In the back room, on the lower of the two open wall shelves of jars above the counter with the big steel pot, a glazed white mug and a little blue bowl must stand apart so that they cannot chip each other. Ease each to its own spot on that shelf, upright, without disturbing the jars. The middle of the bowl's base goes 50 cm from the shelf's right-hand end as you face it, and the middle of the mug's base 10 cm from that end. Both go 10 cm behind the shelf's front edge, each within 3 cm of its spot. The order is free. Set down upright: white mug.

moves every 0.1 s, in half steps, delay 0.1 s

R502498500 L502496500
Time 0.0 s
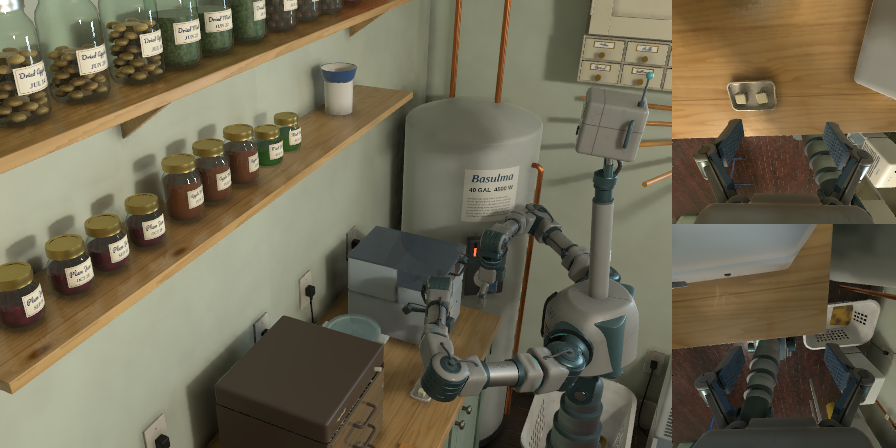C527 R622812714500600500553500585096e674770774 L571813647500600499552500585096e565770569

R502494500 L502494500
R502488498e496504501 L504488499e497502503
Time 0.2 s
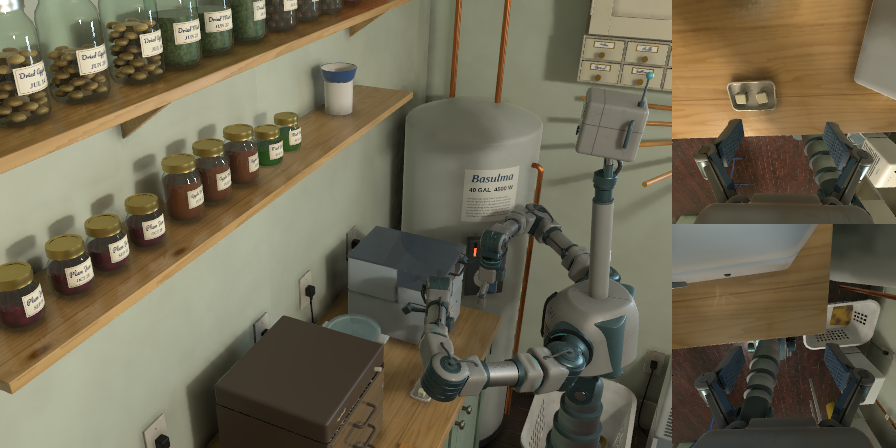C527 R622812714500600500553500585096e673770774 L571813647500600499552500585096e565770569

R504478499e496502499 L504478499
R504472499e497494497 L504470499e499490506
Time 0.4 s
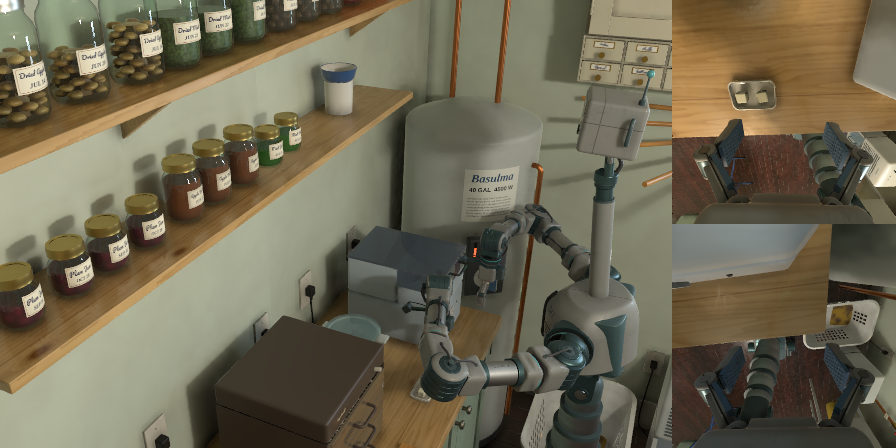C527 R622811714500600500553500585096e673770774 L571811647500600500552500585096e565770569

R504466499e497488497 L502464498e499486506
R500454500e499478496 L502456500e501476506
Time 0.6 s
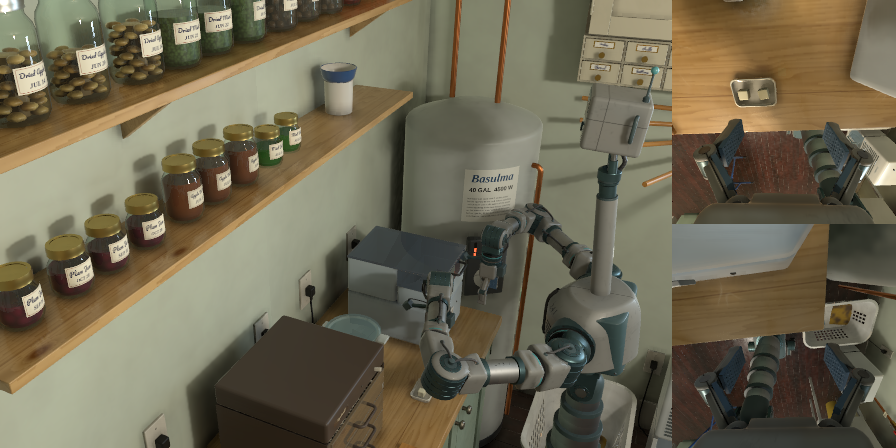C527 R622808714500600500553500585096e673769774 L572808647500600500552500585096e565769569

R502450500e499474496 L502450500e500472508
R504450499e499474496 L504450501e500470508
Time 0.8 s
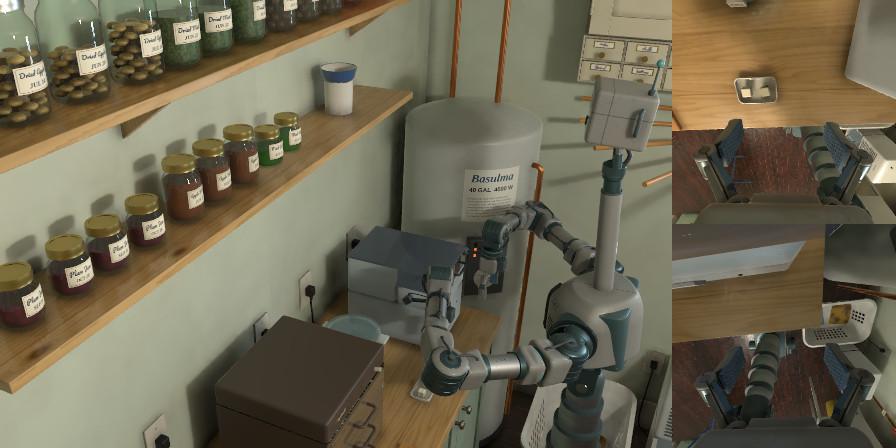C527 R622801714500600500553500585096e673765773 L571802647500600500552500585096e565764570

R502452498e499470496 L502452500e501468504
R502454500502500502500e501466496 L502454500e501466504
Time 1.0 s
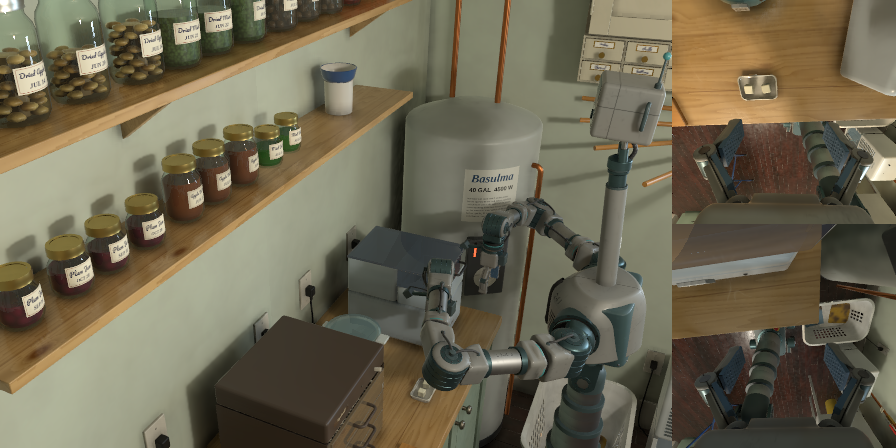C527 R622796714500600500553500585096e673761772 L571797647500600500552500585096e565760570

R502454500e501466496 L502452498e501464504
R502454500500500500500e501466496 L502452498e502464502
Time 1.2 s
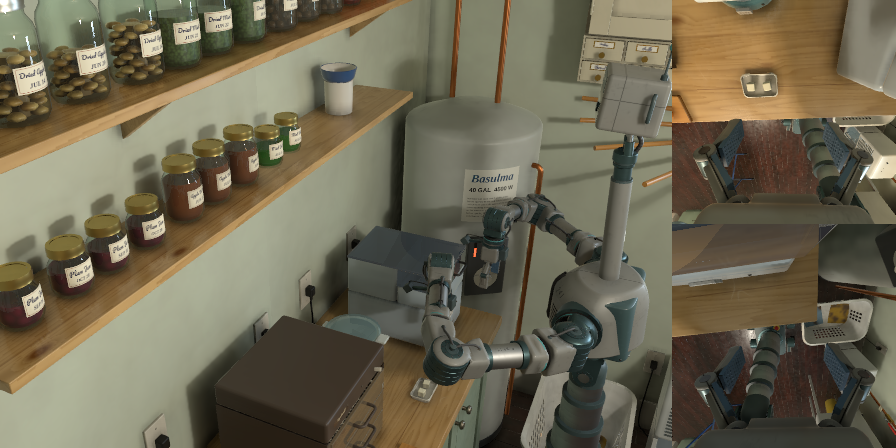C527 R622792714499600501553500585096e673759772 L571793647500600499552500585096e565758570

R502456500e501464496 L502456500e501464504
R502456500e501464496 L502456500e501462504
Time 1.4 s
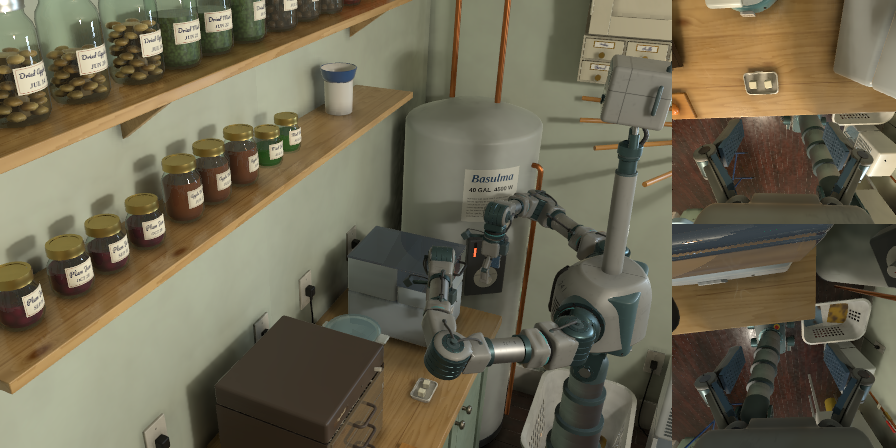C527 R622788714499600500553500585096e673755772 L571788647500600500552500585096e566754570

R502454500e499464496 L504454501e501462506
R502452498e499464496 L504452501e499464504
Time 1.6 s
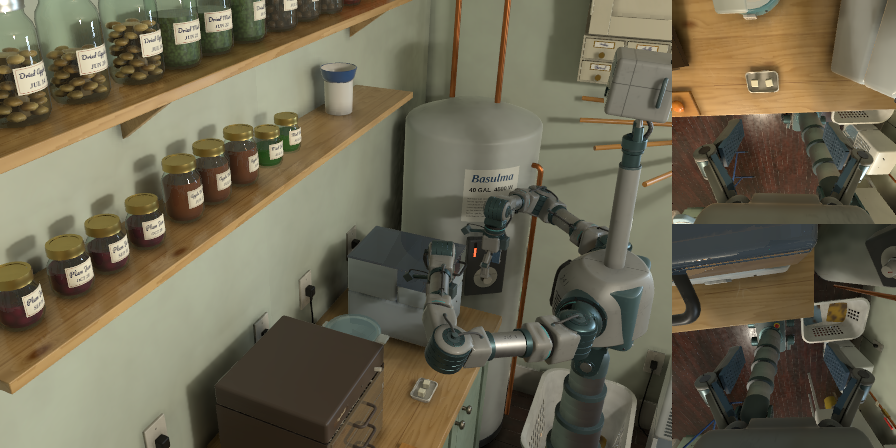C527 R622783714499600500553500585096e673751772 L571784647500600499552500585096e566750570

R504452499e498464498 L502450500e499464504
R504452501e498464498 L502452500e499462504
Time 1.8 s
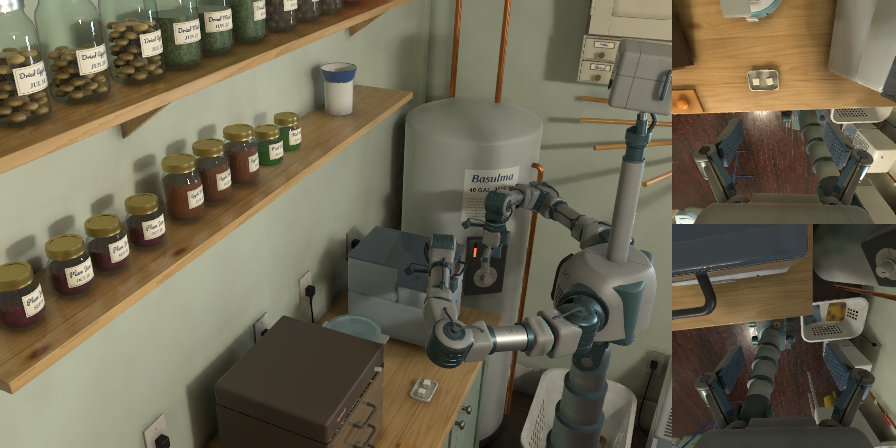C527 R622778714499600500553500585096e673747771 L571779647500600500552500585096e566746571

R502452500e498462498 L502454500e499462504
R502452500e498462498 L502452500e499462504
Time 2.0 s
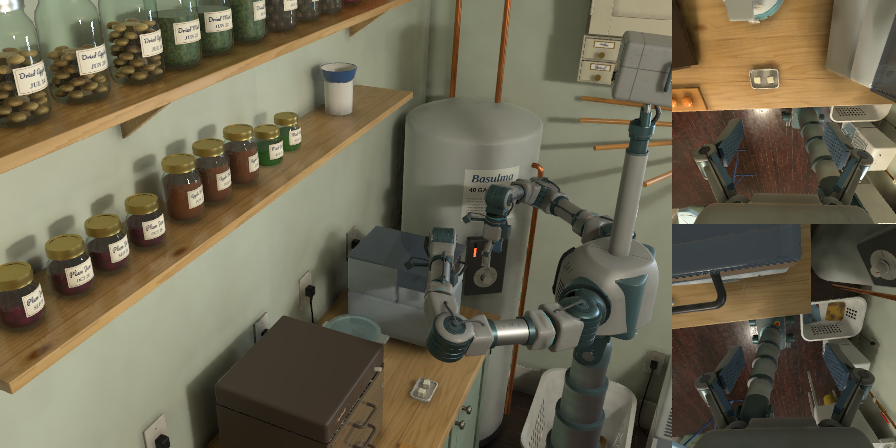C527 R622773714499600500553500585096e673743771 L571774647500600499552500585096e566742571

R502454498e498464498 L502452498e499464504
R502458498e498464498 L504456499e499466504
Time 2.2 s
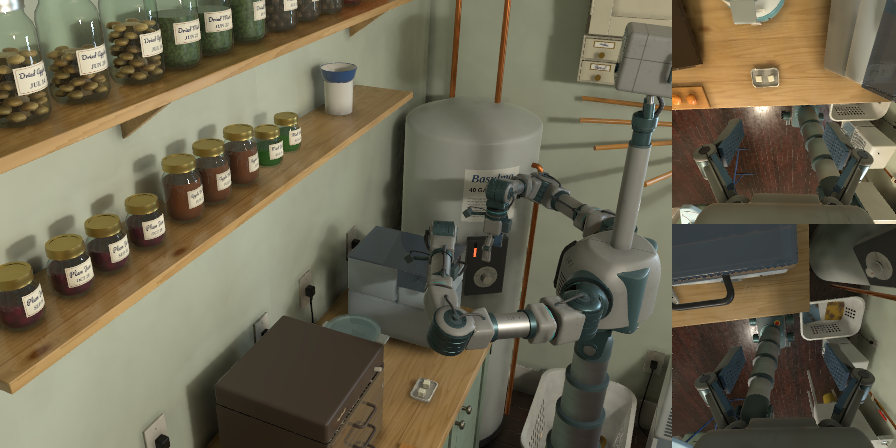C527 R622768714499600500553500585096e673739771 L571769647500600499552500585096e566737571

R502456500e498466498 L504456501e499466506
R502462500e497470497 L502462500e499470506
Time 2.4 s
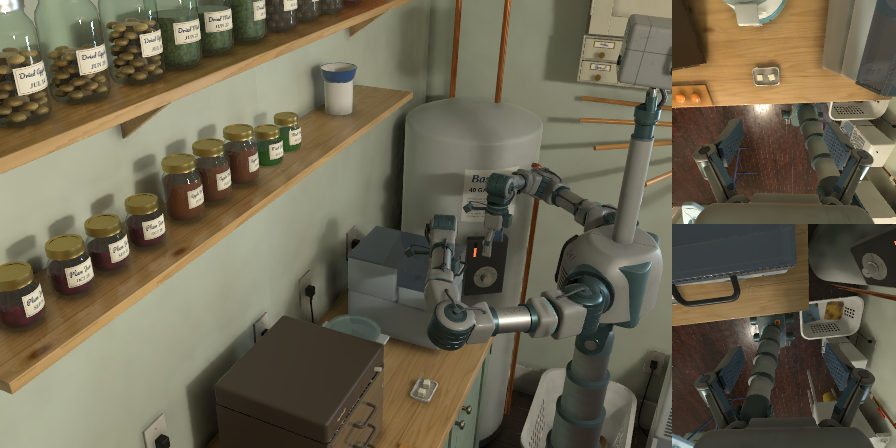C527 R622764714499600501553500585096e673734771 L571764647500600499552500585096e566734571

R502458498e497468497 L502458500e497468503
R504454499e497464497 L502454500e497464503
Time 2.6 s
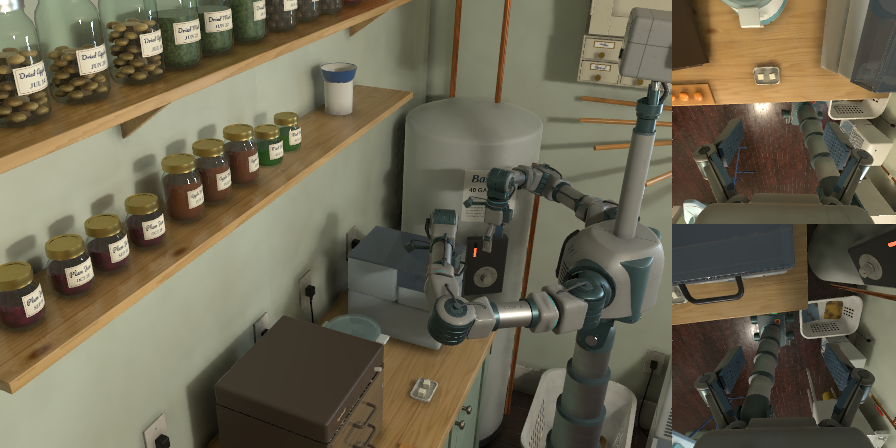C527 R622760714499600500553500585096e673731770 L571761647500600499552500585096e566730571

R504452501500500500500e498464500 L504452499e499462506
R504454501e498464500 L504452499e499464506
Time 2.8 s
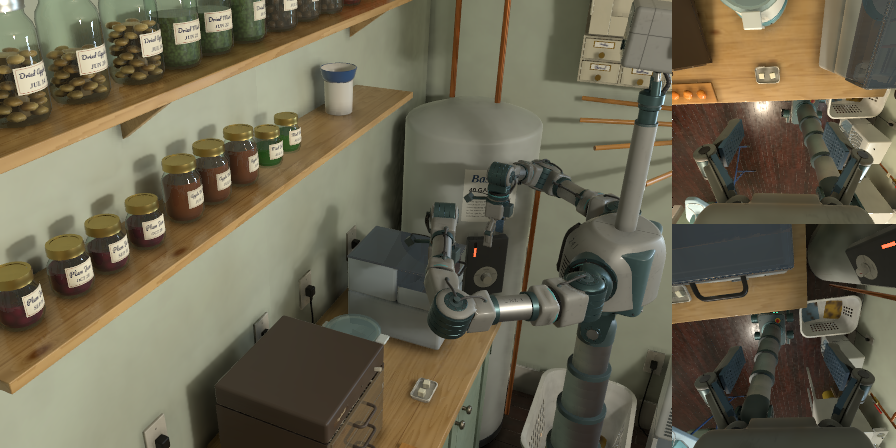C527 R622754714499600500553500585096e673725770 L571754647500600499552500585096e566724572

R502454500e497464497 L504452501e497464503
R502454500e497464497 L502454500e497464503
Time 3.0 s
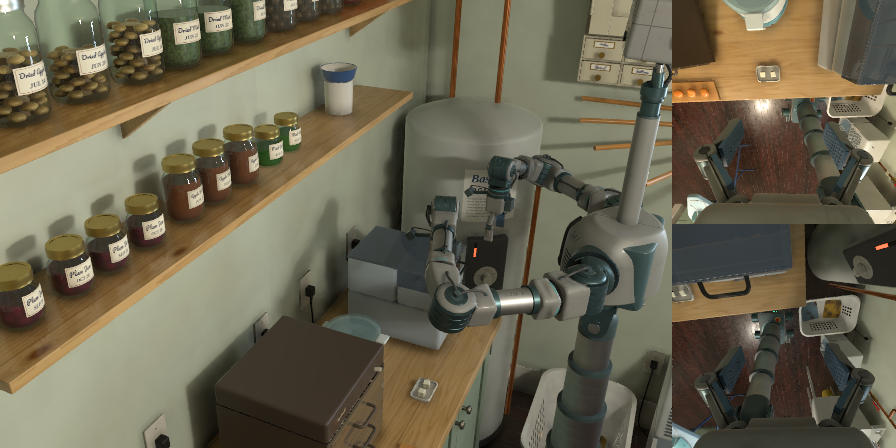C527 R622749714499600500553500585096e673721770 L571749647500600500552500585096e566720572

R502454500e497466497 L502456500e497466503
R504458499e496468499 L504460499e499470506
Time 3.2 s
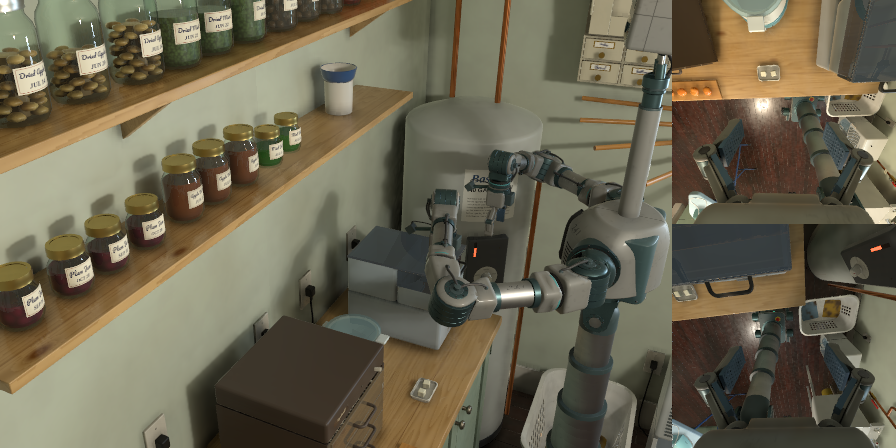C527 R622745714499600500553500585096e672719770 L571746647500600500552500585096e566718572

R504466499e498474500 L504466499e497474503
R504476499e497486497 L504474501e497484503
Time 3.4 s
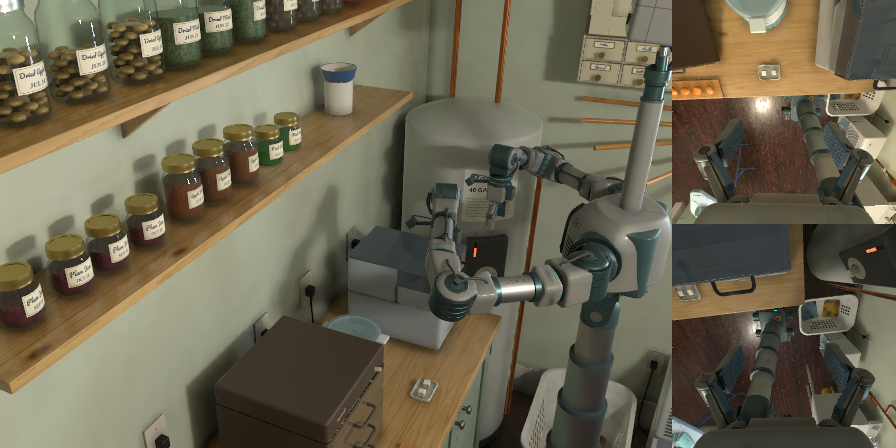C527 R622741714499600500553500585096e672715770 L571742647500600500552500585096e566714572

R502482500 L502482500e499494506
Le499502506
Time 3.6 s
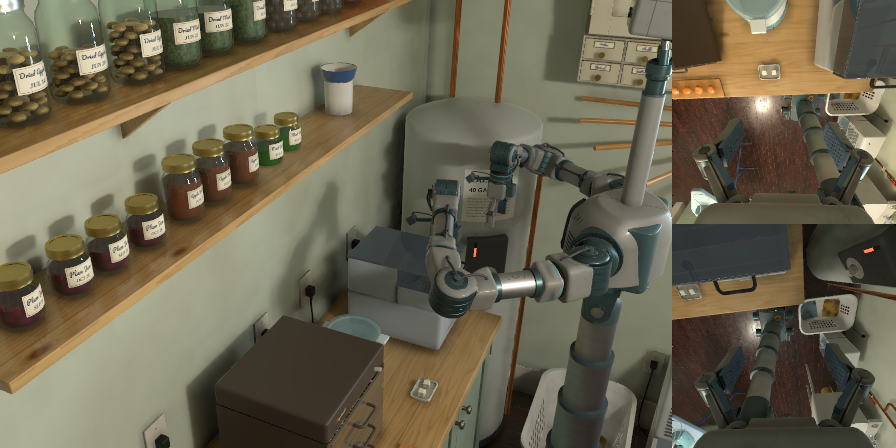C527 R622739714499600500553500585096e672713770 L571740647500600500552500585096e566712572

hold
hold
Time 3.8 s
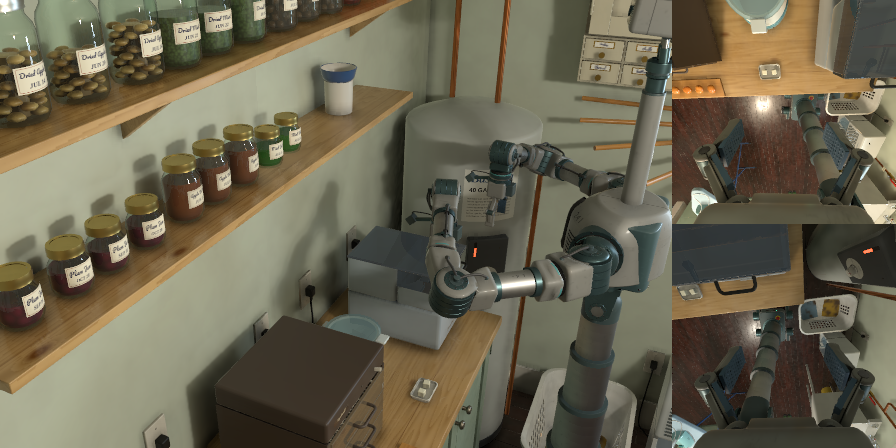C527 R622739714500600500553500585096e672713770 L571740647500600499552500585096e566712573

hold
hold
hold
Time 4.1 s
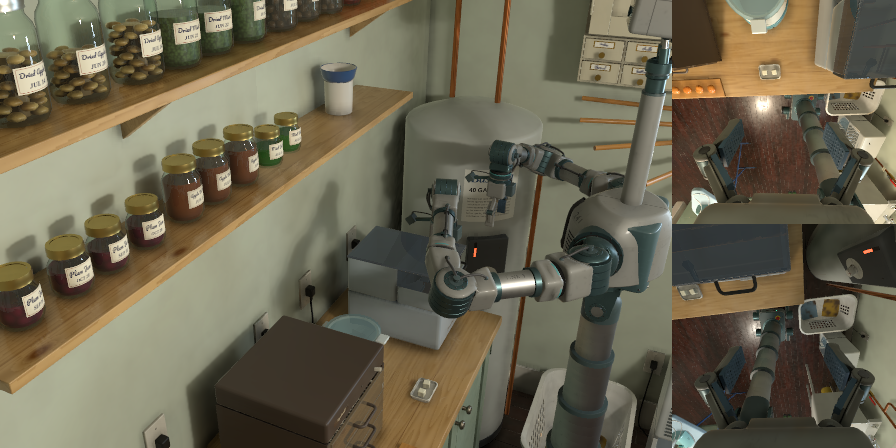C527 R622739714499600500553500585096e672713770 L571740647500600499552500585096e566712573

B501504507
B502512518
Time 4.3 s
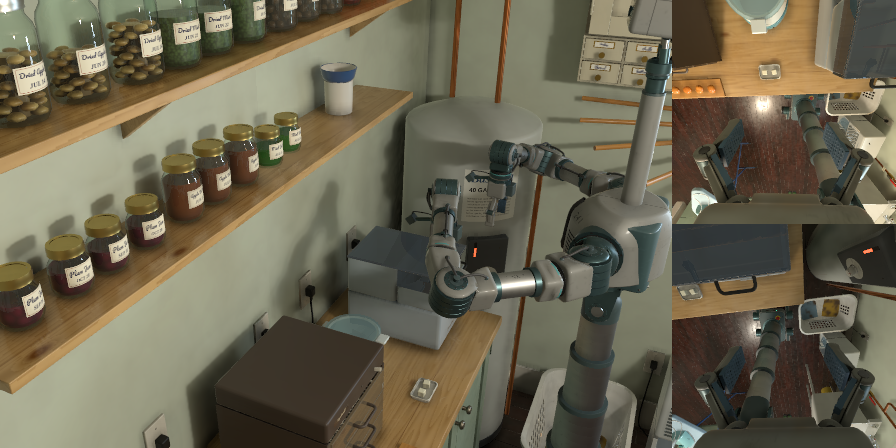C527 R622739714499600500552500585096e672713770 L571740647500600499552500585096e566712573

B504521531
B505529543
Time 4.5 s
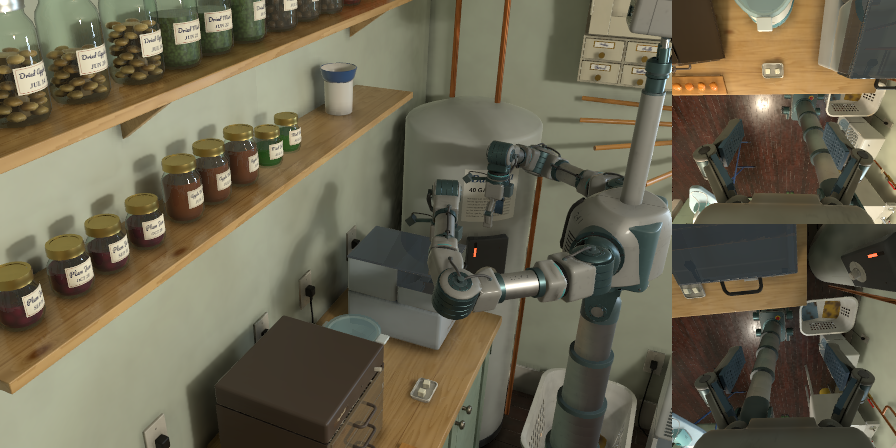C527 R619739712499600500550501587096e667713768 L570739643500600499549501587096e566712568

L490500479 B506536554
B507542562
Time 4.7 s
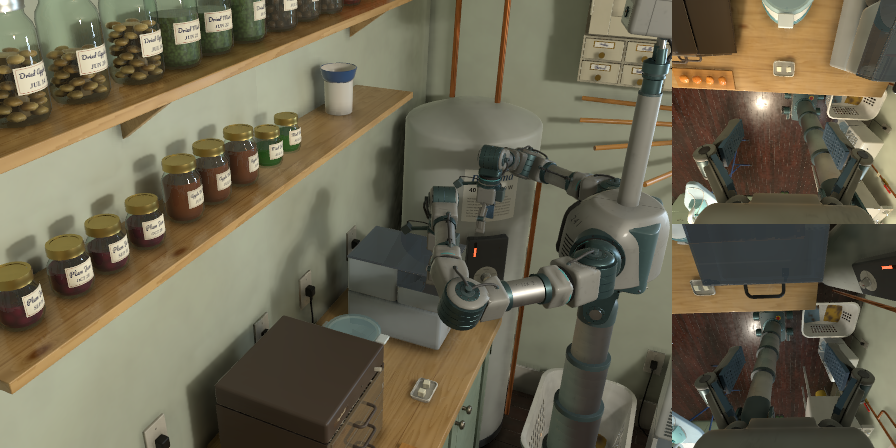C527 R609739702499600499543501590096e654713761 L566739629500600499543501590096e567712556

B507546569
B507548573
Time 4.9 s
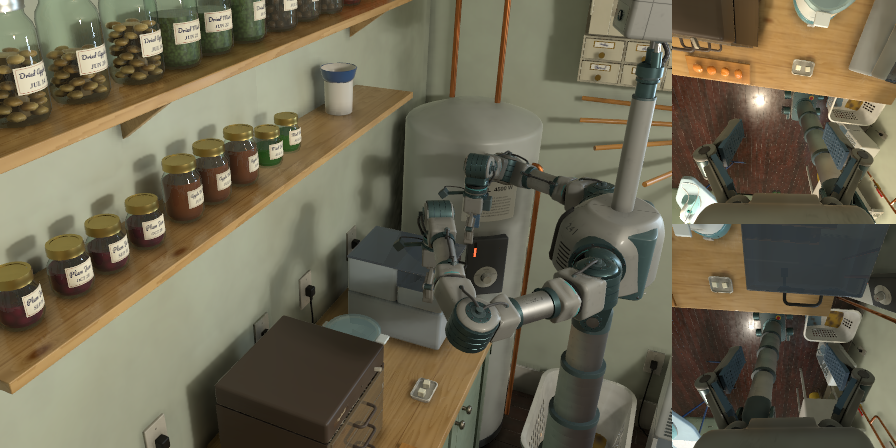C527 R596739685500600500534500594096e636712750 L560739609500600499534501594096e570712537

B507549577
B507549576
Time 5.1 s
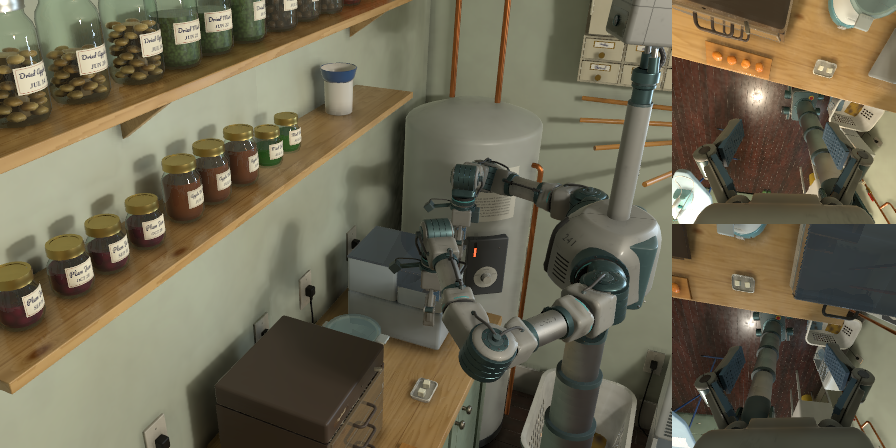C527 R584739665500600500523500597096e618712737 L557740585500600500523500597096e575712517

B507547572
B506543567
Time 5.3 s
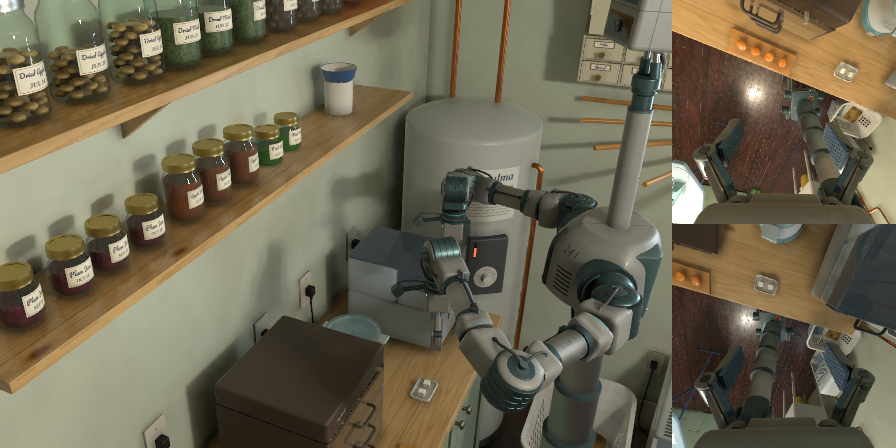C527 R575739645500600500512500599096e601712721 L557740563500600500512500599096e583712498

B506538560
B505533550
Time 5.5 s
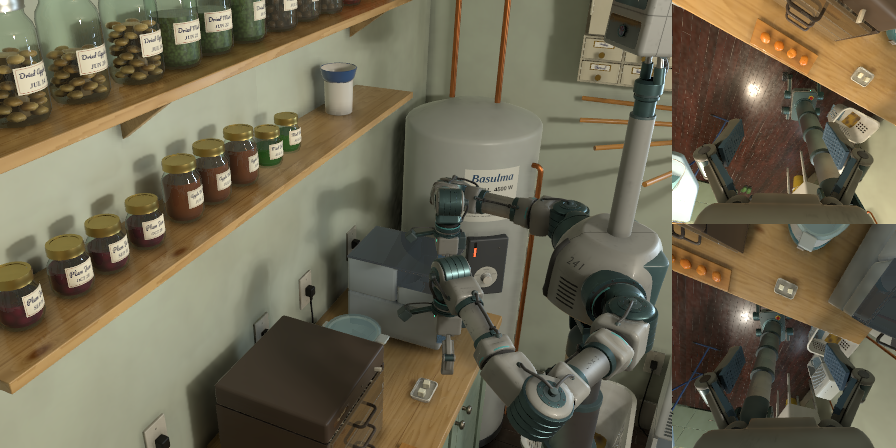C527 R569739627500600500502500600096e587713705 L560740544500600500502500600096e591712481

B505526540
B503518528
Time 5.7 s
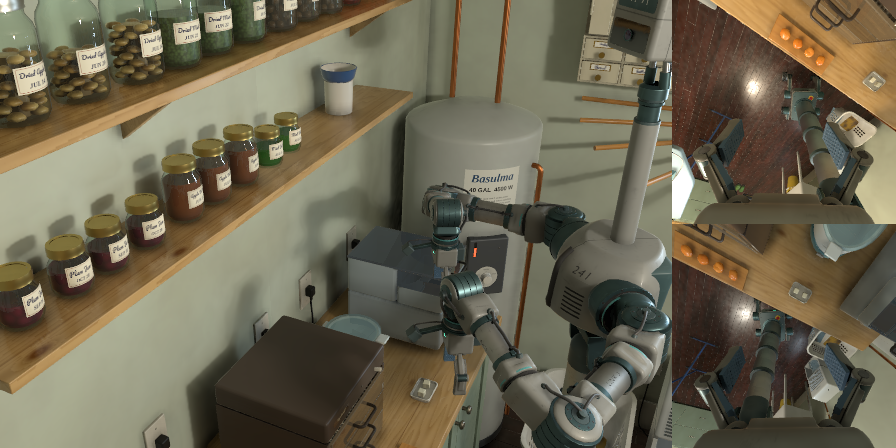C527 R566739611499600501494499600096e574713687 L563740527500600500493500600096e601712465

B502509514
hold
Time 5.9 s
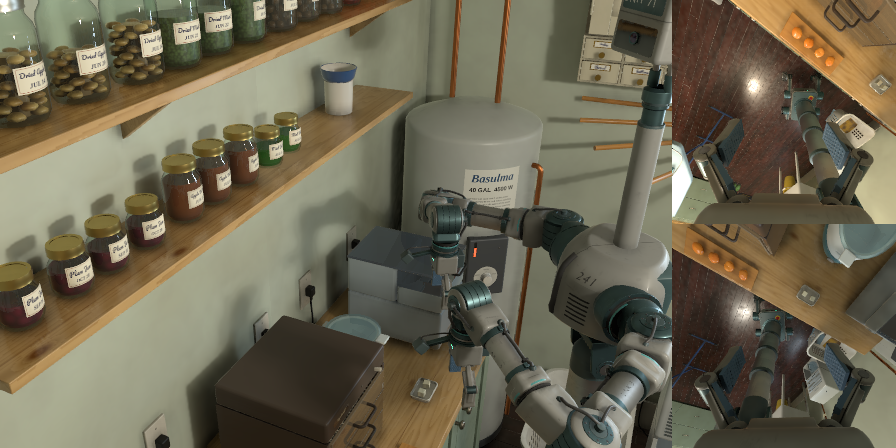C527 R565739606499600501491499600096e572713684 L564740522500600500491500600096e603712462

hold
hold
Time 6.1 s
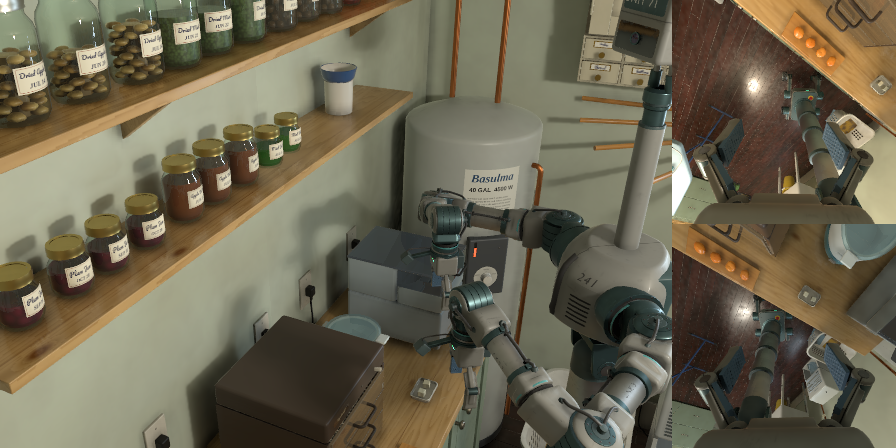C527 R565739607499600500491500600096e572713684 L564740523500600500491500600096e603712462

hold
hold
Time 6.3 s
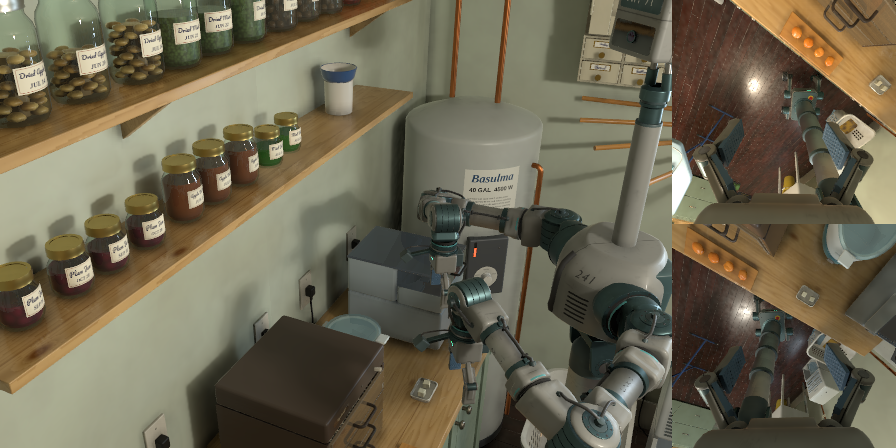C527 R564739610499600500491500600096e572713684 L564739526500600499491501600096e603712462

hold
hold
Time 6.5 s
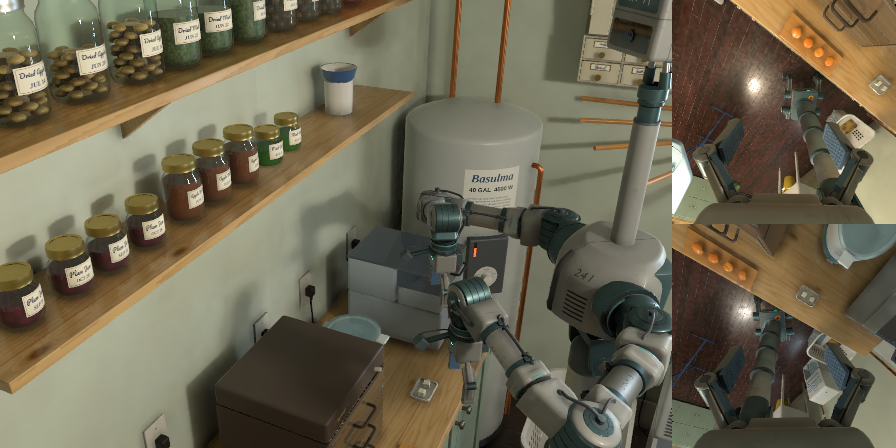C527 R565739609499600500491500600096e571713682 L564739525501600499491501600096e604712461

hold
hold
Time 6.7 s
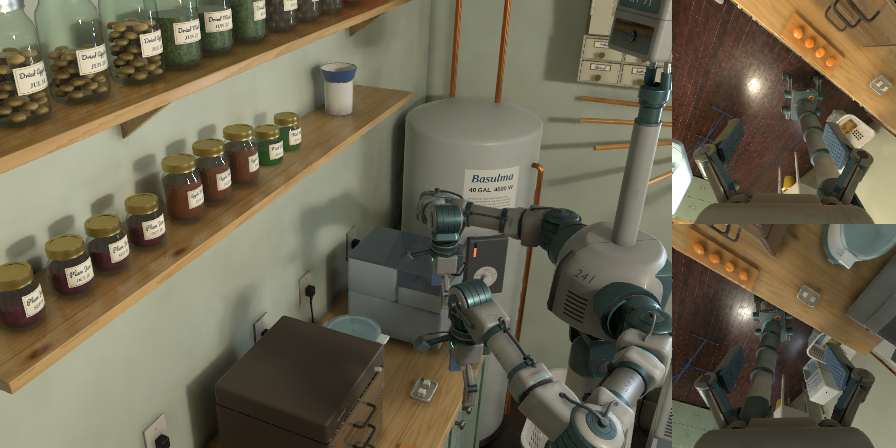C527 R565739608499600500491500600096e571713682 L564740523500600500491500600096e605712461

R501494504500500502460
R497482514501502506460e506478510 Le498500502
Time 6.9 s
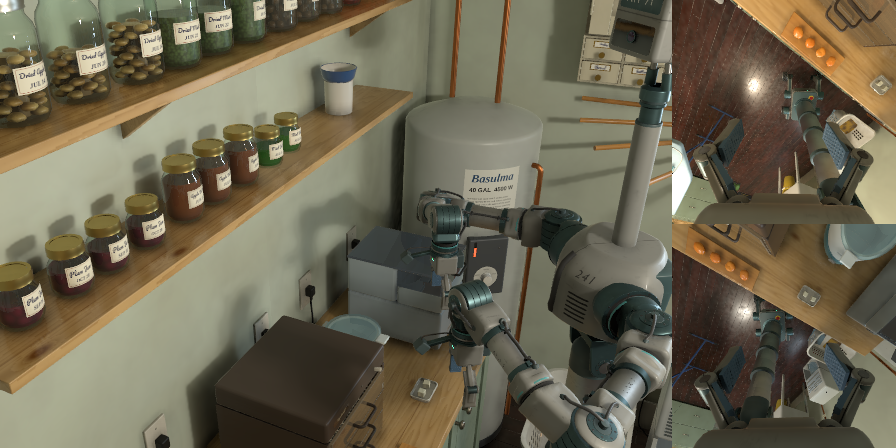C527 R565739607499600500491500600096e571713682 L564740523500600500491500600096e605712461

R493466523501502513460e513450523
R486444534500504520460e525426534 L503496503
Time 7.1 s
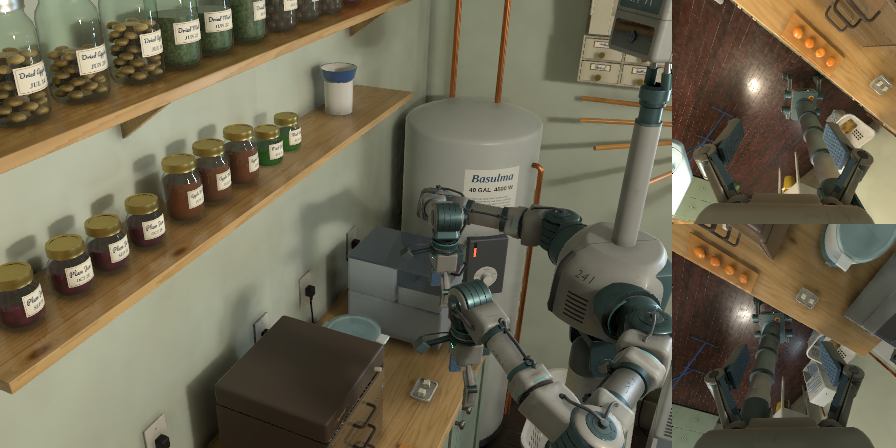C527 R564736609496600501492499600078e572711683 L564739524500600500491500600096e604712461

R480426543500506527469e539410545
R477412548501508533500e551400546
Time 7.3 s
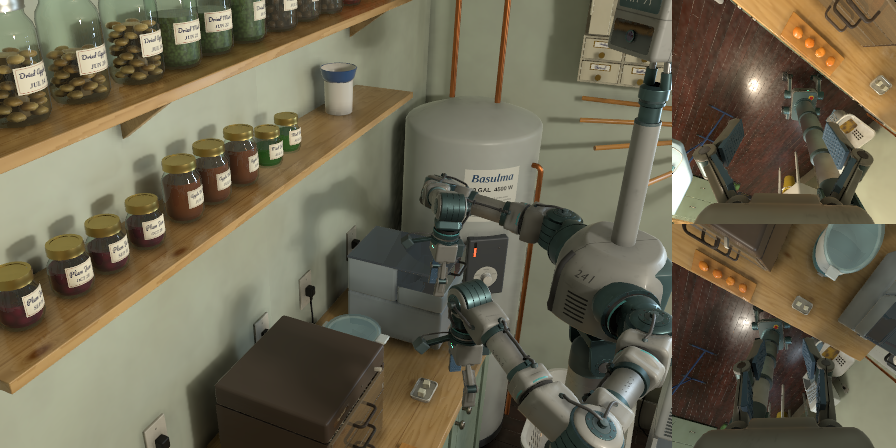C527 R562730613488599501494498600039e574703687 L564740524501600500491500600096e604712461

R475410550503508535500e558408543
R474408552503508535500e563418540
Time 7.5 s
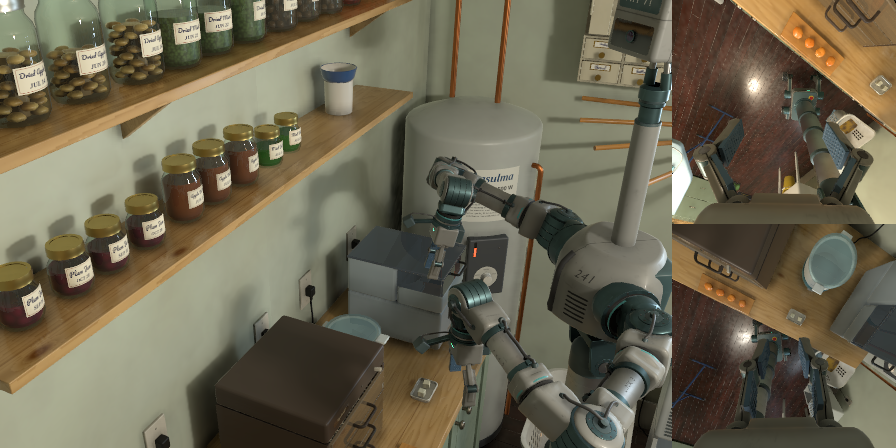C527 R559721618475597502497497600038e580692692 L564739524500600500491500600096e605712461

R474408552503506535500e554446534
R472408551503506535500e543468528
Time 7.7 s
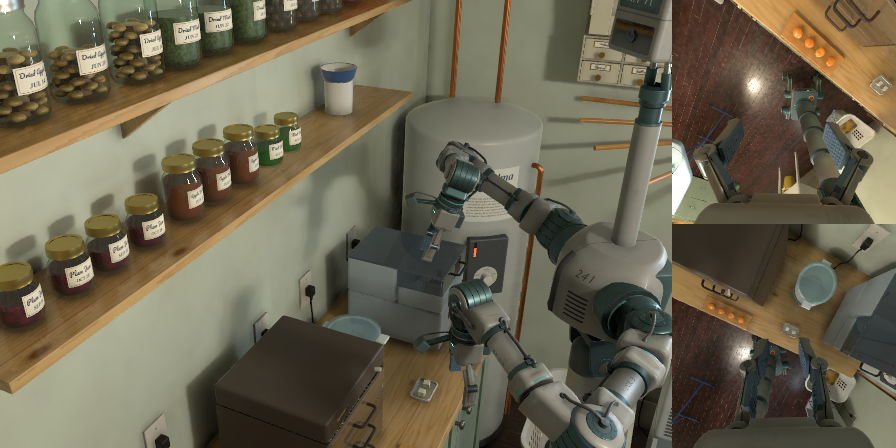C527 R556711624463593504500496600038e587683697 L564739524500600500491500600096e605712461

R472408551503508535500e545468526
R472406551503508535500e546470524
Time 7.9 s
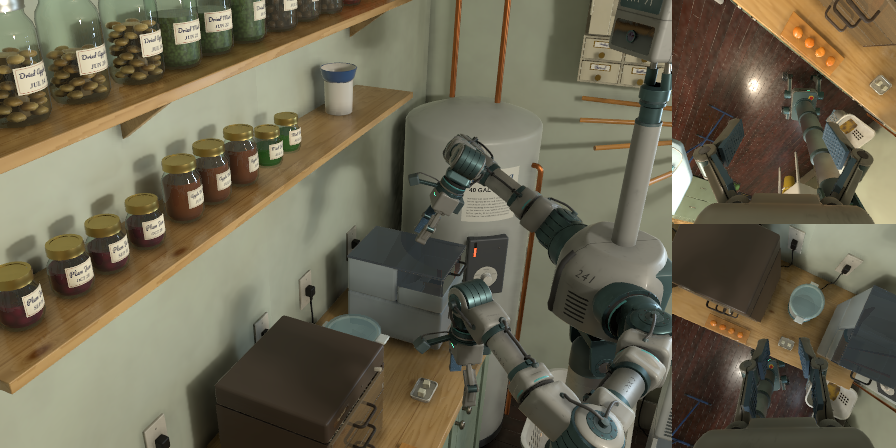C527 R552701629451587506503495600038e592679700 L564739524500600500491500600096e605712461

R474406552503508535500e538482523
R475408550503508535500
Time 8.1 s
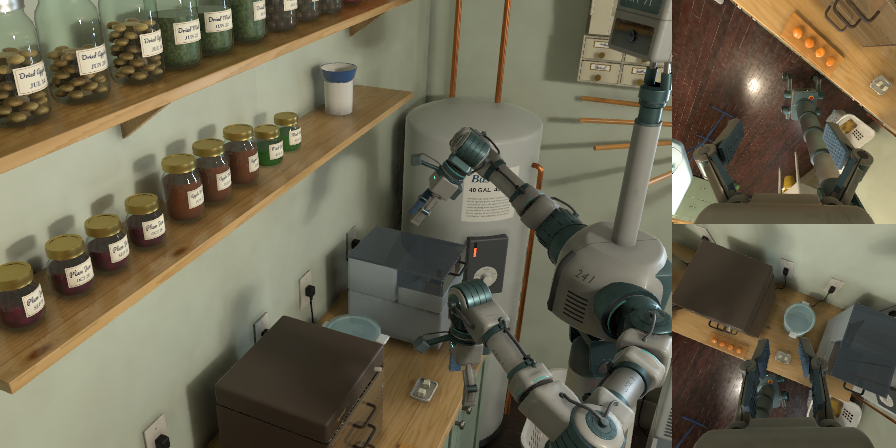C527 R549691635440580508507495600038e598675703 L564739524501600500491500600096e604712461

R473406549502508537500
R472406551502508537500
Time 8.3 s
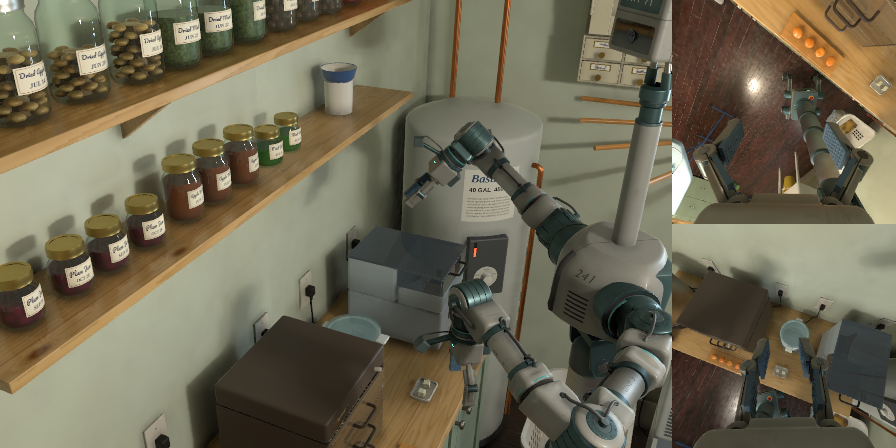C527 R546681640431571510510496599038e601674705 L564739524500600500491500600096e604712461

R474406552503510535500 L502498500
R475406556503512533500
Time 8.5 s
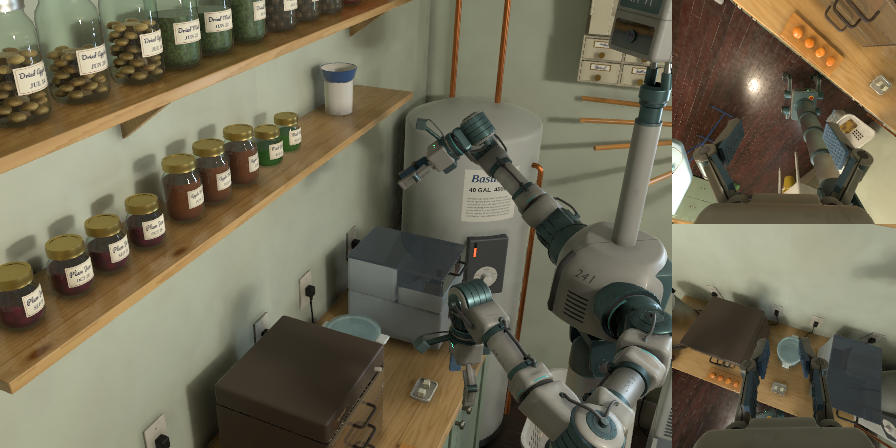C527 R543671646422562513514497599038e604674707 L564739524500600500491500600096e604712461

R477408560501512531500
R478412565500516529500e518496510
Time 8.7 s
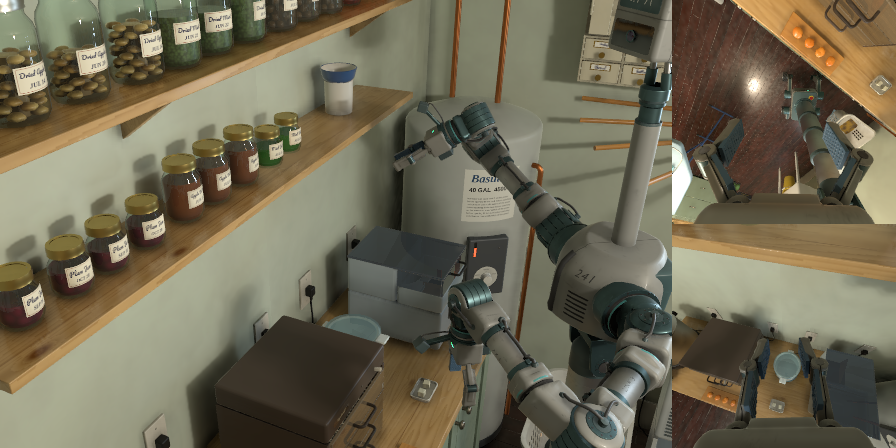C527 R540661652416552517518498598038e605674708 L564739524500600500491500600096e604712461

R477414569498518526500e515492505
R480418573495522521500
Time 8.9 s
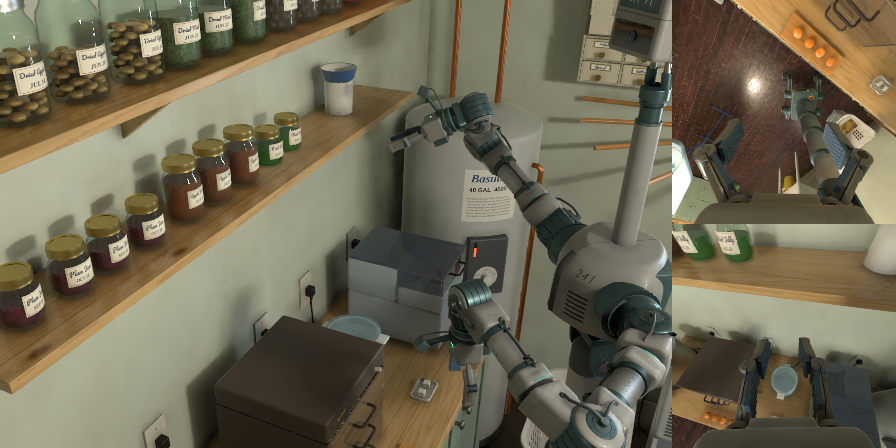C527 R538652660413544522524500597038e608673709 L564739524500600500491500600096e604712461

R481422578494524519500
R483428580493526515500
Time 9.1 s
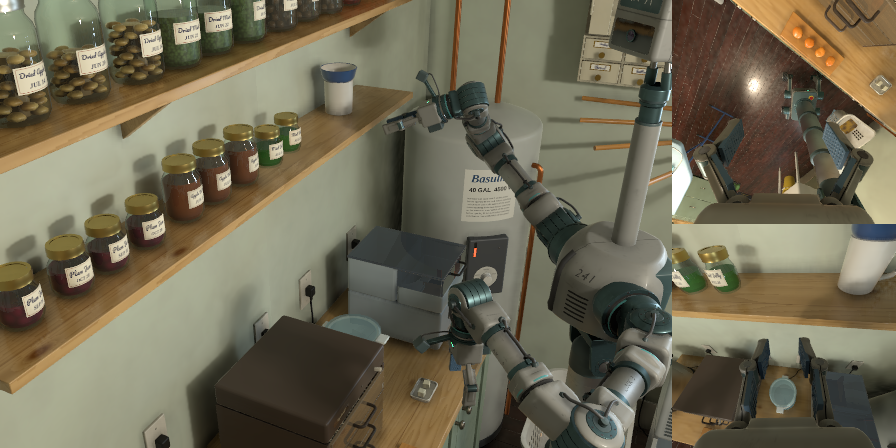C527 R535643668412538528532504595038e609672710 L564739524500600500491500600096e604712461

R484432582490530510500
R486436585488532508500
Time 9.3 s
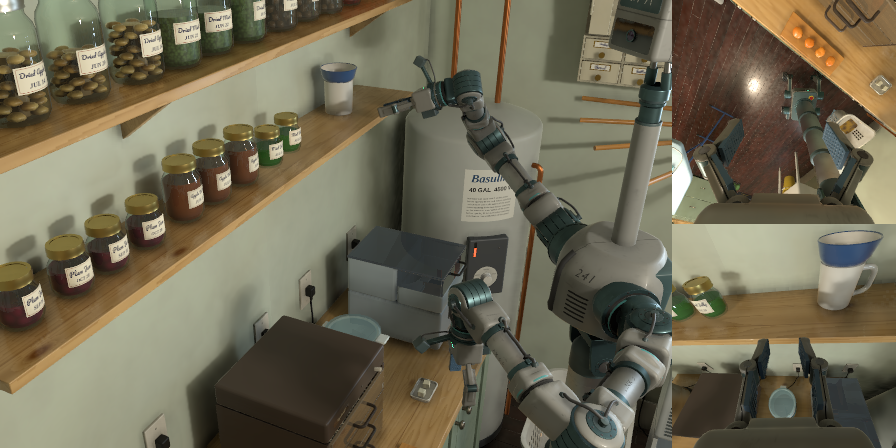C527 R533636677414536535541509591038e609671709 L564739524500600500491500600096e604712461

R485438587487532505500
R487440589485534503500
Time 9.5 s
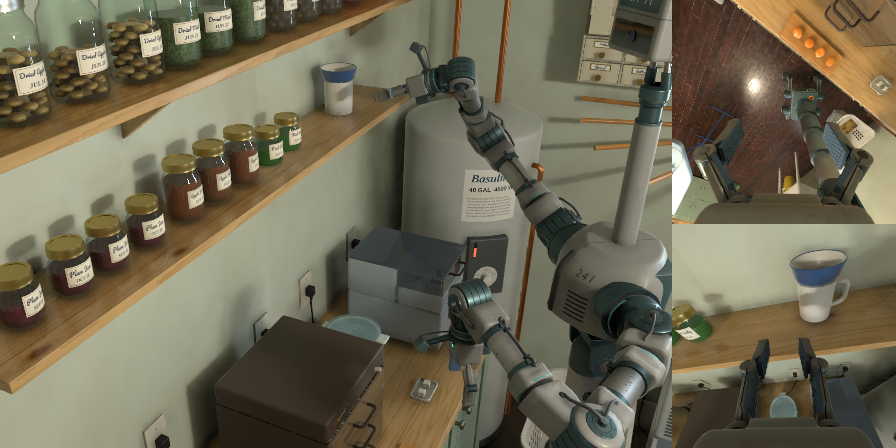C527 R531630687418536544551514585038e609669707 L564739524500600500491500600096e604712461

R489442590485534503500
R488448581487530503500
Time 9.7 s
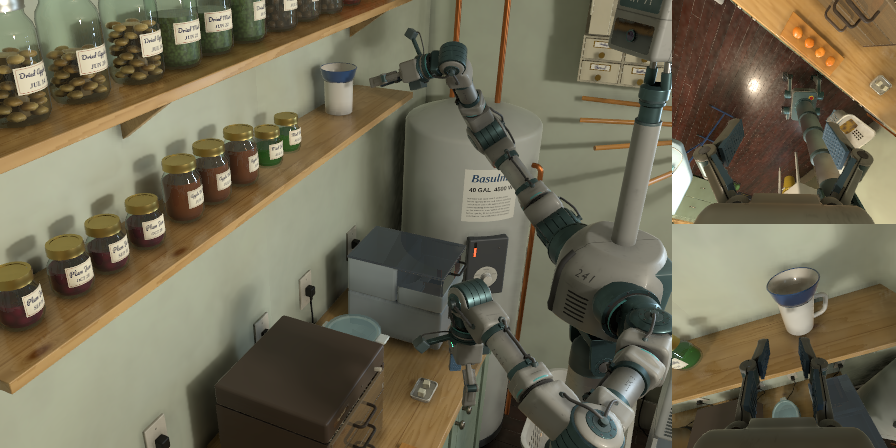C527 R530623697423539551561519577038e608665704 L564739524500600500491501600096e604712461

R491454570489528502500
R495464552493522503500
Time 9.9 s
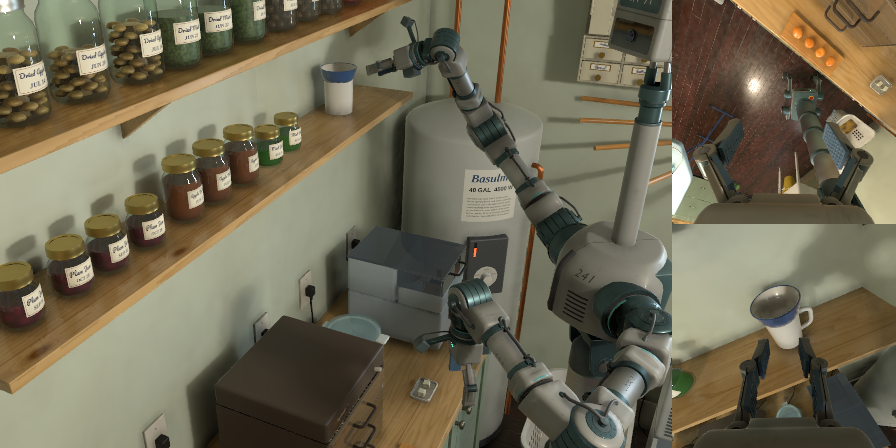C527 R529618706429541557569524569038e607662700 L564739524500600499491501600096e604712461

R497474532497514503500
R499484514500508502500
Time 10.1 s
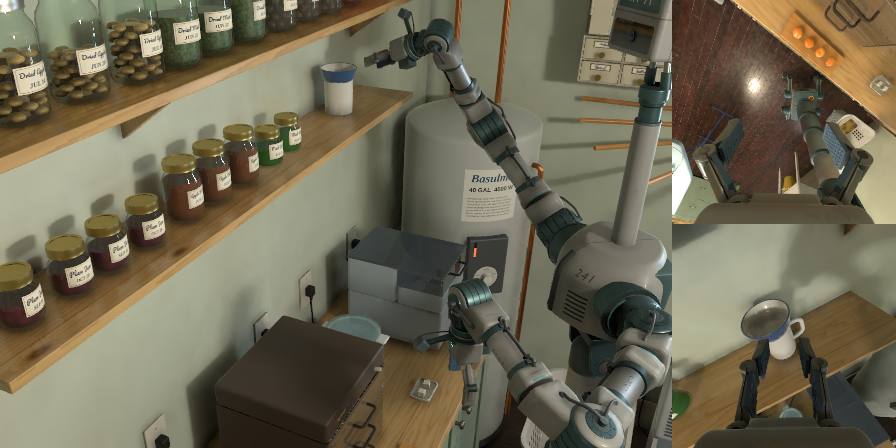C527 R528615711433543561573525563038e606658696 L564739524500600499491501600096e604712461

hold
hold
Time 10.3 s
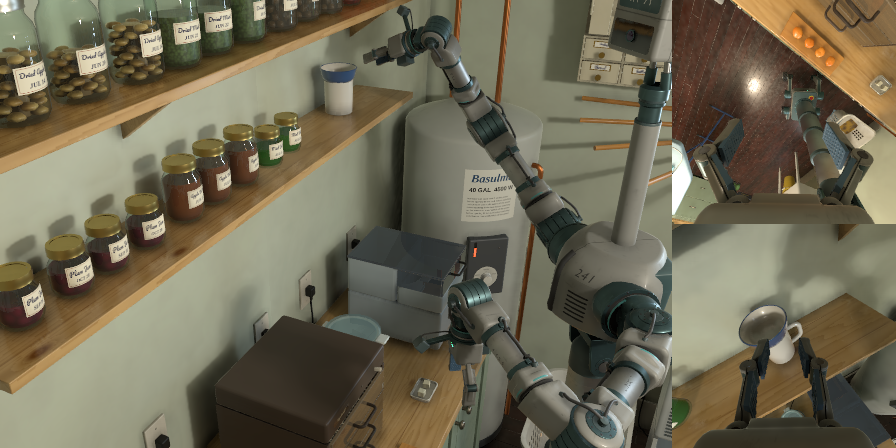C527 R528614713434543562575526561038e606657695 L564739524500600500491501600096e604712461

hold
hold
hold
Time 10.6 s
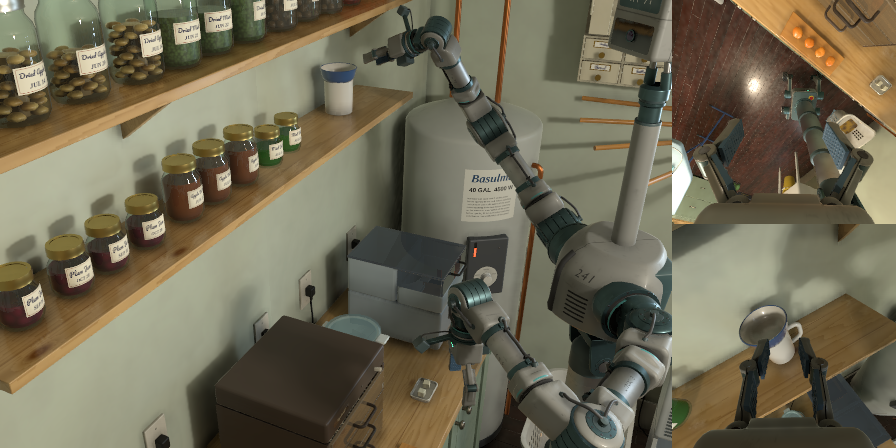C527 R527614713434542562575526561038e606657695 L564739524500600500491500600096e604712461

R505496497
R505494495
hold
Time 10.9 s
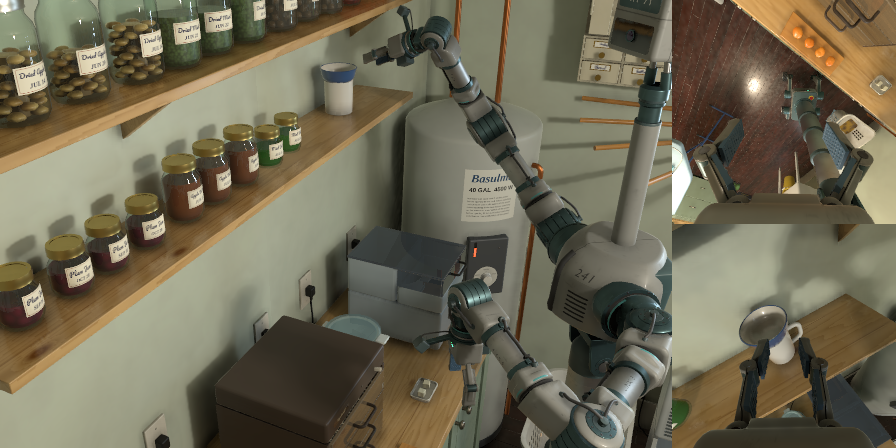C527 R528614712434542562575526561038e606657694 L564739524500600500491501600096e604712461

hold
R505496497
hold
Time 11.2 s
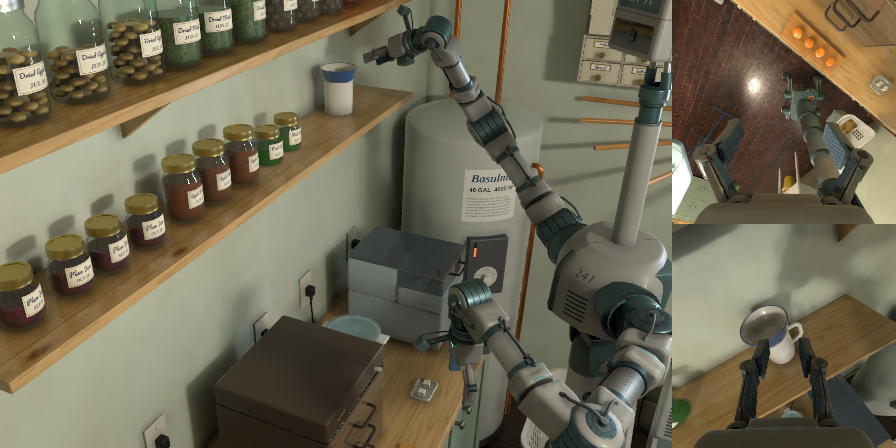C527 R528614712434542562575526561038e606657694 L564739524500600500491500600096e604712461

R502496500
R494498509
R483498521
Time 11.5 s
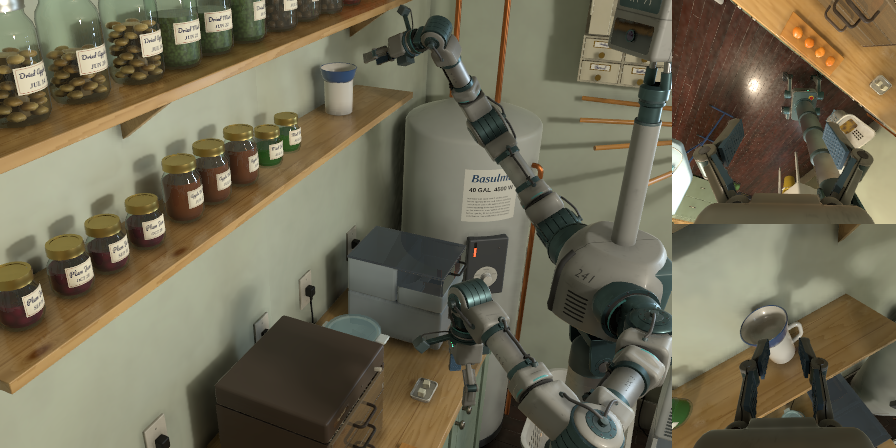C527 R528614712434542562575526561038e606656694 L564739524500600500491500600096e604712461

R470500532
R462500541
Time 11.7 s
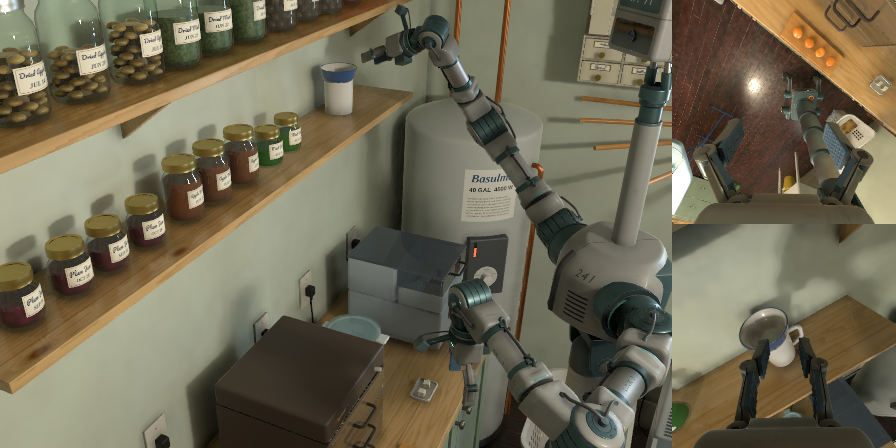C527 R526614715434543562575526561038e605656693 L564739524500600500491500600096e604712461

R462502541
R467506538502500502500
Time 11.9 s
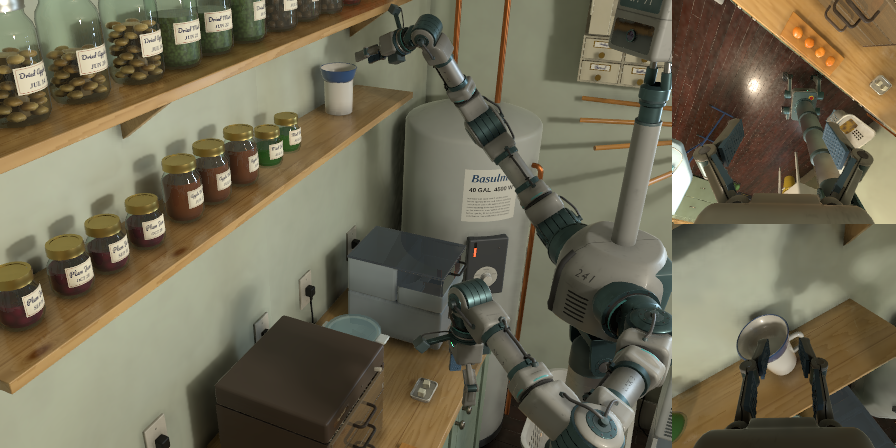C527 R521614719434543562575526561038e603656691 L564739524500600500491501600096e604712461

R473510529
R481514520
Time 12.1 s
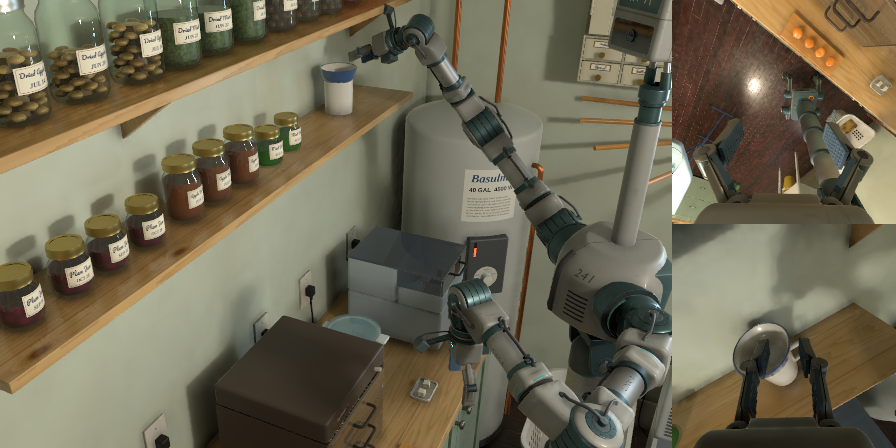C527 R516616725434543562575526561038e601656689 L564739524500600500491501600096e604712461

R487518514
R491520512
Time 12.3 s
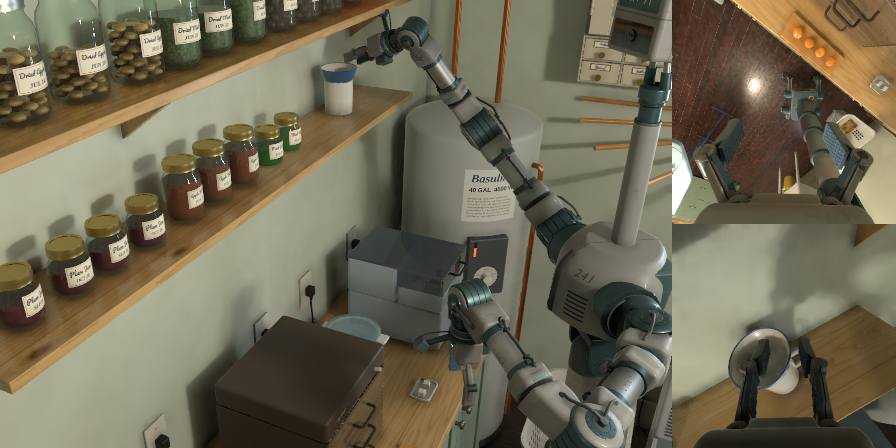C527 R514618727434542562575526561038e600657690 L564739524500600500491500600096e605712461

R491520512
R492516508
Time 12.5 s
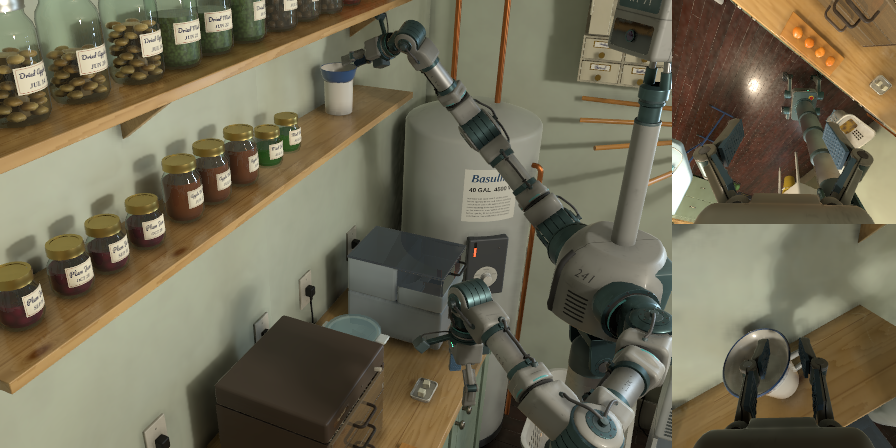C527 R513620728434542562575526561038e600658691 L564739524500600500491500600096e605712461

R497508503
hold
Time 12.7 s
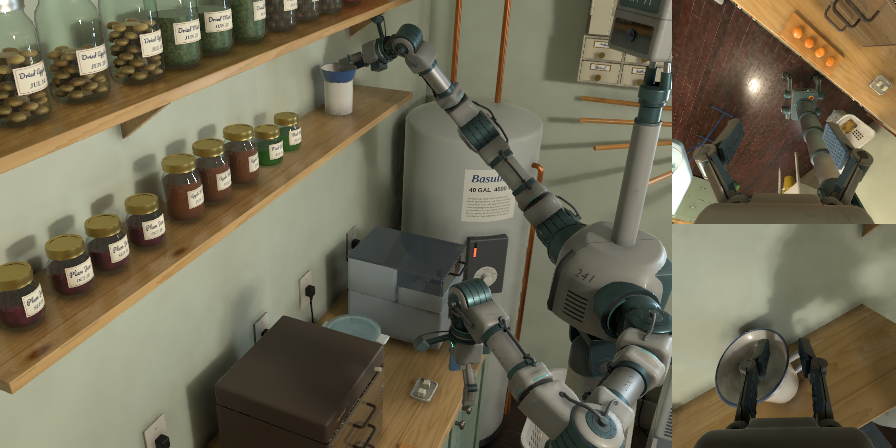C527 R511622730434542562575526561038e599660692 L564739524500600500491501600096e605712461

hold
R505496495500500500462
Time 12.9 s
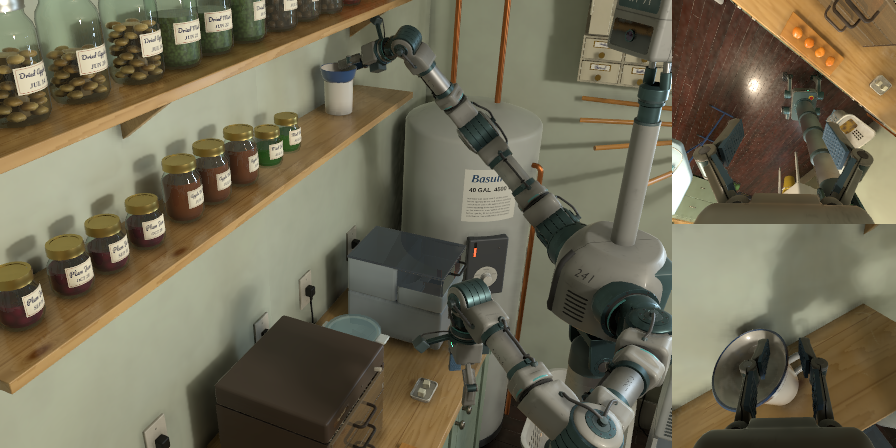C527 R511623730434542562575526561038e600660692 L564739524501600500491501600096e605712461

hold
R505496497
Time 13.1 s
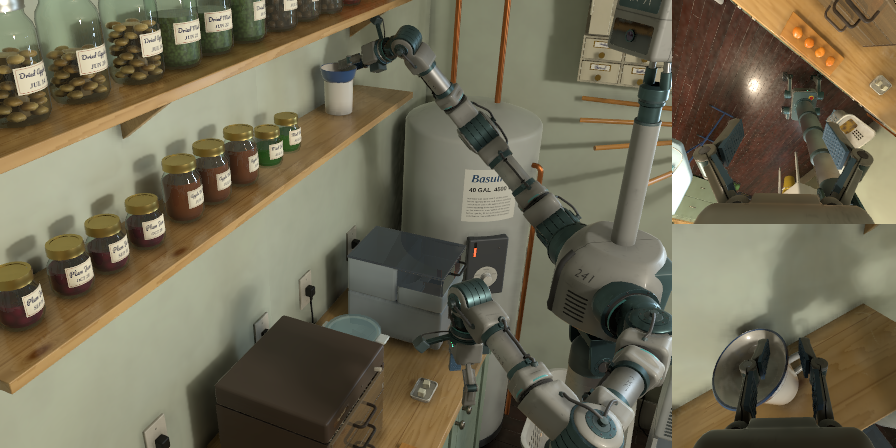C527 R511622730434542562575526561034e599660692 L564739524500600500491501600096e605712461

hold
hold
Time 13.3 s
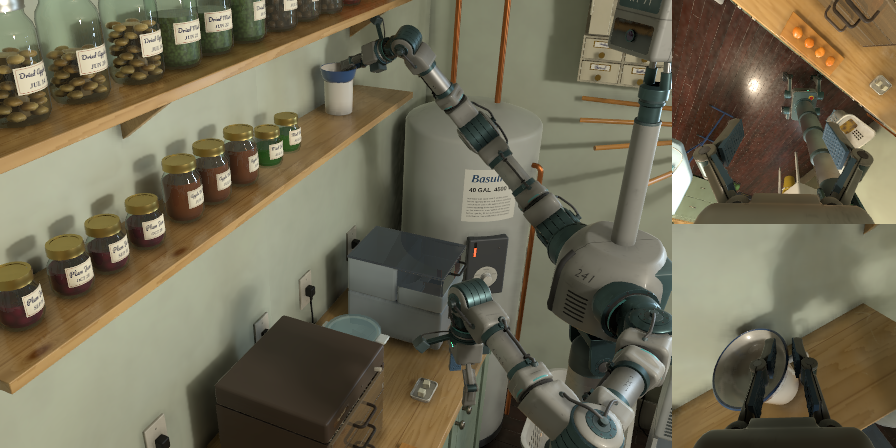C527 R511623730434542562575526561011e599660692 L564739524500600500491501600096e605712461

hold
R505494495
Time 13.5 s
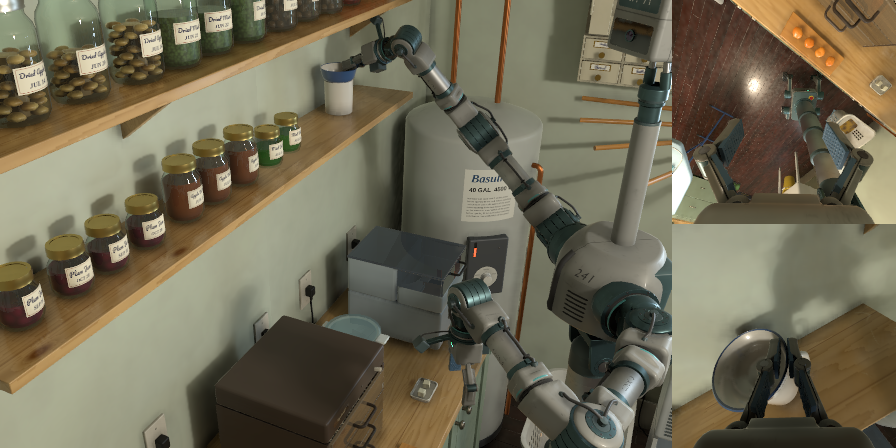C527 R511623730434542562575526561008e599660692 L564739524501600500491501600096e605712461

R505484497
R505472497
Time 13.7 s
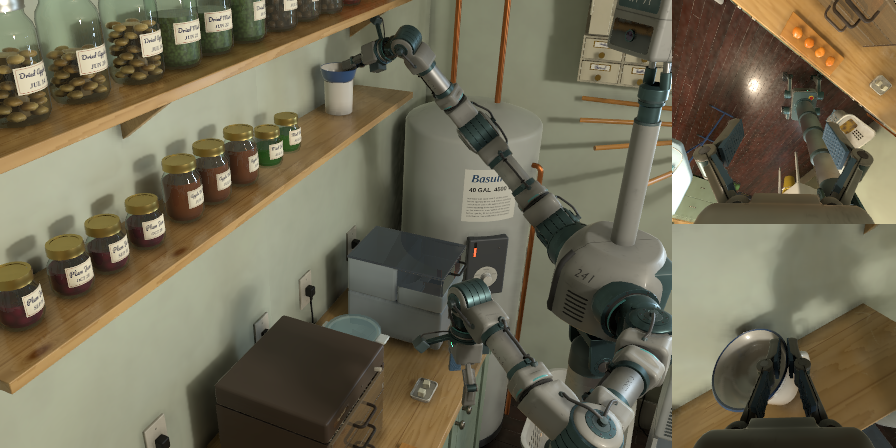C527 R511623730434542562575526561008e599660692 L564739524501600500491501600096e605712461

R505468495
R506470493
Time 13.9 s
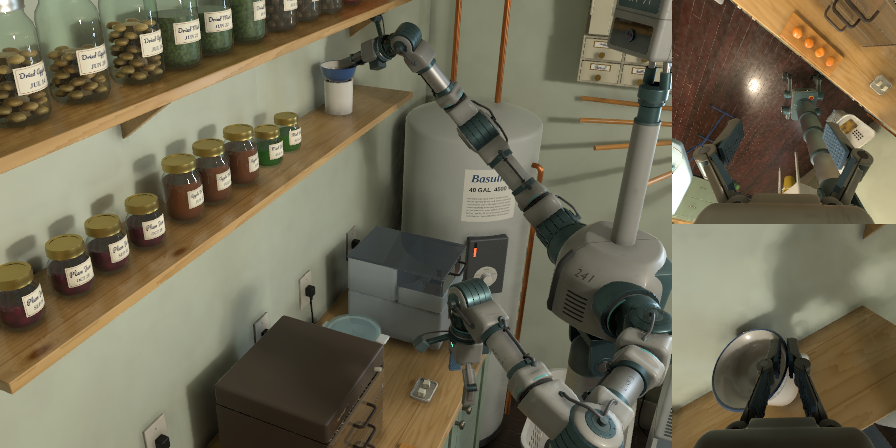C527 R511620730434543562575526561008e598656687 L564739524500600499491501600096e605712461

hold
R505492495
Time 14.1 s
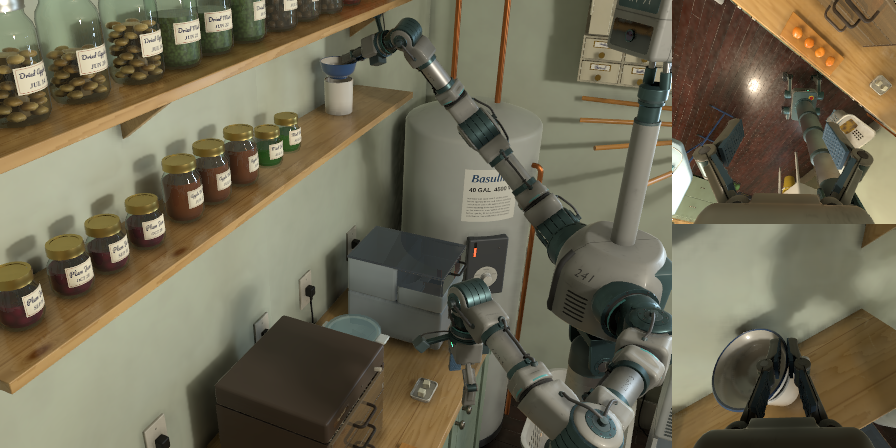C527 R511617730434543562575526561008e598655684 L564739524500600499491501600096e605712461

R505496497500500502500
hold
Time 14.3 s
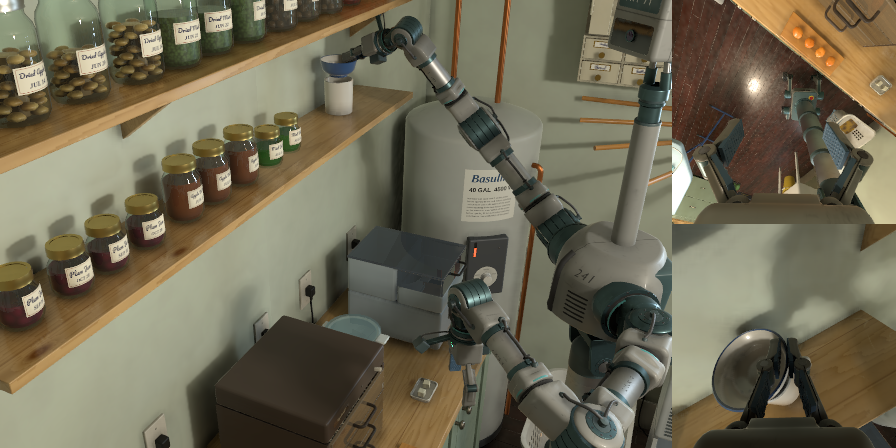C527 R511617729434542562575526561008e598654684 L564739524500600500491500600096e605712461

R505496495
R500496482500498500500
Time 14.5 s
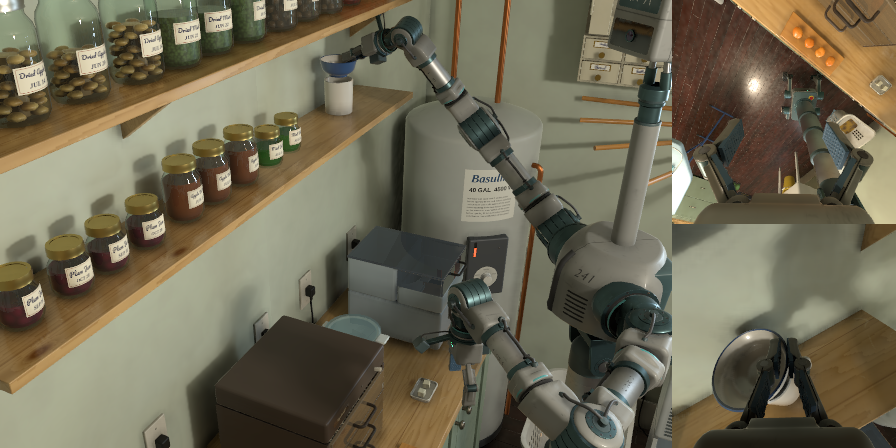C527 R511617730434542562575526561008e598654684 L564739524500600500491501600096e605712461

R492496461500496500500
R481496438500494500500
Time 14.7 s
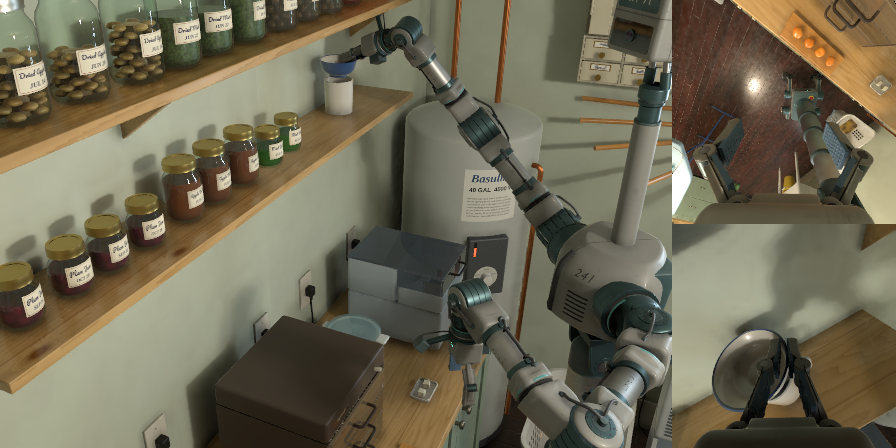C527 R511617729434542562574526562008e598654684 L564739524500600499491501600096e605712461

R472498420500492500500
R468504411498492500500
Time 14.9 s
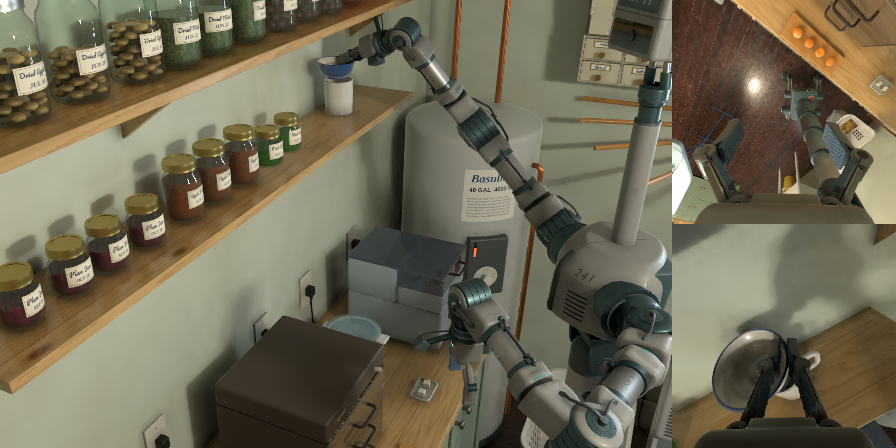C527 R507617721432542560573526564008e596654680 L564739524500600499491501600096e605712461

R469510409498490500500
R471520416500490500500
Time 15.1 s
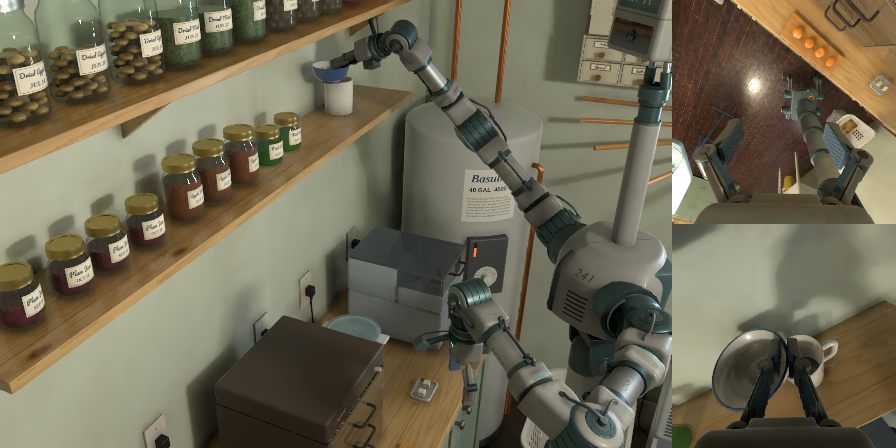C527 R504617714431543558571526565008e595654679 L564739524500600499491501600096e605712461

R473530425500490500500
R476542431498490500500
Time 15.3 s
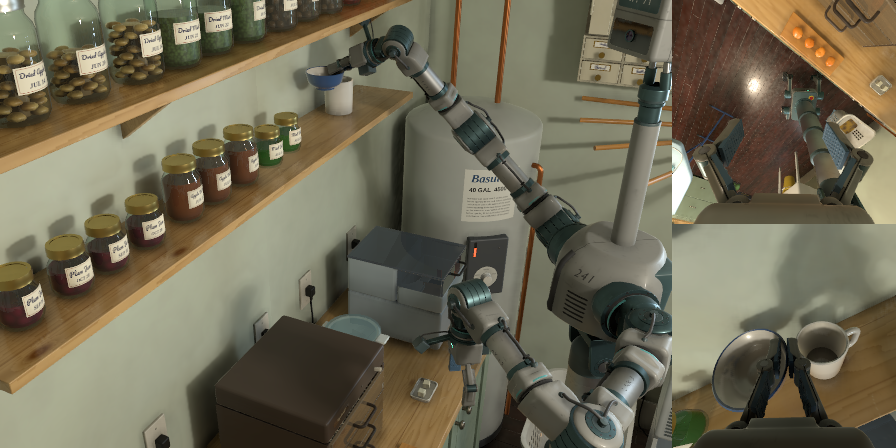C527 R500620704429543556569526568007e593655678 L564739524501600500491500600096e605712461

R477548436498490500500
R479552438498490500500
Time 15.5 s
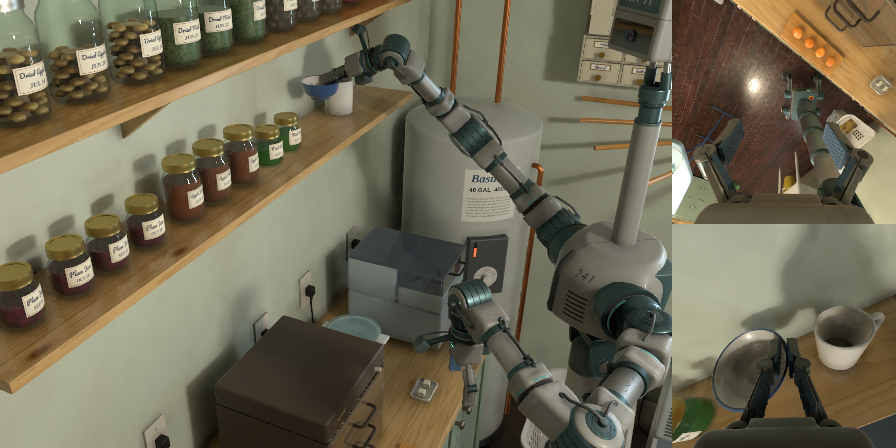C527 R496626695427543553566526571007e591660681 L564739524500600500491500600096e605712461

R478550440498490500500
R482544449498492500500
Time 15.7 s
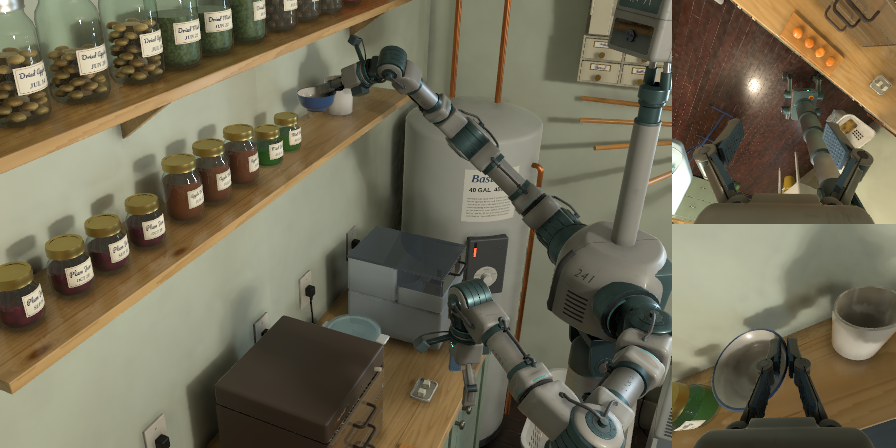C527 R494630690425543551564526573007e590661682 L564739524500600500491500600096e605712461

R488538461498492500500
R496532479
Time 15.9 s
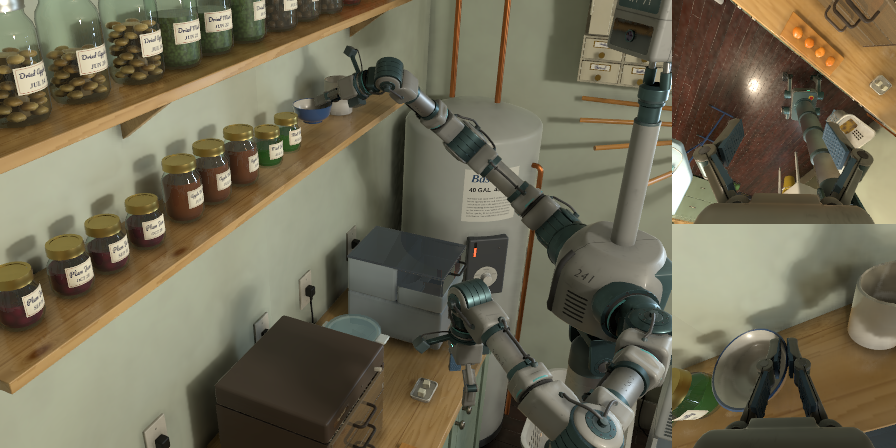C527 R491636684424543548562526574007e589664683 L564739524501600500491500600096e605712461

R503526495
R506518501
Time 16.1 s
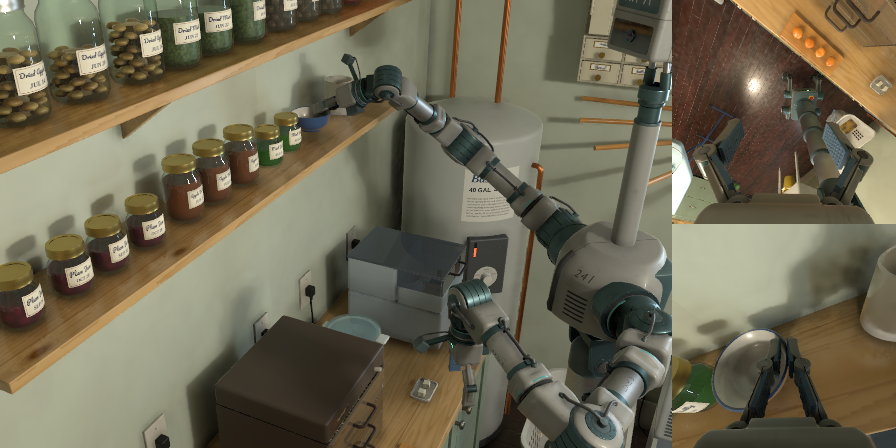C527 R490640681423543546560526576007e588666685 L564739524501600500491500600096e605712461

R504512501
hold
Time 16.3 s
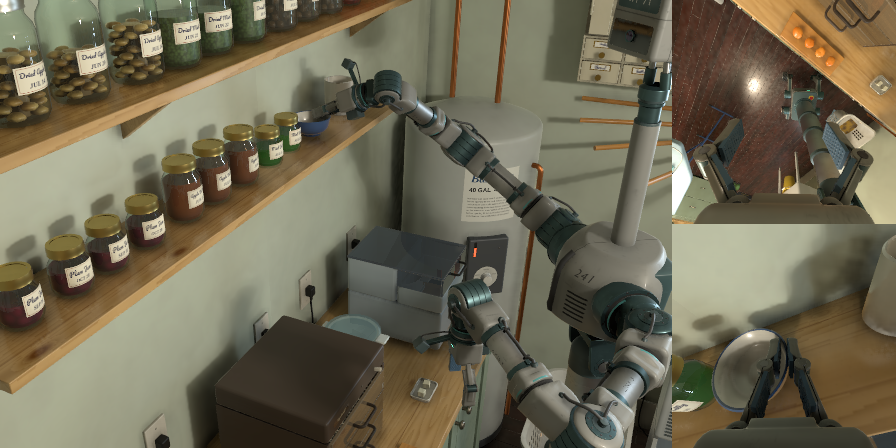C527 R490642682423543546560526576007e588668687 L564739524500600500491500600096e605712461

hold
R505496497
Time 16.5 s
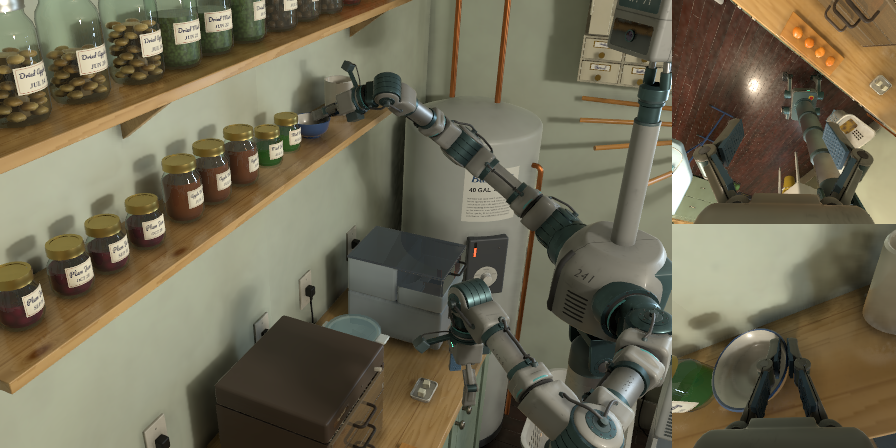C527 R490643682423544546560526576007e588668687 L564739524500600500491500600096e605712461

hold
R504496499500500500526
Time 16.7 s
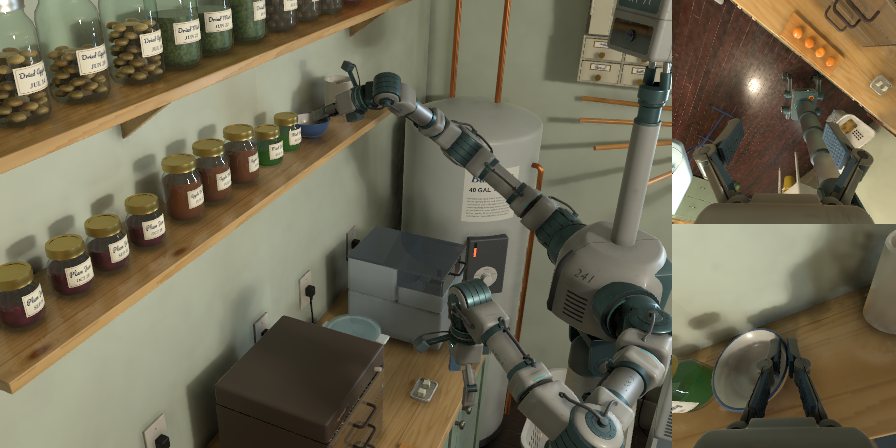C527 R490643681423544546560526576007e588668687 L564739524501600500491500600096e605712461

hold
R504496499
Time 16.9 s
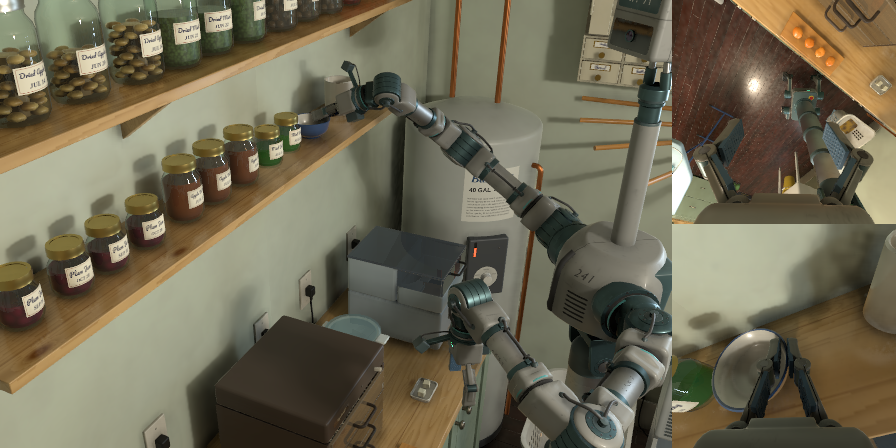C527 R490643681423544546560526576007e588668687 L564739524500600500491500600096e605712461

hold
hold
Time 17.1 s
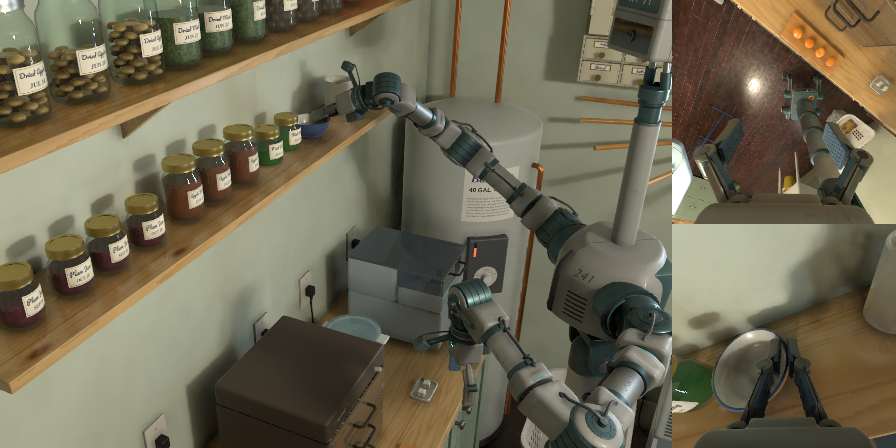C527 R490643681423544546560526576009e588668687 L564739524500600500491500600096e605712461

hold
R504498499
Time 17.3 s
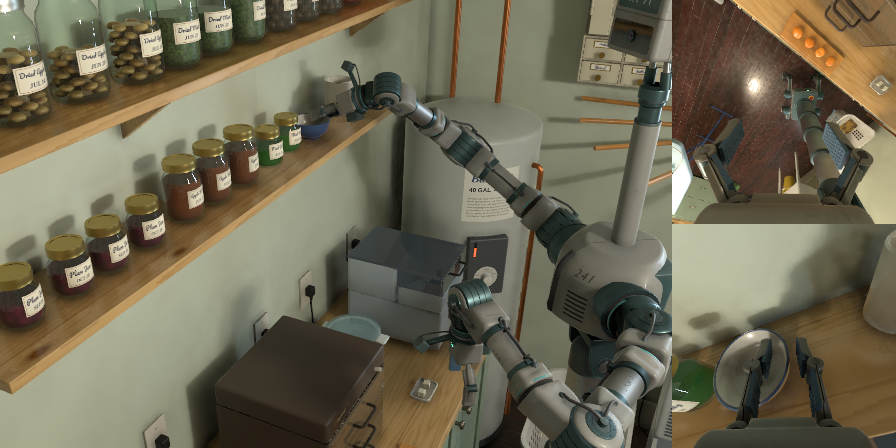C527 R490643681423544546560526576034e588668687 L564739524500600500491500600096e605712461

hold
R504496499
R511486494
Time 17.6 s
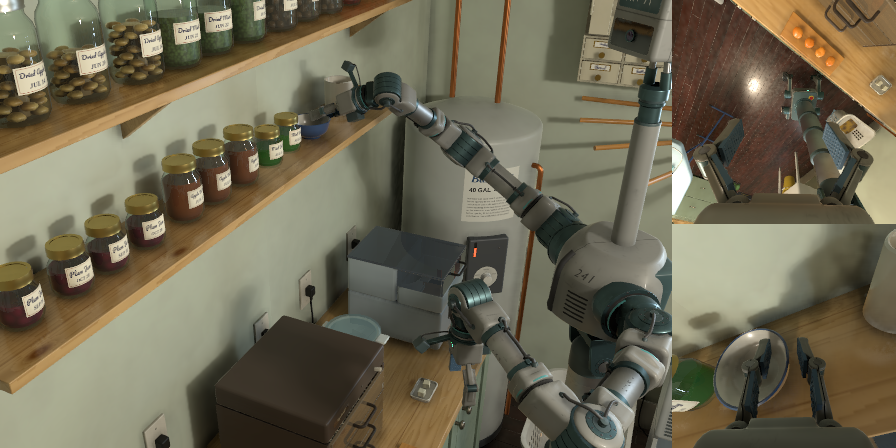C527 R490643681423544546560526576034e588668687 L564739524500600500491500600096e605712461

R521472488500500500540
R529464488500500500540
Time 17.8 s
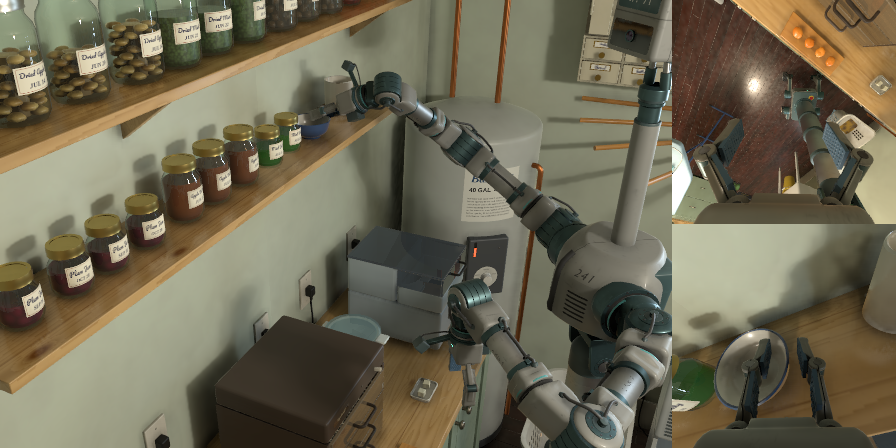C527 R491642681423544546560526576034e588667687 L564739524501600500491500600096e605712461

R534462493502502500540
R541468509505510497540
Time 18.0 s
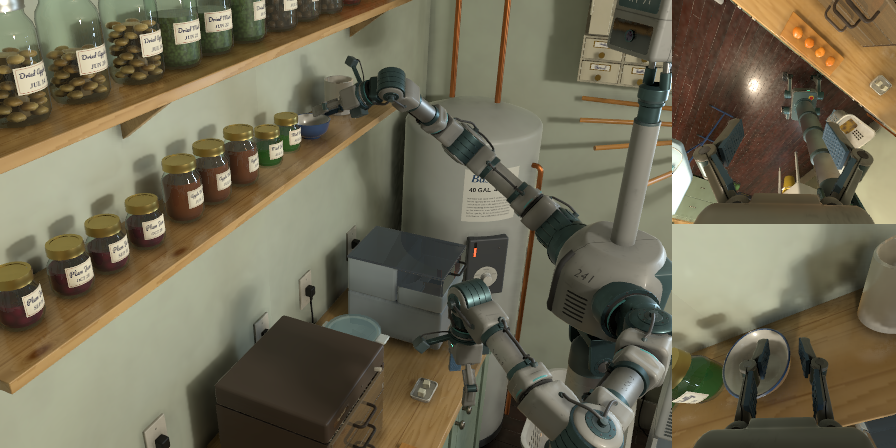C527 R493639680423544546560526576045e589666686 L564739524501600500491500600096e605712461

R543476530508518492534
R543482546511522488500
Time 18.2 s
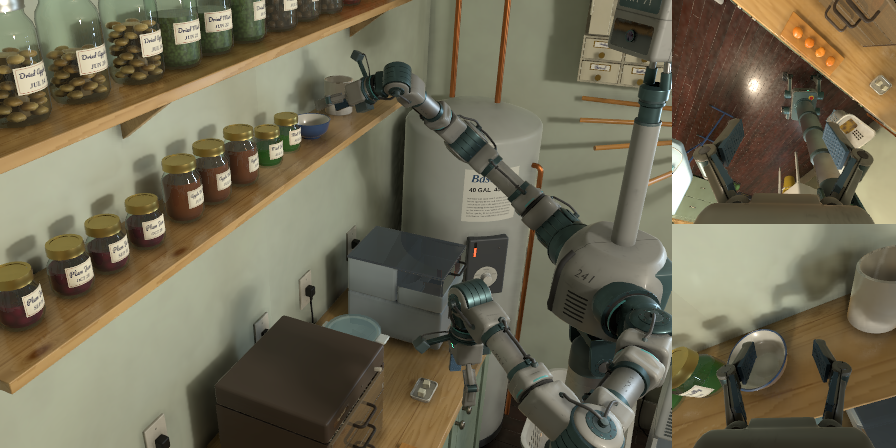C527 R497635680425544549562524574082e590664686 L564739524500600500491500600096e605712461

R546488553513526486500
R547490555513526486500
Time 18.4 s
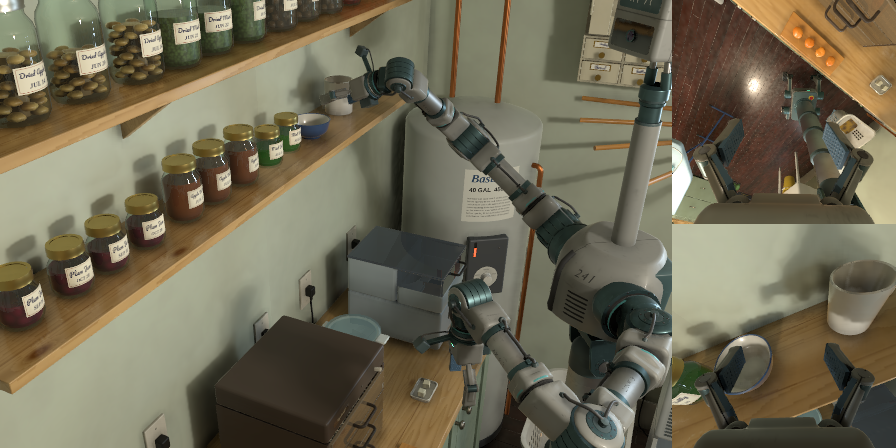C527 R502634685431545557569519570096e592662685 L564739524500600500491500600096e605712461

R548488553513526488500
R543488548511524488500
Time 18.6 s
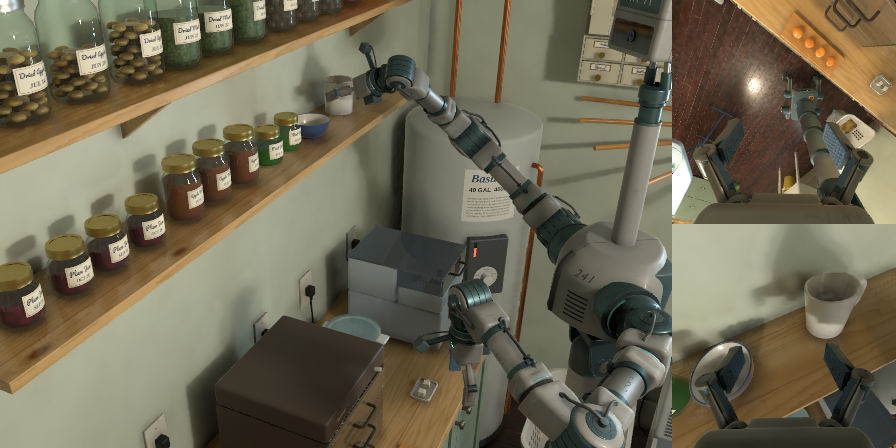C527 R506633691439545565576512564096e593660685 L564739524501600500491500600096e605712461

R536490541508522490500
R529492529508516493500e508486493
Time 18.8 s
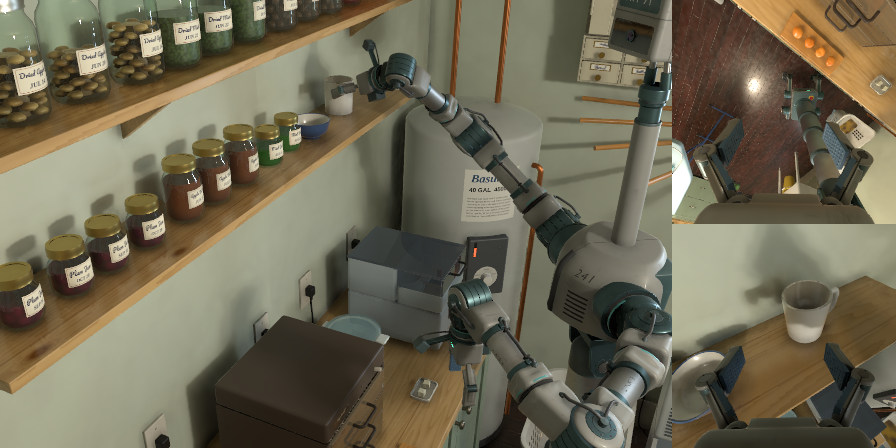C527 R511632696447545572582506557096e594659685 L564739524500600500491500600096e605712461

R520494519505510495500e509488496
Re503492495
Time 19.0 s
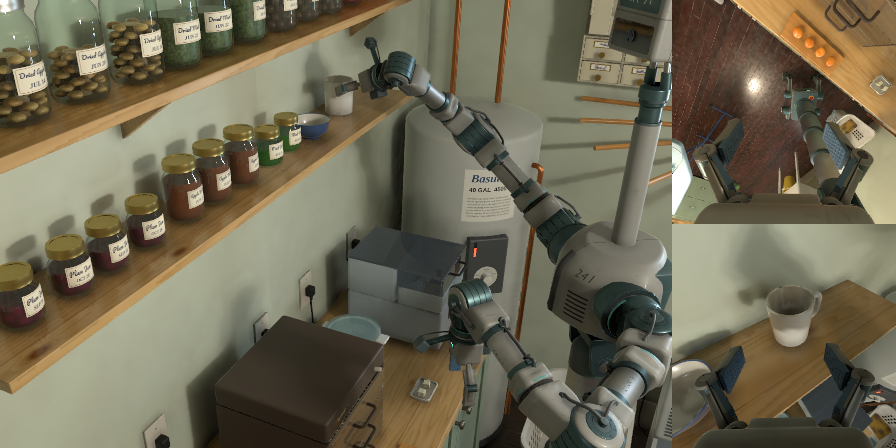C527 R514631700453544576586502552096e595658685 L564739524500600500491500600096e605712461

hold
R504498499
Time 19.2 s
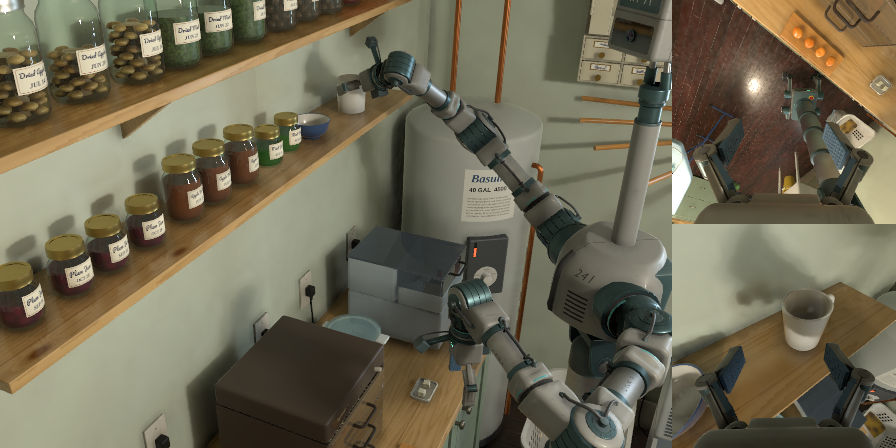C527 R515631701455544578587501550096e596657685 L564739524500600500491500600096e605712461

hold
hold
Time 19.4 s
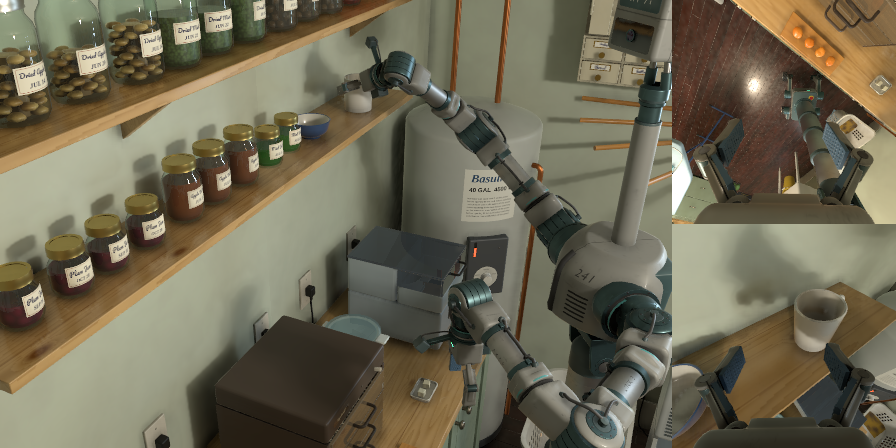C527 R515631701455544578587501550096e596657685 L564739524500600500491500600096e605712461

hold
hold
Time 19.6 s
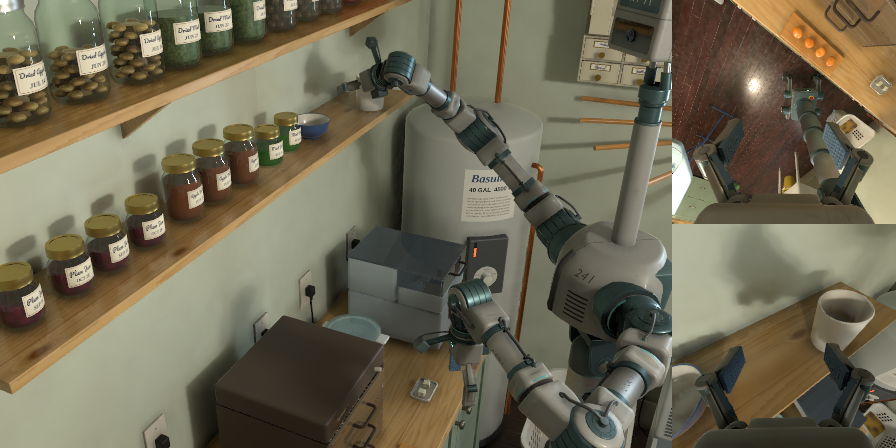C527 R515631701455544578587501550096e596657686 L564739524501600500491500600096e605712461

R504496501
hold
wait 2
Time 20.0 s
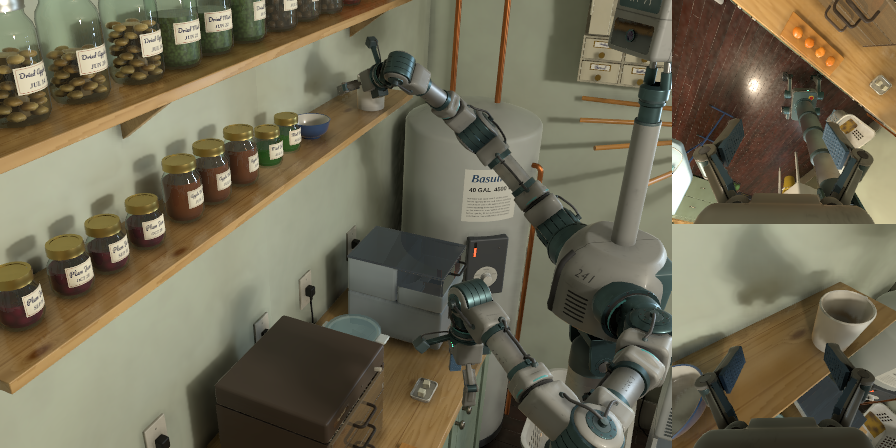C527 R515631701455544578587501550096e596657686 L564739524500600500491500600096e605712461

R521500509502502500500
R539500519
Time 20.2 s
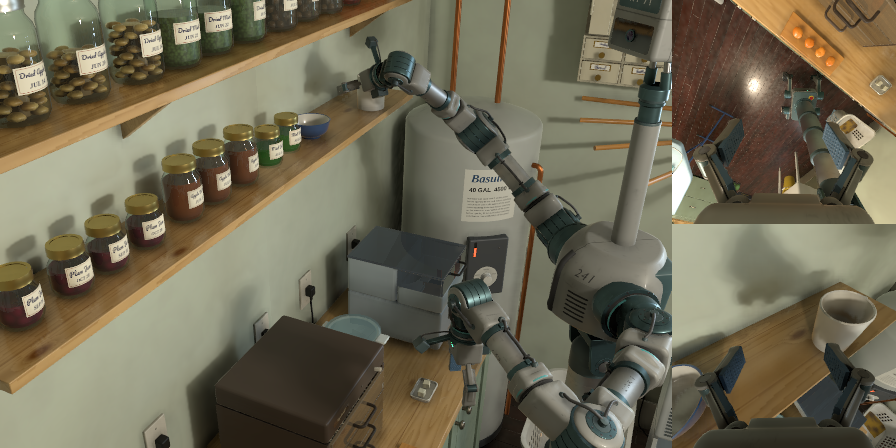C527 R516631702455544578587500550096e597657687 L564739524501600500491500600096e605712461

R554502532e536504541
R563504538e543504546
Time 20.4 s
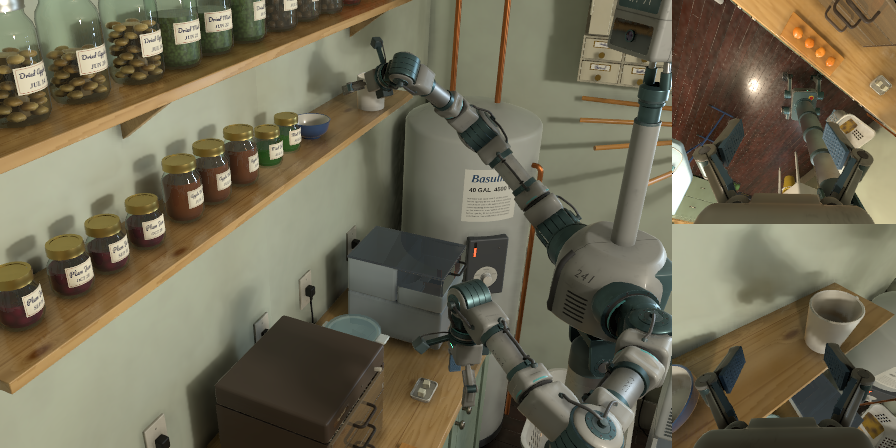C527 R521632705455543578587500549096e601658692 L564740524501600500491500600096e605712461

R569504542
R562504542
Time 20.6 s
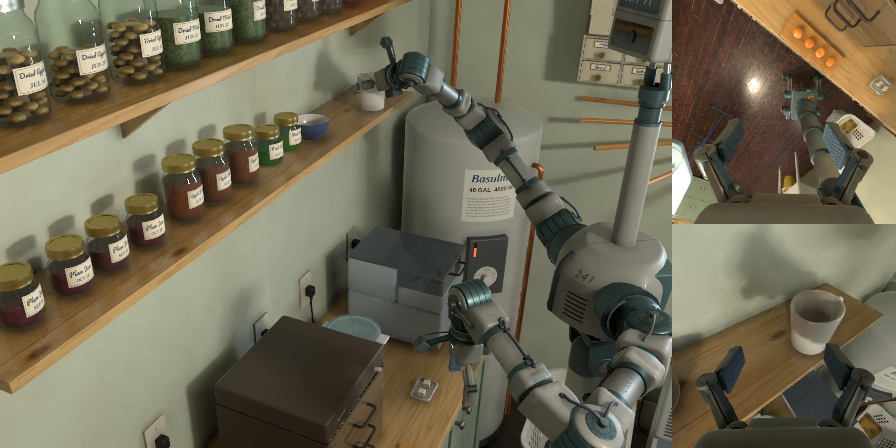C527 R526632708455543578587501550096e604658695 L564739524500600500491500600096e605712461

R541508548498502498500
R515512552
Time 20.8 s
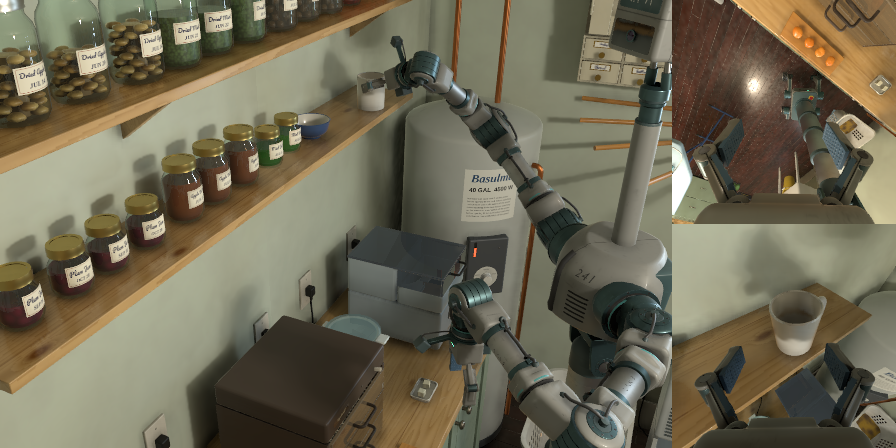C527 R533633713455543578587501550096e609661701 L564739524500600500491500600096e605712461

R493512550
R482510545
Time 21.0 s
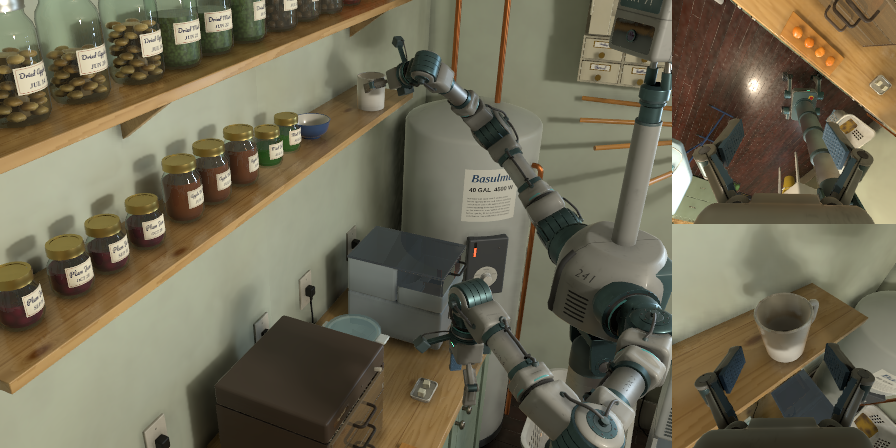C527 R533635719456544578587500549096e611663704 L564739524500600500491500600096e604712461

R479506538
R483506533
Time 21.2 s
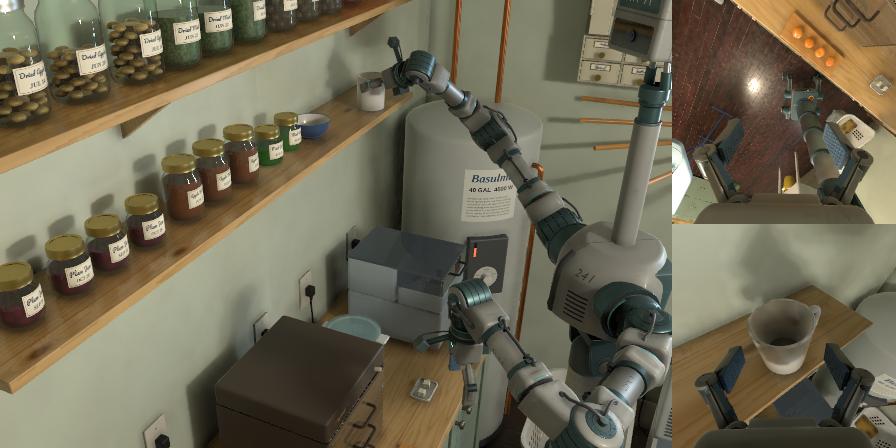C527 R530636724456544578587500549096e610664705 L564739524501600500491501600096e604712461

R486504528
R491502525
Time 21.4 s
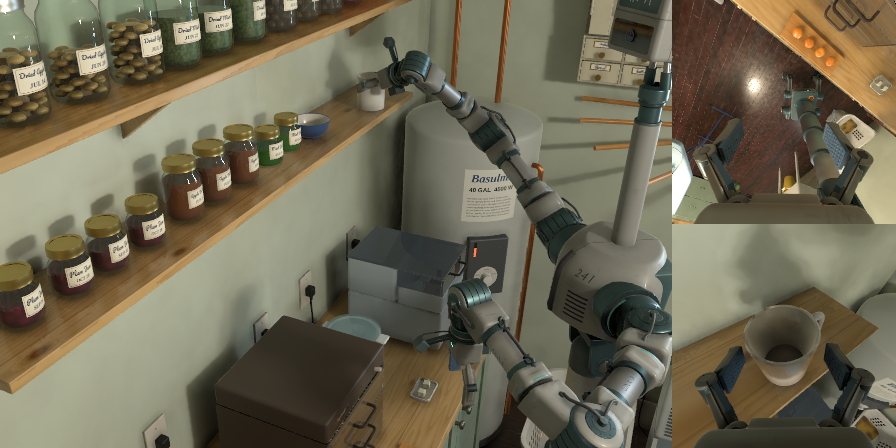C527 R528637728456544578587500549096e610665705 L564739524501600500491501600096e604712461

R495500513
R502498502
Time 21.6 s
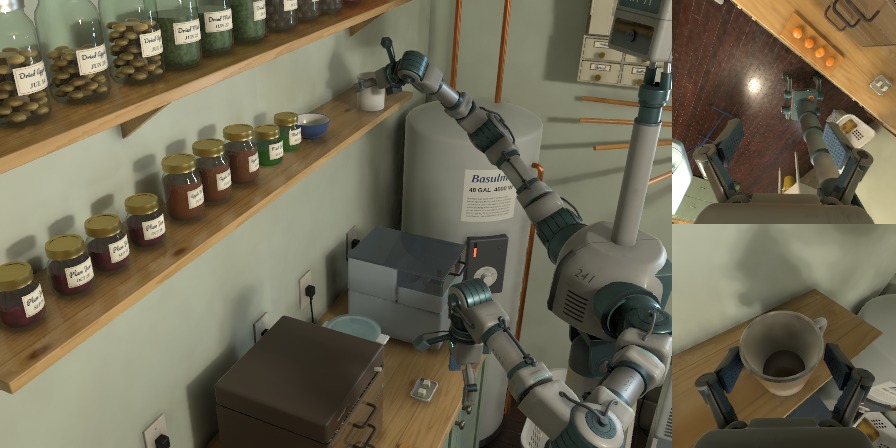C527 R527638731456544578587500549096e609666705 L564739524500600499491501600096e604712461

hold
hold
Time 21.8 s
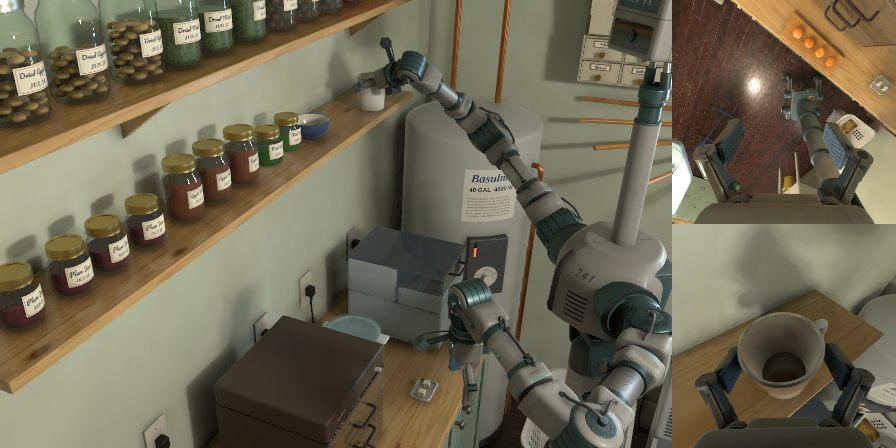C527 R527638731456544578587500549096e609666705 L564739524500600499491501600096e605712461

hold
R505496497502500500460
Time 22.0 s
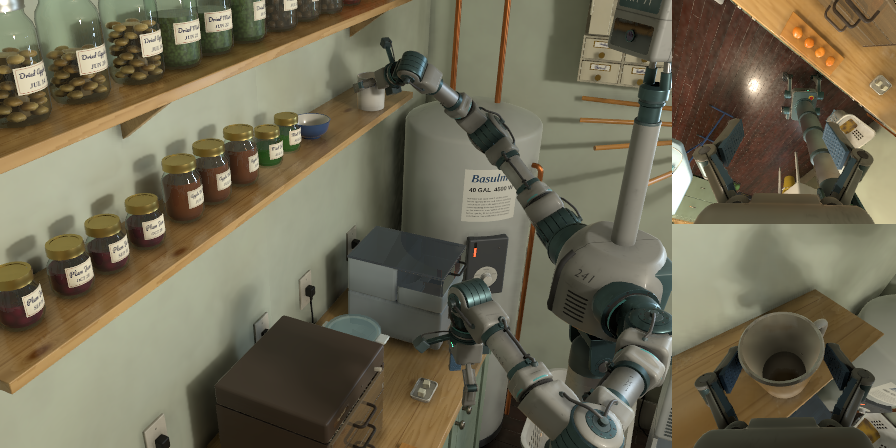C527 R527638731456544578587500549096e609666705 L564739524500600500491501600096e605712461

R503496497502500500460
R503496497500500500460
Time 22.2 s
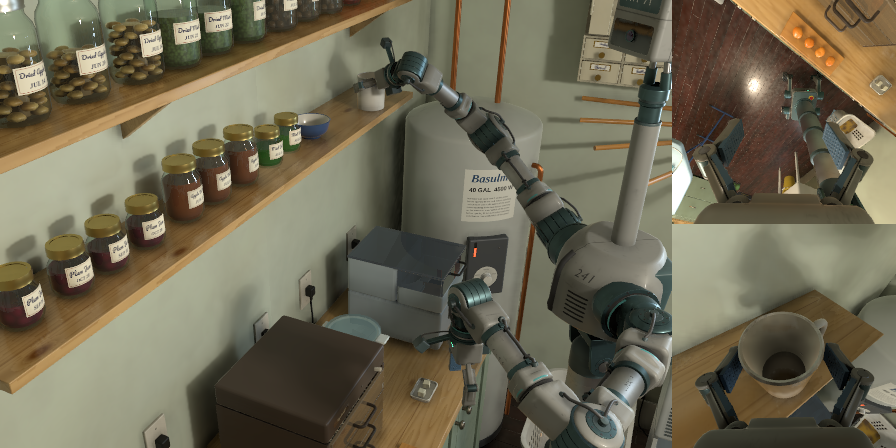C527 R527638731456543579587500549091e609666705 L564739524500600500491501600096e605712461

R503496497500500500460
R505496497500500500490
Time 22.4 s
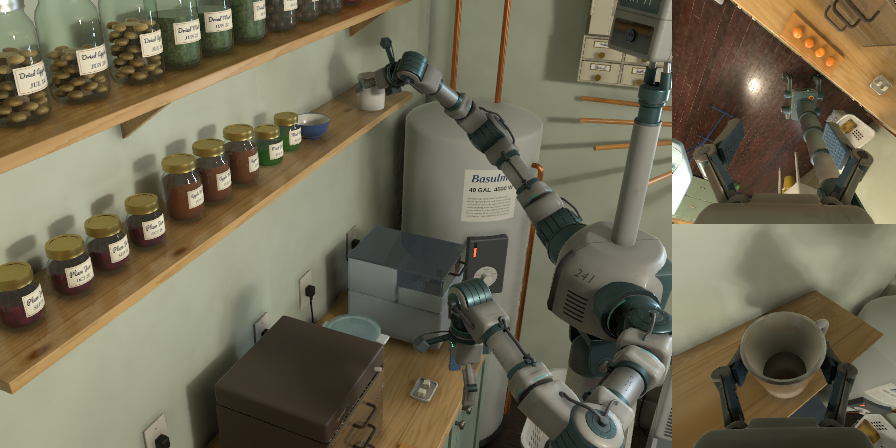C527 R526638731456543579587499549079e609666705 L564739524500600500491501600096e604712461

R505496497500500500490
R505492497500500500490
R505482497
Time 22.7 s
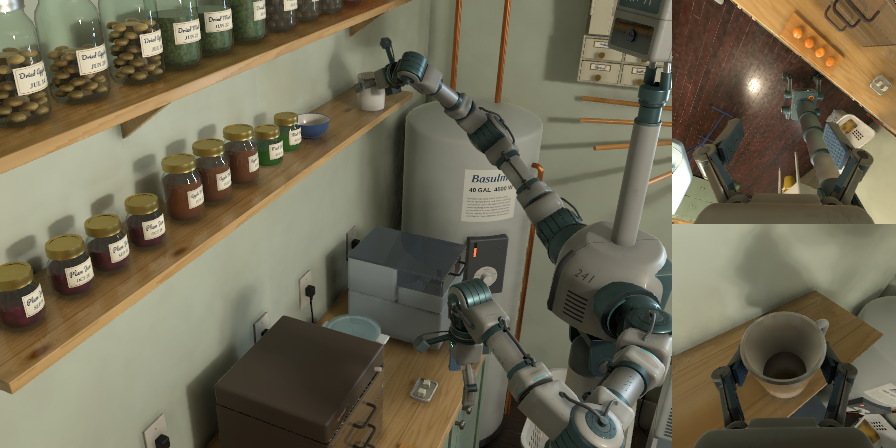C527 R526638731456543579587499549079e609666705 L564739524501600500491501600096e604712461

R505474497500500502500
R505472495
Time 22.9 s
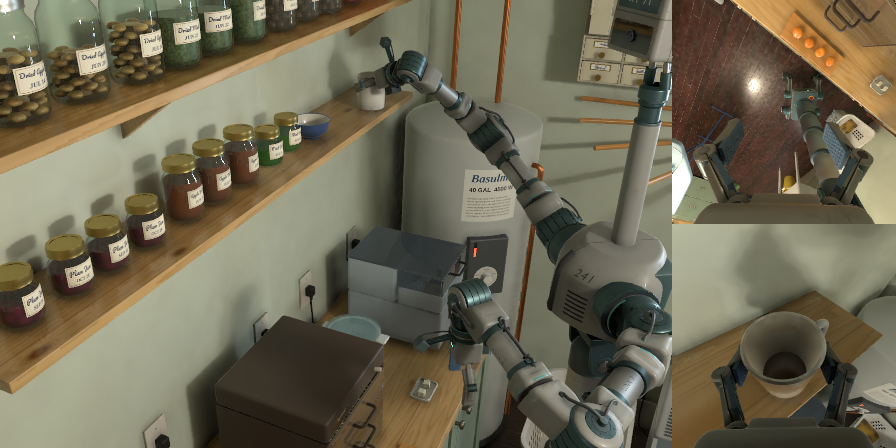C527 R526637731456544579587499549079e609665704 L564739524501600499491501600096e604712461

R506476493
hold
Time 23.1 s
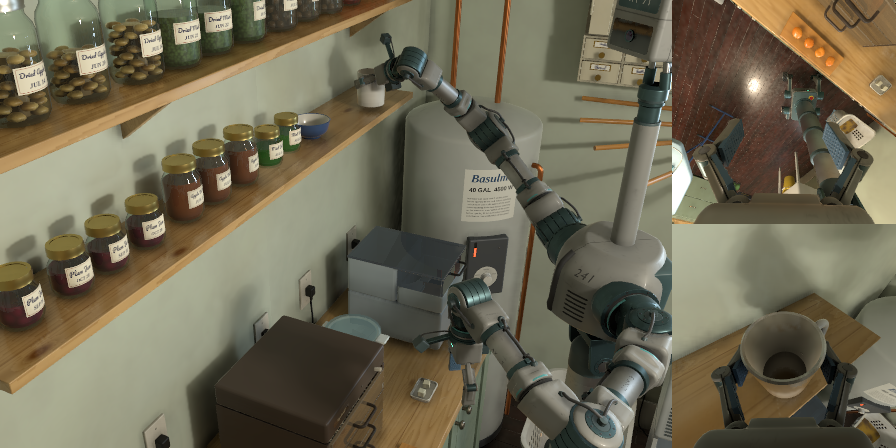C527 R526635731456544579587500549079e609664703 L564739524501600499491501600096e604712461

hold
hold
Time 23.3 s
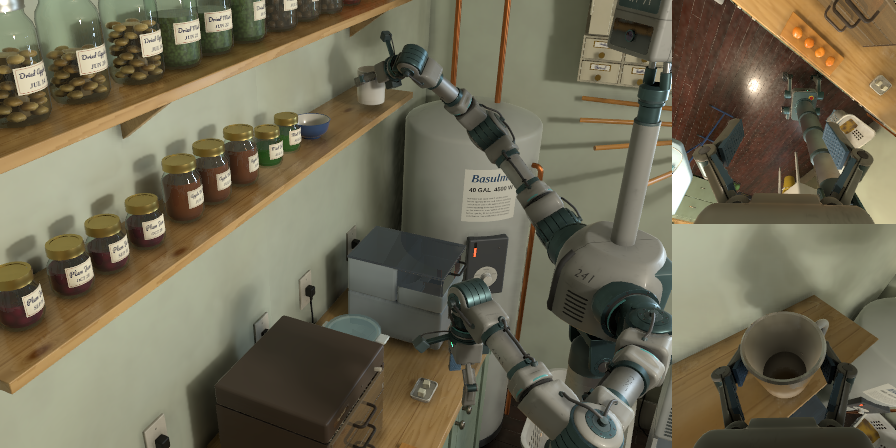C527 R527633731456544579587500549079e608663703 L564739524500600500491501600096e605712461

R505494513500496500500
R505494532500490500500
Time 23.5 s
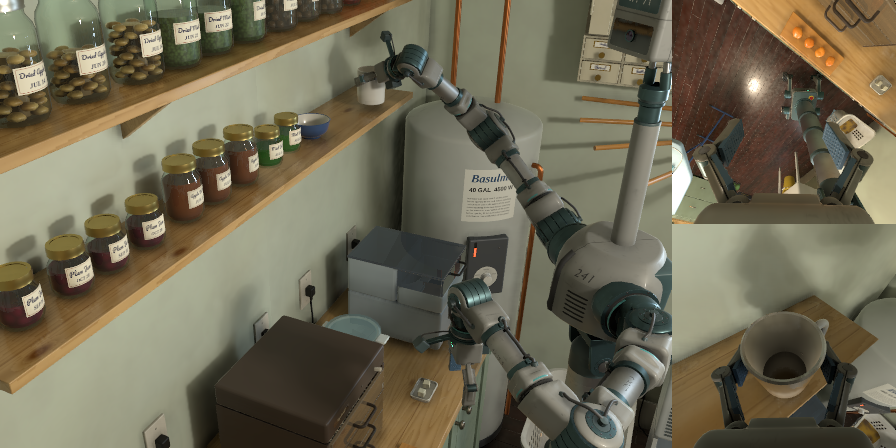C527 R527633731456543579587500549079e608663703 L564739524500600500491501600096e605712461

R506494555500484500500
R507494573500478500500
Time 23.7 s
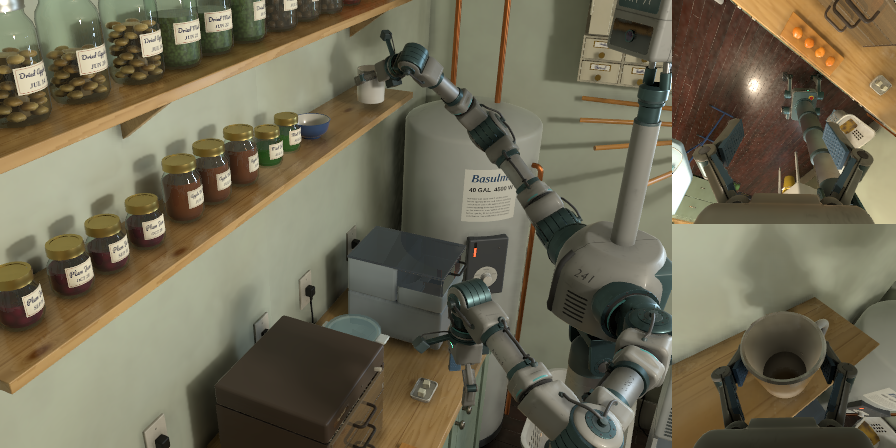C527 R526633734454544577586500552079e609664704 L564739524501600500491500600096e605712461

R508494586500476500500
R508494586502476502500
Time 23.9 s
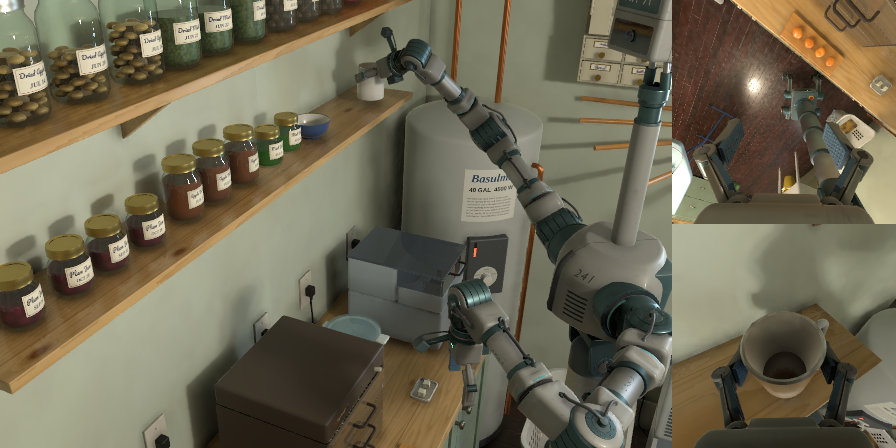C527 R527633742448544573581500558079e611666707 L564739524501600500491500600096e605712461

R507494573502478502500
R504498556502484502500
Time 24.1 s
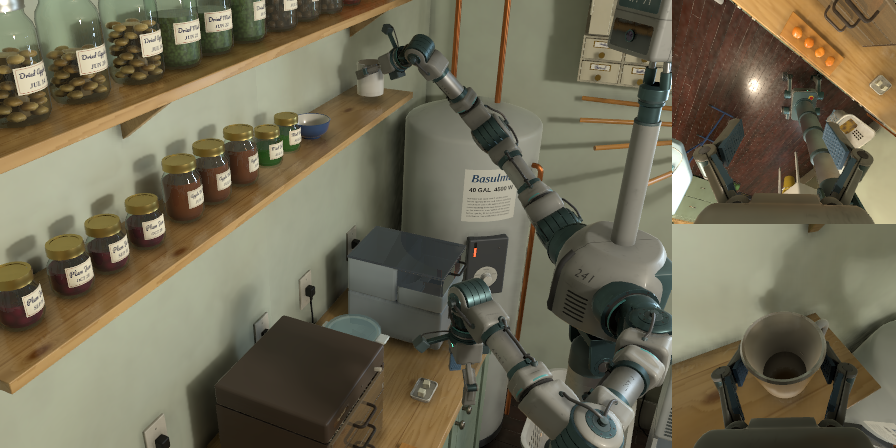C527 R527633753441544568576500565079e613668709 L564739524500600500491501600096e605712461

R504506528502490500500
R505516505
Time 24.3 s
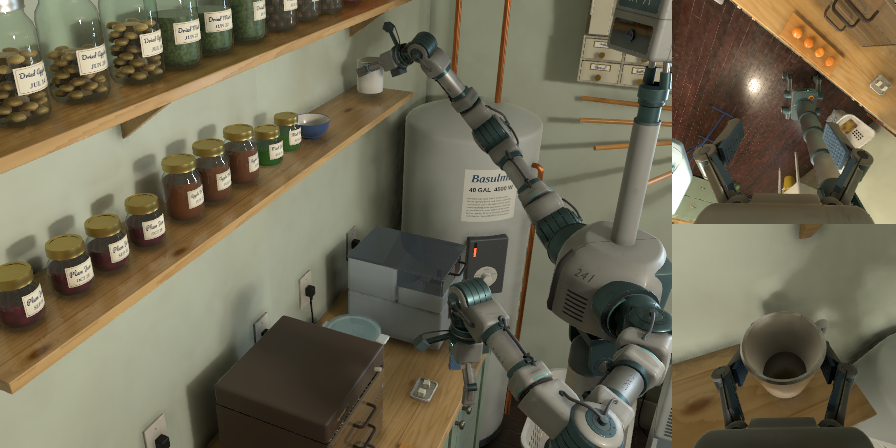C527 R527634760437544564571500570079e614668710 L564739525500600499491501600096e605712461

R505516495
R503510495
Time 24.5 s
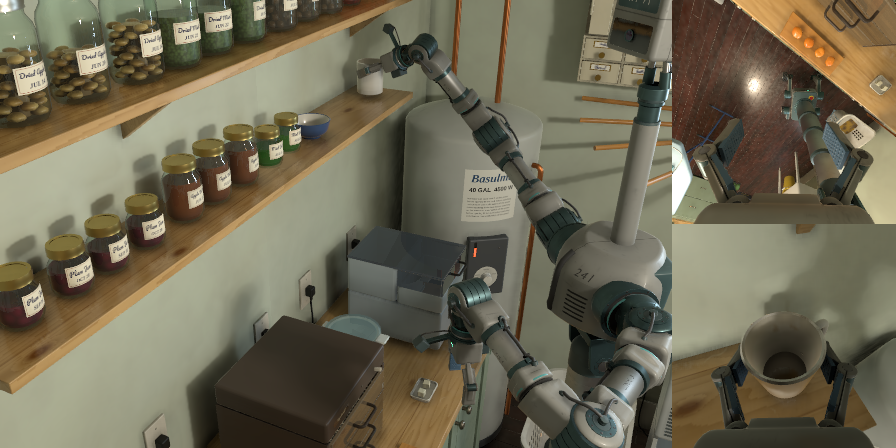C527 R527636761436544563570500571079e615670711 L564739524501600499491501600096e605712461

hold
R505496495
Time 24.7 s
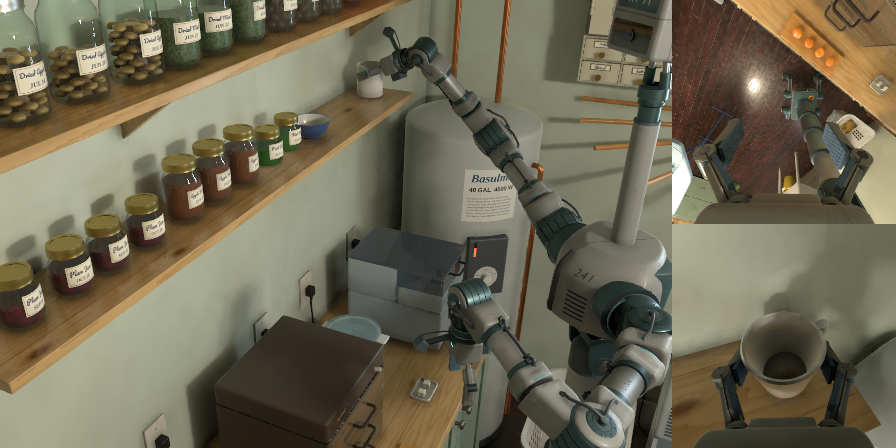C527 R527638761436544563570500571079e615672713 L564739524501600500491501600096e605712461

hold
hold
hold
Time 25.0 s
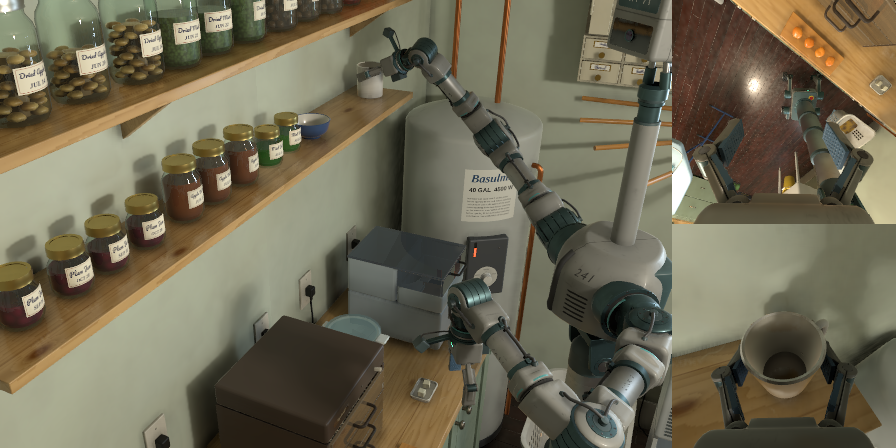C527 R527638761436544563570500571079e615672713 L564739524501600500491501600096e605712461

hold
R505496497500500500517
hold
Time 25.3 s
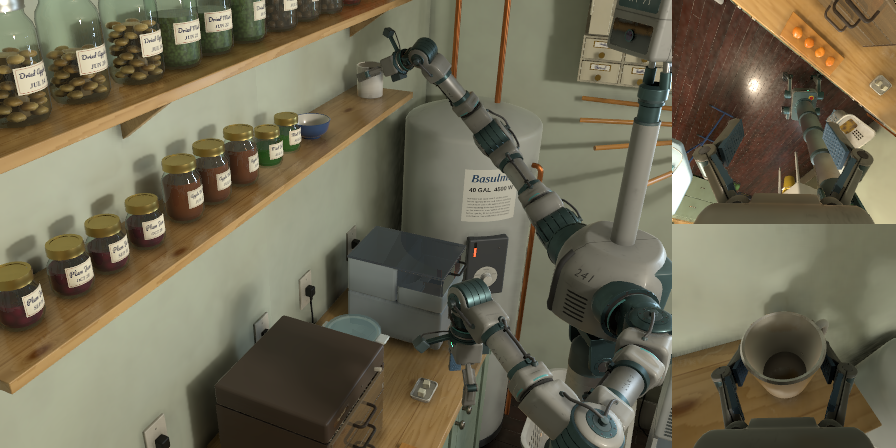C527 R527638761436544563570499571083e615672713 L564739524501600500491501600096e605712461

hold
hold
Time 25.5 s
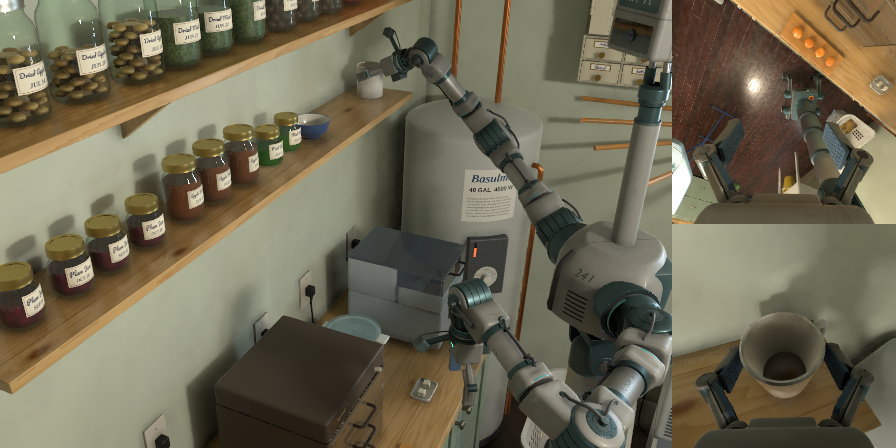C527 R527638761436544563570500571096e615672713 L564739524500600500491501600096e605712461

R508496492
R519492480
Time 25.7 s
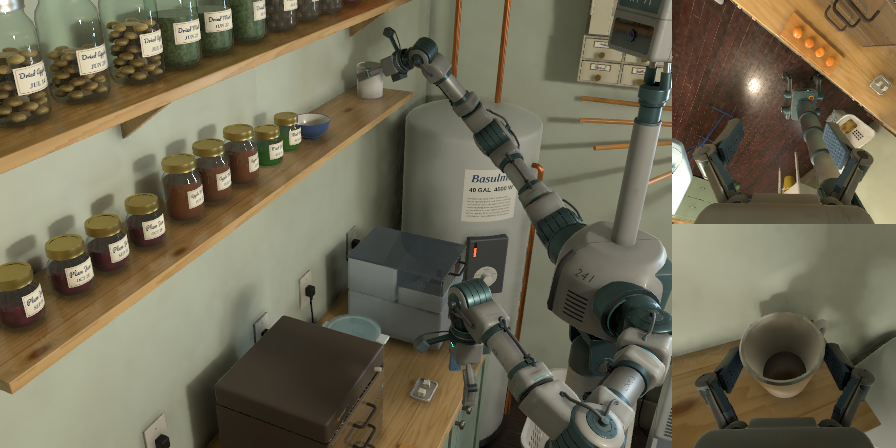C527 R528638761436544563570499571096e616672713 L564739524500600500491501600096e605712461

R531486470
R541484464
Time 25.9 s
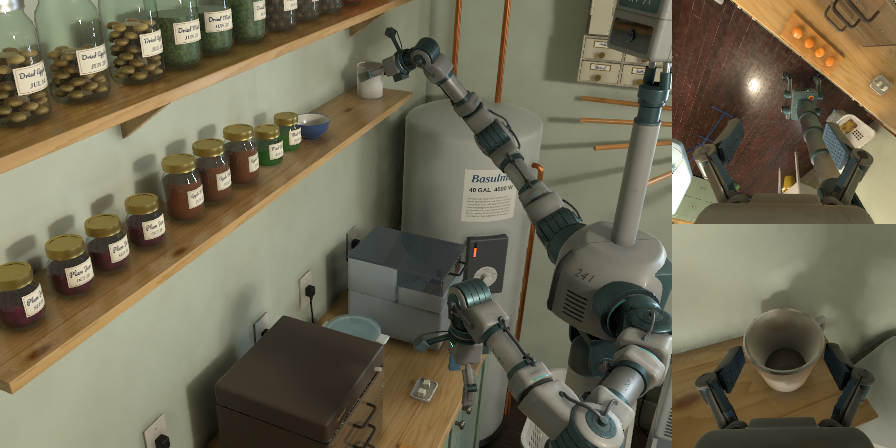C527 R529637759436544563570499571096e616673714 L564739524501600500491501600096e605712461

R546484459
R551484454
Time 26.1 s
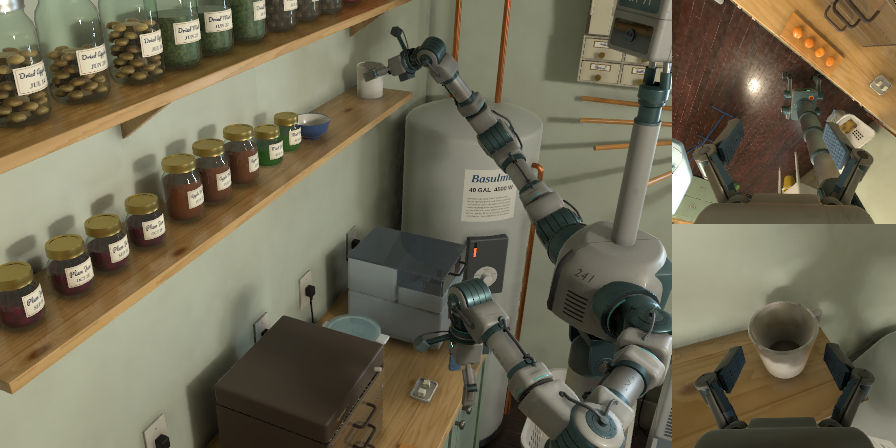C527 R533636755436543563570500571096e619674715 L564739524501600500491501600096e605712461

R554484448
R562484440
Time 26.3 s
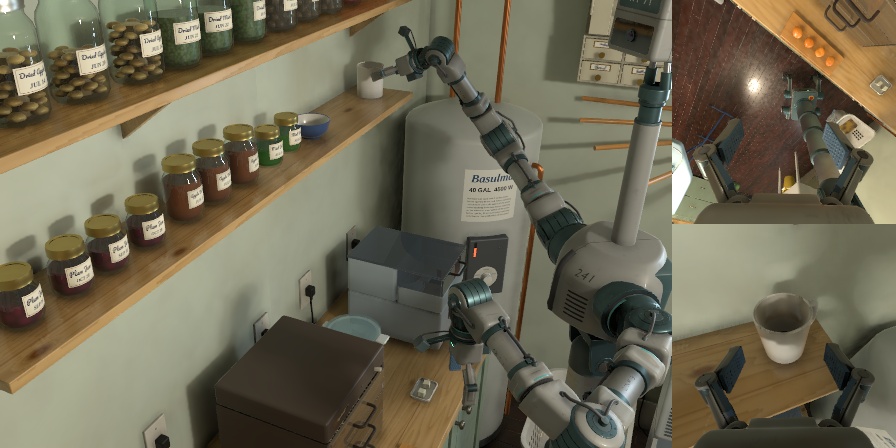C527 R539635750436543563570500571096e621675716 L564739524501600500491501600096e605712461

R565486438e523498507
R559486443
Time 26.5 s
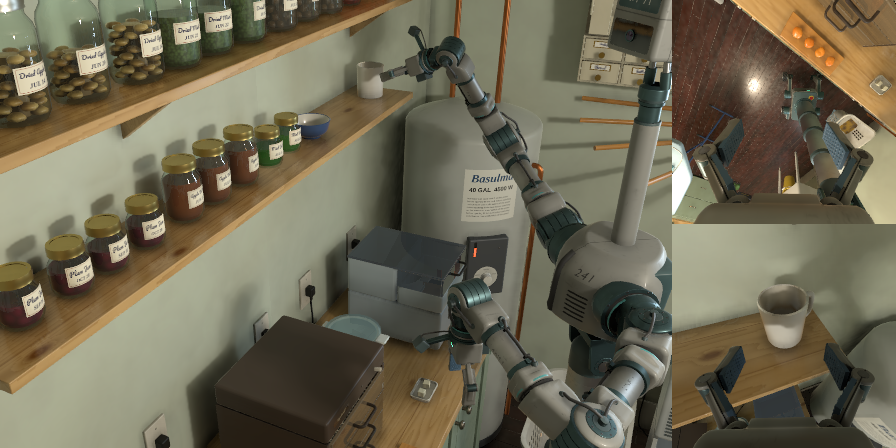C527 R545633743436543563570500571096e623676718 L564739524501600500491501600096e605712461

R549488453
R534492466
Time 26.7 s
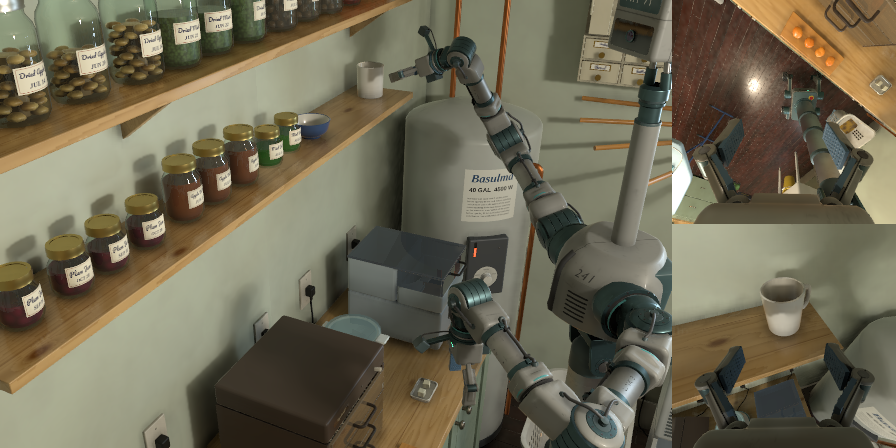C527 R552632737436543563570500571096e627676719 L564739524500600500491500600096e605712461

R520494482
hold
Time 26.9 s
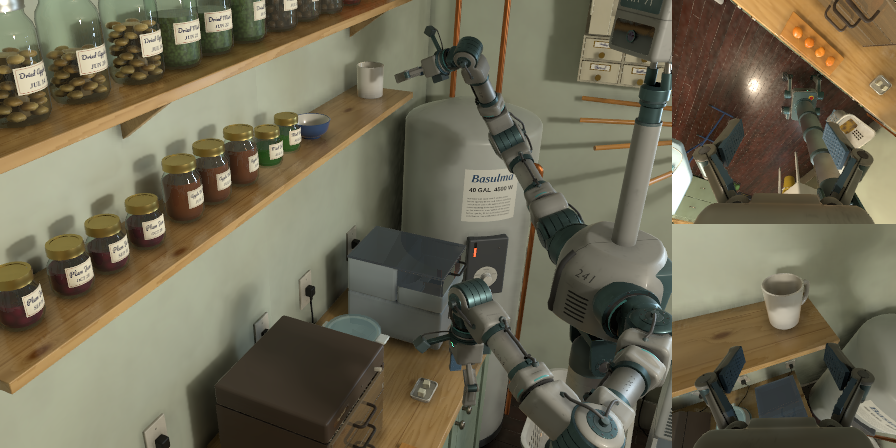C527 R554632735436543563570500571096e627676719 L564739524500600500491500600096e605712461

hold
hold
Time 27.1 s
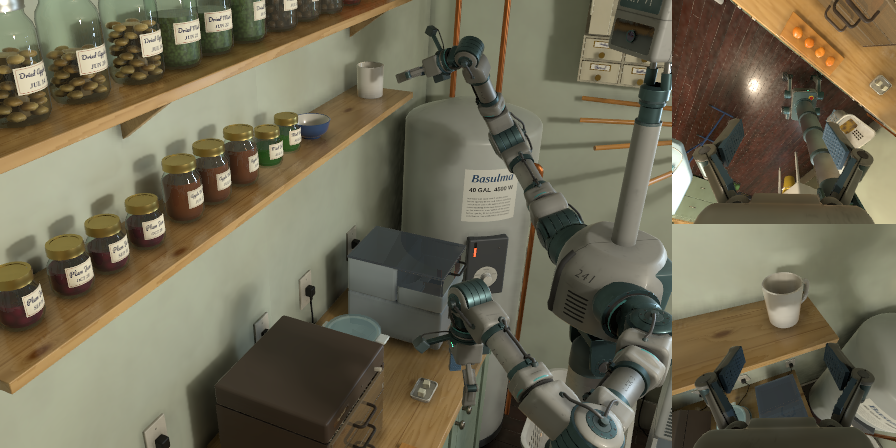C527 R554632735436544563570500571096e627675719 L564739524501600500491501600096e604712461

hold
R505496495
hold
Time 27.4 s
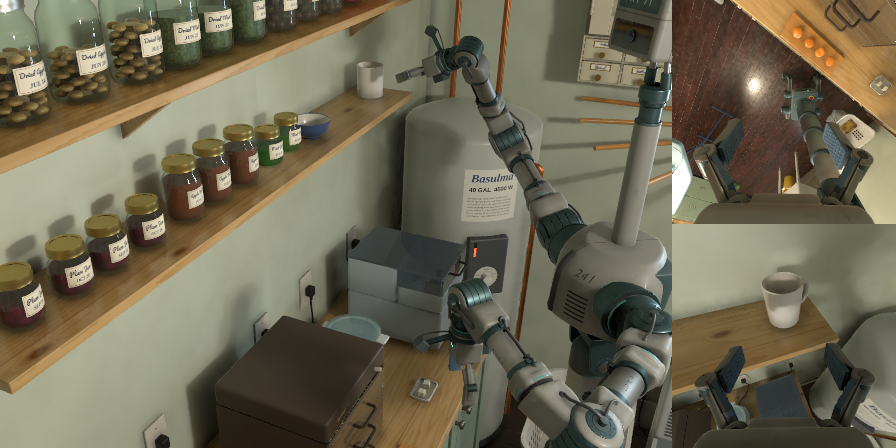C527 R554632735436544563570500571096e627675719 L564739524500600500491501600096e604712461

hold
hold
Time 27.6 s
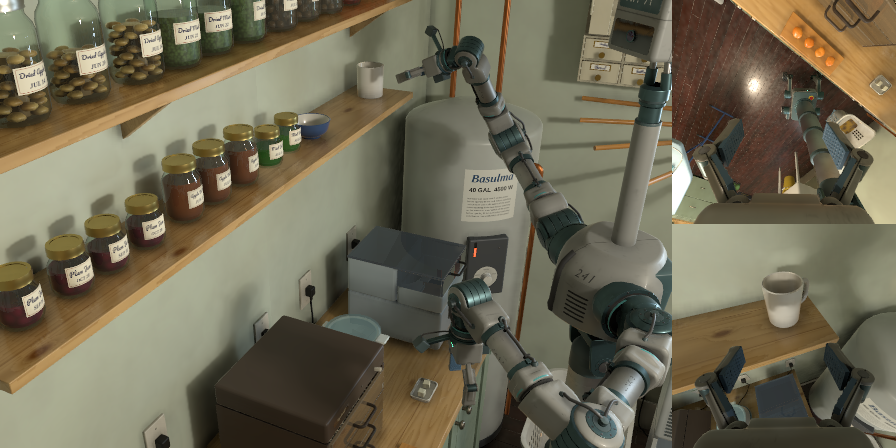C527 R554632735436544563570500571096e627675719 L564739524500600500491501600096e604712461

hold
hold
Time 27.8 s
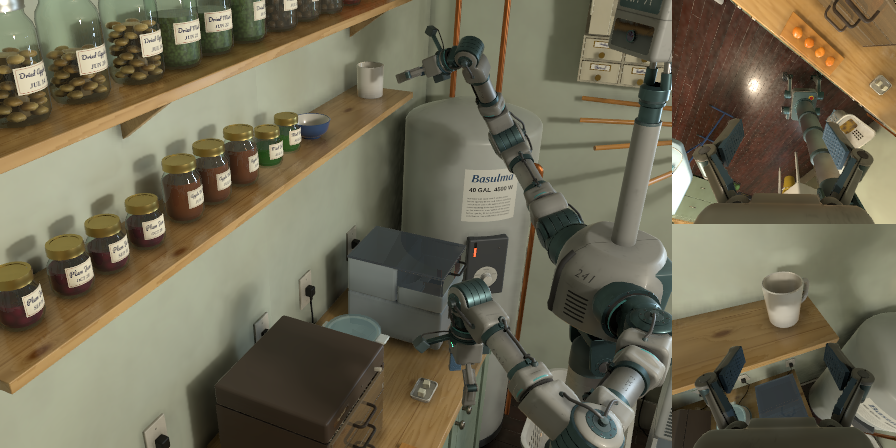C527 R554632735436544563570500571096e627675719 L564739524500600500491501600096e604712461

hold
hold
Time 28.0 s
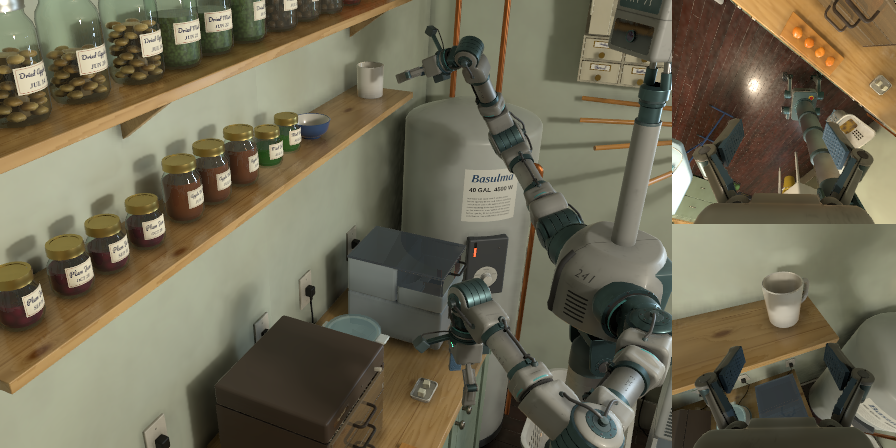C527 R554632735436544563570500571096e627675719 L564739524500600500491501600096e604712461

hold
hold
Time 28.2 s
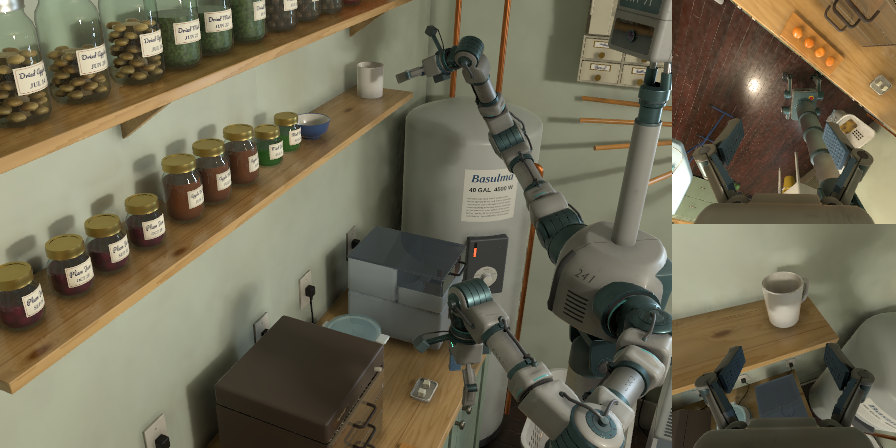C527 R554632735436544563570500571096e627675719 L564739524500600500491501600096e604712461

done
